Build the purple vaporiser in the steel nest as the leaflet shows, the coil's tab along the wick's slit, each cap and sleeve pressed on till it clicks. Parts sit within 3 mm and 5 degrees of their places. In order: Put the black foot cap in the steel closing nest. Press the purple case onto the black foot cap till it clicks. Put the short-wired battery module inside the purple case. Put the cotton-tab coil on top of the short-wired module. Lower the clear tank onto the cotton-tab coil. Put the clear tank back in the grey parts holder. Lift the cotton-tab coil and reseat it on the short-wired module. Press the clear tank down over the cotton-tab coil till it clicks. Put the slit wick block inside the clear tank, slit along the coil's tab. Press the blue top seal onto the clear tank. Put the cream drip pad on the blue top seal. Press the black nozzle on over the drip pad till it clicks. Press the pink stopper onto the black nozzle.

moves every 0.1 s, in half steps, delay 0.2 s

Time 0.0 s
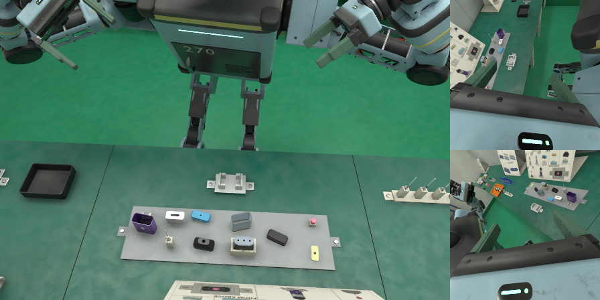C553 R437597392578547459439540431110e360633446 L550607395425563482501529596110e638631420

hold
B500503505
B500510518
B499518533
B499523542
B499522541
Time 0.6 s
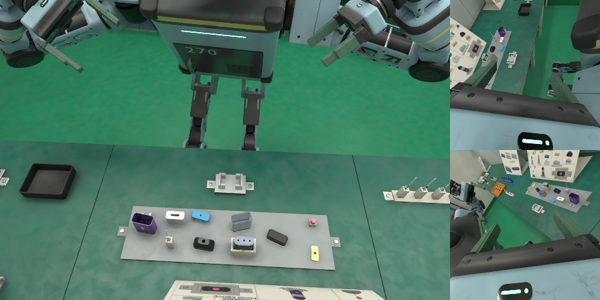C553 R442597389580547461442540429110e362633442 L555607396426564479498529596110e641631422

B499516530
B500507514
hold
hold
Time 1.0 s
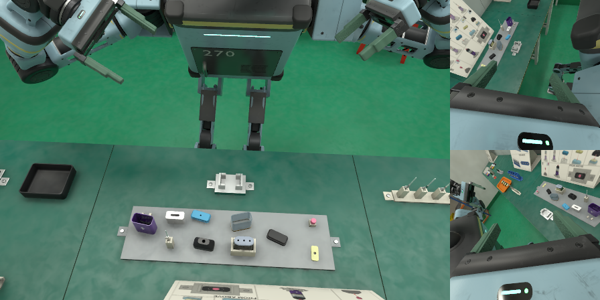C553 R461597382583547470450540423110e376633425 L573607401428563471487529595110e655632437

hold
hold
hold
hold
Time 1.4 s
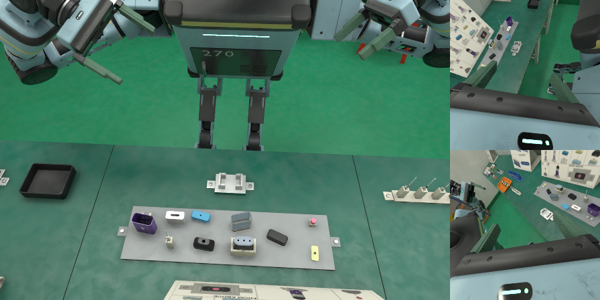C553 R460597382583547470450540423110e376633425 L571607401428563471487529595110e655631438

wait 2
L501500498
L502498494501500503500
L503496488500500504500
L505496485500502504500e495512487
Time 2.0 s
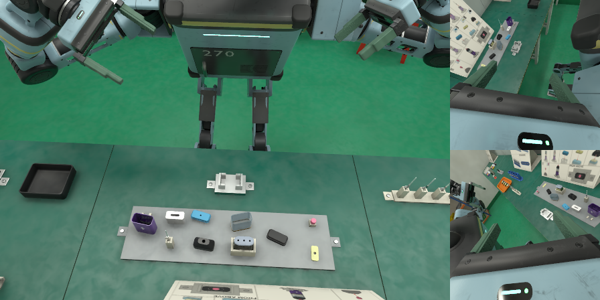C553 R460597382583547470450540423110e376633425 L572607401428563471487529595110e655631438

L504496480502502505500e495516482
L507496475501502507500e492516483
L506496470502502510500e490518483
L506496466502502510500e490520478
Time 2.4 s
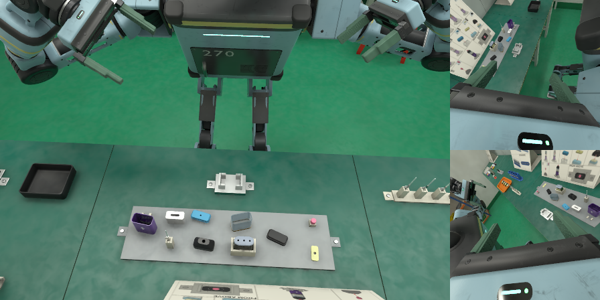C553 R460597382583547470450540423110e376633425 L572606397426561473487527595110e654634435

L506498461502504510500e486518472
L504500456502504510500e485522469
L502504451504504511500e482522466
L497506446505506509500e480520461
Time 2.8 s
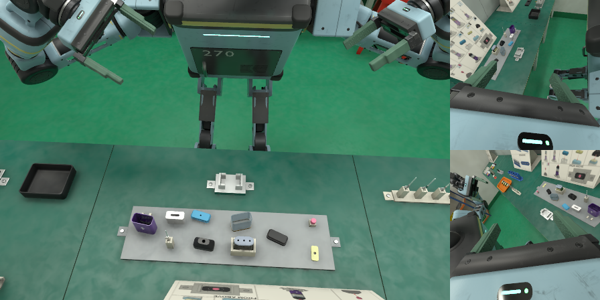C553 R460597382583547470450540423110e376633425 L574606390421556476488525596110e652638431

L494510443505506509500e475518457
L489514441504506506500e473518456
L481520439505508504500e471516452
L472524438506510502500e467512446
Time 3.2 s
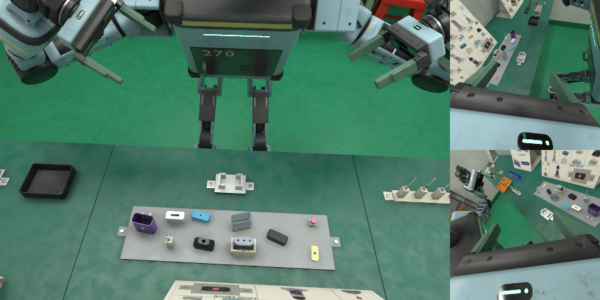C553 R460597382583547470450540423110e376633425 L573607379416551481490520597110e648642423

L467528436506510501500e465508445
L460530437505512498500e463502445
L452534440504512495500e461498444
L445538441504512491500e459492443
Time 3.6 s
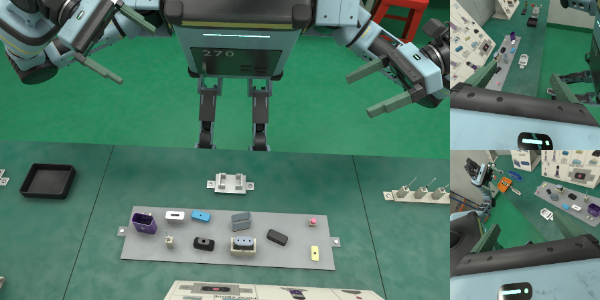C553 R460597382583547470450540423110e376633425 L568613365414550490498516599110e641645411

L440542443503514488500e457488444
L435544448502514486500e454482445
L435546454502514481500e451478446
L435548459501514478500e451472448
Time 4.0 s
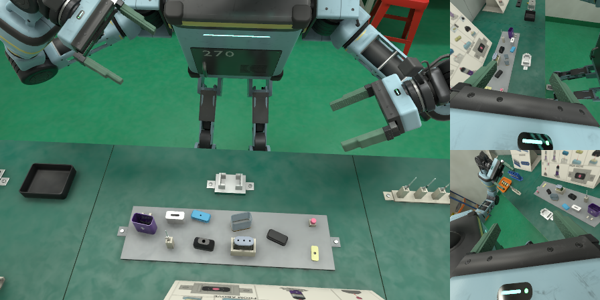C553 R460597382583547470450540423110e376633425 L556621352417556501509512599110e631644399

L436548461500514476500e452468451
L442550464499514473500e452464455
L449548467495512472500e452462460
L456546470493512471500e454460465
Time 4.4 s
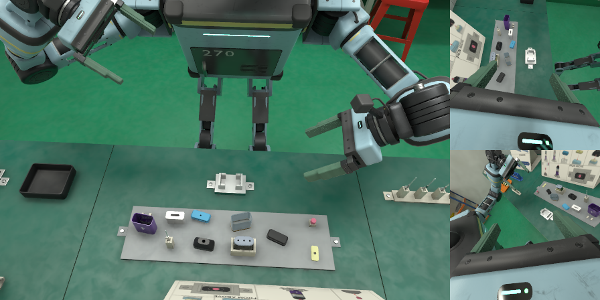C553 R460597382583547470450540423110e376633425 L541632343427568511523508597110e620638387

L463546471494512469500e453458467
L472542470492510468500e457458473
L480538472490508467500e457456475
L489532471489508469500e462458481
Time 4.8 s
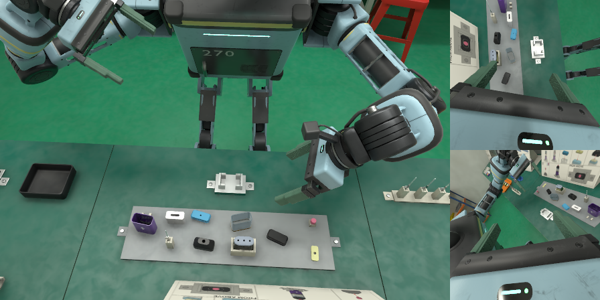C553 R460597382583547470450540423110e376633425 L531642337446582515534505594110e610629379

L495528472489506469500e461460483
L501522472489506471500e463460484
L506516472490504472500e469464491
L509512474491504474500e467464490
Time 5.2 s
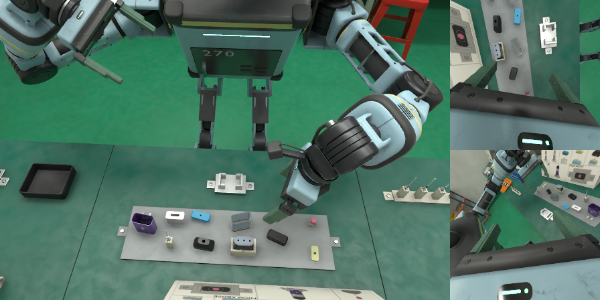C553 R460597382583547470450540423110e376633425 L528650330468594512541503591110e601620374

L510506476491504476500e476468496
L512506477492502479500e479474498
L511502479492500483500e480476496
L510500482493500486500e484478497
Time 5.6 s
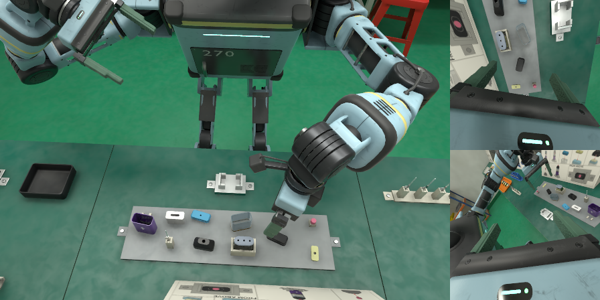C553 R460597382583547470450540423110e376633425 L530652325487599506545501589110e594612372

L510498487494502489500
L508498492495502491500
L504500495498500495500
hold
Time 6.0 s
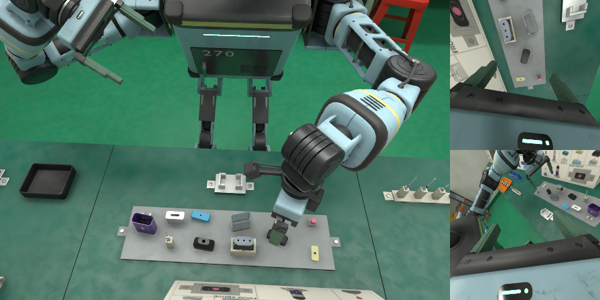C553 R460597382583547470450540423110e376633425 L532652321498600501546500589110e591608372

hold
hold
L500514500500500500460
L499534502500500500460
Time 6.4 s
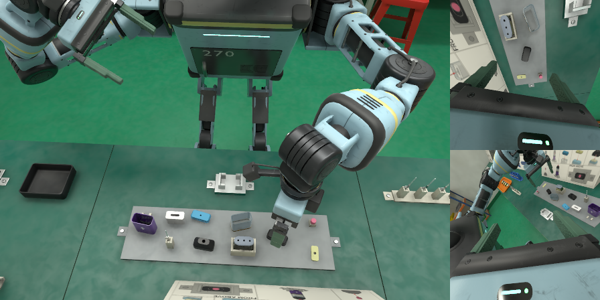C553 R460597382583547470450540423110e376633425 L533653320500600500546500589110e590608372

L499564502501500498460
L499586502501502498460
L499592502502502501465
L502586501
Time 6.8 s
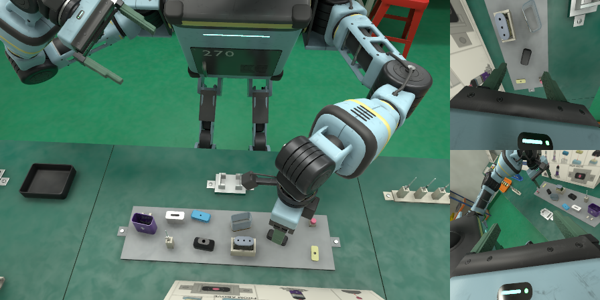C553 R460597382583547470450540423110e376633425 L533662321501600500546499589070e590611371

L502568501
L499544502
L497520501
L498506499
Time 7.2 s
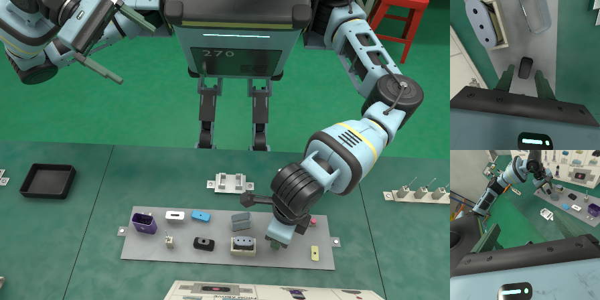C553 R460597382583547470450540423110e376633425 L533679321501600501546499589038e591621372

hold
L502500501500500500462
hold
L500500500
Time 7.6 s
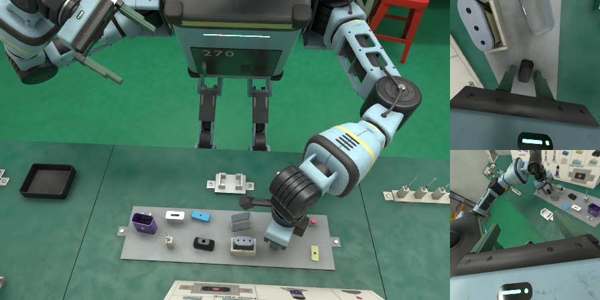C553 R460597382583547470450540423110e376633425 L533681321500600501546499589037e591622372

hold
hold
hold
R499510487498498504460 L500484500500498500500
R497524472498494506460 L498464506500494500500
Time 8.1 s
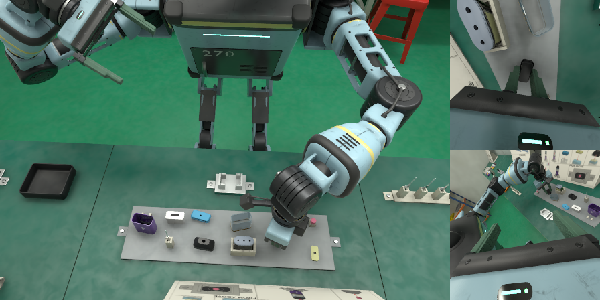C553 R460597382583547470450540423110e376633425 L533681321500600501546499589023e591622372

R495538456496492509460 L488446519500490500500
R492552442494490513460 L473440536500484500500
R492562433493486517460 L459444554500480500500
R493570430492486518500 L451456568503478499500
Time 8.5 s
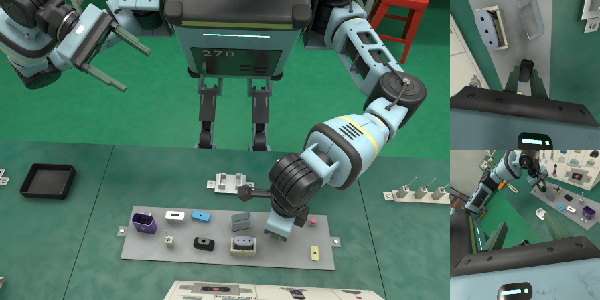C553 R460603375582551473451535420070e378635423 L531672324500600501541499591023e591619372

R493574430490486518500 L444472578503478499500
R492576433490486518500 L441482581502478501500e484486497
R493578436492486518500 L443496582502476501500
R493580436492486518500 L443510580502476501500
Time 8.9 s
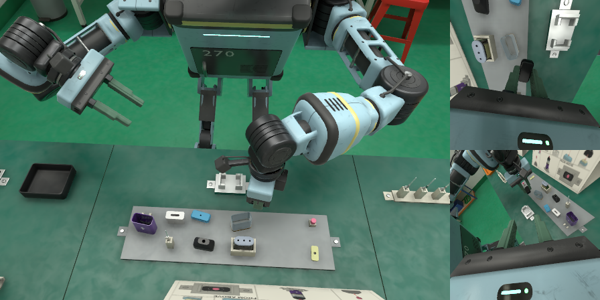C553 R458618360578559478457524413037e383640417 L520664339501600501526499597023e590614371

R493580436492486518500 L451526568500480500500
R492580438491486520500 L462538553500484500500
R492580438491484520500 L478538532502488501500
R491580440489484519500 L492532514
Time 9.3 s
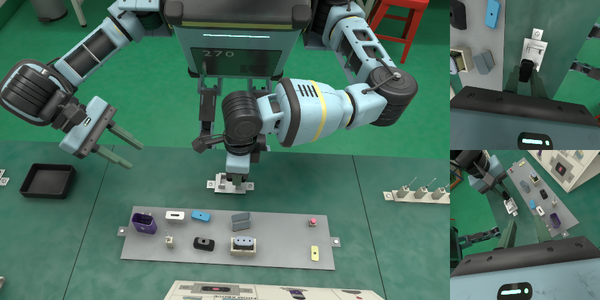C553 R457635346571568483465514407037e389644411 L508667355501600501510499600023e585614370

R491574446490486518500 L499518502
R490562452493488517500
R492546464494492513500
R495530476495494507500 L500500500
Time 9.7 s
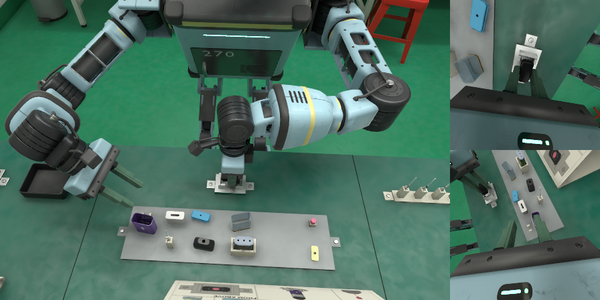C553 R455652333563576486475503403037e395646406 L507672357500600501506499600023e583618370

R498514490497498503500
R499504497499500502500
R500500500
hold
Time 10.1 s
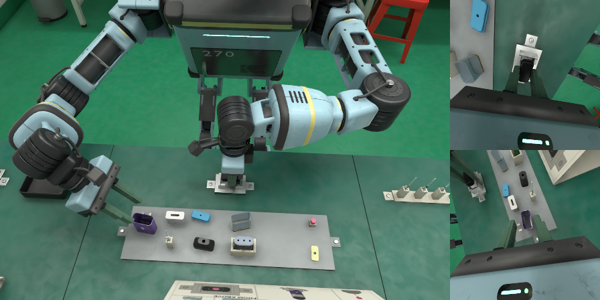C553 R454658329560579486479500402037e398646403 L507672357500600501506499600023e583618370

hold
L500504500498500499500
L500508500
L500510500
L500510500
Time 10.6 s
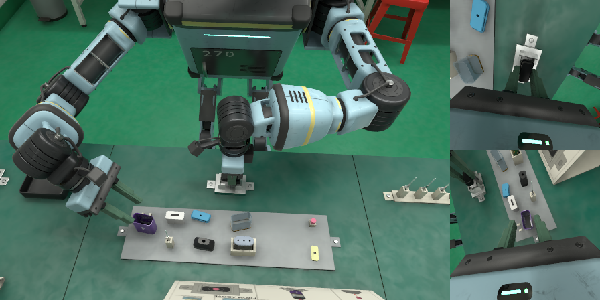C553 R454658329560579487478500402037e398646403 L507672357501600501506499600023e583618370

L498514499
L500516500
L500524500
L500532500
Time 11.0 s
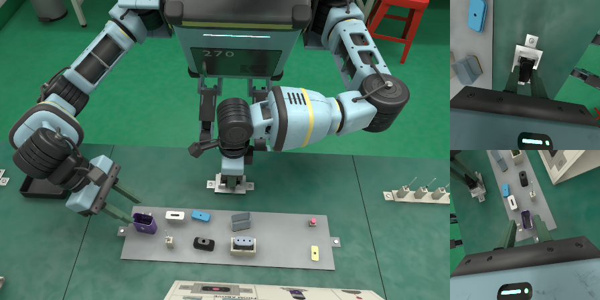C553 R454657329560579486478500402037e398646403 L507674358501600501506499600023e582619370

L500536500
L500540500
hold
hold
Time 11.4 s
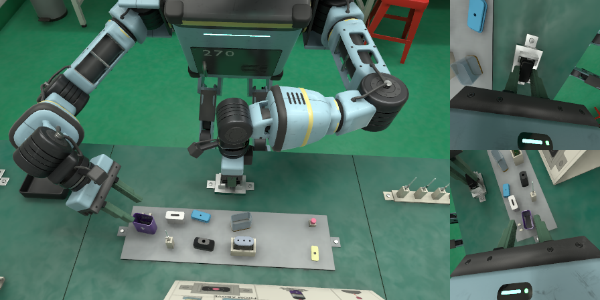C553 R454657329560579486478500402037e398646403 L507674358502600501506499600023e582619370

L500532500
L500522500
L500512500
L500502500500500500500
L500494500
L500486500
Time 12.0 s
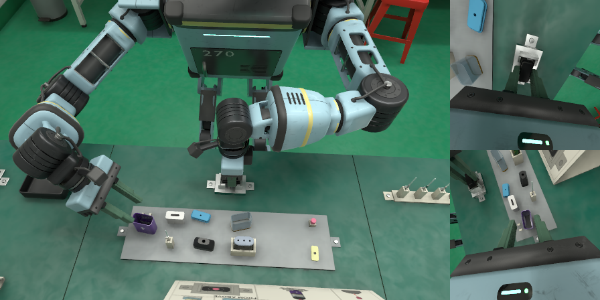C553 R454658329560579486478500402037e398646403 L507674358501600501506499600023e582619370

hold
hold
L500500500
hold
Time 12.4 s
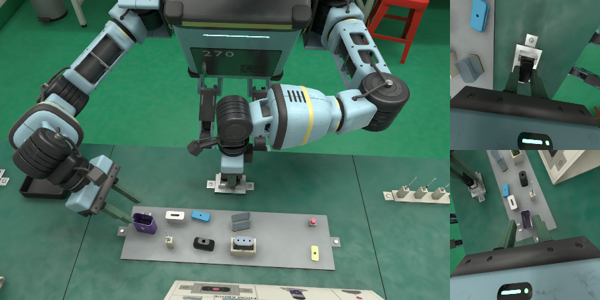C553 R454657329560579486478500402037e398646403 L507672358502600500506499600023e582618370

hold
L500504500
L500508500499500502500
L500512500
L500512500
L500514500
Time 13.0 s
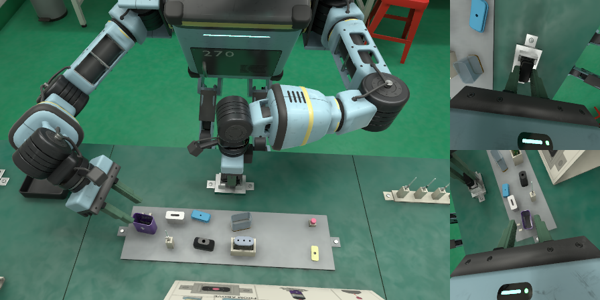C553 R454658329560579486478500402037e398646403 L507673358501600500506500600023e582619370

L500518500
L500524500
L500532500
L500536500
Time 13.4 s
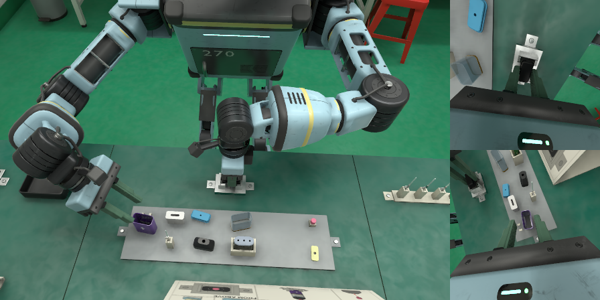C553 R454657329560579486478500402037e398646403 L507674358501600500506500600023e583619370

L500540500
hold
hold
L500532500
L500522500
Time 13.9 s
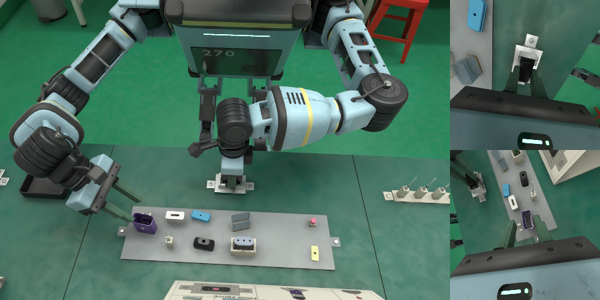C553 R454657329560579486478500402037e398646403 L507674358502600500506499600023e582619370

L500512500
L500502500500500500500
L500494500
L500486500
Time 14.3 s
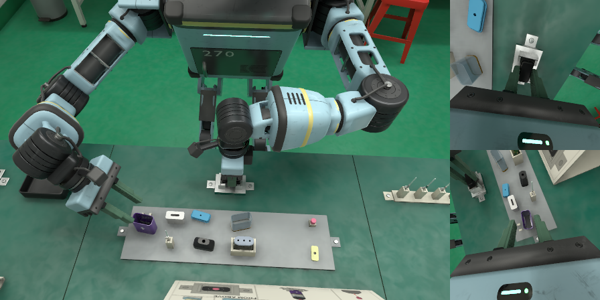C553 R454658329560579486478500402037e398646403 L507674358501600501506499600023e582619370

hold
hold
hold
L500504500
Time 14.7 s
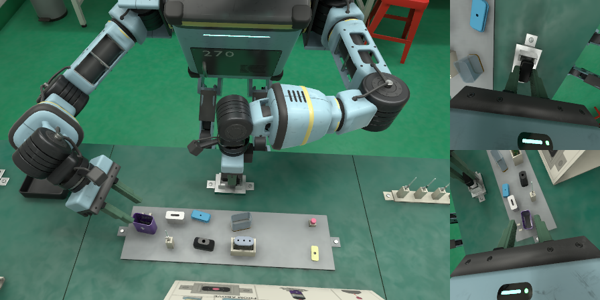C553 R454657329560579486478500402037e398646403 L507672358502600500506499600023e582618370

L500508500
L501510498
L499512497
L500514500
L499518502
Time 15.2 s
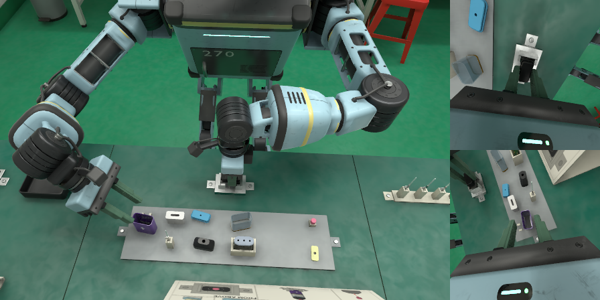C553 R454658329560579486478500402037e398646403 L507673357502600501506499600023e582619370

L499526502499500502500
L499532502
L499538502
L499540502
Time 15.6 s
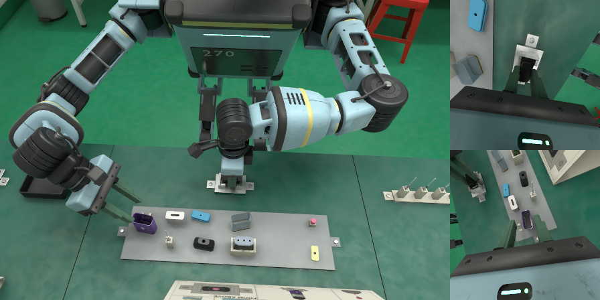C553 R454657329560579486478500402037e398646403 L507674357502600500506500600023e582620370

L499542502
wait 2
L500532500
L500524500
L500514500
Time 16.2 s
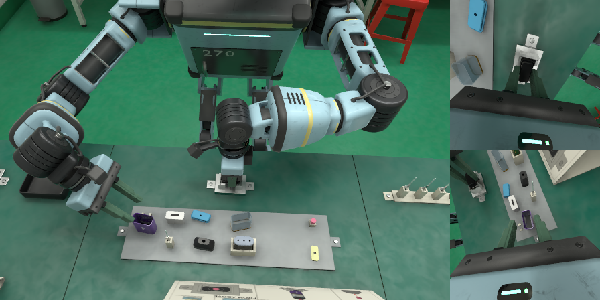C553 R454657329560579486478500402037e398646403 L507674357502600500506499600023e582620370

L500504500500500500500
L497496501
L497490503
hold
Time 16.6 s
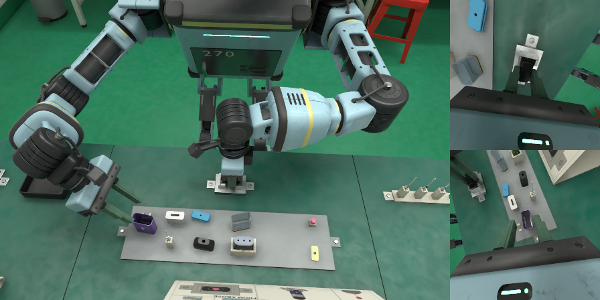C553 R454658329560579486478500402037e398646403 L507674357502600501506499600023e582620370

L500496500
hold
hold
L498502499499502502500
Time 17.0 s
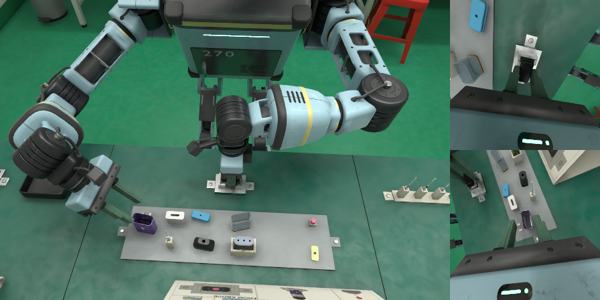C553 R454657329560579486478500402037e398646403 L506673358502600500506499600023e582619370

L498506499
L500508500
L500510500
L500514500
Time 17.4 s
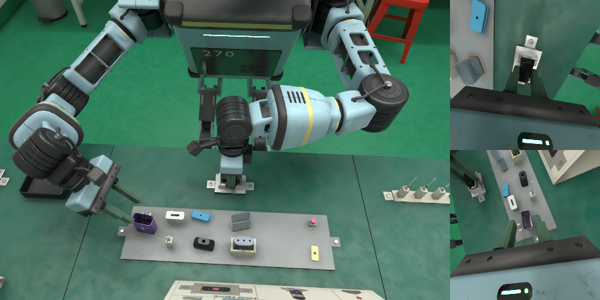C553 R454657329560579486478500402037e398646403 L506673357501600500507500600023e582619370

L502518501
L502522501
L502528501
L500516500
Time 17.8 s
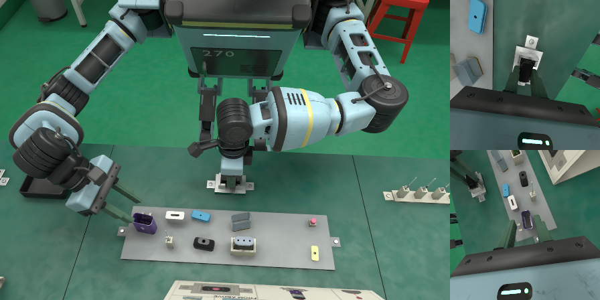C553 R454657329560579486478500402037e398646403 L506674357500600500507500600023e583620370

L500510500
hold
hold
hold
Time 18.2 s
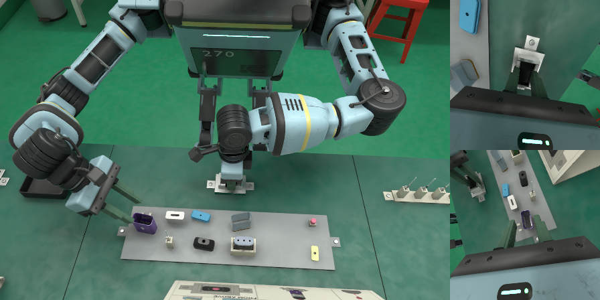C553 R454658329560579486478500402037e398646403 L506679358501600500507500600023e582622370

R503512499 L500502500
R508522497 L502500501500500500514
R512534497500498500500 L502500501500500500513
R515540496
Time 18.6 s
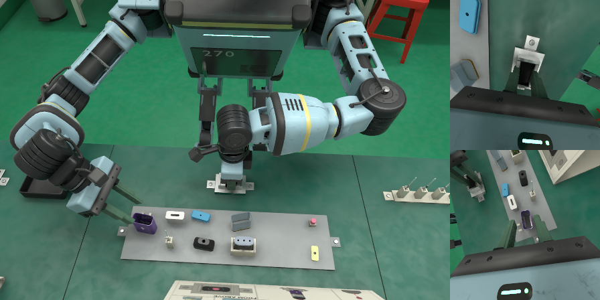C553 R454659329560579486478500402037e398646403 L506679358501600500507500600023e583622370

R514540497
R511536496 L500500500
R508528497
R504518500
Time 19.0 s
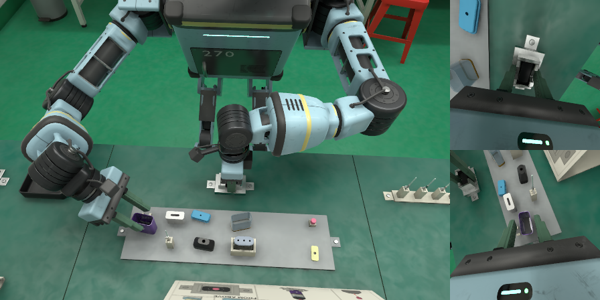C553 R457667328560579487479500402037e399650403 L507679358501600500507500600036e583622370

hold
hold
R500500500499500502462
hold
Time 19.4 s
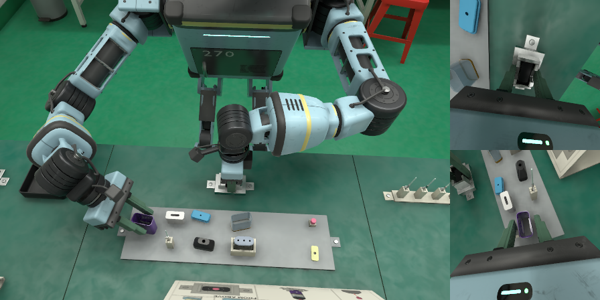C553 R458670328560579487479500402037e400651404 L507679358501600500507500600036e583622370

hold
hold
hold
hold
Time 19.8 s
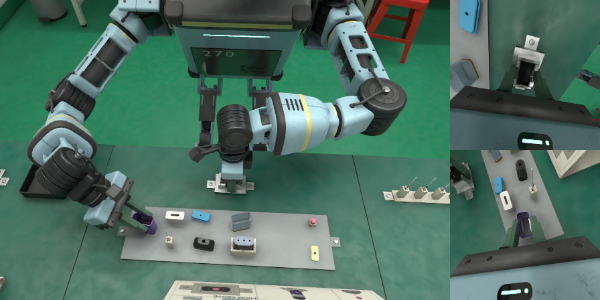C553 R458670328560579487479499402023e400651404 L507679358501600500507500600036e583622370

R502484501 L500484500
R506466502500498500500 L500464500499500502500e503474499
R522452514500496500500 L500444496499500508500
R543450525501494498500 L500436489502500516500
R565456537500494500500 L505436469503500523500
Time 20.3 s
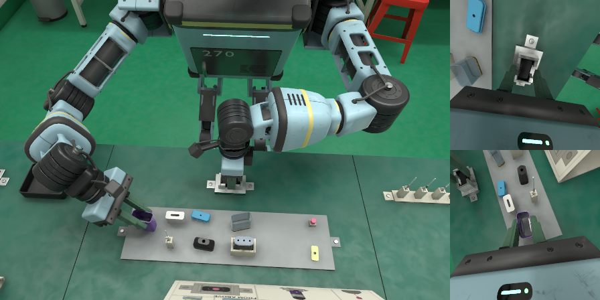C553 R459665328560579487480499402023e400650403 L506673357500600500507500600036e583620370

R577468544500494500500 L508442447502500529503
R583480549500492500500 L512456433503500534500
R585488550500492500500 L515468426502500536496
R587494551500494500500 L516476422502500536500
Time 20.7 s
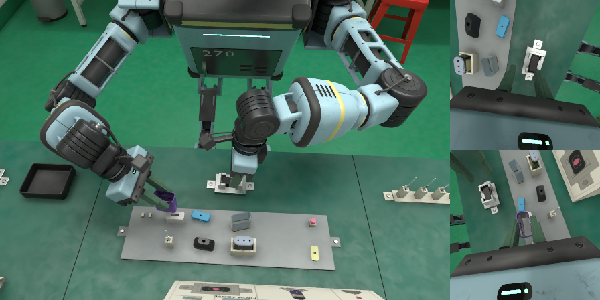C553 R473657337560579489484499401023e402648401 L508660349481598501507500600039e590616371

R587500551501494498500 L517480420503500534500
R585506550501492498500e540522487 L517484420503500534500
R583510549500492500500 L515486419501498533500
R576516546500494500500 L515490426500498530500
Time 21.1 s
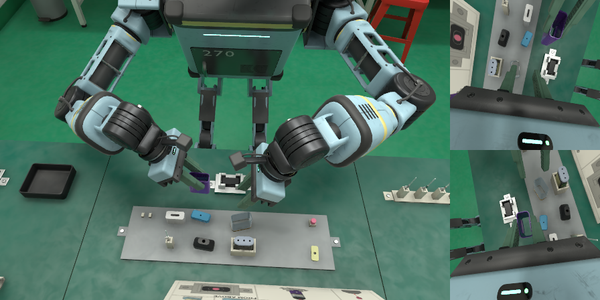C553 R492656348561579492489499401023e408651398 L511655332456590504507499600034e597621373

R562518538500494500500 L514494438501500527500
R540522524 L509496454501500518500
R520522513 L507498468500500509500
R507514505 L503498484
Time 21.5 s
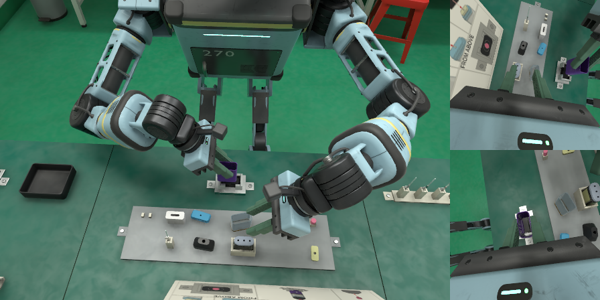C553 R507660357561579495494499400023e417655395 L515654317438578505507499600034e597625373

hold
L500500500
hold
hold
R498504499
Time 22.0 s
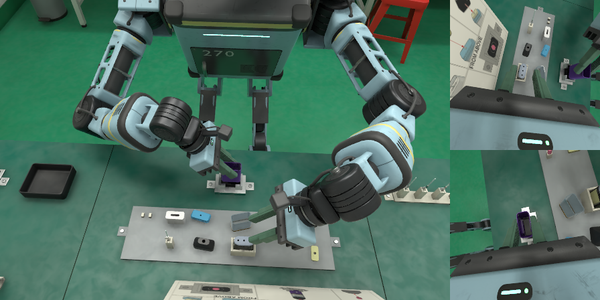C553 R509662358561579495494499400023e418657396 L515654315436577505507499600034e595626373

R498510499
R500512500
R500512500
R500512500
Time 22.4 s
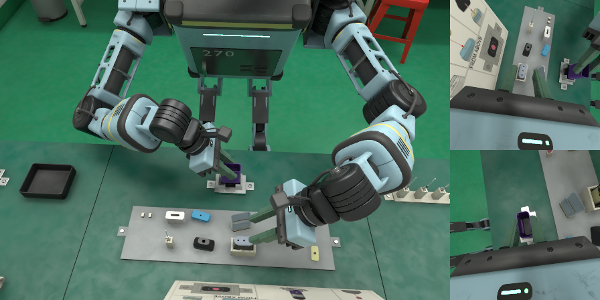C553 R508663358561579495494499400023e418657396 L515654315436577505507499600034e595626373

R500514500
R500514500
R500512500
R500510500
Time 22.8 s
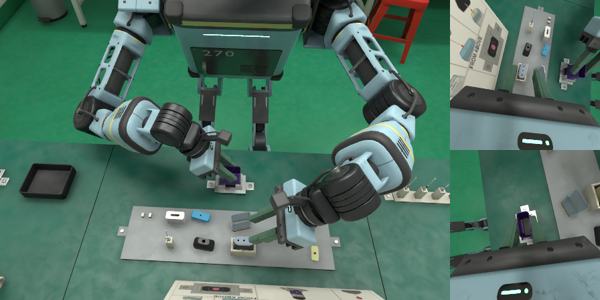C553 R508666358561579496494499400023e417658397 L515654315436577505507499600034e595626373

R500512500
R500512500502500501500
hold
hold
R500506500 L496512498
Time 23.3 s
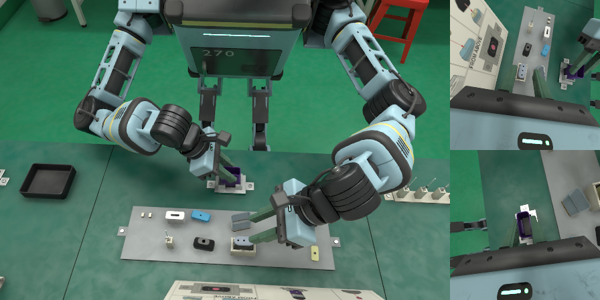C553 R508667358561579495494499400023e417659398 L515654315436577505507499600034e595626373

R500502500500500500515 L492524499
R500502500500500500513 L487536501
L484544502
L484544502499500502500
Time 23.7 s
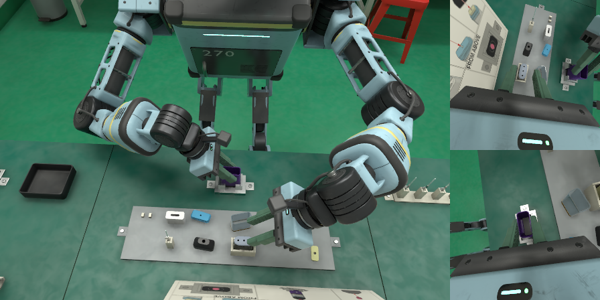C553 R508667358561579495494499400031e417659398 L514657315436577505507499600034e595627373

L488538502
L491528500
L494518499
hold
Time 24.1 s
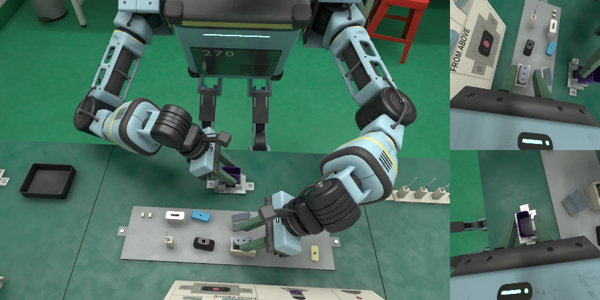C553 R508667358561579495494499400036e417659398 L511666315436576505507499600034e593632373

L500502500
L500500500500500500466
hold
hold
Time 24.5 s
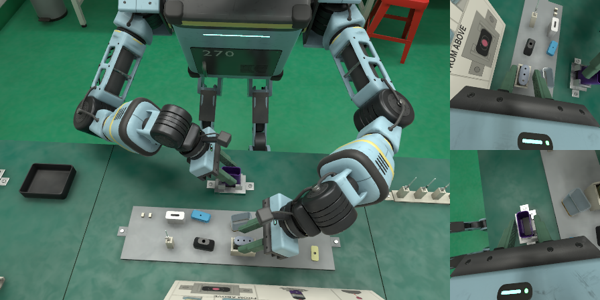C553 R508667358561579495494499400036e417659398 L510667315436576505507499600032e592633374

hold
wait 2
R489484500 L500484500
R476468500500502500500 L499464502
R457450492500512500500 L498442510
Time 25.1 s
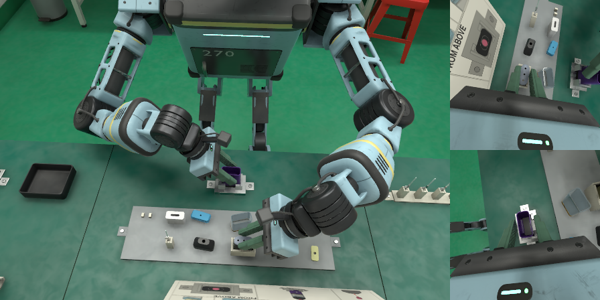C553 R508667358561579495494499400036e417659398 L510667315436576505507499600019e592633374

R444442484501520498500 L497432523
R434440467499526497500 L494436550
R428446449499528497480 L491452577
R427458431500528500500 L488466593
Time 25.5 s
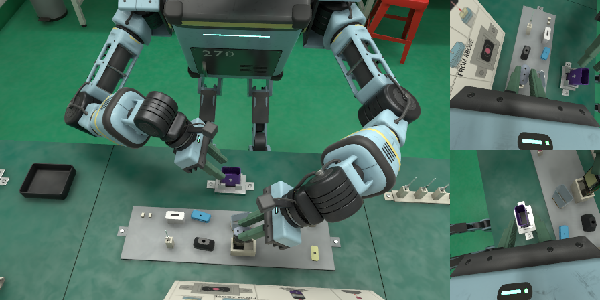C553 R500657356561579491486499401036e411655398 L510656317436576505507499600019e594628373

R430472420500528500500 L486476597e547494516
R433484412501528498500 L486486598502502501500
R436490411499528497500 L486490598
R445498415498526499500 L489500591
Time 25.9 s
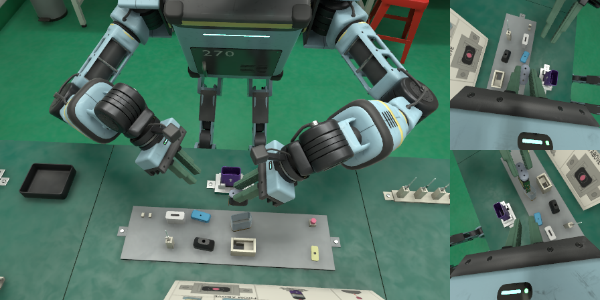C553 R485648342559578478466499406016e405648399 L507648335436576504506500600019e604626376

R455502424500524500500 L490508578
R468504443500516500500 L493516551
R482504462497508501500 L496520524
R491502481497504501500 L499514508
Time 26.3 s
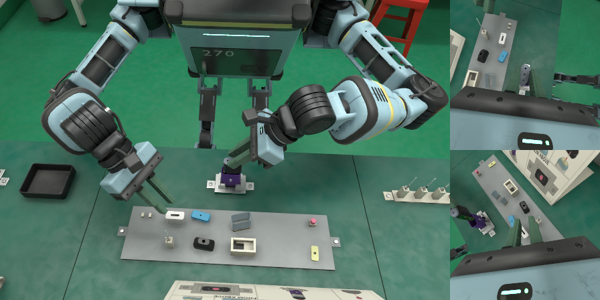C553 R472647324554577467448500414016e405644397 L505647354435576504507500600019e610627378

R498500495500502500500
hold
L500500500
hold
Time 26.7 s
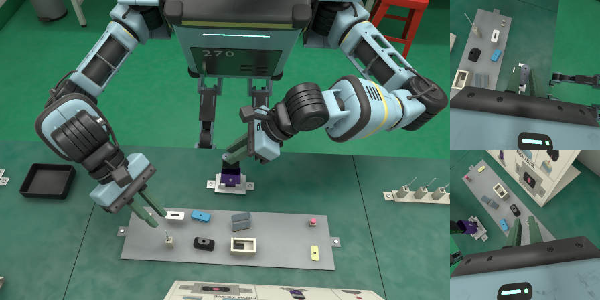C553 R470647319553577465445500417016e406643396 L504650358435576505507499600019e610628379

R500502500 L500504500
L501508498
L501510498
L501512498
L500518500
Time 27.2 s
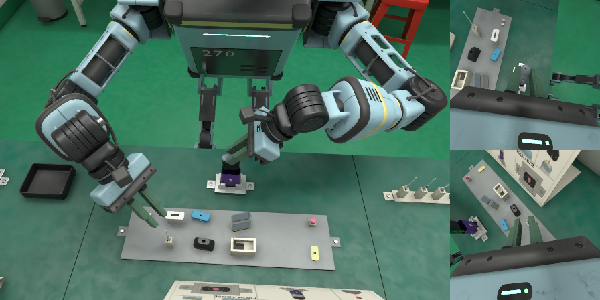C553 R470647319553577465445500417016e406643396 L504651358435576505507499600019e611629379

L500522500
L500530500
L500536500
L500534500
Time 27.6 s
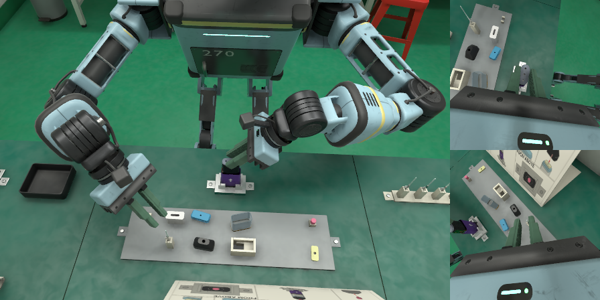C553 R470648319553577465445500417016e406643396 L504655357435576505507500600019e611631380

L499526502
L500518500
L500512500
hold
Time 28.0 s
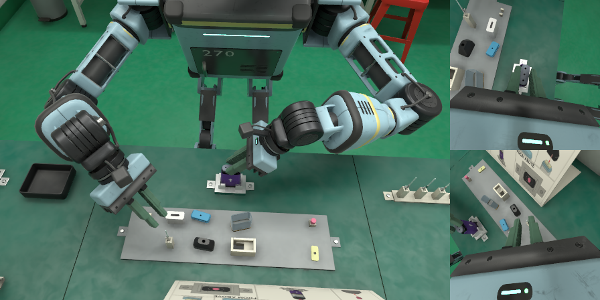C553 R470648319553577465445500417016e406643396 L504662358436576505507499600019e611634381

hold
hold
Re484480502
Re470462504 Le501494498
R498498499e469456506
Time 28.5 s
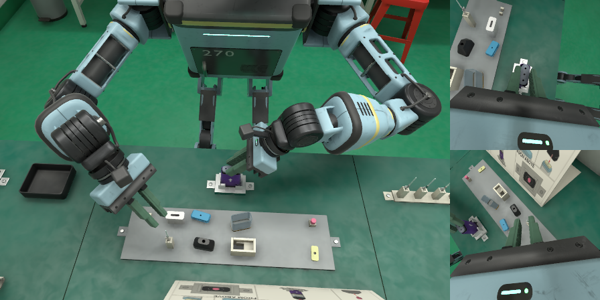C553 R470647319553577465445500417016e406643396 L504662358435576505507500600019e611635381

R498498499e473456506
Re475456507
Re477458508
Re482458505
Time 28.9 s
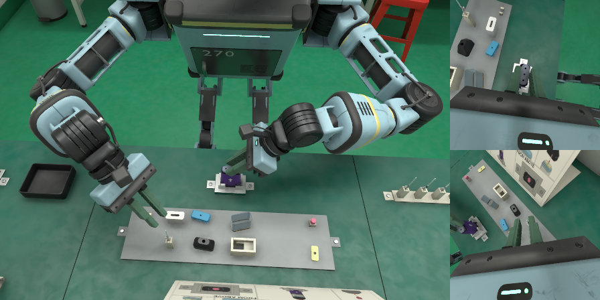C553 R470647319553577465445499416016e400635397 L504662358435576505507500600019e612634381

R498498499e484458506
Re488456503
Re489468506
hold
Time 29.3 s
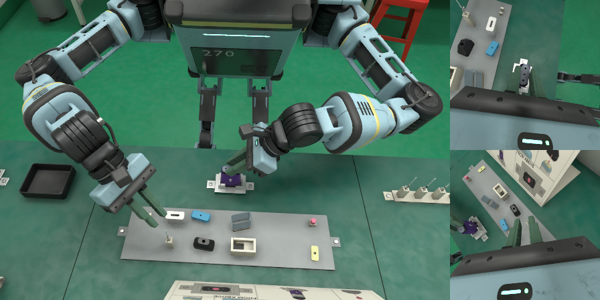C553 R470647319553577465445500416016e396625398 L504662358435576505507500600019e612634381

hold
hold
R502512496 L500502500500500500515
R504524495 L500500500500500500513
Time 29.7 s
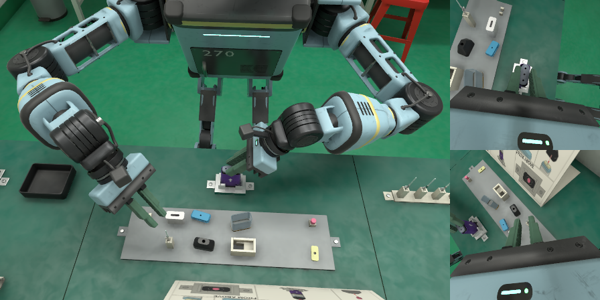C553 R470647319553577465445500416016e395621398 L504662358435576505507500600019e612634381

R509536493
R512540492498500499500
R511542494
R509538495
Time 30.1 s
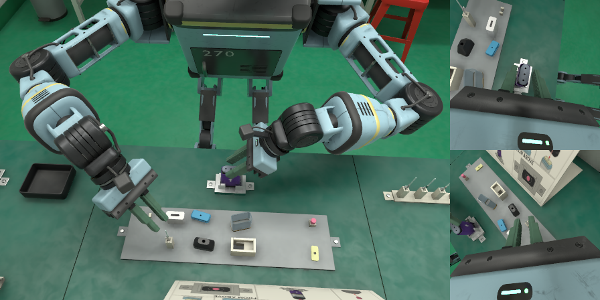C553 R471652318553577465445500416016e395623398 L504662358435576505507500600032e612634381

R506530496
R504520495
hold
R500502500
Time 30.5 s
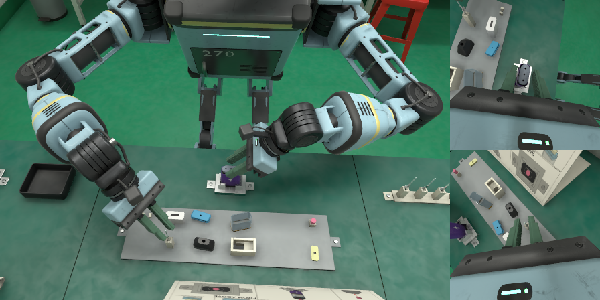C553 R473660317553577465445500416016e397627397 L504662358435576505507500600032e612634381

R500500500500500500484
hold
hold
R498500499
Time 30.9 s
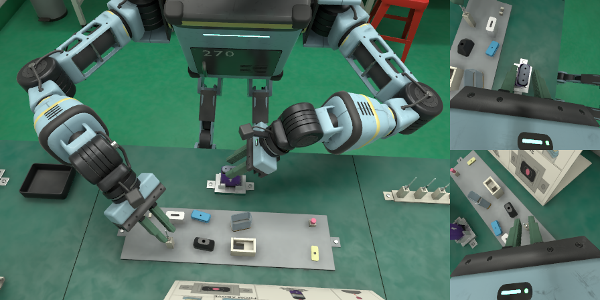C553 R473661316553577464445499416010e397628397 L504662358435576505507500600032e612634381

hold
hold
R498482499 L511488500
R500462500e499476497 L522476494500498500500
R500436500e500464496 L532470477499492497500
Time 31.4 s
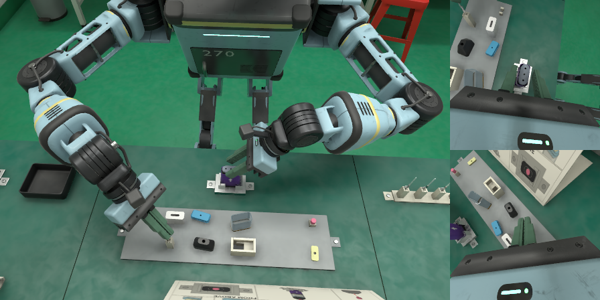C553 R473661317554577465445500416001e397628397 L505662358435576505507500600032e612634381

R506422507e500460496 L535472454501484498500
R527428529 L529486428501478498500
R549446554 L519504410500476496506
R562462568 L510514413500478496500
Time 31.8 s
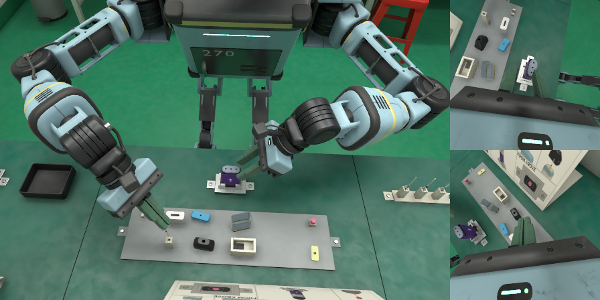C553 R474647318553577464445499417001e397621396 L511656350436577499499500600032e615631382

R564474574 L505516424501480498500
R567482577 L502514444500486500500
R569488578 L502510466498492499500
R569492578 L500506485
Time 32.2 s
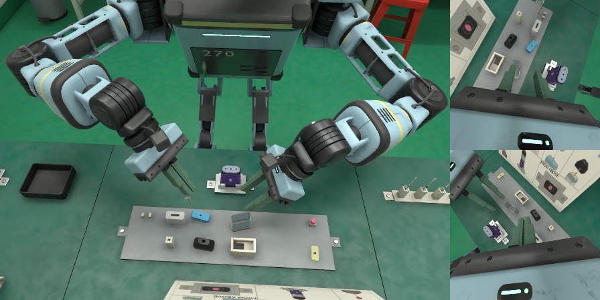C553 R487639333553577464445499417001e397617396 L514659333439578490483499599038e612630380

R569496578 L501502494
R563504571e525486483
R553510560
R535516539
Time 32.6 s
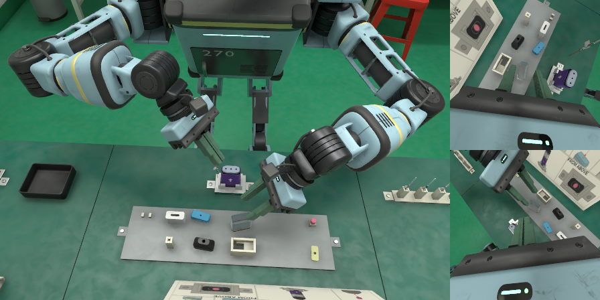C553 R502638350553577464445499416001e400615394 L514660330439578488481500598038e610630379

R518520519
R506516507
hold
hold
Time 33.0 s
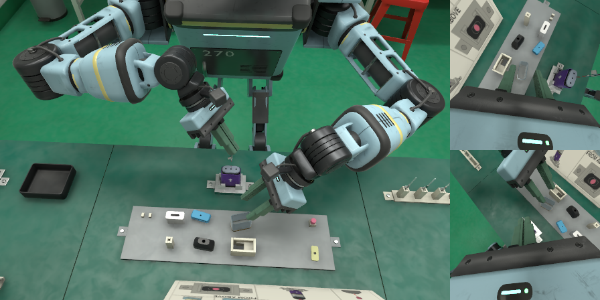C553 R508642357553577464445499417001e404614391 L514660330439578488481500598038e610631379

hold
R500504500
R500508500502500501500
R502512501
R502512501
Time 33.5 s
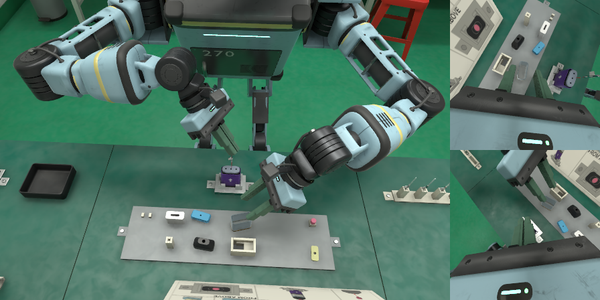C553 R508643357553577465445499416001e404615391 L514660330439578488481500598038e610630379

R500514500
R498518499
R500524500
R500528500
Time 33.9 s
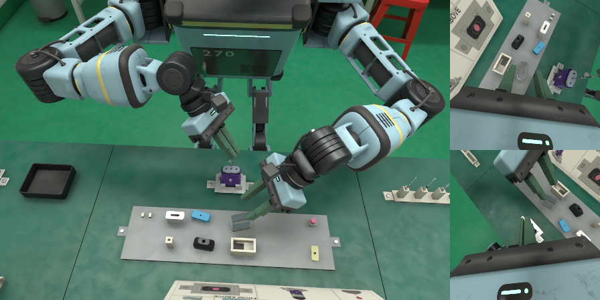C553 R508645357553577465445500416001e404616391 L514660330439578488481500598038e610631379

R500524500
R500520500
R500514500
R500514500
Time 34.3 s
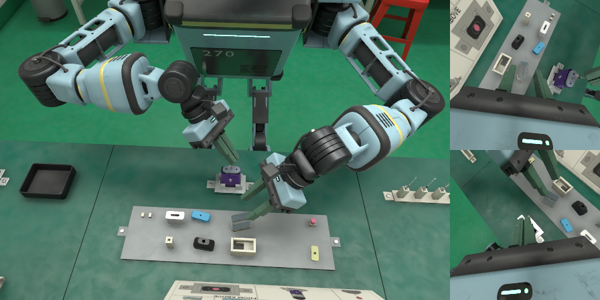C553 R508651357553577465445500416001e404619391 L514660330439578488481500598038e610631379

R500510500
R500510500
R500512500
hold
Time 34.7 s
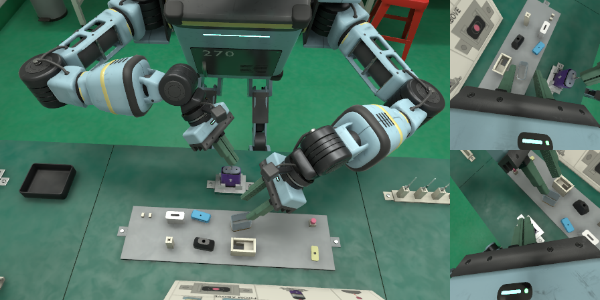C553 R508652357553577465445500416001e404621392 L514660330439578488481500598038e610630379

hold
R500506500502500501500 L496512498
R500502500500500500514 L493524497
R501502498500500500513 L491536496
L489542495
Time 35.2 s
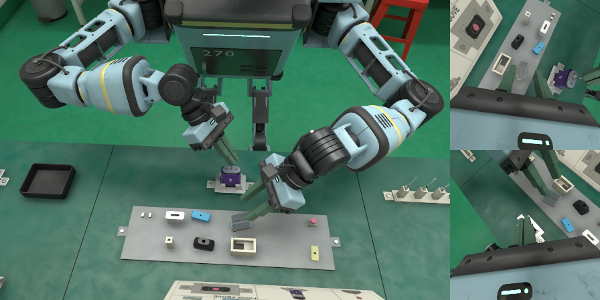C553 R508652357554577465445500416001e404621392 L513662330439578488481500598038e610631379

L488544497
L490540498
L492528499
L496518498
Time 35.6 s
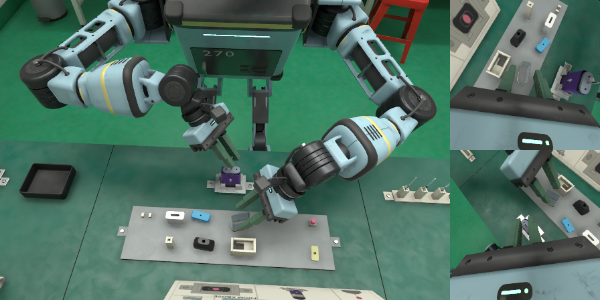C553 R508652357554577465445500416014e404621392 L511671329439578488481500598038e608635379

L498508499
hold
hold
L500500500502500501462
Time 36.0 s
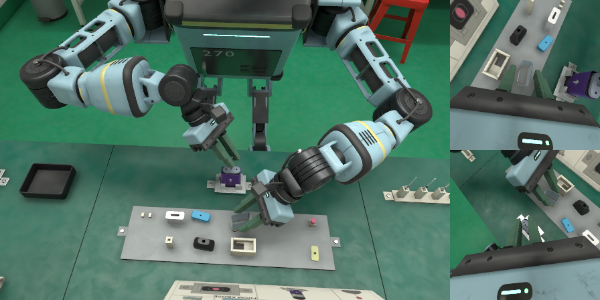C553 R508652357554577465445500416014e404621392 L510674329439578488481500598038e607637379

hold
hold
hold
hold
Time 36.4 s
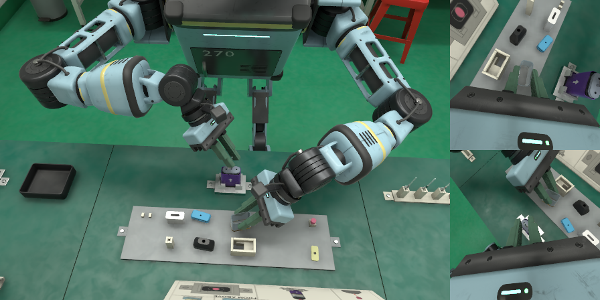C553 R508652357554577465445500416014e404621392 L510674329439578489481499598024e607637379

hold
R491486507 L499484502
R476472511500498500500 L499464506498504499500e502476494
R451472496500486500500 L496444520498508499500
R430486476501474503500 L493432536501514498500
R419502456501468503500e452502540 L491424551503516499500
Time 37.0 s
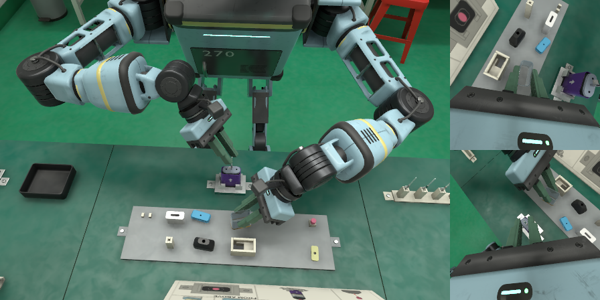C553 R506649358554577465446500416014e401620393 L510670329439578489482500598023e607635379

R418518443501466503519e468510530 L488422562502518501500
R421528435501466503500 L488426569500518500500
R424532434501466503500 L486432572500518500500
R430530439499468502500 L484448576500518500500
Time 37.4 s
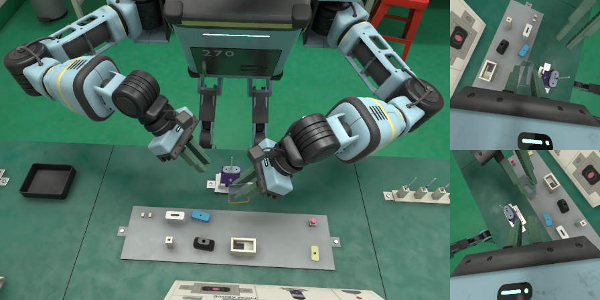C553 R490649350558578478465499406014e392620401 L508654340438578496493500600023e608628378

R441528446499470502500 L486472572502516501500
R457522459499480502500 L491516546
R473516473499488502500 L498552514
R487508485 L499556502
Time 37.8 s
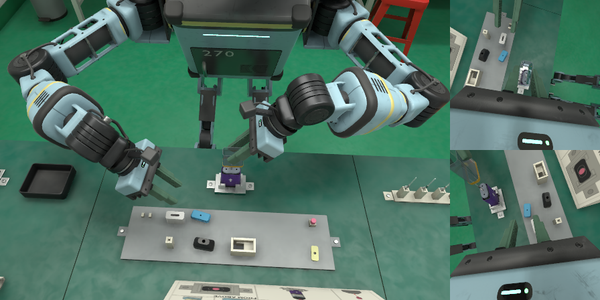C553 R475656337561579493488500401033e393625400 L505643355438578504506500600023e609624377

L500540500
L503528499499500497500
R500502500 L501518498
hold
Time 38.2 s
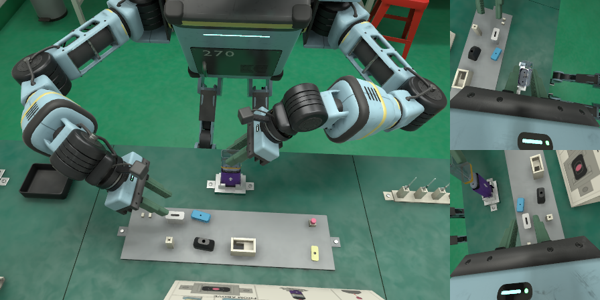C553 R471657333561579496494499400033e395625399 L504651357437578505507499600023e610629379

hold
hold
L500520500
L500524500502502496500
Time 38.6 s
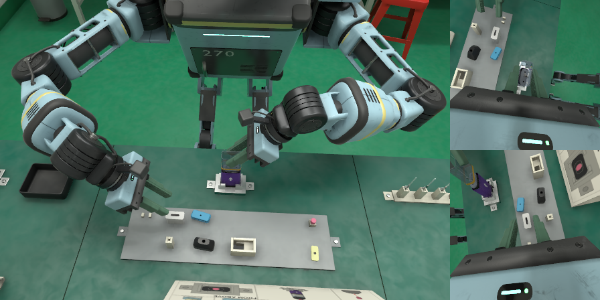C553 R471658333561579496494499400033e395626399 L505652357437577504507500600023e610629379

L498528499e498502499
L498532499
L498536499
L498542499
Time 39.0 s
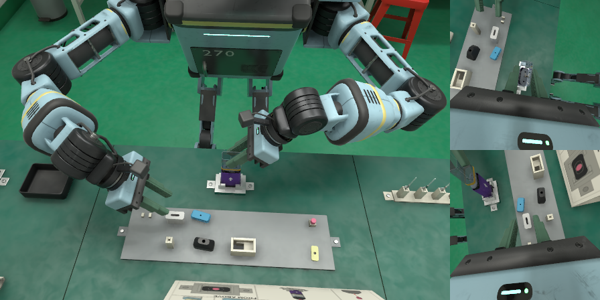C553 R471658333561579496494499400033e395626399 L505652357437577505508499600023e610629379

L498544499
L500546500
hold
hold
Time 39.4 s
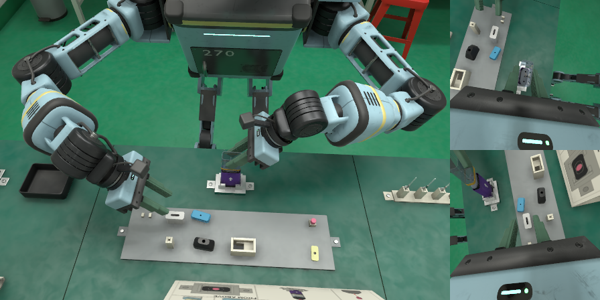C553 R471657333561579495494499400033e395626399 L505654357436577506508499600024e610630379

hold
hold
L496528500
L496516500
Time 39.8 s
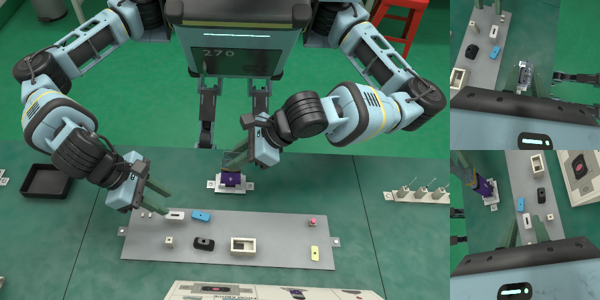C553 R471658333561579495494499400033e395626399 L505654357436577506508499600024e611630379

L496502498
L495490496
L496478494
L498470490
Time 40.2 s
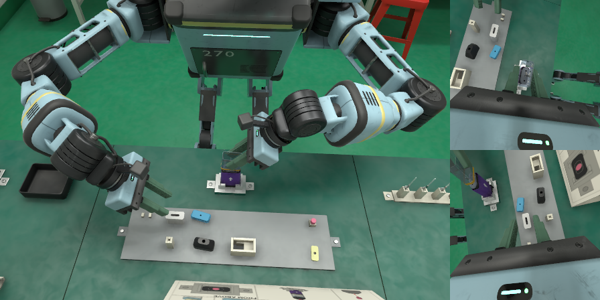C553 R471658333561579496494499400033e395626399 L505654357438578506508499600024e610629379

L497470486
L498472484
L499472487
L500470491
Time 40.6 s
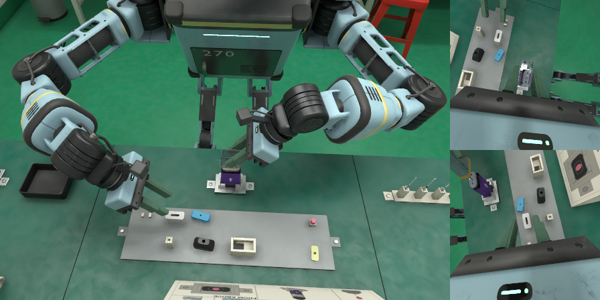C553 R471658333561579496494499400033e395625399 L504648355438578506508499600024e608626377

L499470497
L501476498
L501486498
hold
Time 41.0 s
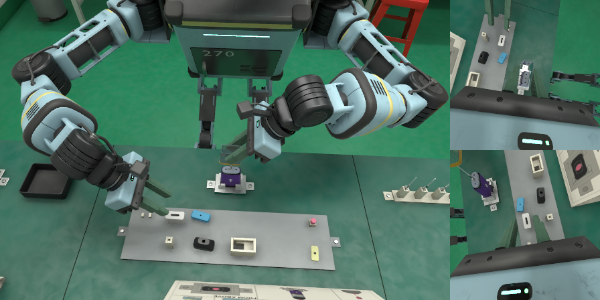C553 R471658333561579496494499400033e395625399 L504642353438578506508499600024e607623376

hold
hold
R507486505500506500500 L502510486500496500500
R515470511500512500484 L507522468500490500500
R534458523498520499500 L512542453500486500500
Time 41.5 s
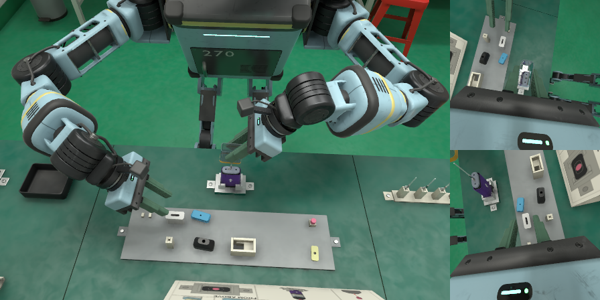C553 R471658333561579496494499400033e395625399 L504640353438578506508499600024e606622376

R553456538499524497500 L515560439498482499500
R567460551501528498500 L518576434498480499500
R572464555501532498500e498468499 L517580431500478500500
R575468559499532497500 L516580437500478500500
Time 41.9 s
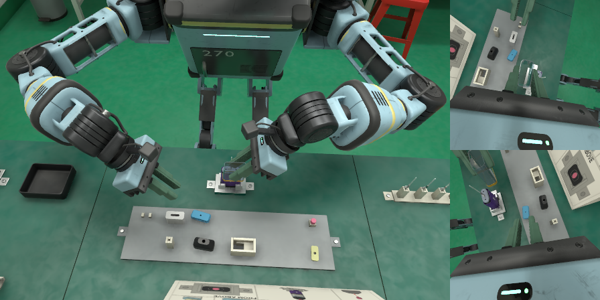C553 R478650338560579487480499402017e393622400 L506649343438579500498499600024e607626377

R575470559500532496500 L513572449498482499500
R569476556502530496500 L506556470497488501500e500518504
R562482549501526498500 L503538488
R546486535501518498500 L502520496
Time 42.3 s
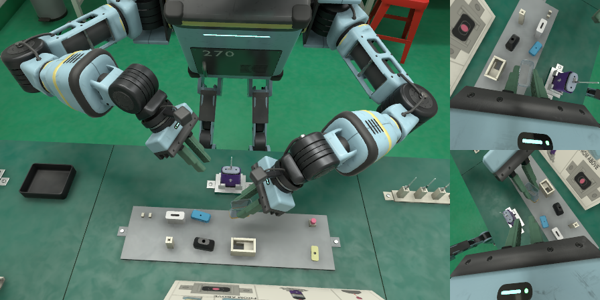C553 R494643351557578472458499409017e394615399 L510666330439579490483499599023e607633378

R531492524501510498500
R514496513
L499500502
hold
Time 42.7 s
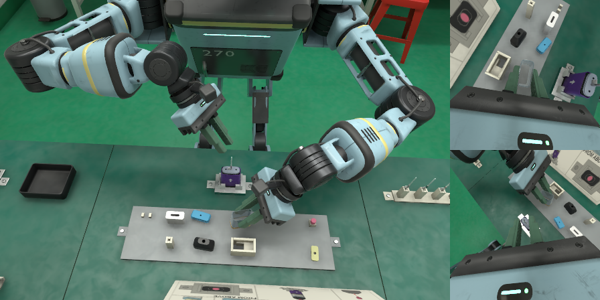C553 R504640359553577465445500416017e400611394 L510671329439579488481500598023e607635379

hold
R503512497
R506524496
R509536495
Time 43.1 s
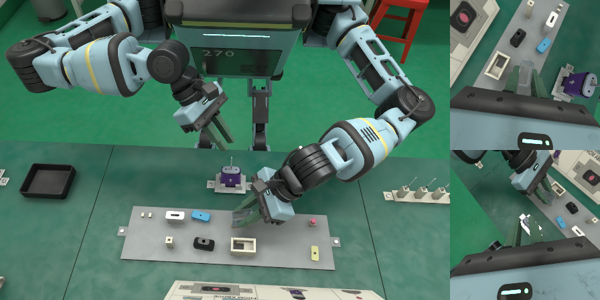C553 R505639360553577465445500416017e401611394 L510671329439579488481500598023e607635379

R509542493
R509542493e511516494
R509536493
R509528495
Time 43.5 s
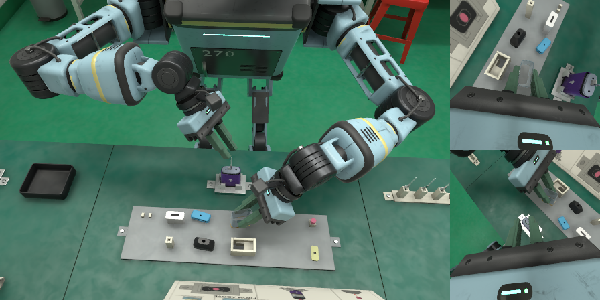C553 R507646358553577465445500416017e402616393 L510671329439579488481500598023e607635379

R505520498
hold
hold
hold
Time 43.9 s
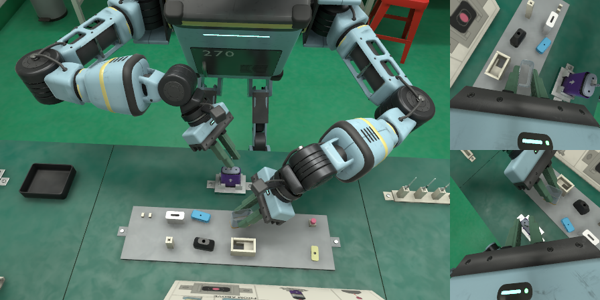C553 R508653357554577465445500416017e403618392 L510671329439579488481500598023e607635379

R498500499499500502483
hold
hold
hold
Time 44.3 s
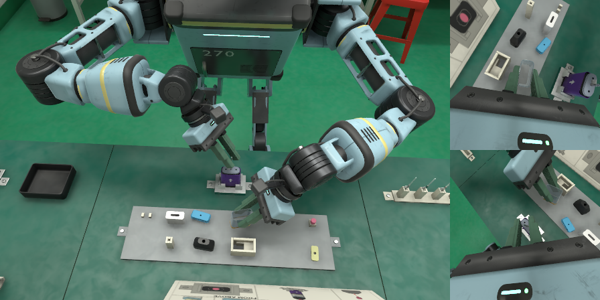C553 R508653357553577465445500416009e403618392 L510671329439579488481500598023e607635379

hold
hold
R500498500
R500494500
R501490498
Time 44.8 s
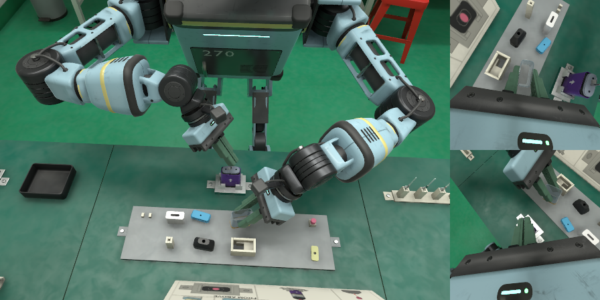C553 R508653357553577465445499416001e403618392 L510671329439579488481500598023e607635379

R500488500
R502486501
R500486500
R500492500
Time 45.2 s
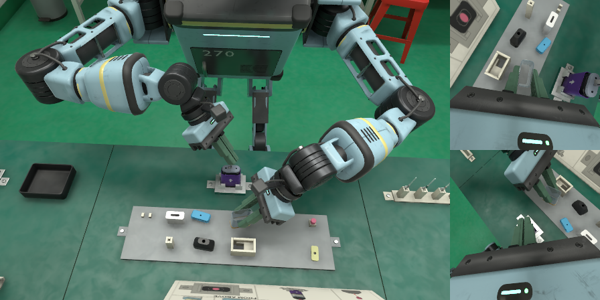C553 R508651357553577465445499416001e403617392 L510671329439579488481500598023e607635379

hold
hold
R500506500 L500506500502500496500
R500510500 L500510500501500494500
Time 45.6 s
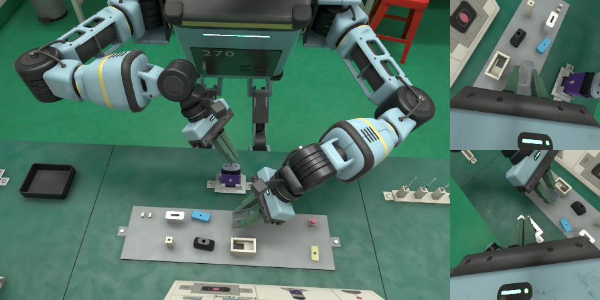C553 R508649357553577465445499416001e403616392 L510671329439579488481500598023e607635379

R500512500 L500514500500500491500
R500512500 L500514500501500494500
R500510500 L498514499500500496500
R500508500 L498516499501500498514
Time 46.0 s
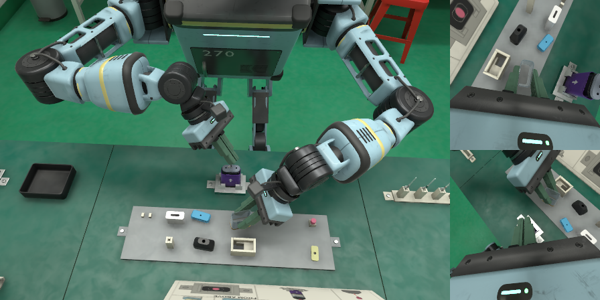C553 R508651357553577465445499416001e403617392 L510674329443581489481500598023e606635378

L500510500
hold
L500500500
L500498500
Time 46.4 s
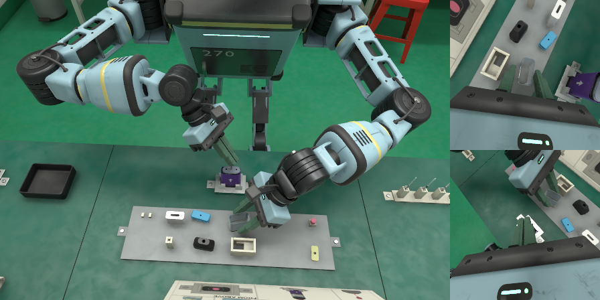C553 R508653357553577465445499416001e403618392 L510676329444582489481500598037e605636378

L508486501
L520472504
R500502500 L527458514499504506500
L526450525498510514500
L518452543499514522500
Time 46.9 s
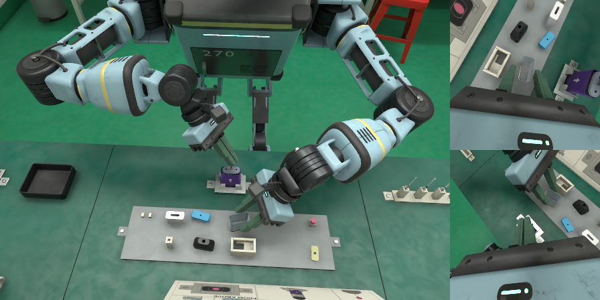C553 R508652357553577465445499416001e403618392 L512673329444582489481500598037e607634378

L507460560500518526500
L498468571499520528500
L492476573498520530495
L490482568499518528500
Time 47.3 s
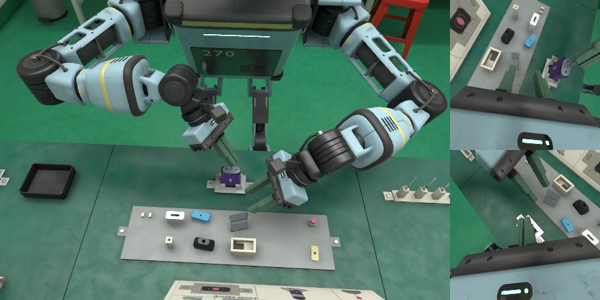C553 R508653357553577465445499416001e403618392 L516663338432573494491499600037e617635384

L490486559500514524500
L492490544502510516500
L493496532500508509500
L495500515500504504500
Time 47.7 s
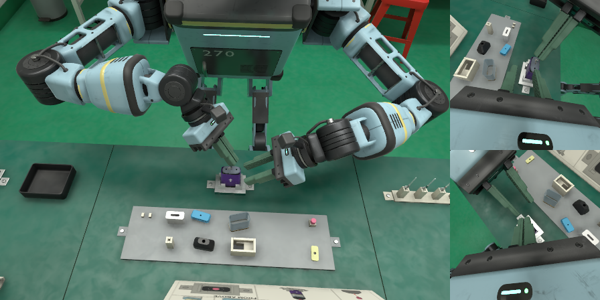C553 R508653357553577465445499416001e403619392 L514659352418558503503500600032e624641391

hold
L500500500
hold
L498500499500500500503
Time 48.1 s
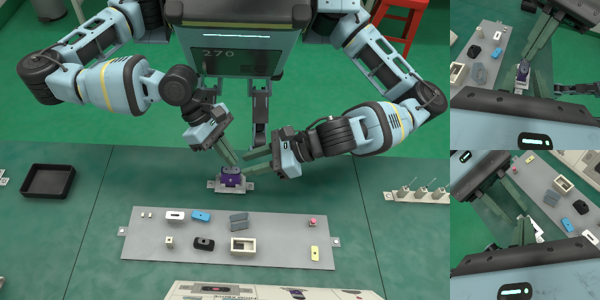C553 R508653357553577465445499416001e403619392 L513658357416554506507500600032e625643392

L491506500
L482512501e491500492
L478516501
L478514501500500500496
L478514501
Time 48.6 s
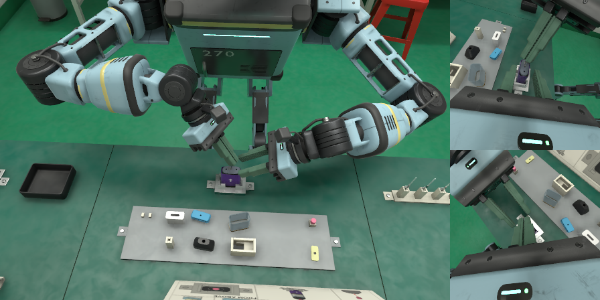C553 R508653357553577465445499416001e403619392 L511660357416554506507500600035e624643391

L482512501
L489508500
hold
L500500500
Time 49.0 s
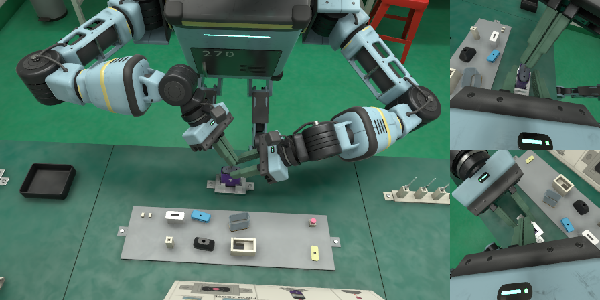C553 R508653357553577465445499416001e403619392 L506662357416554506507500600030e620645390

L502500501500500500470
hold
L500500500
hold
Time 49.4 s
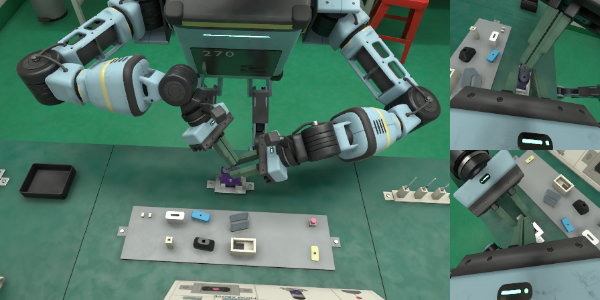C553 R508653357553577465445499416001e403619392 L506663357416554506507500600023e620645389

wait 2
R500500500
R500498500 L500502500
R500496500 L501504498
R500494500
R500490500
R500490500
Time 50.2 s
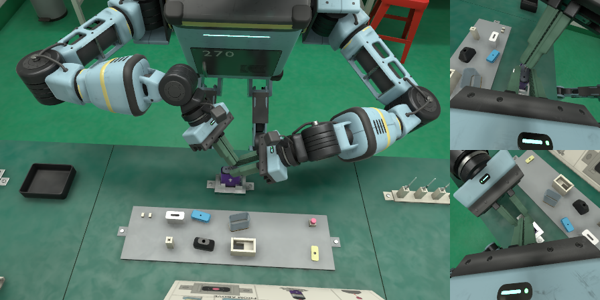C553 R508652357553577465445499416001e403618392 L506662357416553506507500600019e620645390

hold
hold
hold
R500488500 L500504500
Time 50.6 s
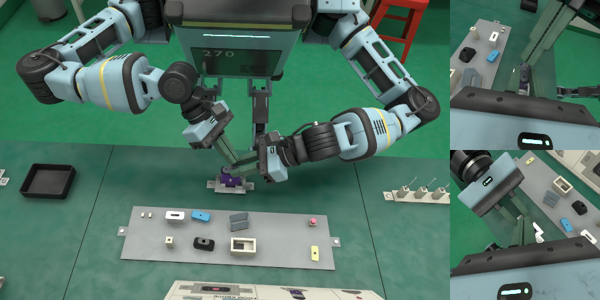C553 R508651357553577465445499416001e403618392 L506662357416553506507500600019e620645390

R500476500
R500470500e500478500
R500472500e500478500
R500474500e500482500 L500502500
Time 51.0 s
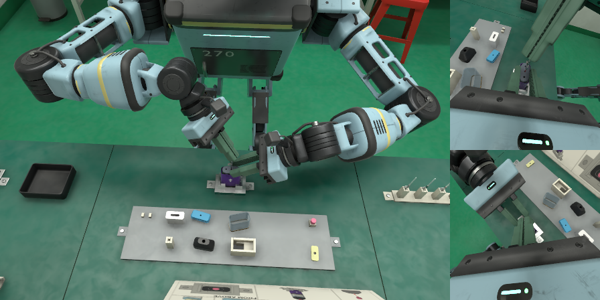C553 R508647357553577465445499416001e404616391 L506662357416553506507500600019e620645390

R500478500 L500500500501500498515
R501486498 L500500500501500498512
L500500500500500500500
hold
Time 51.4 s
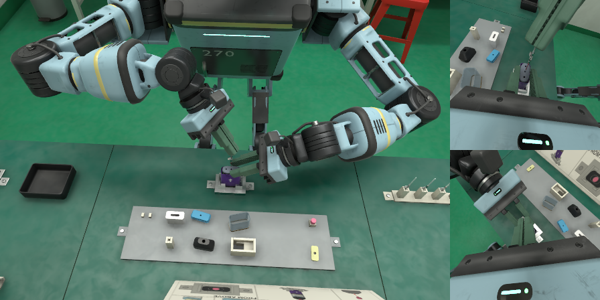C553 R508642357553577465445499416001e404612391 L506662357416554506507500600028e620645390

L503498499
L513492499
L528484497
L541476492500496496500
L547472481500492489500
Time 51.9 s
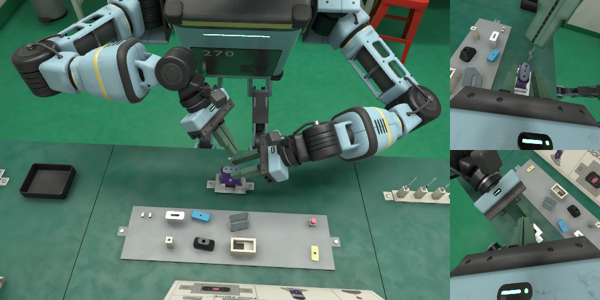C553 R508642357553577465445499416001e404612391 L507662357416554506507500600031e621644390

L534480458502486481500
L514494432503482477507
L497506422502480475500
L490512424500480474500
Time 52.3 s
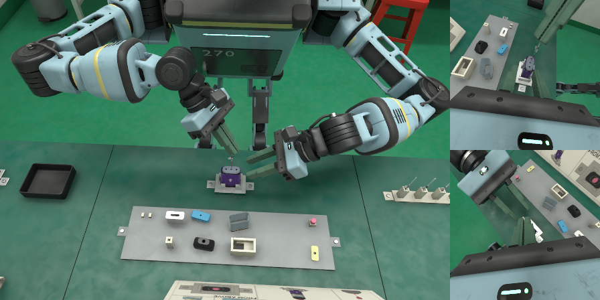C553 R508642357553577465445499416001e404612391 L516657352420560501500499600031e625639391

L487512434500480476500
L487512444501484478500
L488510458502488486500
R500500500501500498500 L490506472501492492500
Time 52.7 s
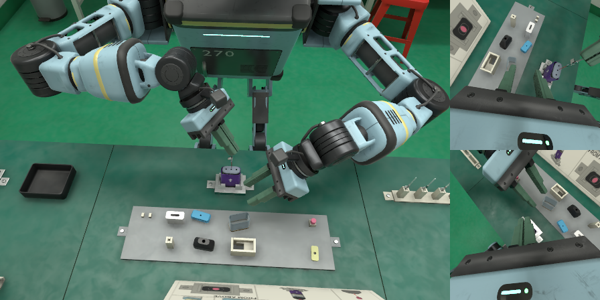C553 R508642357553577465445499416001e404612391 L515659336433574491486499599038e615633382

L497504486
L500500496498500499500
hold
hold
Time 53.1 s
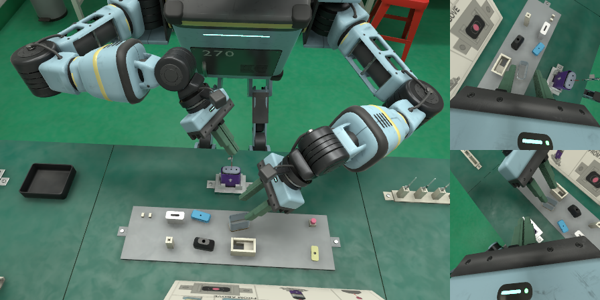C553 R508642357553577465445500416001e404612391 L513660330440579488480499598038e609630379

hold
hold
L500492504501506503500
L500484509499512506500
L503486523500520509500
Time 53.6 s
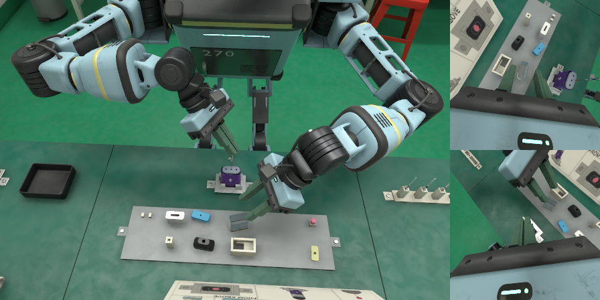C553 R508642357553577465445500416001e404612391 L513660330439579488480500598038e609630379

L507494540502528512500e519510511
L507506549502532516500
L508516552502534516500
R500498500 L508522552502536516500
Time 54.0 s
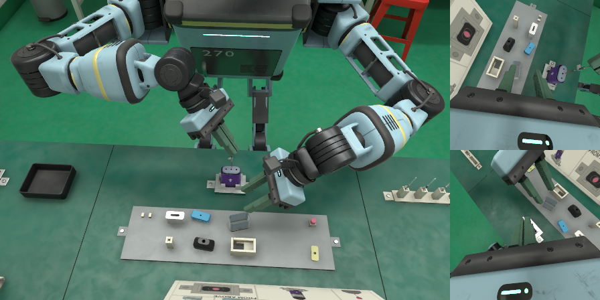C553 R508642357553577465445500416001e404612391 L513658335433575498495498600038e612632380

L507524549502536516500
L508526547502532516500
L508524541503528514500
L506520531502522510500
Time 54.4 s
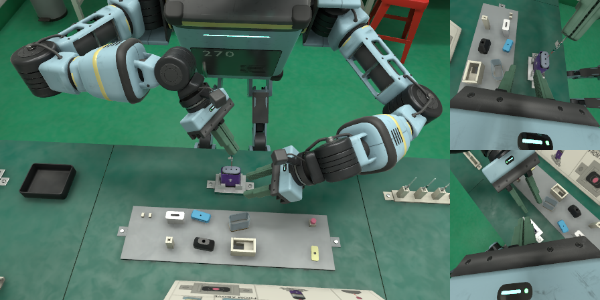C553 R508642357553577465445500416001e404612391 L515662346427566517521498598038e615639384

L505514519500514504500
L502508510
hold
hold
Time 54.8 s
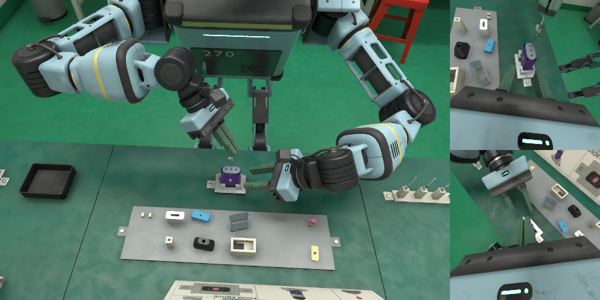C553 R508642357553577465445500416001e404612391 L516666353425560530537500593038e616644386

hold
R501502498499512502500
R501502498501524503500
R501502498501530503500
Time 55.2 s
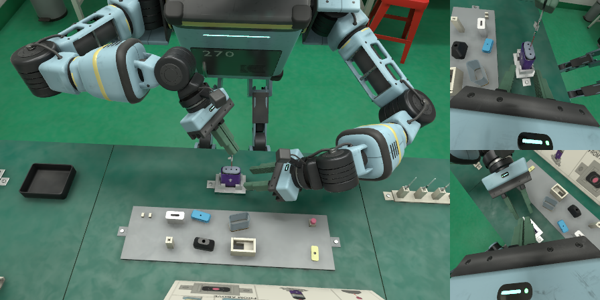C553 R508642357553577464444500417001e404612391 L517666353426560530537499593038e616644386

R499502497499528502500
R499500497500522500500
R499500497500516500500
R500500500500510500500
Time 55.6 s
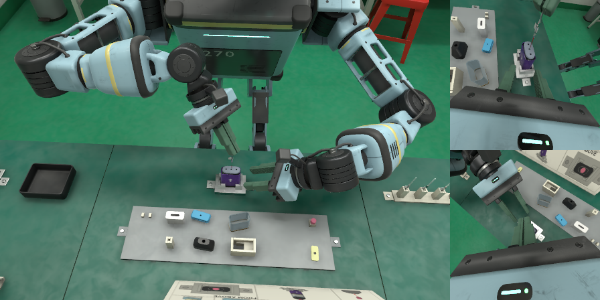C553 R508642357544578455429499430001e407611389 L517666353426560530537499593038e616644386

hold
R500500500
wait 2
R500502500
R500506500
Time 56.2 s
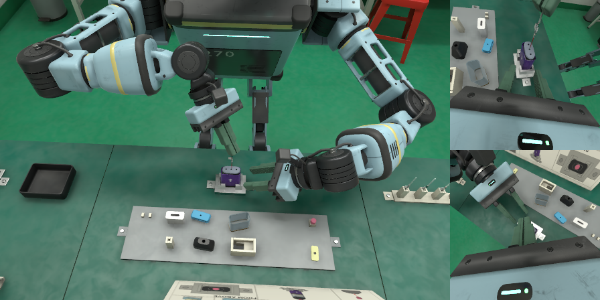C553 R508642357541578452424500434001e409610388 L517666353426560530537499593038e616644386

R500510500
R498510499e499496502
R498514499e499498502
R500518500e500508500
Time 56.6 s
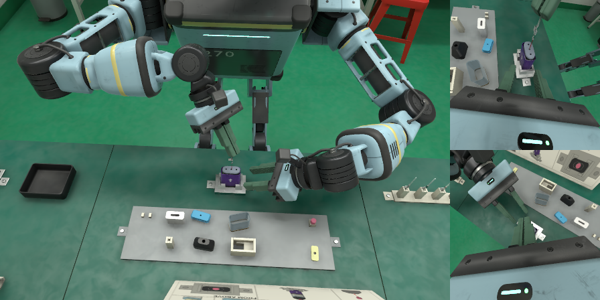C553 R508644357541578452425500434001e409611388 L517666353426560530537499593038e616644386

R501526503
R500526500
R500524500
R500520500
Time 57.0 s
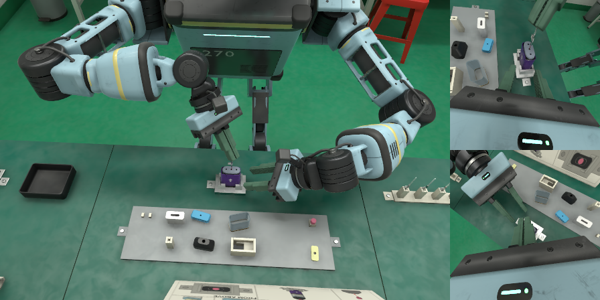C553 R508648357541578452425500434001e409612389 L517666353426560530537499593038e616644386

R500514500501500503500
R500514500
R500518500
R500512500
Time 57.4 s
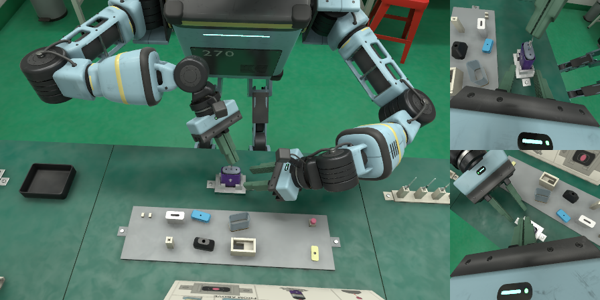C553 R508651357540578452425499434001e409614388 L517666353426560530537499593038e616644386

R498512499
hold
R498512499502500501500
hold
hold
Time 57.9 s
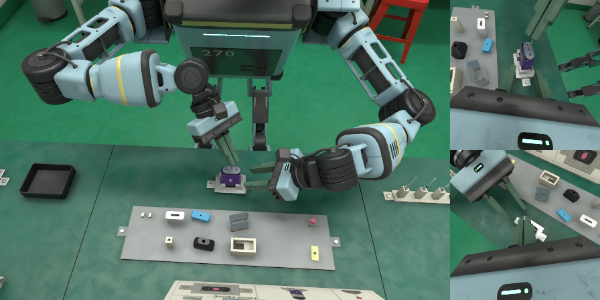C553 R508652357541578452425499434001e409615388 L517666353426560530537499593038e616644386

R501506498
R501500498
R501496498
R500494500
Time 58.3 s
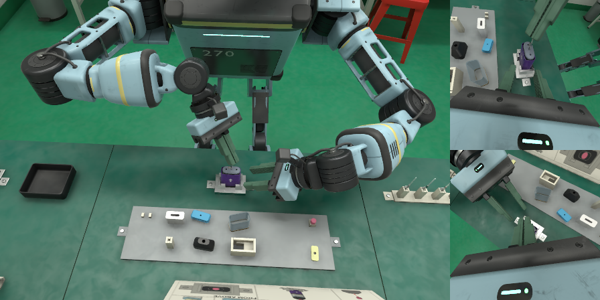C553 R508652357541578452425499434001e408615389 L517666353426560530537499593038e616644386

R500494500
hold
hold
hold
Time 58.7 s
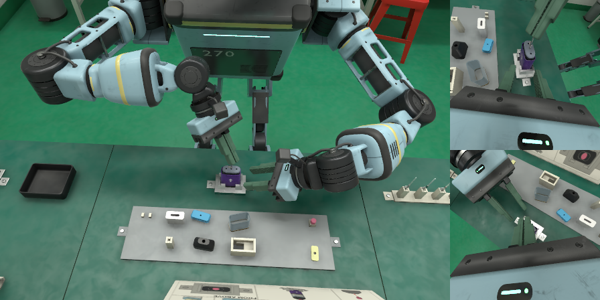C553 R508651357540578453425499434001e409615388 L517666353426560530537499593038e616644386

R500502500
R500506500
hold
R500504500500500500514
R500502500500500500513
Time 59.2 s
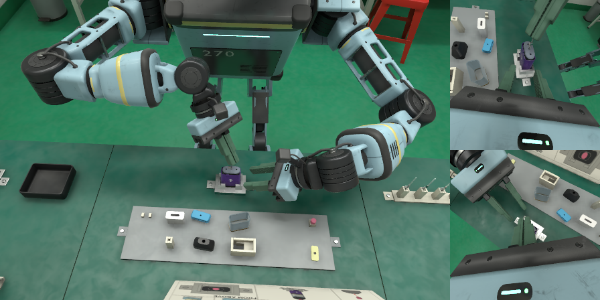C553 R508652357540578453425499434001e409615388 L517666353426560530537499593038e616644386

hold
hold
R497498501
R492486508 L499492497501494498500
R485474513500498500500 L499484493500488496500
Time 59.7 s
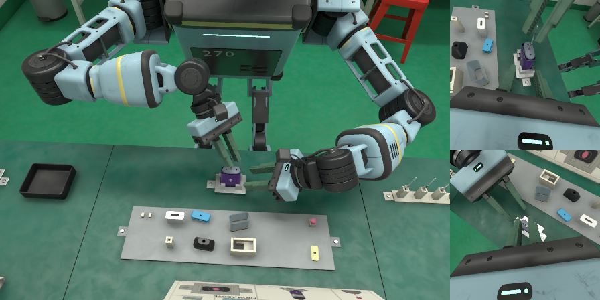C553 R508652357541578453425499434014e409615388 L517666353426560530537499593038e616644386

R470474509500488500500 L496476483500480491500
R454480495500476500500e442490538 L495474472499472487500
R444494478500468500500 L490478457497468486500
R443506465500464500519 L491484450498466484500
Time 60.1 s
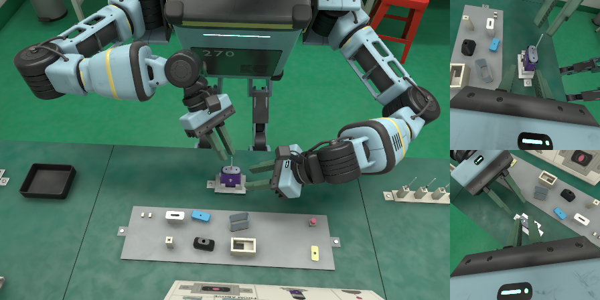C553 R503648358543578455429499430014e405613391 L516663350426563521526498597038e617642386

R444514458502464501500 L491492446498464484500
R445516456502464501500 L492496444498466484500
R447520457500464500500 L494500449499468487500
R447522455500464500500 L493502456499472487500
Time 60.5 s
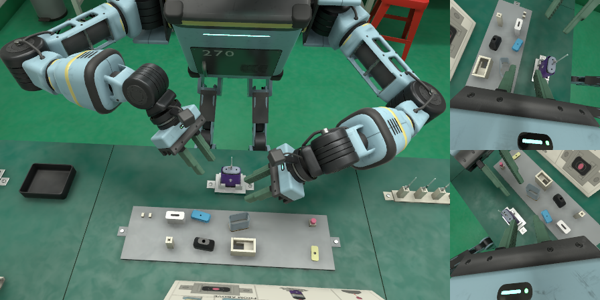C553 R491649351553579468449499414033e393615400 L514660339431573502500498600038e615635383

R449522456499464502500 L495502465498478490500
R449522456499464502500 L495502476499486493500
R454524460499466502500 L499502487
R461520464500470500500
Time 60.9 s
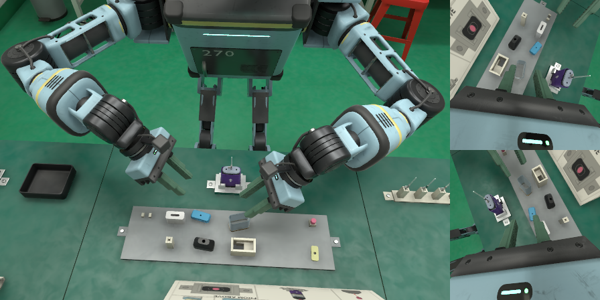C553 R480653341559579484474499403033e391620402 L513660331439578489481499598038e610631379

R471516472500480500500
R480510480499490502500
R489504491
hold
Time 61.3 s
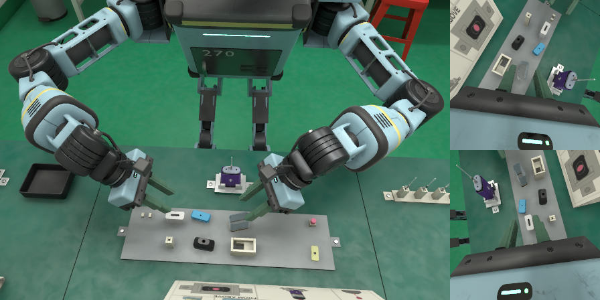C553 R472657334561579495493500400033e394623399 L513660329440579488480499598038e609630379

hold
hold
L496512498
L494524499
L490536498
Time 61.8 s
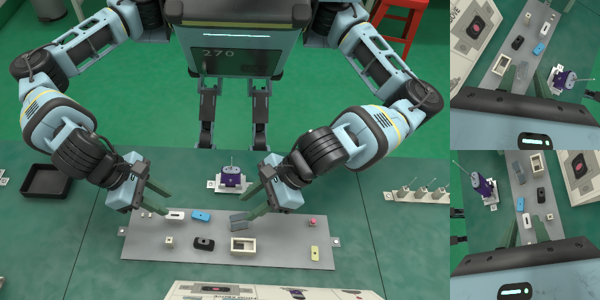C553 R471658333560580496493500400033e394623399 L513660330440579488480499598038e609630379

L488544497
L488544497e492514499
L490538498
L493526497
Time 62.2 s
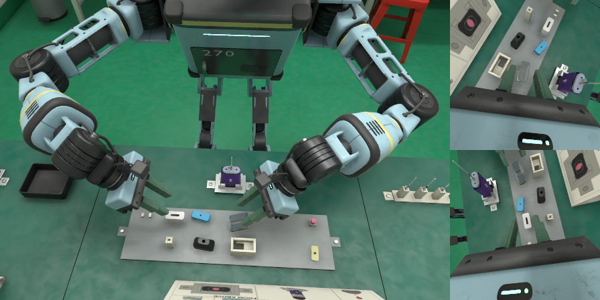C553 R471658333560580496493499400033e394623399 L511667329440579488480499598038e607634379

R500500500 L496518498
L498510499
hold
hold
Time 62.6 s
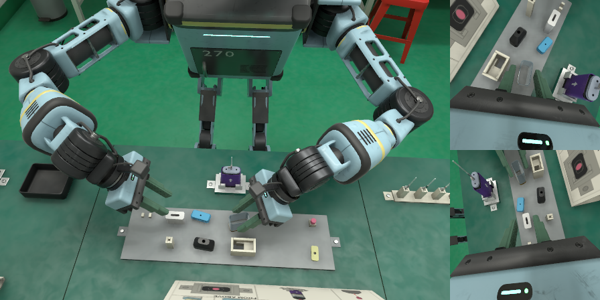C553 R471658333560580496493499400033e394623399 L509674329440579488480499598038e606636379

L500500500500500500462
hold
hold
hold
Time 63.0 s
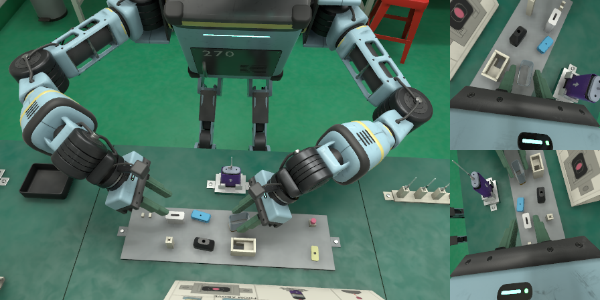C553 R471658333560580496493499400033e394624399 L509674329440579488480499598030e606636379

hold
hold
R500484500 L499482502500502500500
R500474500 L499464506500504500500
R500492500e501492498 L498442521500510500500
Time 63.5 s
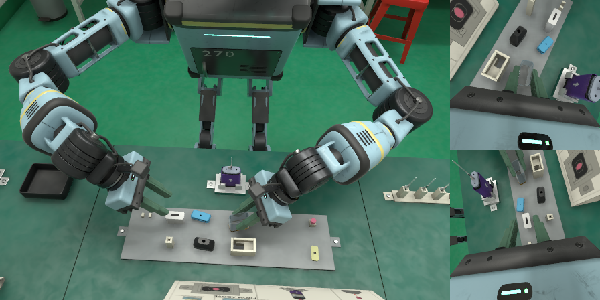C553 R471658333560580496493500400033e394624399 L509674329440579489480499598023e606636379

R502520501e500502500 L496430535500514500500
R500522500 L492422549500516500500
L490420559500516500500
L489422565501518498500
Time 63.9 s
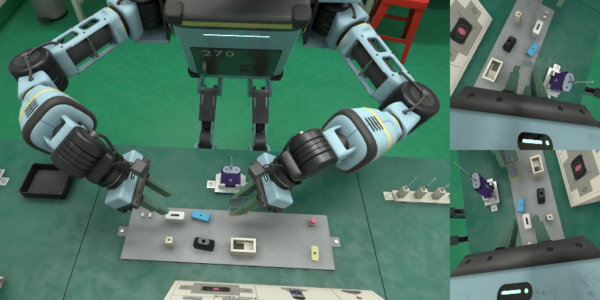C553 R472657333560580496493500400033e394622399 L508661334439579493488500599023e607631378

L490426568503518499500
L490438568502516501500
L491452561500514500500
L494474545500510500500
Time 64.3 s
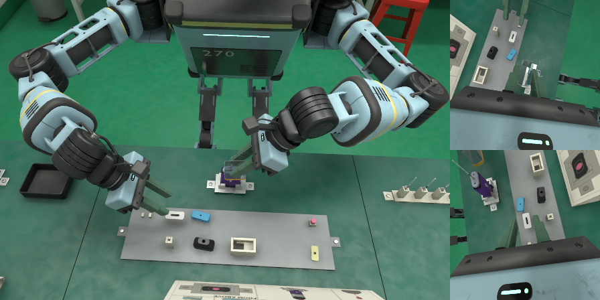C553 R471658333560580496493500400033e394623399 L506644348438579501501499600023e608624377

L495498531502506501500
L498522514
L498538504
L500550500e507518505
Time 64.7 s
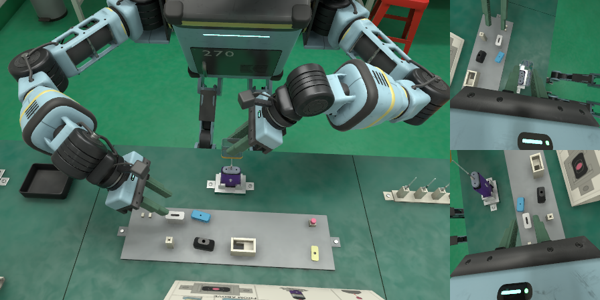C553 R471658333560580496493499400033e394623399 L505640357438579505507499600023e608621377

L500556500
L500546500
L500534500
L501518498
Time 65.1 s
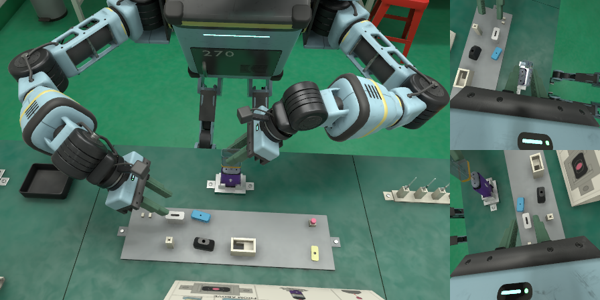C553 R471658333560580496493499400033e394623399 L505651357438579505507499600023e610626378

hold
hold
hold
L499504502
L499508502
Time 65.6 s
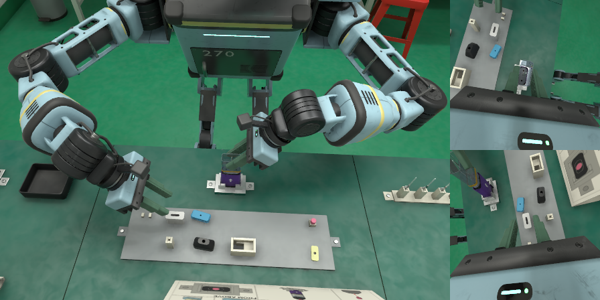C553 R471658333560580496493499400033e394623399 L505654357438579505507499600023e610628379

L500510500
L502512501
L500512500
L500512500
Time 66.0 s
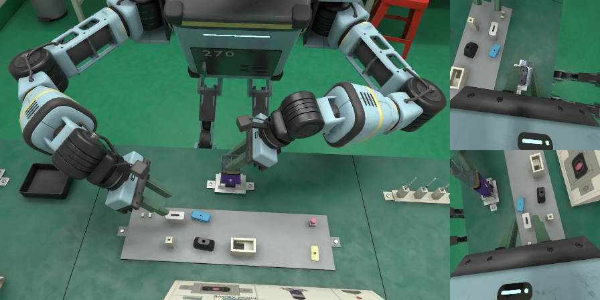C553 R471658333560580496493499400033e394623399 L505656357438579505507499600023e610629379

L500512500
L500512500
L500512500
L500512500501500498500
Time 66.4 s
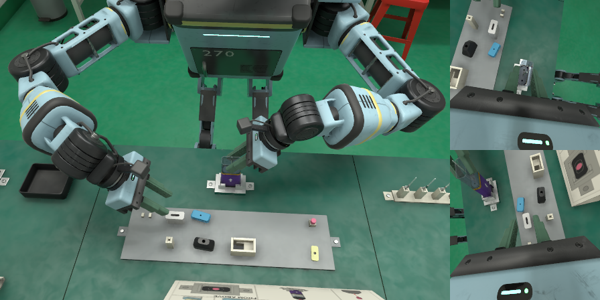C553 R471658333560580495493499400033e394623399 L505658357438578505507499600023e610630379

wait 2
R503512499 L500508500
R507524499 L500504500500500500514
R512536498 L500502500500500500513
R513542499
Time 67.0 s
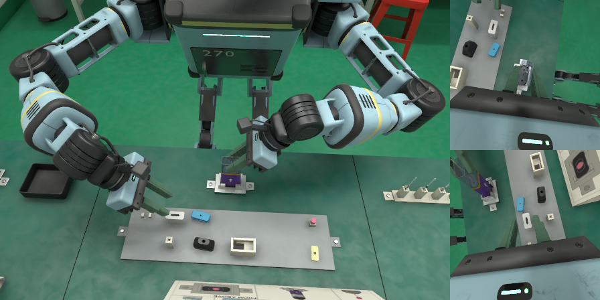C553 R472659333560580496493500400033e394623399 L505658357438578505507499600023e610630379

R512542498
R512538498
R509530500
R504518500
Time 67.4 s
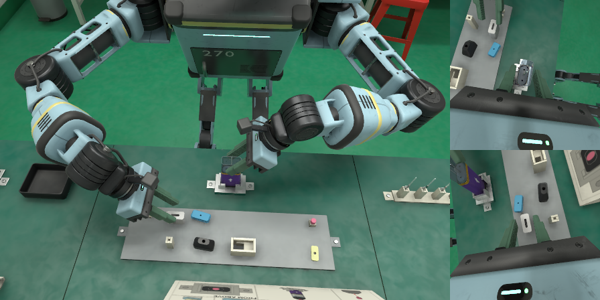C553 R474668333560580496493500400033e396627398 L505658357438578505507500600036e610631379

R500508500
hold
R500500500
R500500500500500500467
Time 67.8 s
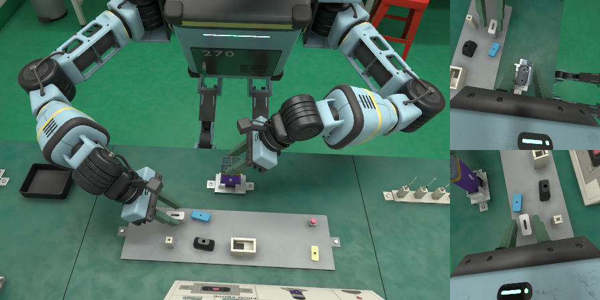C553 R475671333560580496493499400033e397629398 L505658357438578505507499600036e610631379

hold
hold
hold
hold
hold
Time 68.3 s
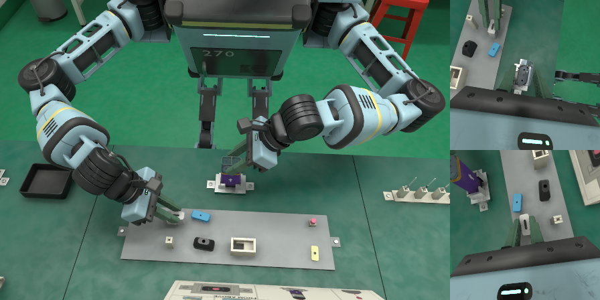C553 R475671333561579496493499400018e397629398 L505658357438578505507499600036e610630379

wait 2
R502484501 L511488500
R507466505 L523474497500498500500
R520448515 L542464494500492500500
R535438526 L560460491499484502500
R548432534e503464493 L578464486499478502500
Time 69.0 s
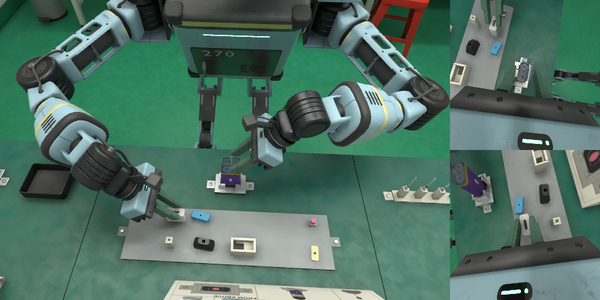C553 R476667334560580496493500400018e396628398 L508654357438578504506499600036e612629380

R560432543503498499500e509462489 L588472484499476502500
R563436547 L583484484501478503500
R564438548 L572490485502482501500
R566442548 L553496488500488500500
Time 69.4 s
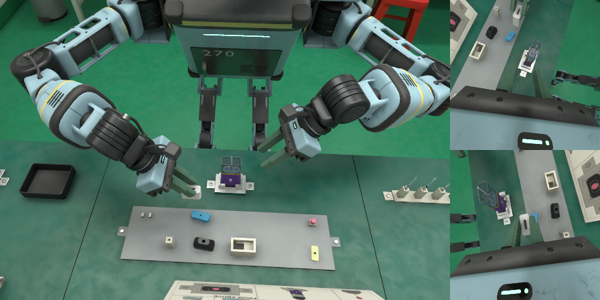C553 R487652342561580496494500400018e397621396 L525647354437577493489500599036e626625388

R566446548 L535498494500492500500
R564456548 L519500497
R556468542502498501500
R538490527
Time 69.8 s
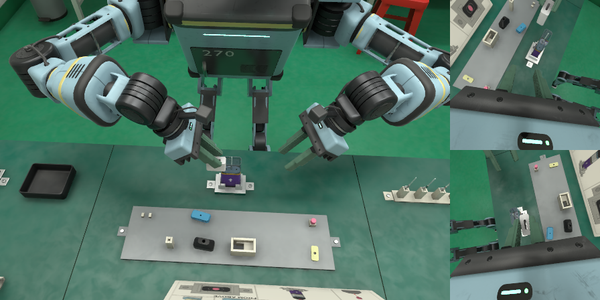C553 R501640353560580496494500400018e402614393 L536646352438577488481499598036e634625395

R520506513
R508510506501500498500
hold
hold
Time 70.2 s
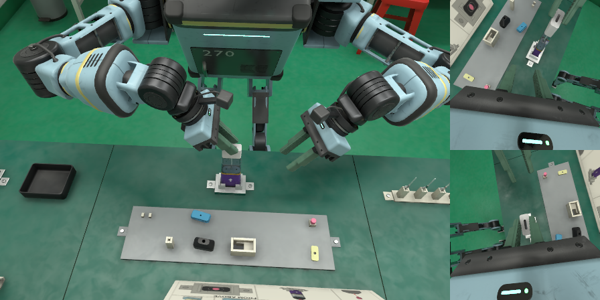C553 R508639358560580498495501400018e406612390 L536646352438577488481499598036e635625396

hold
R498506499
R498510499502500501500
R500512500
R500510500
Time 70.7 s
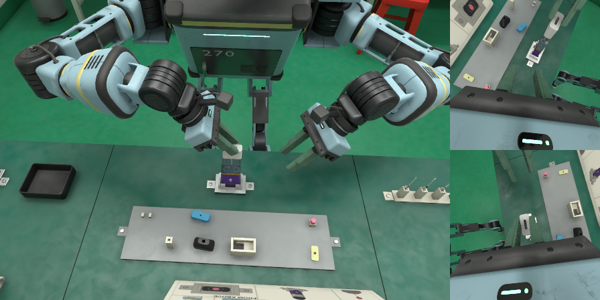C553 R508640358560580498495501400018e406612390 L536646352438577488481499598036e635625396

R500514500
R500518500
R500526500e497508501
R500530500e495508502 Le502494501
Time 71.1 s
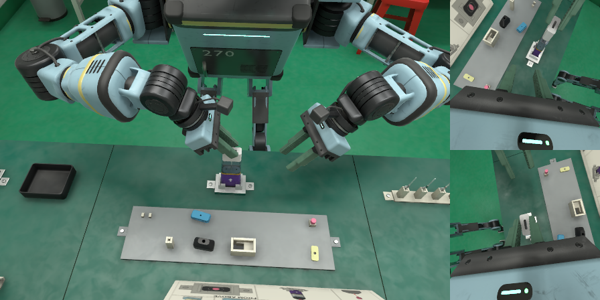C553 R508642358560580498495502400018e406614390 L536646352438577488481499598036e635625396

R500528500
R500522500
R498516499
R498512499
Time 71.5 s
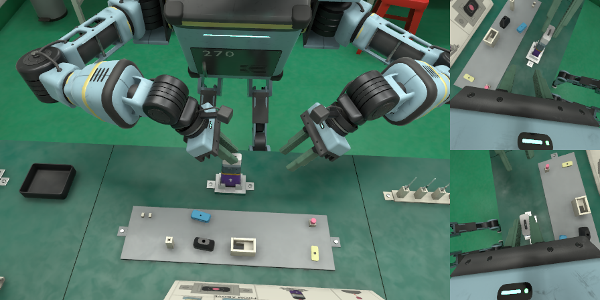C553 R509648358560580498495502400018e405616390 L536646352438577488481500598036e635624396

hold
hold
R500500500
hold
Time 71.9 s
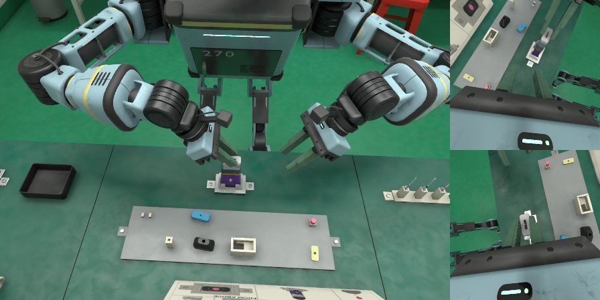C553 R508650358560580498495502400018e405617390 L536646352438577488481499598036e635624396

R500500500500500500514
R500500500500500500513
R498498499
R489486500
R477474497
R458480482500508500500
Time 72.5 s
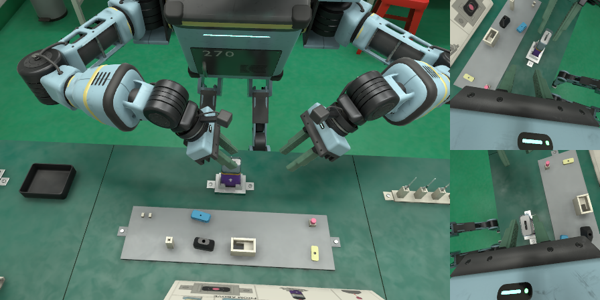C553 R508650358560580498495502400031e405617391 L536646352438577488481499598036e635624396

R441494459498516499500
R436520442498522499500
R440542433498522499503
R451552433497520501500
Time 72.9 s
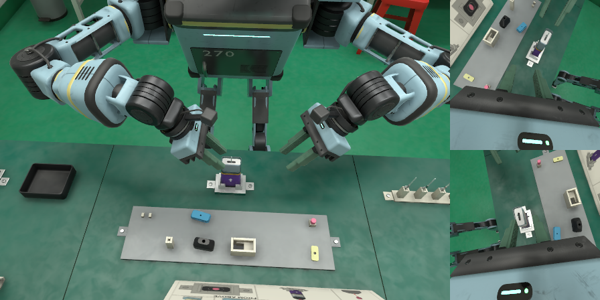C553 R500647354560580494489501401031e400616394 L536646352438577488481499598036e635624396

R460548441497518501500
R471536457497514501500e496508505
R481526472498508499500
R491512485498504499500
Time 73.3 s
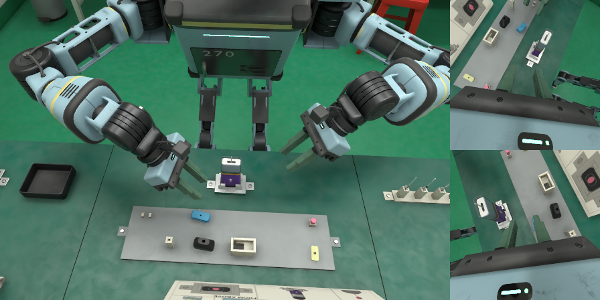C553 R489656340559579484474500403034e397621397 L536646352438577488481499598036e635624396

hold
hold
hold
R504512500
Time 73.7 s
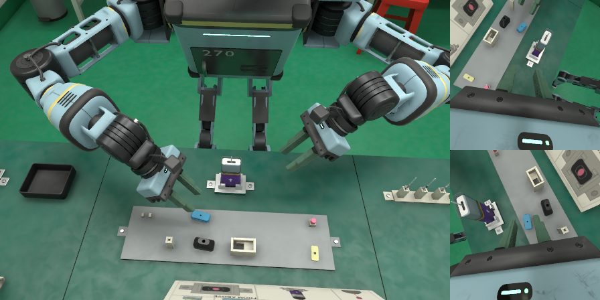C553 R486660336558579481470500405034e396622397 L536646352438577488481499598036e635624396

R507526499
R510542498500498500500
R511550496
R511552496
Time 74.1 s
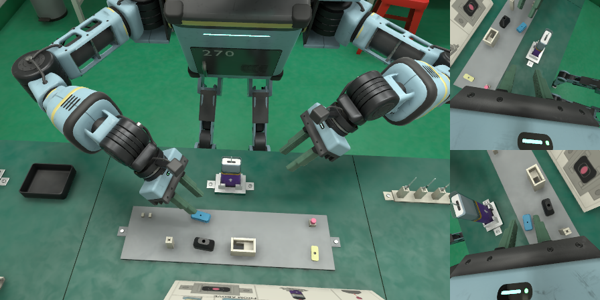C553 R487663335558579481470499405034e397623397 L536646352438577488481499598036e635624396

R510546498
R507534499
R505520498
R503510499
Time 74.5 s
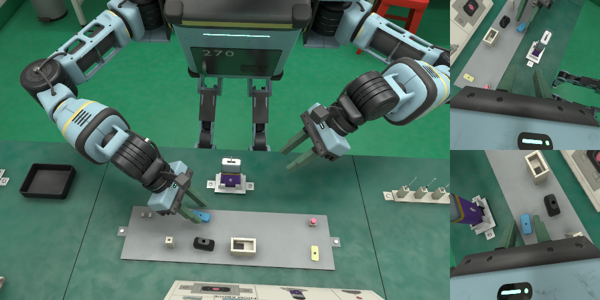C553 R490674335559579482471500404034e399628396 L536646352438577488481499598036e635624396

hold
hold
R500500500500500500466
hold
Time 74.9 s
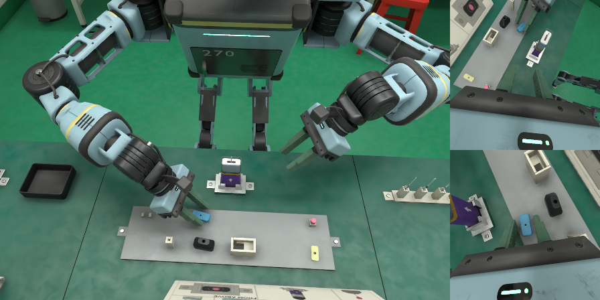C553 R490675335559579482471499404034e400630396 L536646352438577488481499598036e635624396

hold
hold
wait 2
R502482501500498500500 L502494496500494500500
R504464506500496500500 L501488492500488500494
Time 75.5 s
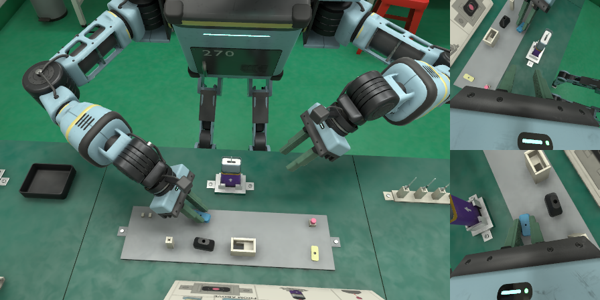C553 R490675335559579482471499404019e400630396 L536646352438577488481499598036e635624396

R513442516500492500500 L506488481500480500500
R524428530500490500500e501460492 L511494470500472500500
R534422541500486500500 L517502461500468500500
R539422550502484501500 L518508460500466500500
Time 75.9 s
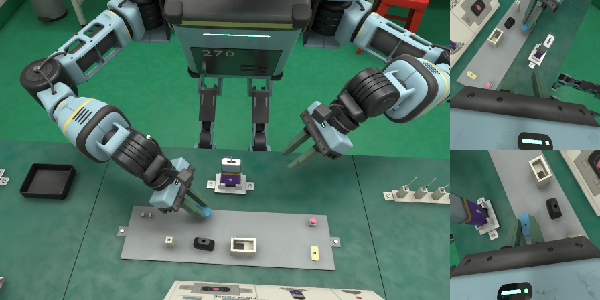C553 R491668336559579483474499403019e399627395 L536645350439577483472499596030e635623396

R544424554502484501500 L516514459500464500500
R547428557500484500500 L516518459500464500500
R545438557501486498500 L517518461498466499500
R541452551501488498500 L517518461498466499500
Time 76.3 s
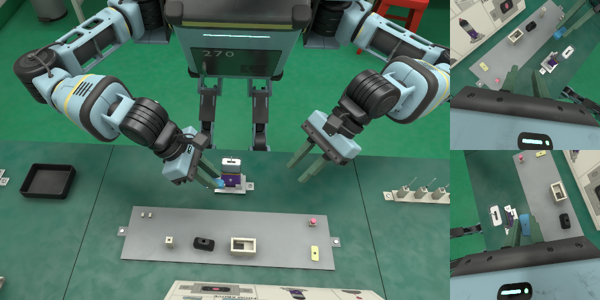C553 R499652347560579490484499401019e401618393 L540646341445578468449499586030e635623396

R529480534500492500500 L517520461500464500500
R517502521500496500500 L517520461500464500500
R508508508 L516520463500464500500
L518522464501464498500e486500487
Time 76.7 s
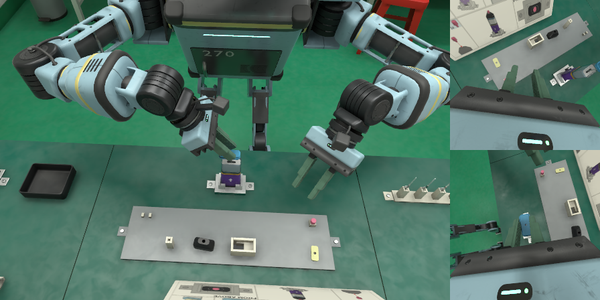C553 R508642357561579495493499400019e405613391 L544650332456578455428500570030e634624395

L518522464501466498500
L518520464500466500500
L517524466500464500500
L519522467500464500500
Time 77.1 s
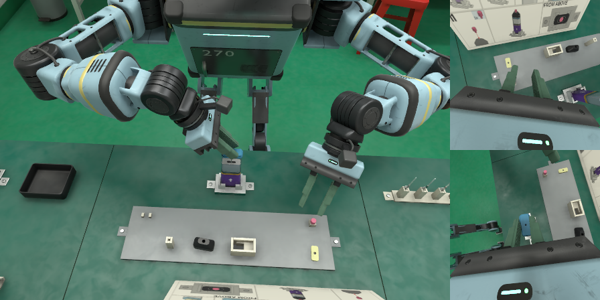C553 R509643358561579496494499400019e405614391 L548655324470578445412500548030e631625392

L515520470500468500500
L514518473499474497500
L511514479499482497500
L509512484500488500500
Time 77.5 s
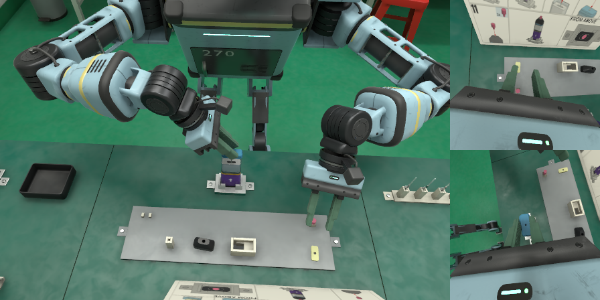C553 R509643358561579496493499400019e405614391 L551660317485578439403500524030e626627389

L504508491
hold
hold
hold
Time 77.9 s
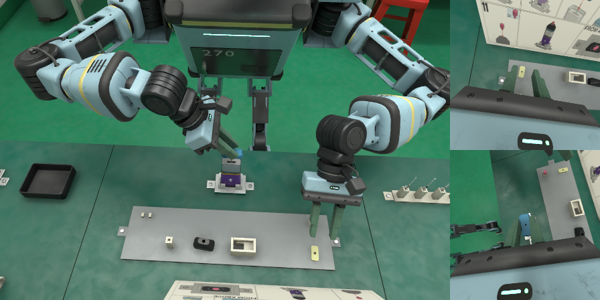C553 R509643358561579496493499400019e405614391 L553662314492578438401501514030e624629387

R500504500
R498508499
R497512501
R499512502
R500514500
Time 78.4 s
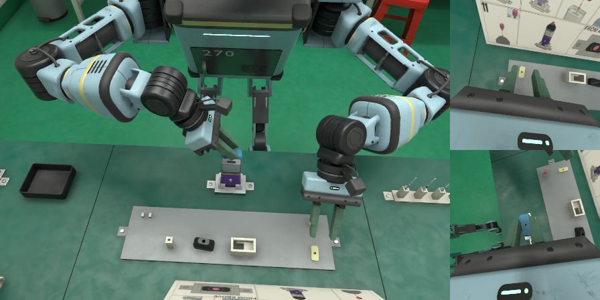C553 R508644358561579496493499400019e405614391 L553662314492578438401501514030e624629387

R500516500
R500518500
R500518500
R500514500
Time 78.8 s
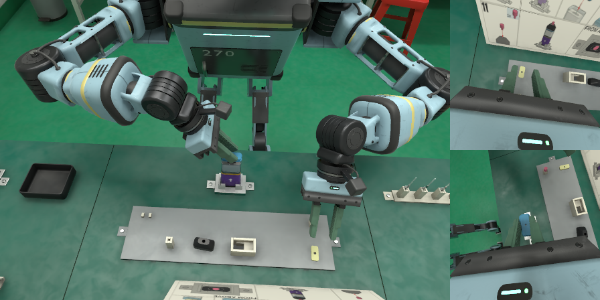C553 R508647358561579496493499400019e404616391 L553662314492578438401501514030e624629387

R500510500
R500510500
R500512500
hold
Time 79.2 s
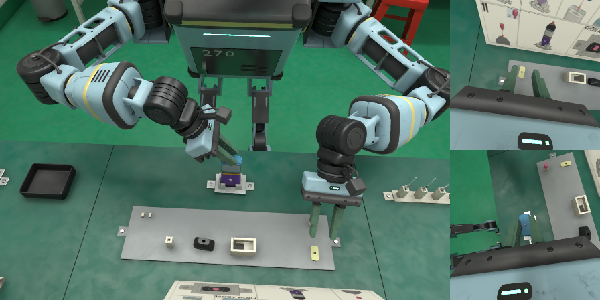C553 R508650358561579496493499400019e404618391 L553662314492578438401501514030e624629387

hold
R500506500 L500514496
R500502500499500502514 L500528491
R500502500500500500513 L498544488
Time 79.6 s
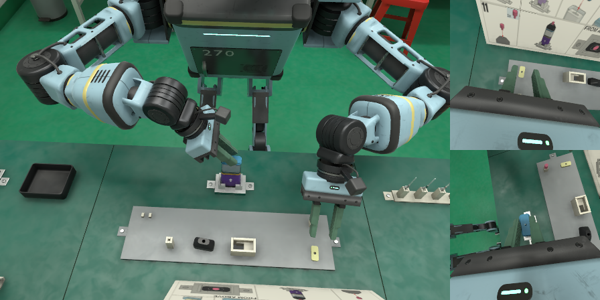C553 R508650358562579495493499400019e404618391 L553662314492578438401501514030e624629387

L498550488e494518499
L497554488e494516499
L498548488
L500536491
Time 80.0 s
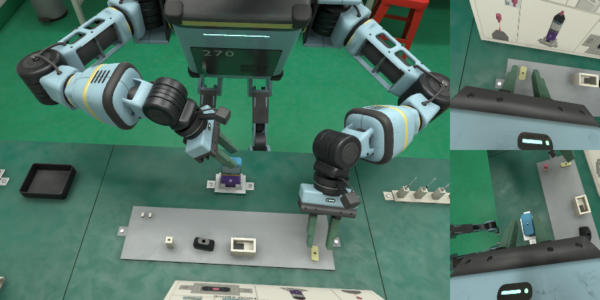C553 R508650358562578495493499400032e404618391 L553672311492578438401501514030e623632387

L500524496
L499510497
hold
hold
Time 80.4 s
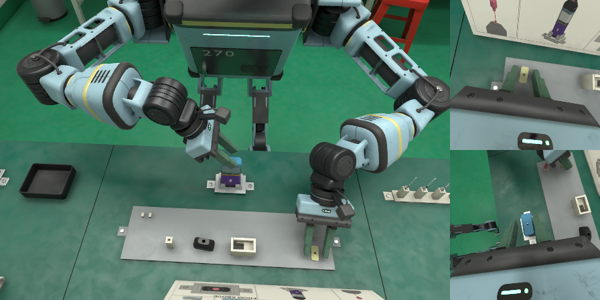C553 R508650358562579495493499400032e404618391 L553679310492578438401501514030e622635387

L500500500500500500470
hold
hold
hold
hold
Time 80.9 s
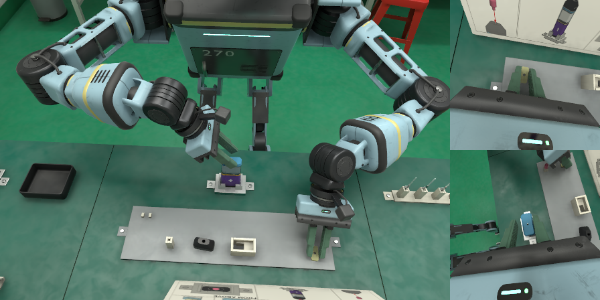C553 R508650358562579495493499400032e404618391 L552679310492578438401501514015e621636387

hold
R488486502 L499488502500504500500
R476472496e485480509 L497474503500508500500
R462476473500504500500 L486464511500518500500
R452492444500506500500 L476462520500526500500
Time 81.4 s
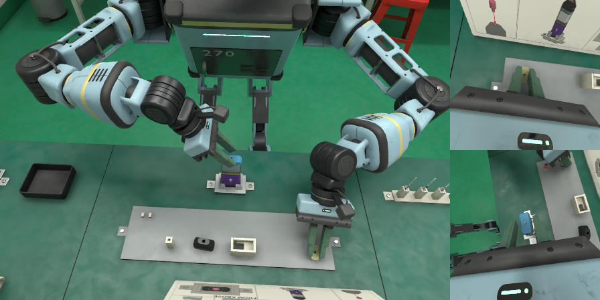C553 R507648358562579495493499400032e403618392 L552678310490578438401501516015e622635387

R452510420499508497500 L467462527500532500500
R457528407499508497506 L462464532500536500500
R463540403501510498500 L462466533500536500500
R467542405501510498500 L461470535502536501500e504476500
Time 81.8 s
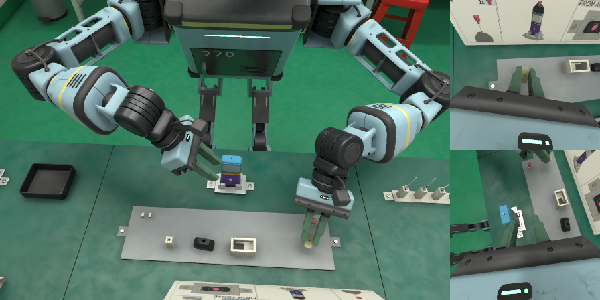C553 R497648345562578492489499401032e400617394 L547670315478578441407501536015e624632388

R472540414499508497500 L459470539502536501500e504478500
R476538424498508499500 L459470539500536500500
R483530443498506499500 L459472539500536500500
R491518461 L459472539500538500500
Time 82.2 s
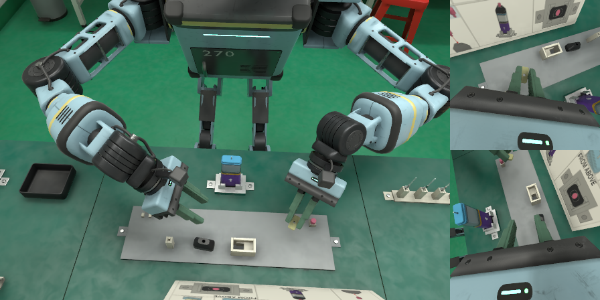C553 R491656326563577489483500401038e405622391 L538663323463578450420500560015e625628388

R495508481 L458474541500536500500
L458474541500536500500
L458474543502536501500
L460476542502536501500
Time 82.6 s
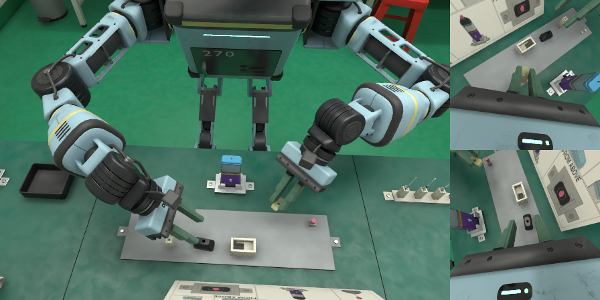C553 R489660318563577488481500402038e409625389 L529657331451578462439501579015e625626387

R498500499 L460476542500536500500
L459476543500536500500
L459478543500536500500
L460480542500536500500
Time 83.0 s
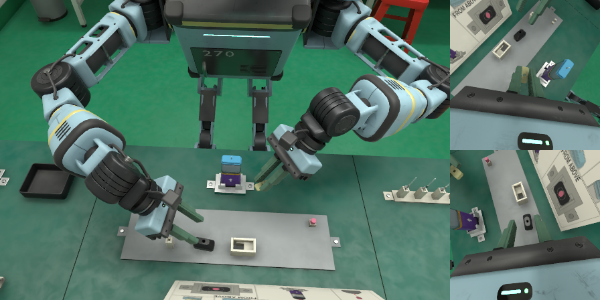C553 R489660318563577487481499402038e409625389 L520651340442578477463500593015e621624385

L459480543500536500500e472492484
L459480543502536501500e470490483
L463486541500532500500
L469494537500528500500
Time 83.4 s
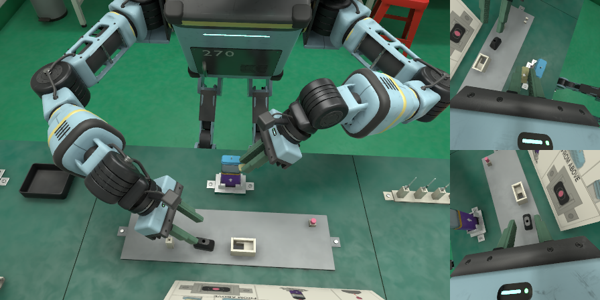C553 R488660318563577487481499402038e409624389 L511646350438578493490500599015e616623381

L477502527500518500500
L484510517
L492510509502502501500
hold
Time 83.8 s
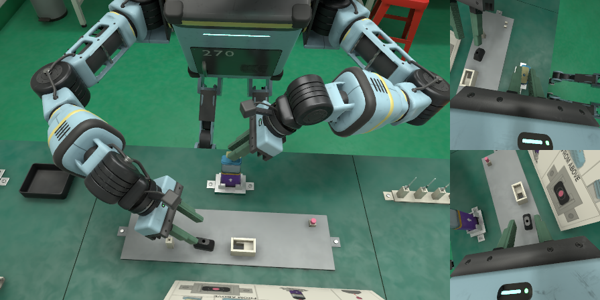C553 R488660318563577487481499402038e409624389 L505646357438578504507500600015e610623378

L501500498500500500500
hold
L500500500
L500504500498500499500
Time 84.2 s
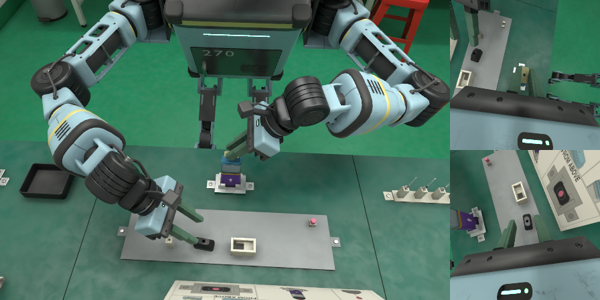C553 R488660318563577487481499402038e409624389 L504646357437578505507499600015e610624378

L500508500
L500512500497498501500
L501514498
L501512498500500500500
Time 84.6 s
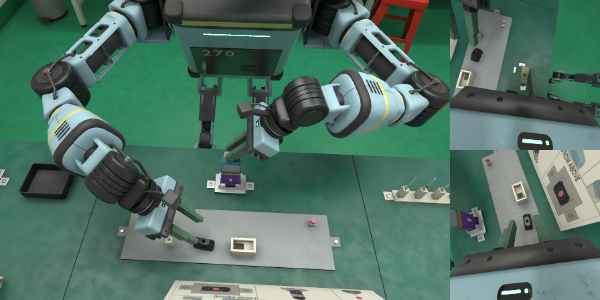C553 R488660318563577487481499402038e409624389 L504648357438578504507500600015e610624378

L500512500
hold
hold
hold
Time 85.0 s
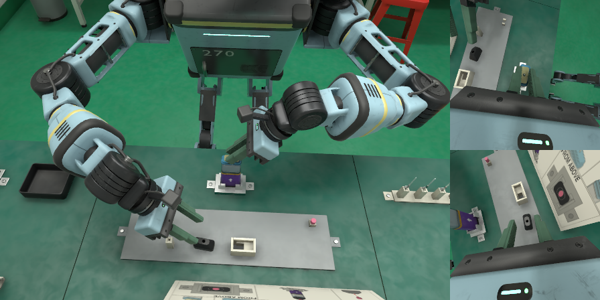C553 R488660318563577487481499402038e409624389 L504650357437578504507501600015e610625378

hold
R504514500 L500502500500500500514
R507530499 L500500500500500500513
R510544498
R512550497
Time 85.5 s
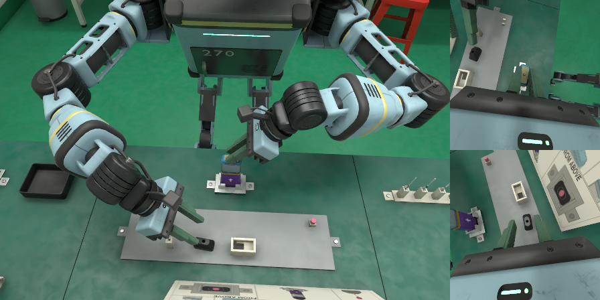C553 R489662318563577487481499402038e410625389 L504650358437578504507501600023e610626378

R514552497
R512550498
R507536499
R504524500
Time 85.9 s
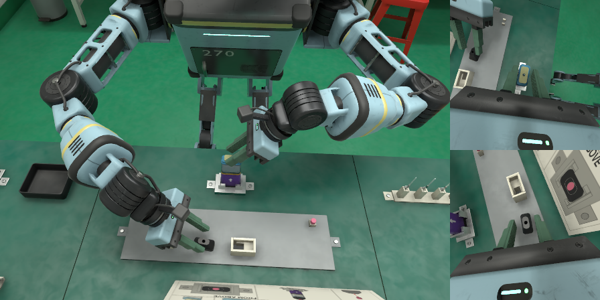C553 R492672318563576487481500402038e412630388 L504650357437578504507501600028e610626378

R503510499
hold
R500500500
R500500500500500500462
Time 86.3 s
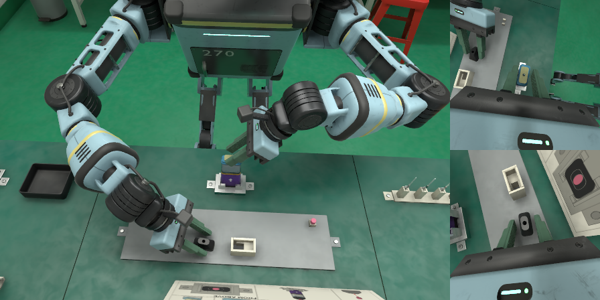C553 R493677318563576487481499402038e413633388 L504650357437578504507501600028e610625378

hold
hold
hold
hold
hold
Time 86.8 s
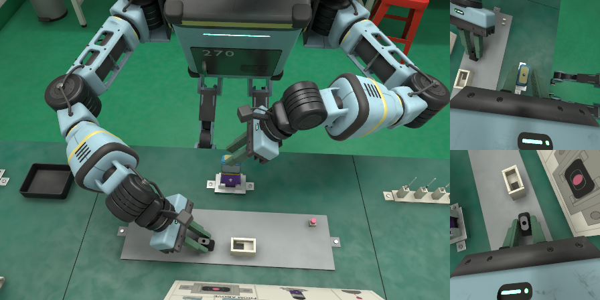C553 R493677318563576487481499402023e413633388 L504650357437578504507501600028e610625378

R501484503 L511486500
R503466508500498500500 L528474497500498500500
R509448524500496500500 L552476486500490500500
R518438543500494500500e476464505 L572488470501480498500
R525434559500494500500 L586504459502474496500
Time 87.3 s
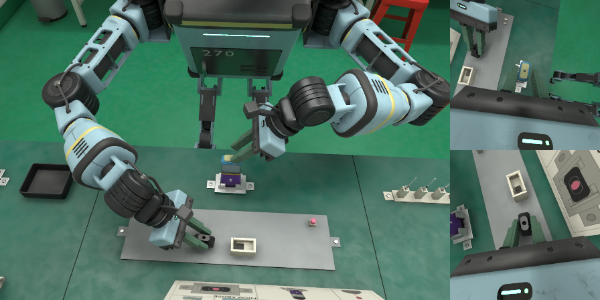C553 R493672319563576488482499402023e413631388 L508647357437578503505501600028e612624379

R527434568502492501500 L591516452501472498503e560496541
R529436574502492501500 L592526448501472498500
R532440577501492498500 L590532448501470498495
R533446580501492498500 L588536447501470498500
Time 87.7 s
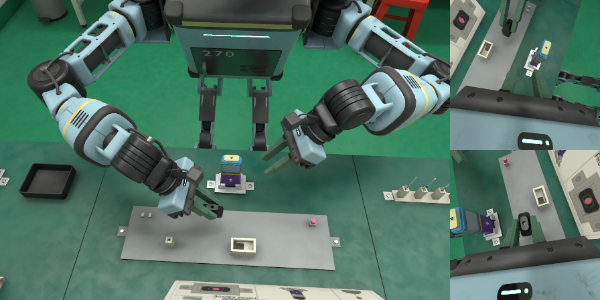C553 R498658332563577491487499401023e407624390 L527648347439579491486500599031e625623387

R530450581500492500500 L588536449502472496500
R530458576502492501500 L580534452502474496500
R528470567502494501500 L568532458501476498500
R519490546 L553526468501484498500
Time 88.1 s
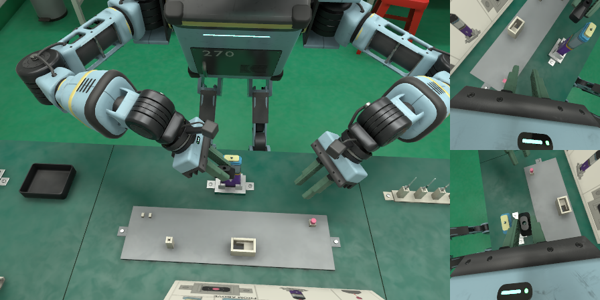C553 R505646350564577494492499400023e404618391 L546656336444580480465500594026e635625396

R511506524501498498500 L535516480500492500500
R504510511 L516506489
hold
hold
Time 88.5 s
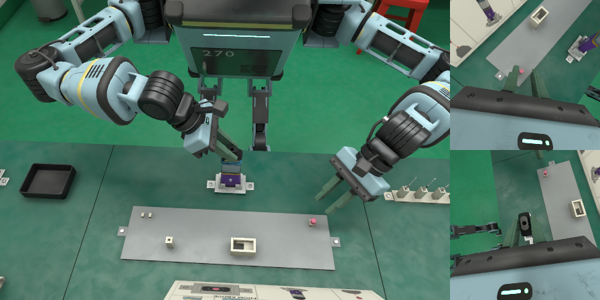C553 R508645358564577496494500400023e403616392 L556661330447581474456499590026e638627400

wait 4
L498500499
hold
hold
hold
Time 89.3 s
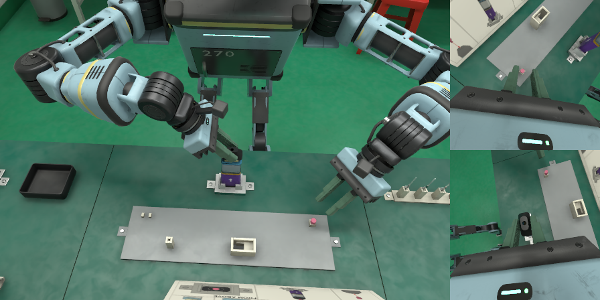C553 R508645358564577496494500400023e403617392 L556661330447581474456499590026e638627400

R498504499
R498508499
R498512499
R500510500
R500510500
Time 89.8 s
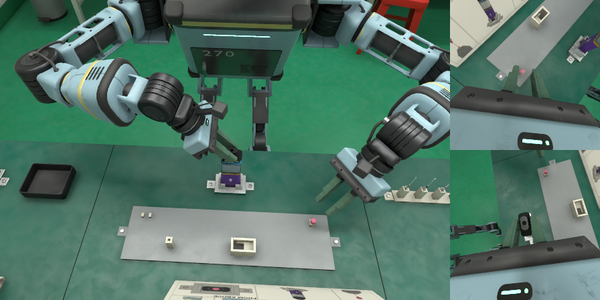C553 R508646358564577496494500400023e403617392 L556661330447581474456499590026e638627400

R500512500e503496499
R500512500
R500510500
R500510500
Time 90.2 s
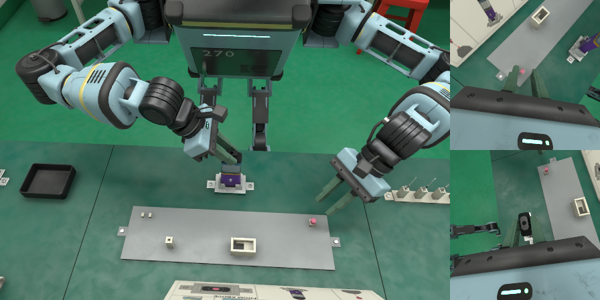C553 R508649358564577496494500400023e403618392 L556661330447581474456499590026e638627400

R500512500
hold
hold
hold
R500506500 L496514498
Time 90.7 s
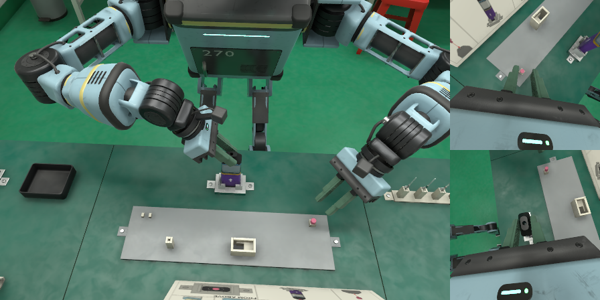C553 R508649358564576496494499400023e403618392 L556661330447581474456500590026e638627400

R500502500500500500514 L494526498
R500502500500500500513 L492540494501500498500
L490546493e493510495
R500500500 L489548495
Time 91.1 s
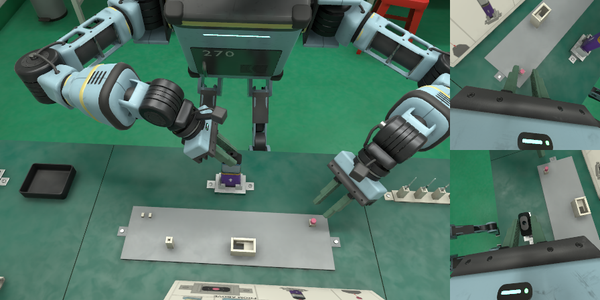C553 R508649358564576496494500400031e403618392 L556664330447581474456499590026e638628400

L492540494
L494532498
L496520498
L498510499
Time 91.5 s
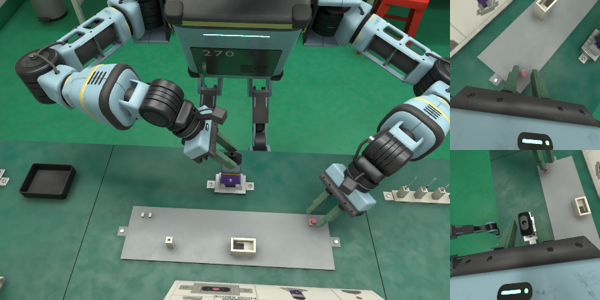C553 R508649358564576496494500400036e403618392 L553674329447581475456499590026e636631399

hold
hold
L500500500500500500474
hold
hold
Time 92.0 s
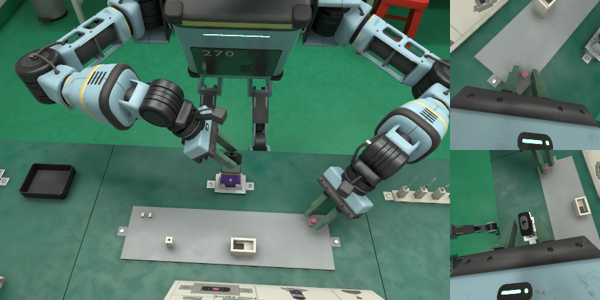C553 R508649358564576496494500400036e403618392 L553676329447581474456500590026e636632399

hold
hold
hold
R491488500 L500482500
R478476501500502500500 L497462501
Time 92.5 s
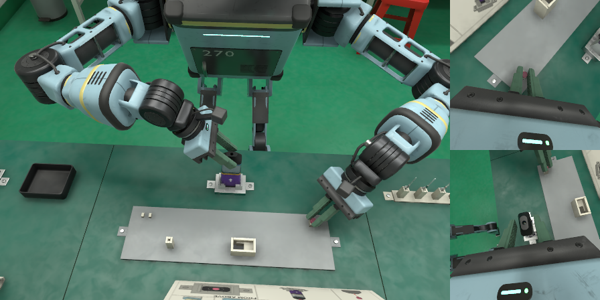C553 R508649358564576496494500400036e403618392 L553676329447581474456500590011e636632399

R456466501500508500500 L482444512
R437466499500516500500 L461438525
R417480496500522500500 L442436534
R407494494500524500500 L430440540
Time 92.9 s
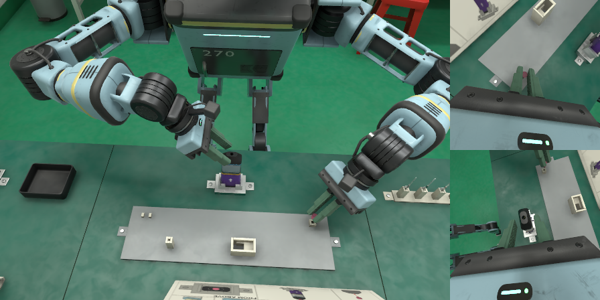C553 R503645358564576494492500400036e399616395 L551669330447581474456500590011e636630398

R414504493500522500500 L424444544e470474468
R427510492502518501500 L422446545e467474466
R446510494502512501500 L421450546e459474463
R466508498500506500500 L419454546500502500500
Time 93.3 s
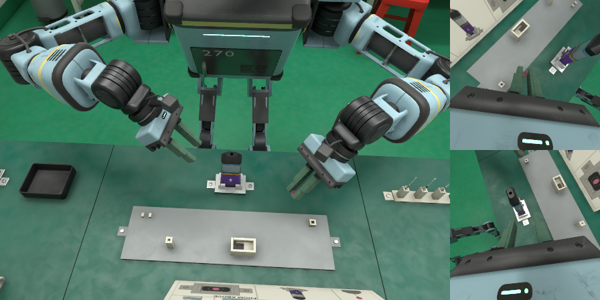C553 R485643357562576483475499403036e386616407 L537655338448581474456500590011e631625392

R483504499 L418456547
L418460547
L424468545
L433478539
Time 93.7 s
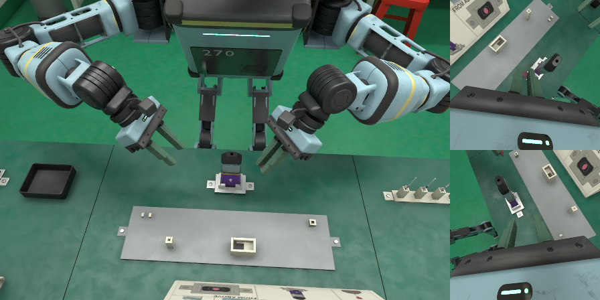C553 R476644356561576480469500405036e381616413 L520645348447581474456500590011e620619384

L454494526
L476508516
L491510507
hold
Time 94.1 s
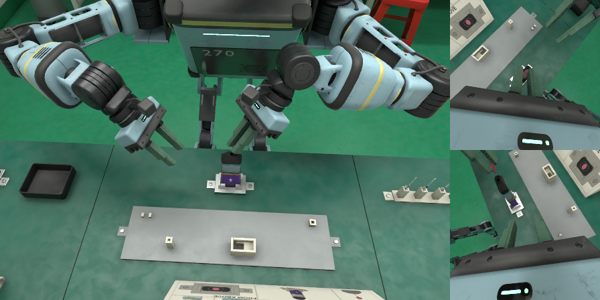C553 R476644356561576480469500405036e381616413 L506640356448581474456500590011e609616377

hold
hold
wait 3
L503500499
hold
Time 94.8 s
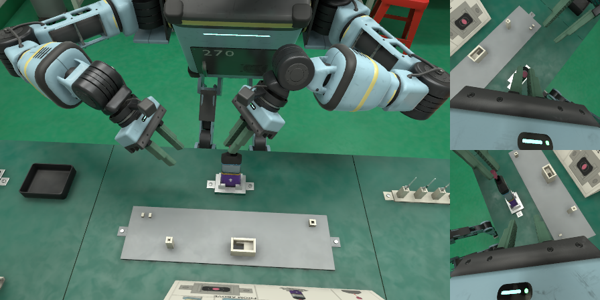C553 R476644356561576480469500405036e381616413 L504641357447581474456500590011e608617377

L500500500
hold
R500500500500502500500
L500504500
L500508500
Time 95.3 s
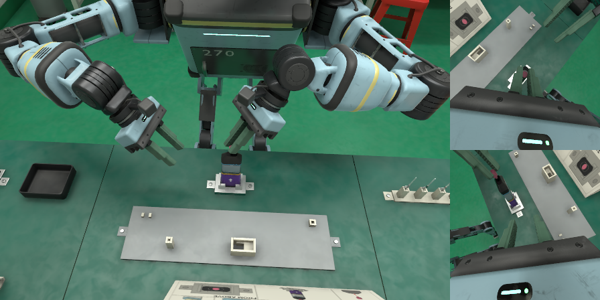C553 R476644356561576480469500405036e381616413 L504641356447581474456500590011e608617377

L500512500
L500512500e502500501
L500514500e502500501
L500512500
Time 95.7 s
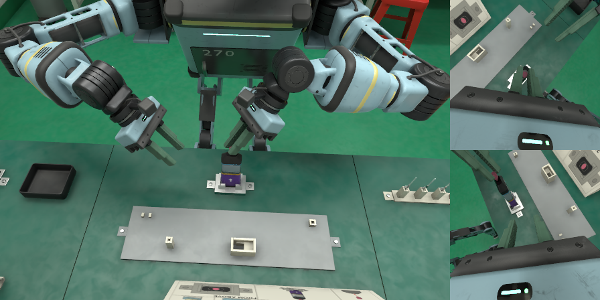C553 R476644356561576479468500405036e381616413 L504643356447581474456500590011e608618377

L500512500
L500512500
L500512500
hold
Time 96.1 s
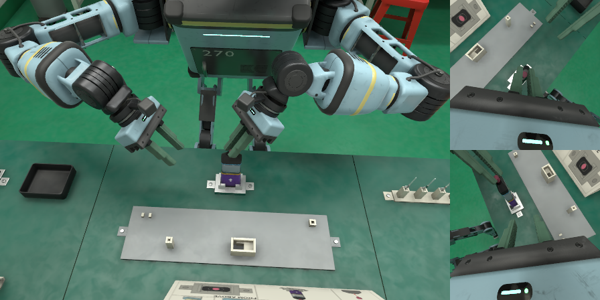C553 R476644356561576479468500405036e381616413 L504645356447581474456500590011e609618377

hold
L500506500
L500502500500500500500
L500498500
L500494500
L500490500
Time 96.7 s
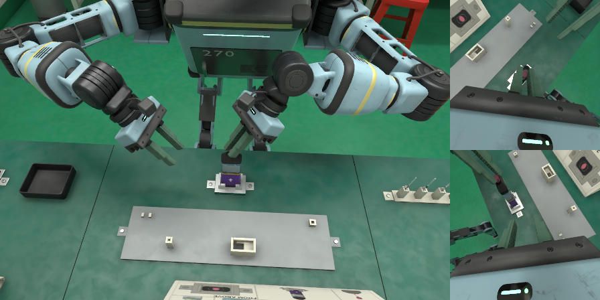C553 R476644356561576479468500405036e381616413 L504645357447580473456501590011e609618377

L500490500
hold
hold
hold
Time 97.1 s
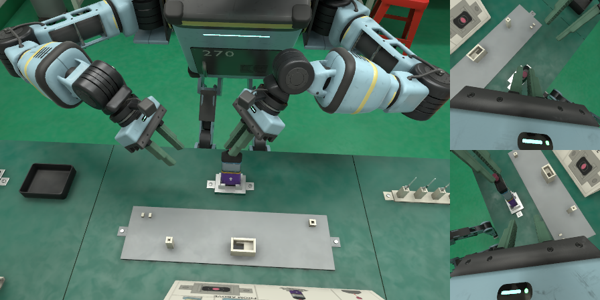C553 R476644356561576479468500405036e381616413 L505643357447580473456501590011e609618377

L500504500
L500508500
L500510500
L500506500500500500514
L500502500500500500513
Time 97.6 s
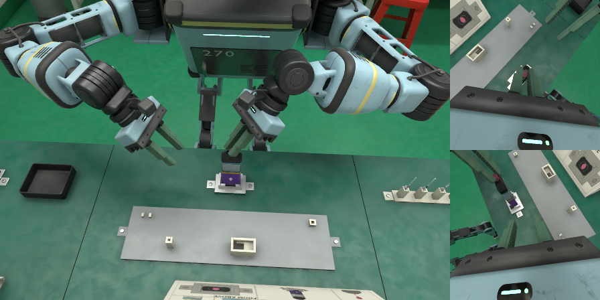C553 R476644356561576479468500405036e381616413 L505644356447580474456501590011e609618377

hold
hold
L503498499
L509488504
L520474509
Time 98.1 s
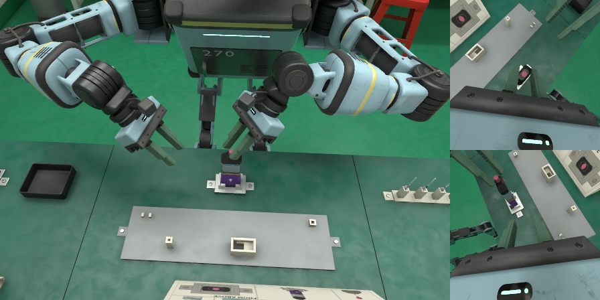C553 R476644356561576479468500405036e381616413 L504645357447580474456500590024e609619377

L543464508499508502500
L563464501498516504500
L581474489498522504500
L589488480500524504536
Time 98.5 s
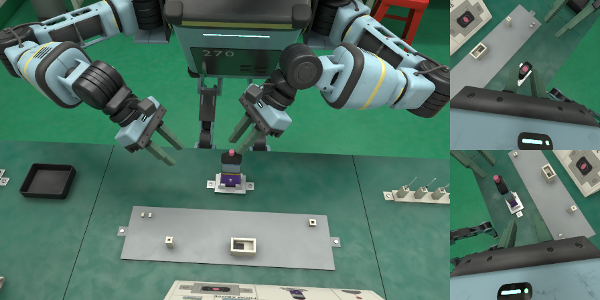C553 R476644356561576479468500405036e381616413 L509640358446580474458501591024e614617379

L585498476500522504500
L573502477499518502500e548510540
L552504481499514502500e533502530
L534504486
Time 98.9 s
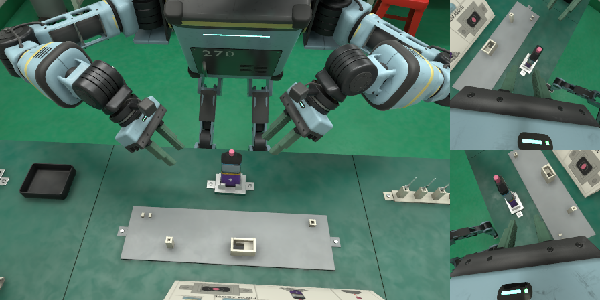C553 R476644356561576479468500405036e381616413 L528637354439578484474500596039e629619390

R500500500 L516504494
L505502498
L500500500500502500500
hold
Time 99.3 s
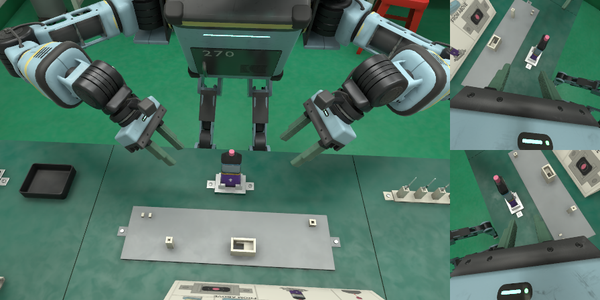C553 R476644356561576479468500405036e381617413 L536637351438577487480500598060e634620394

hold
hold
hold
hold
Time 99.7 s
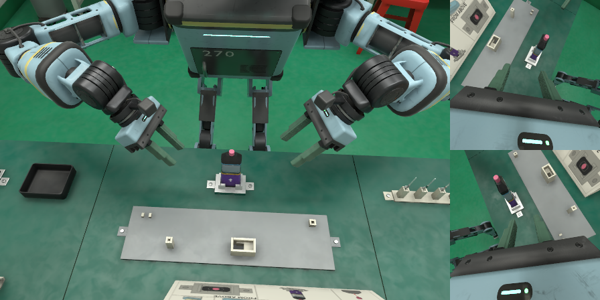C553 R476644356561576479468500405036e381617413 L536637351437577488481500598060e634620394

hold
hold
hold
hold
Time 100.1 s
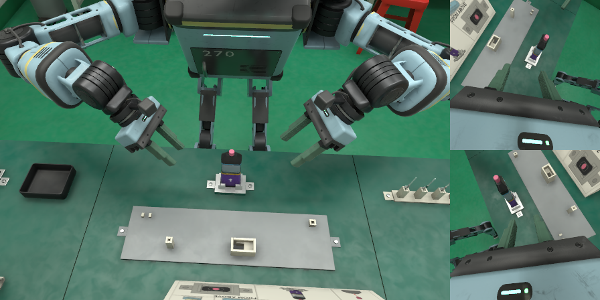C553 R476644356561576479468500405036e381617413 L536637351437577488481500598060e634620394

hold
hold
hold
hold
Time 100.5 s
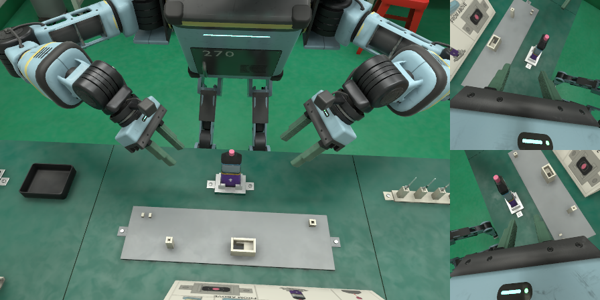C553 R476644356561576479468500405036e381617413 L536637351437577488481500598060e634620394

done
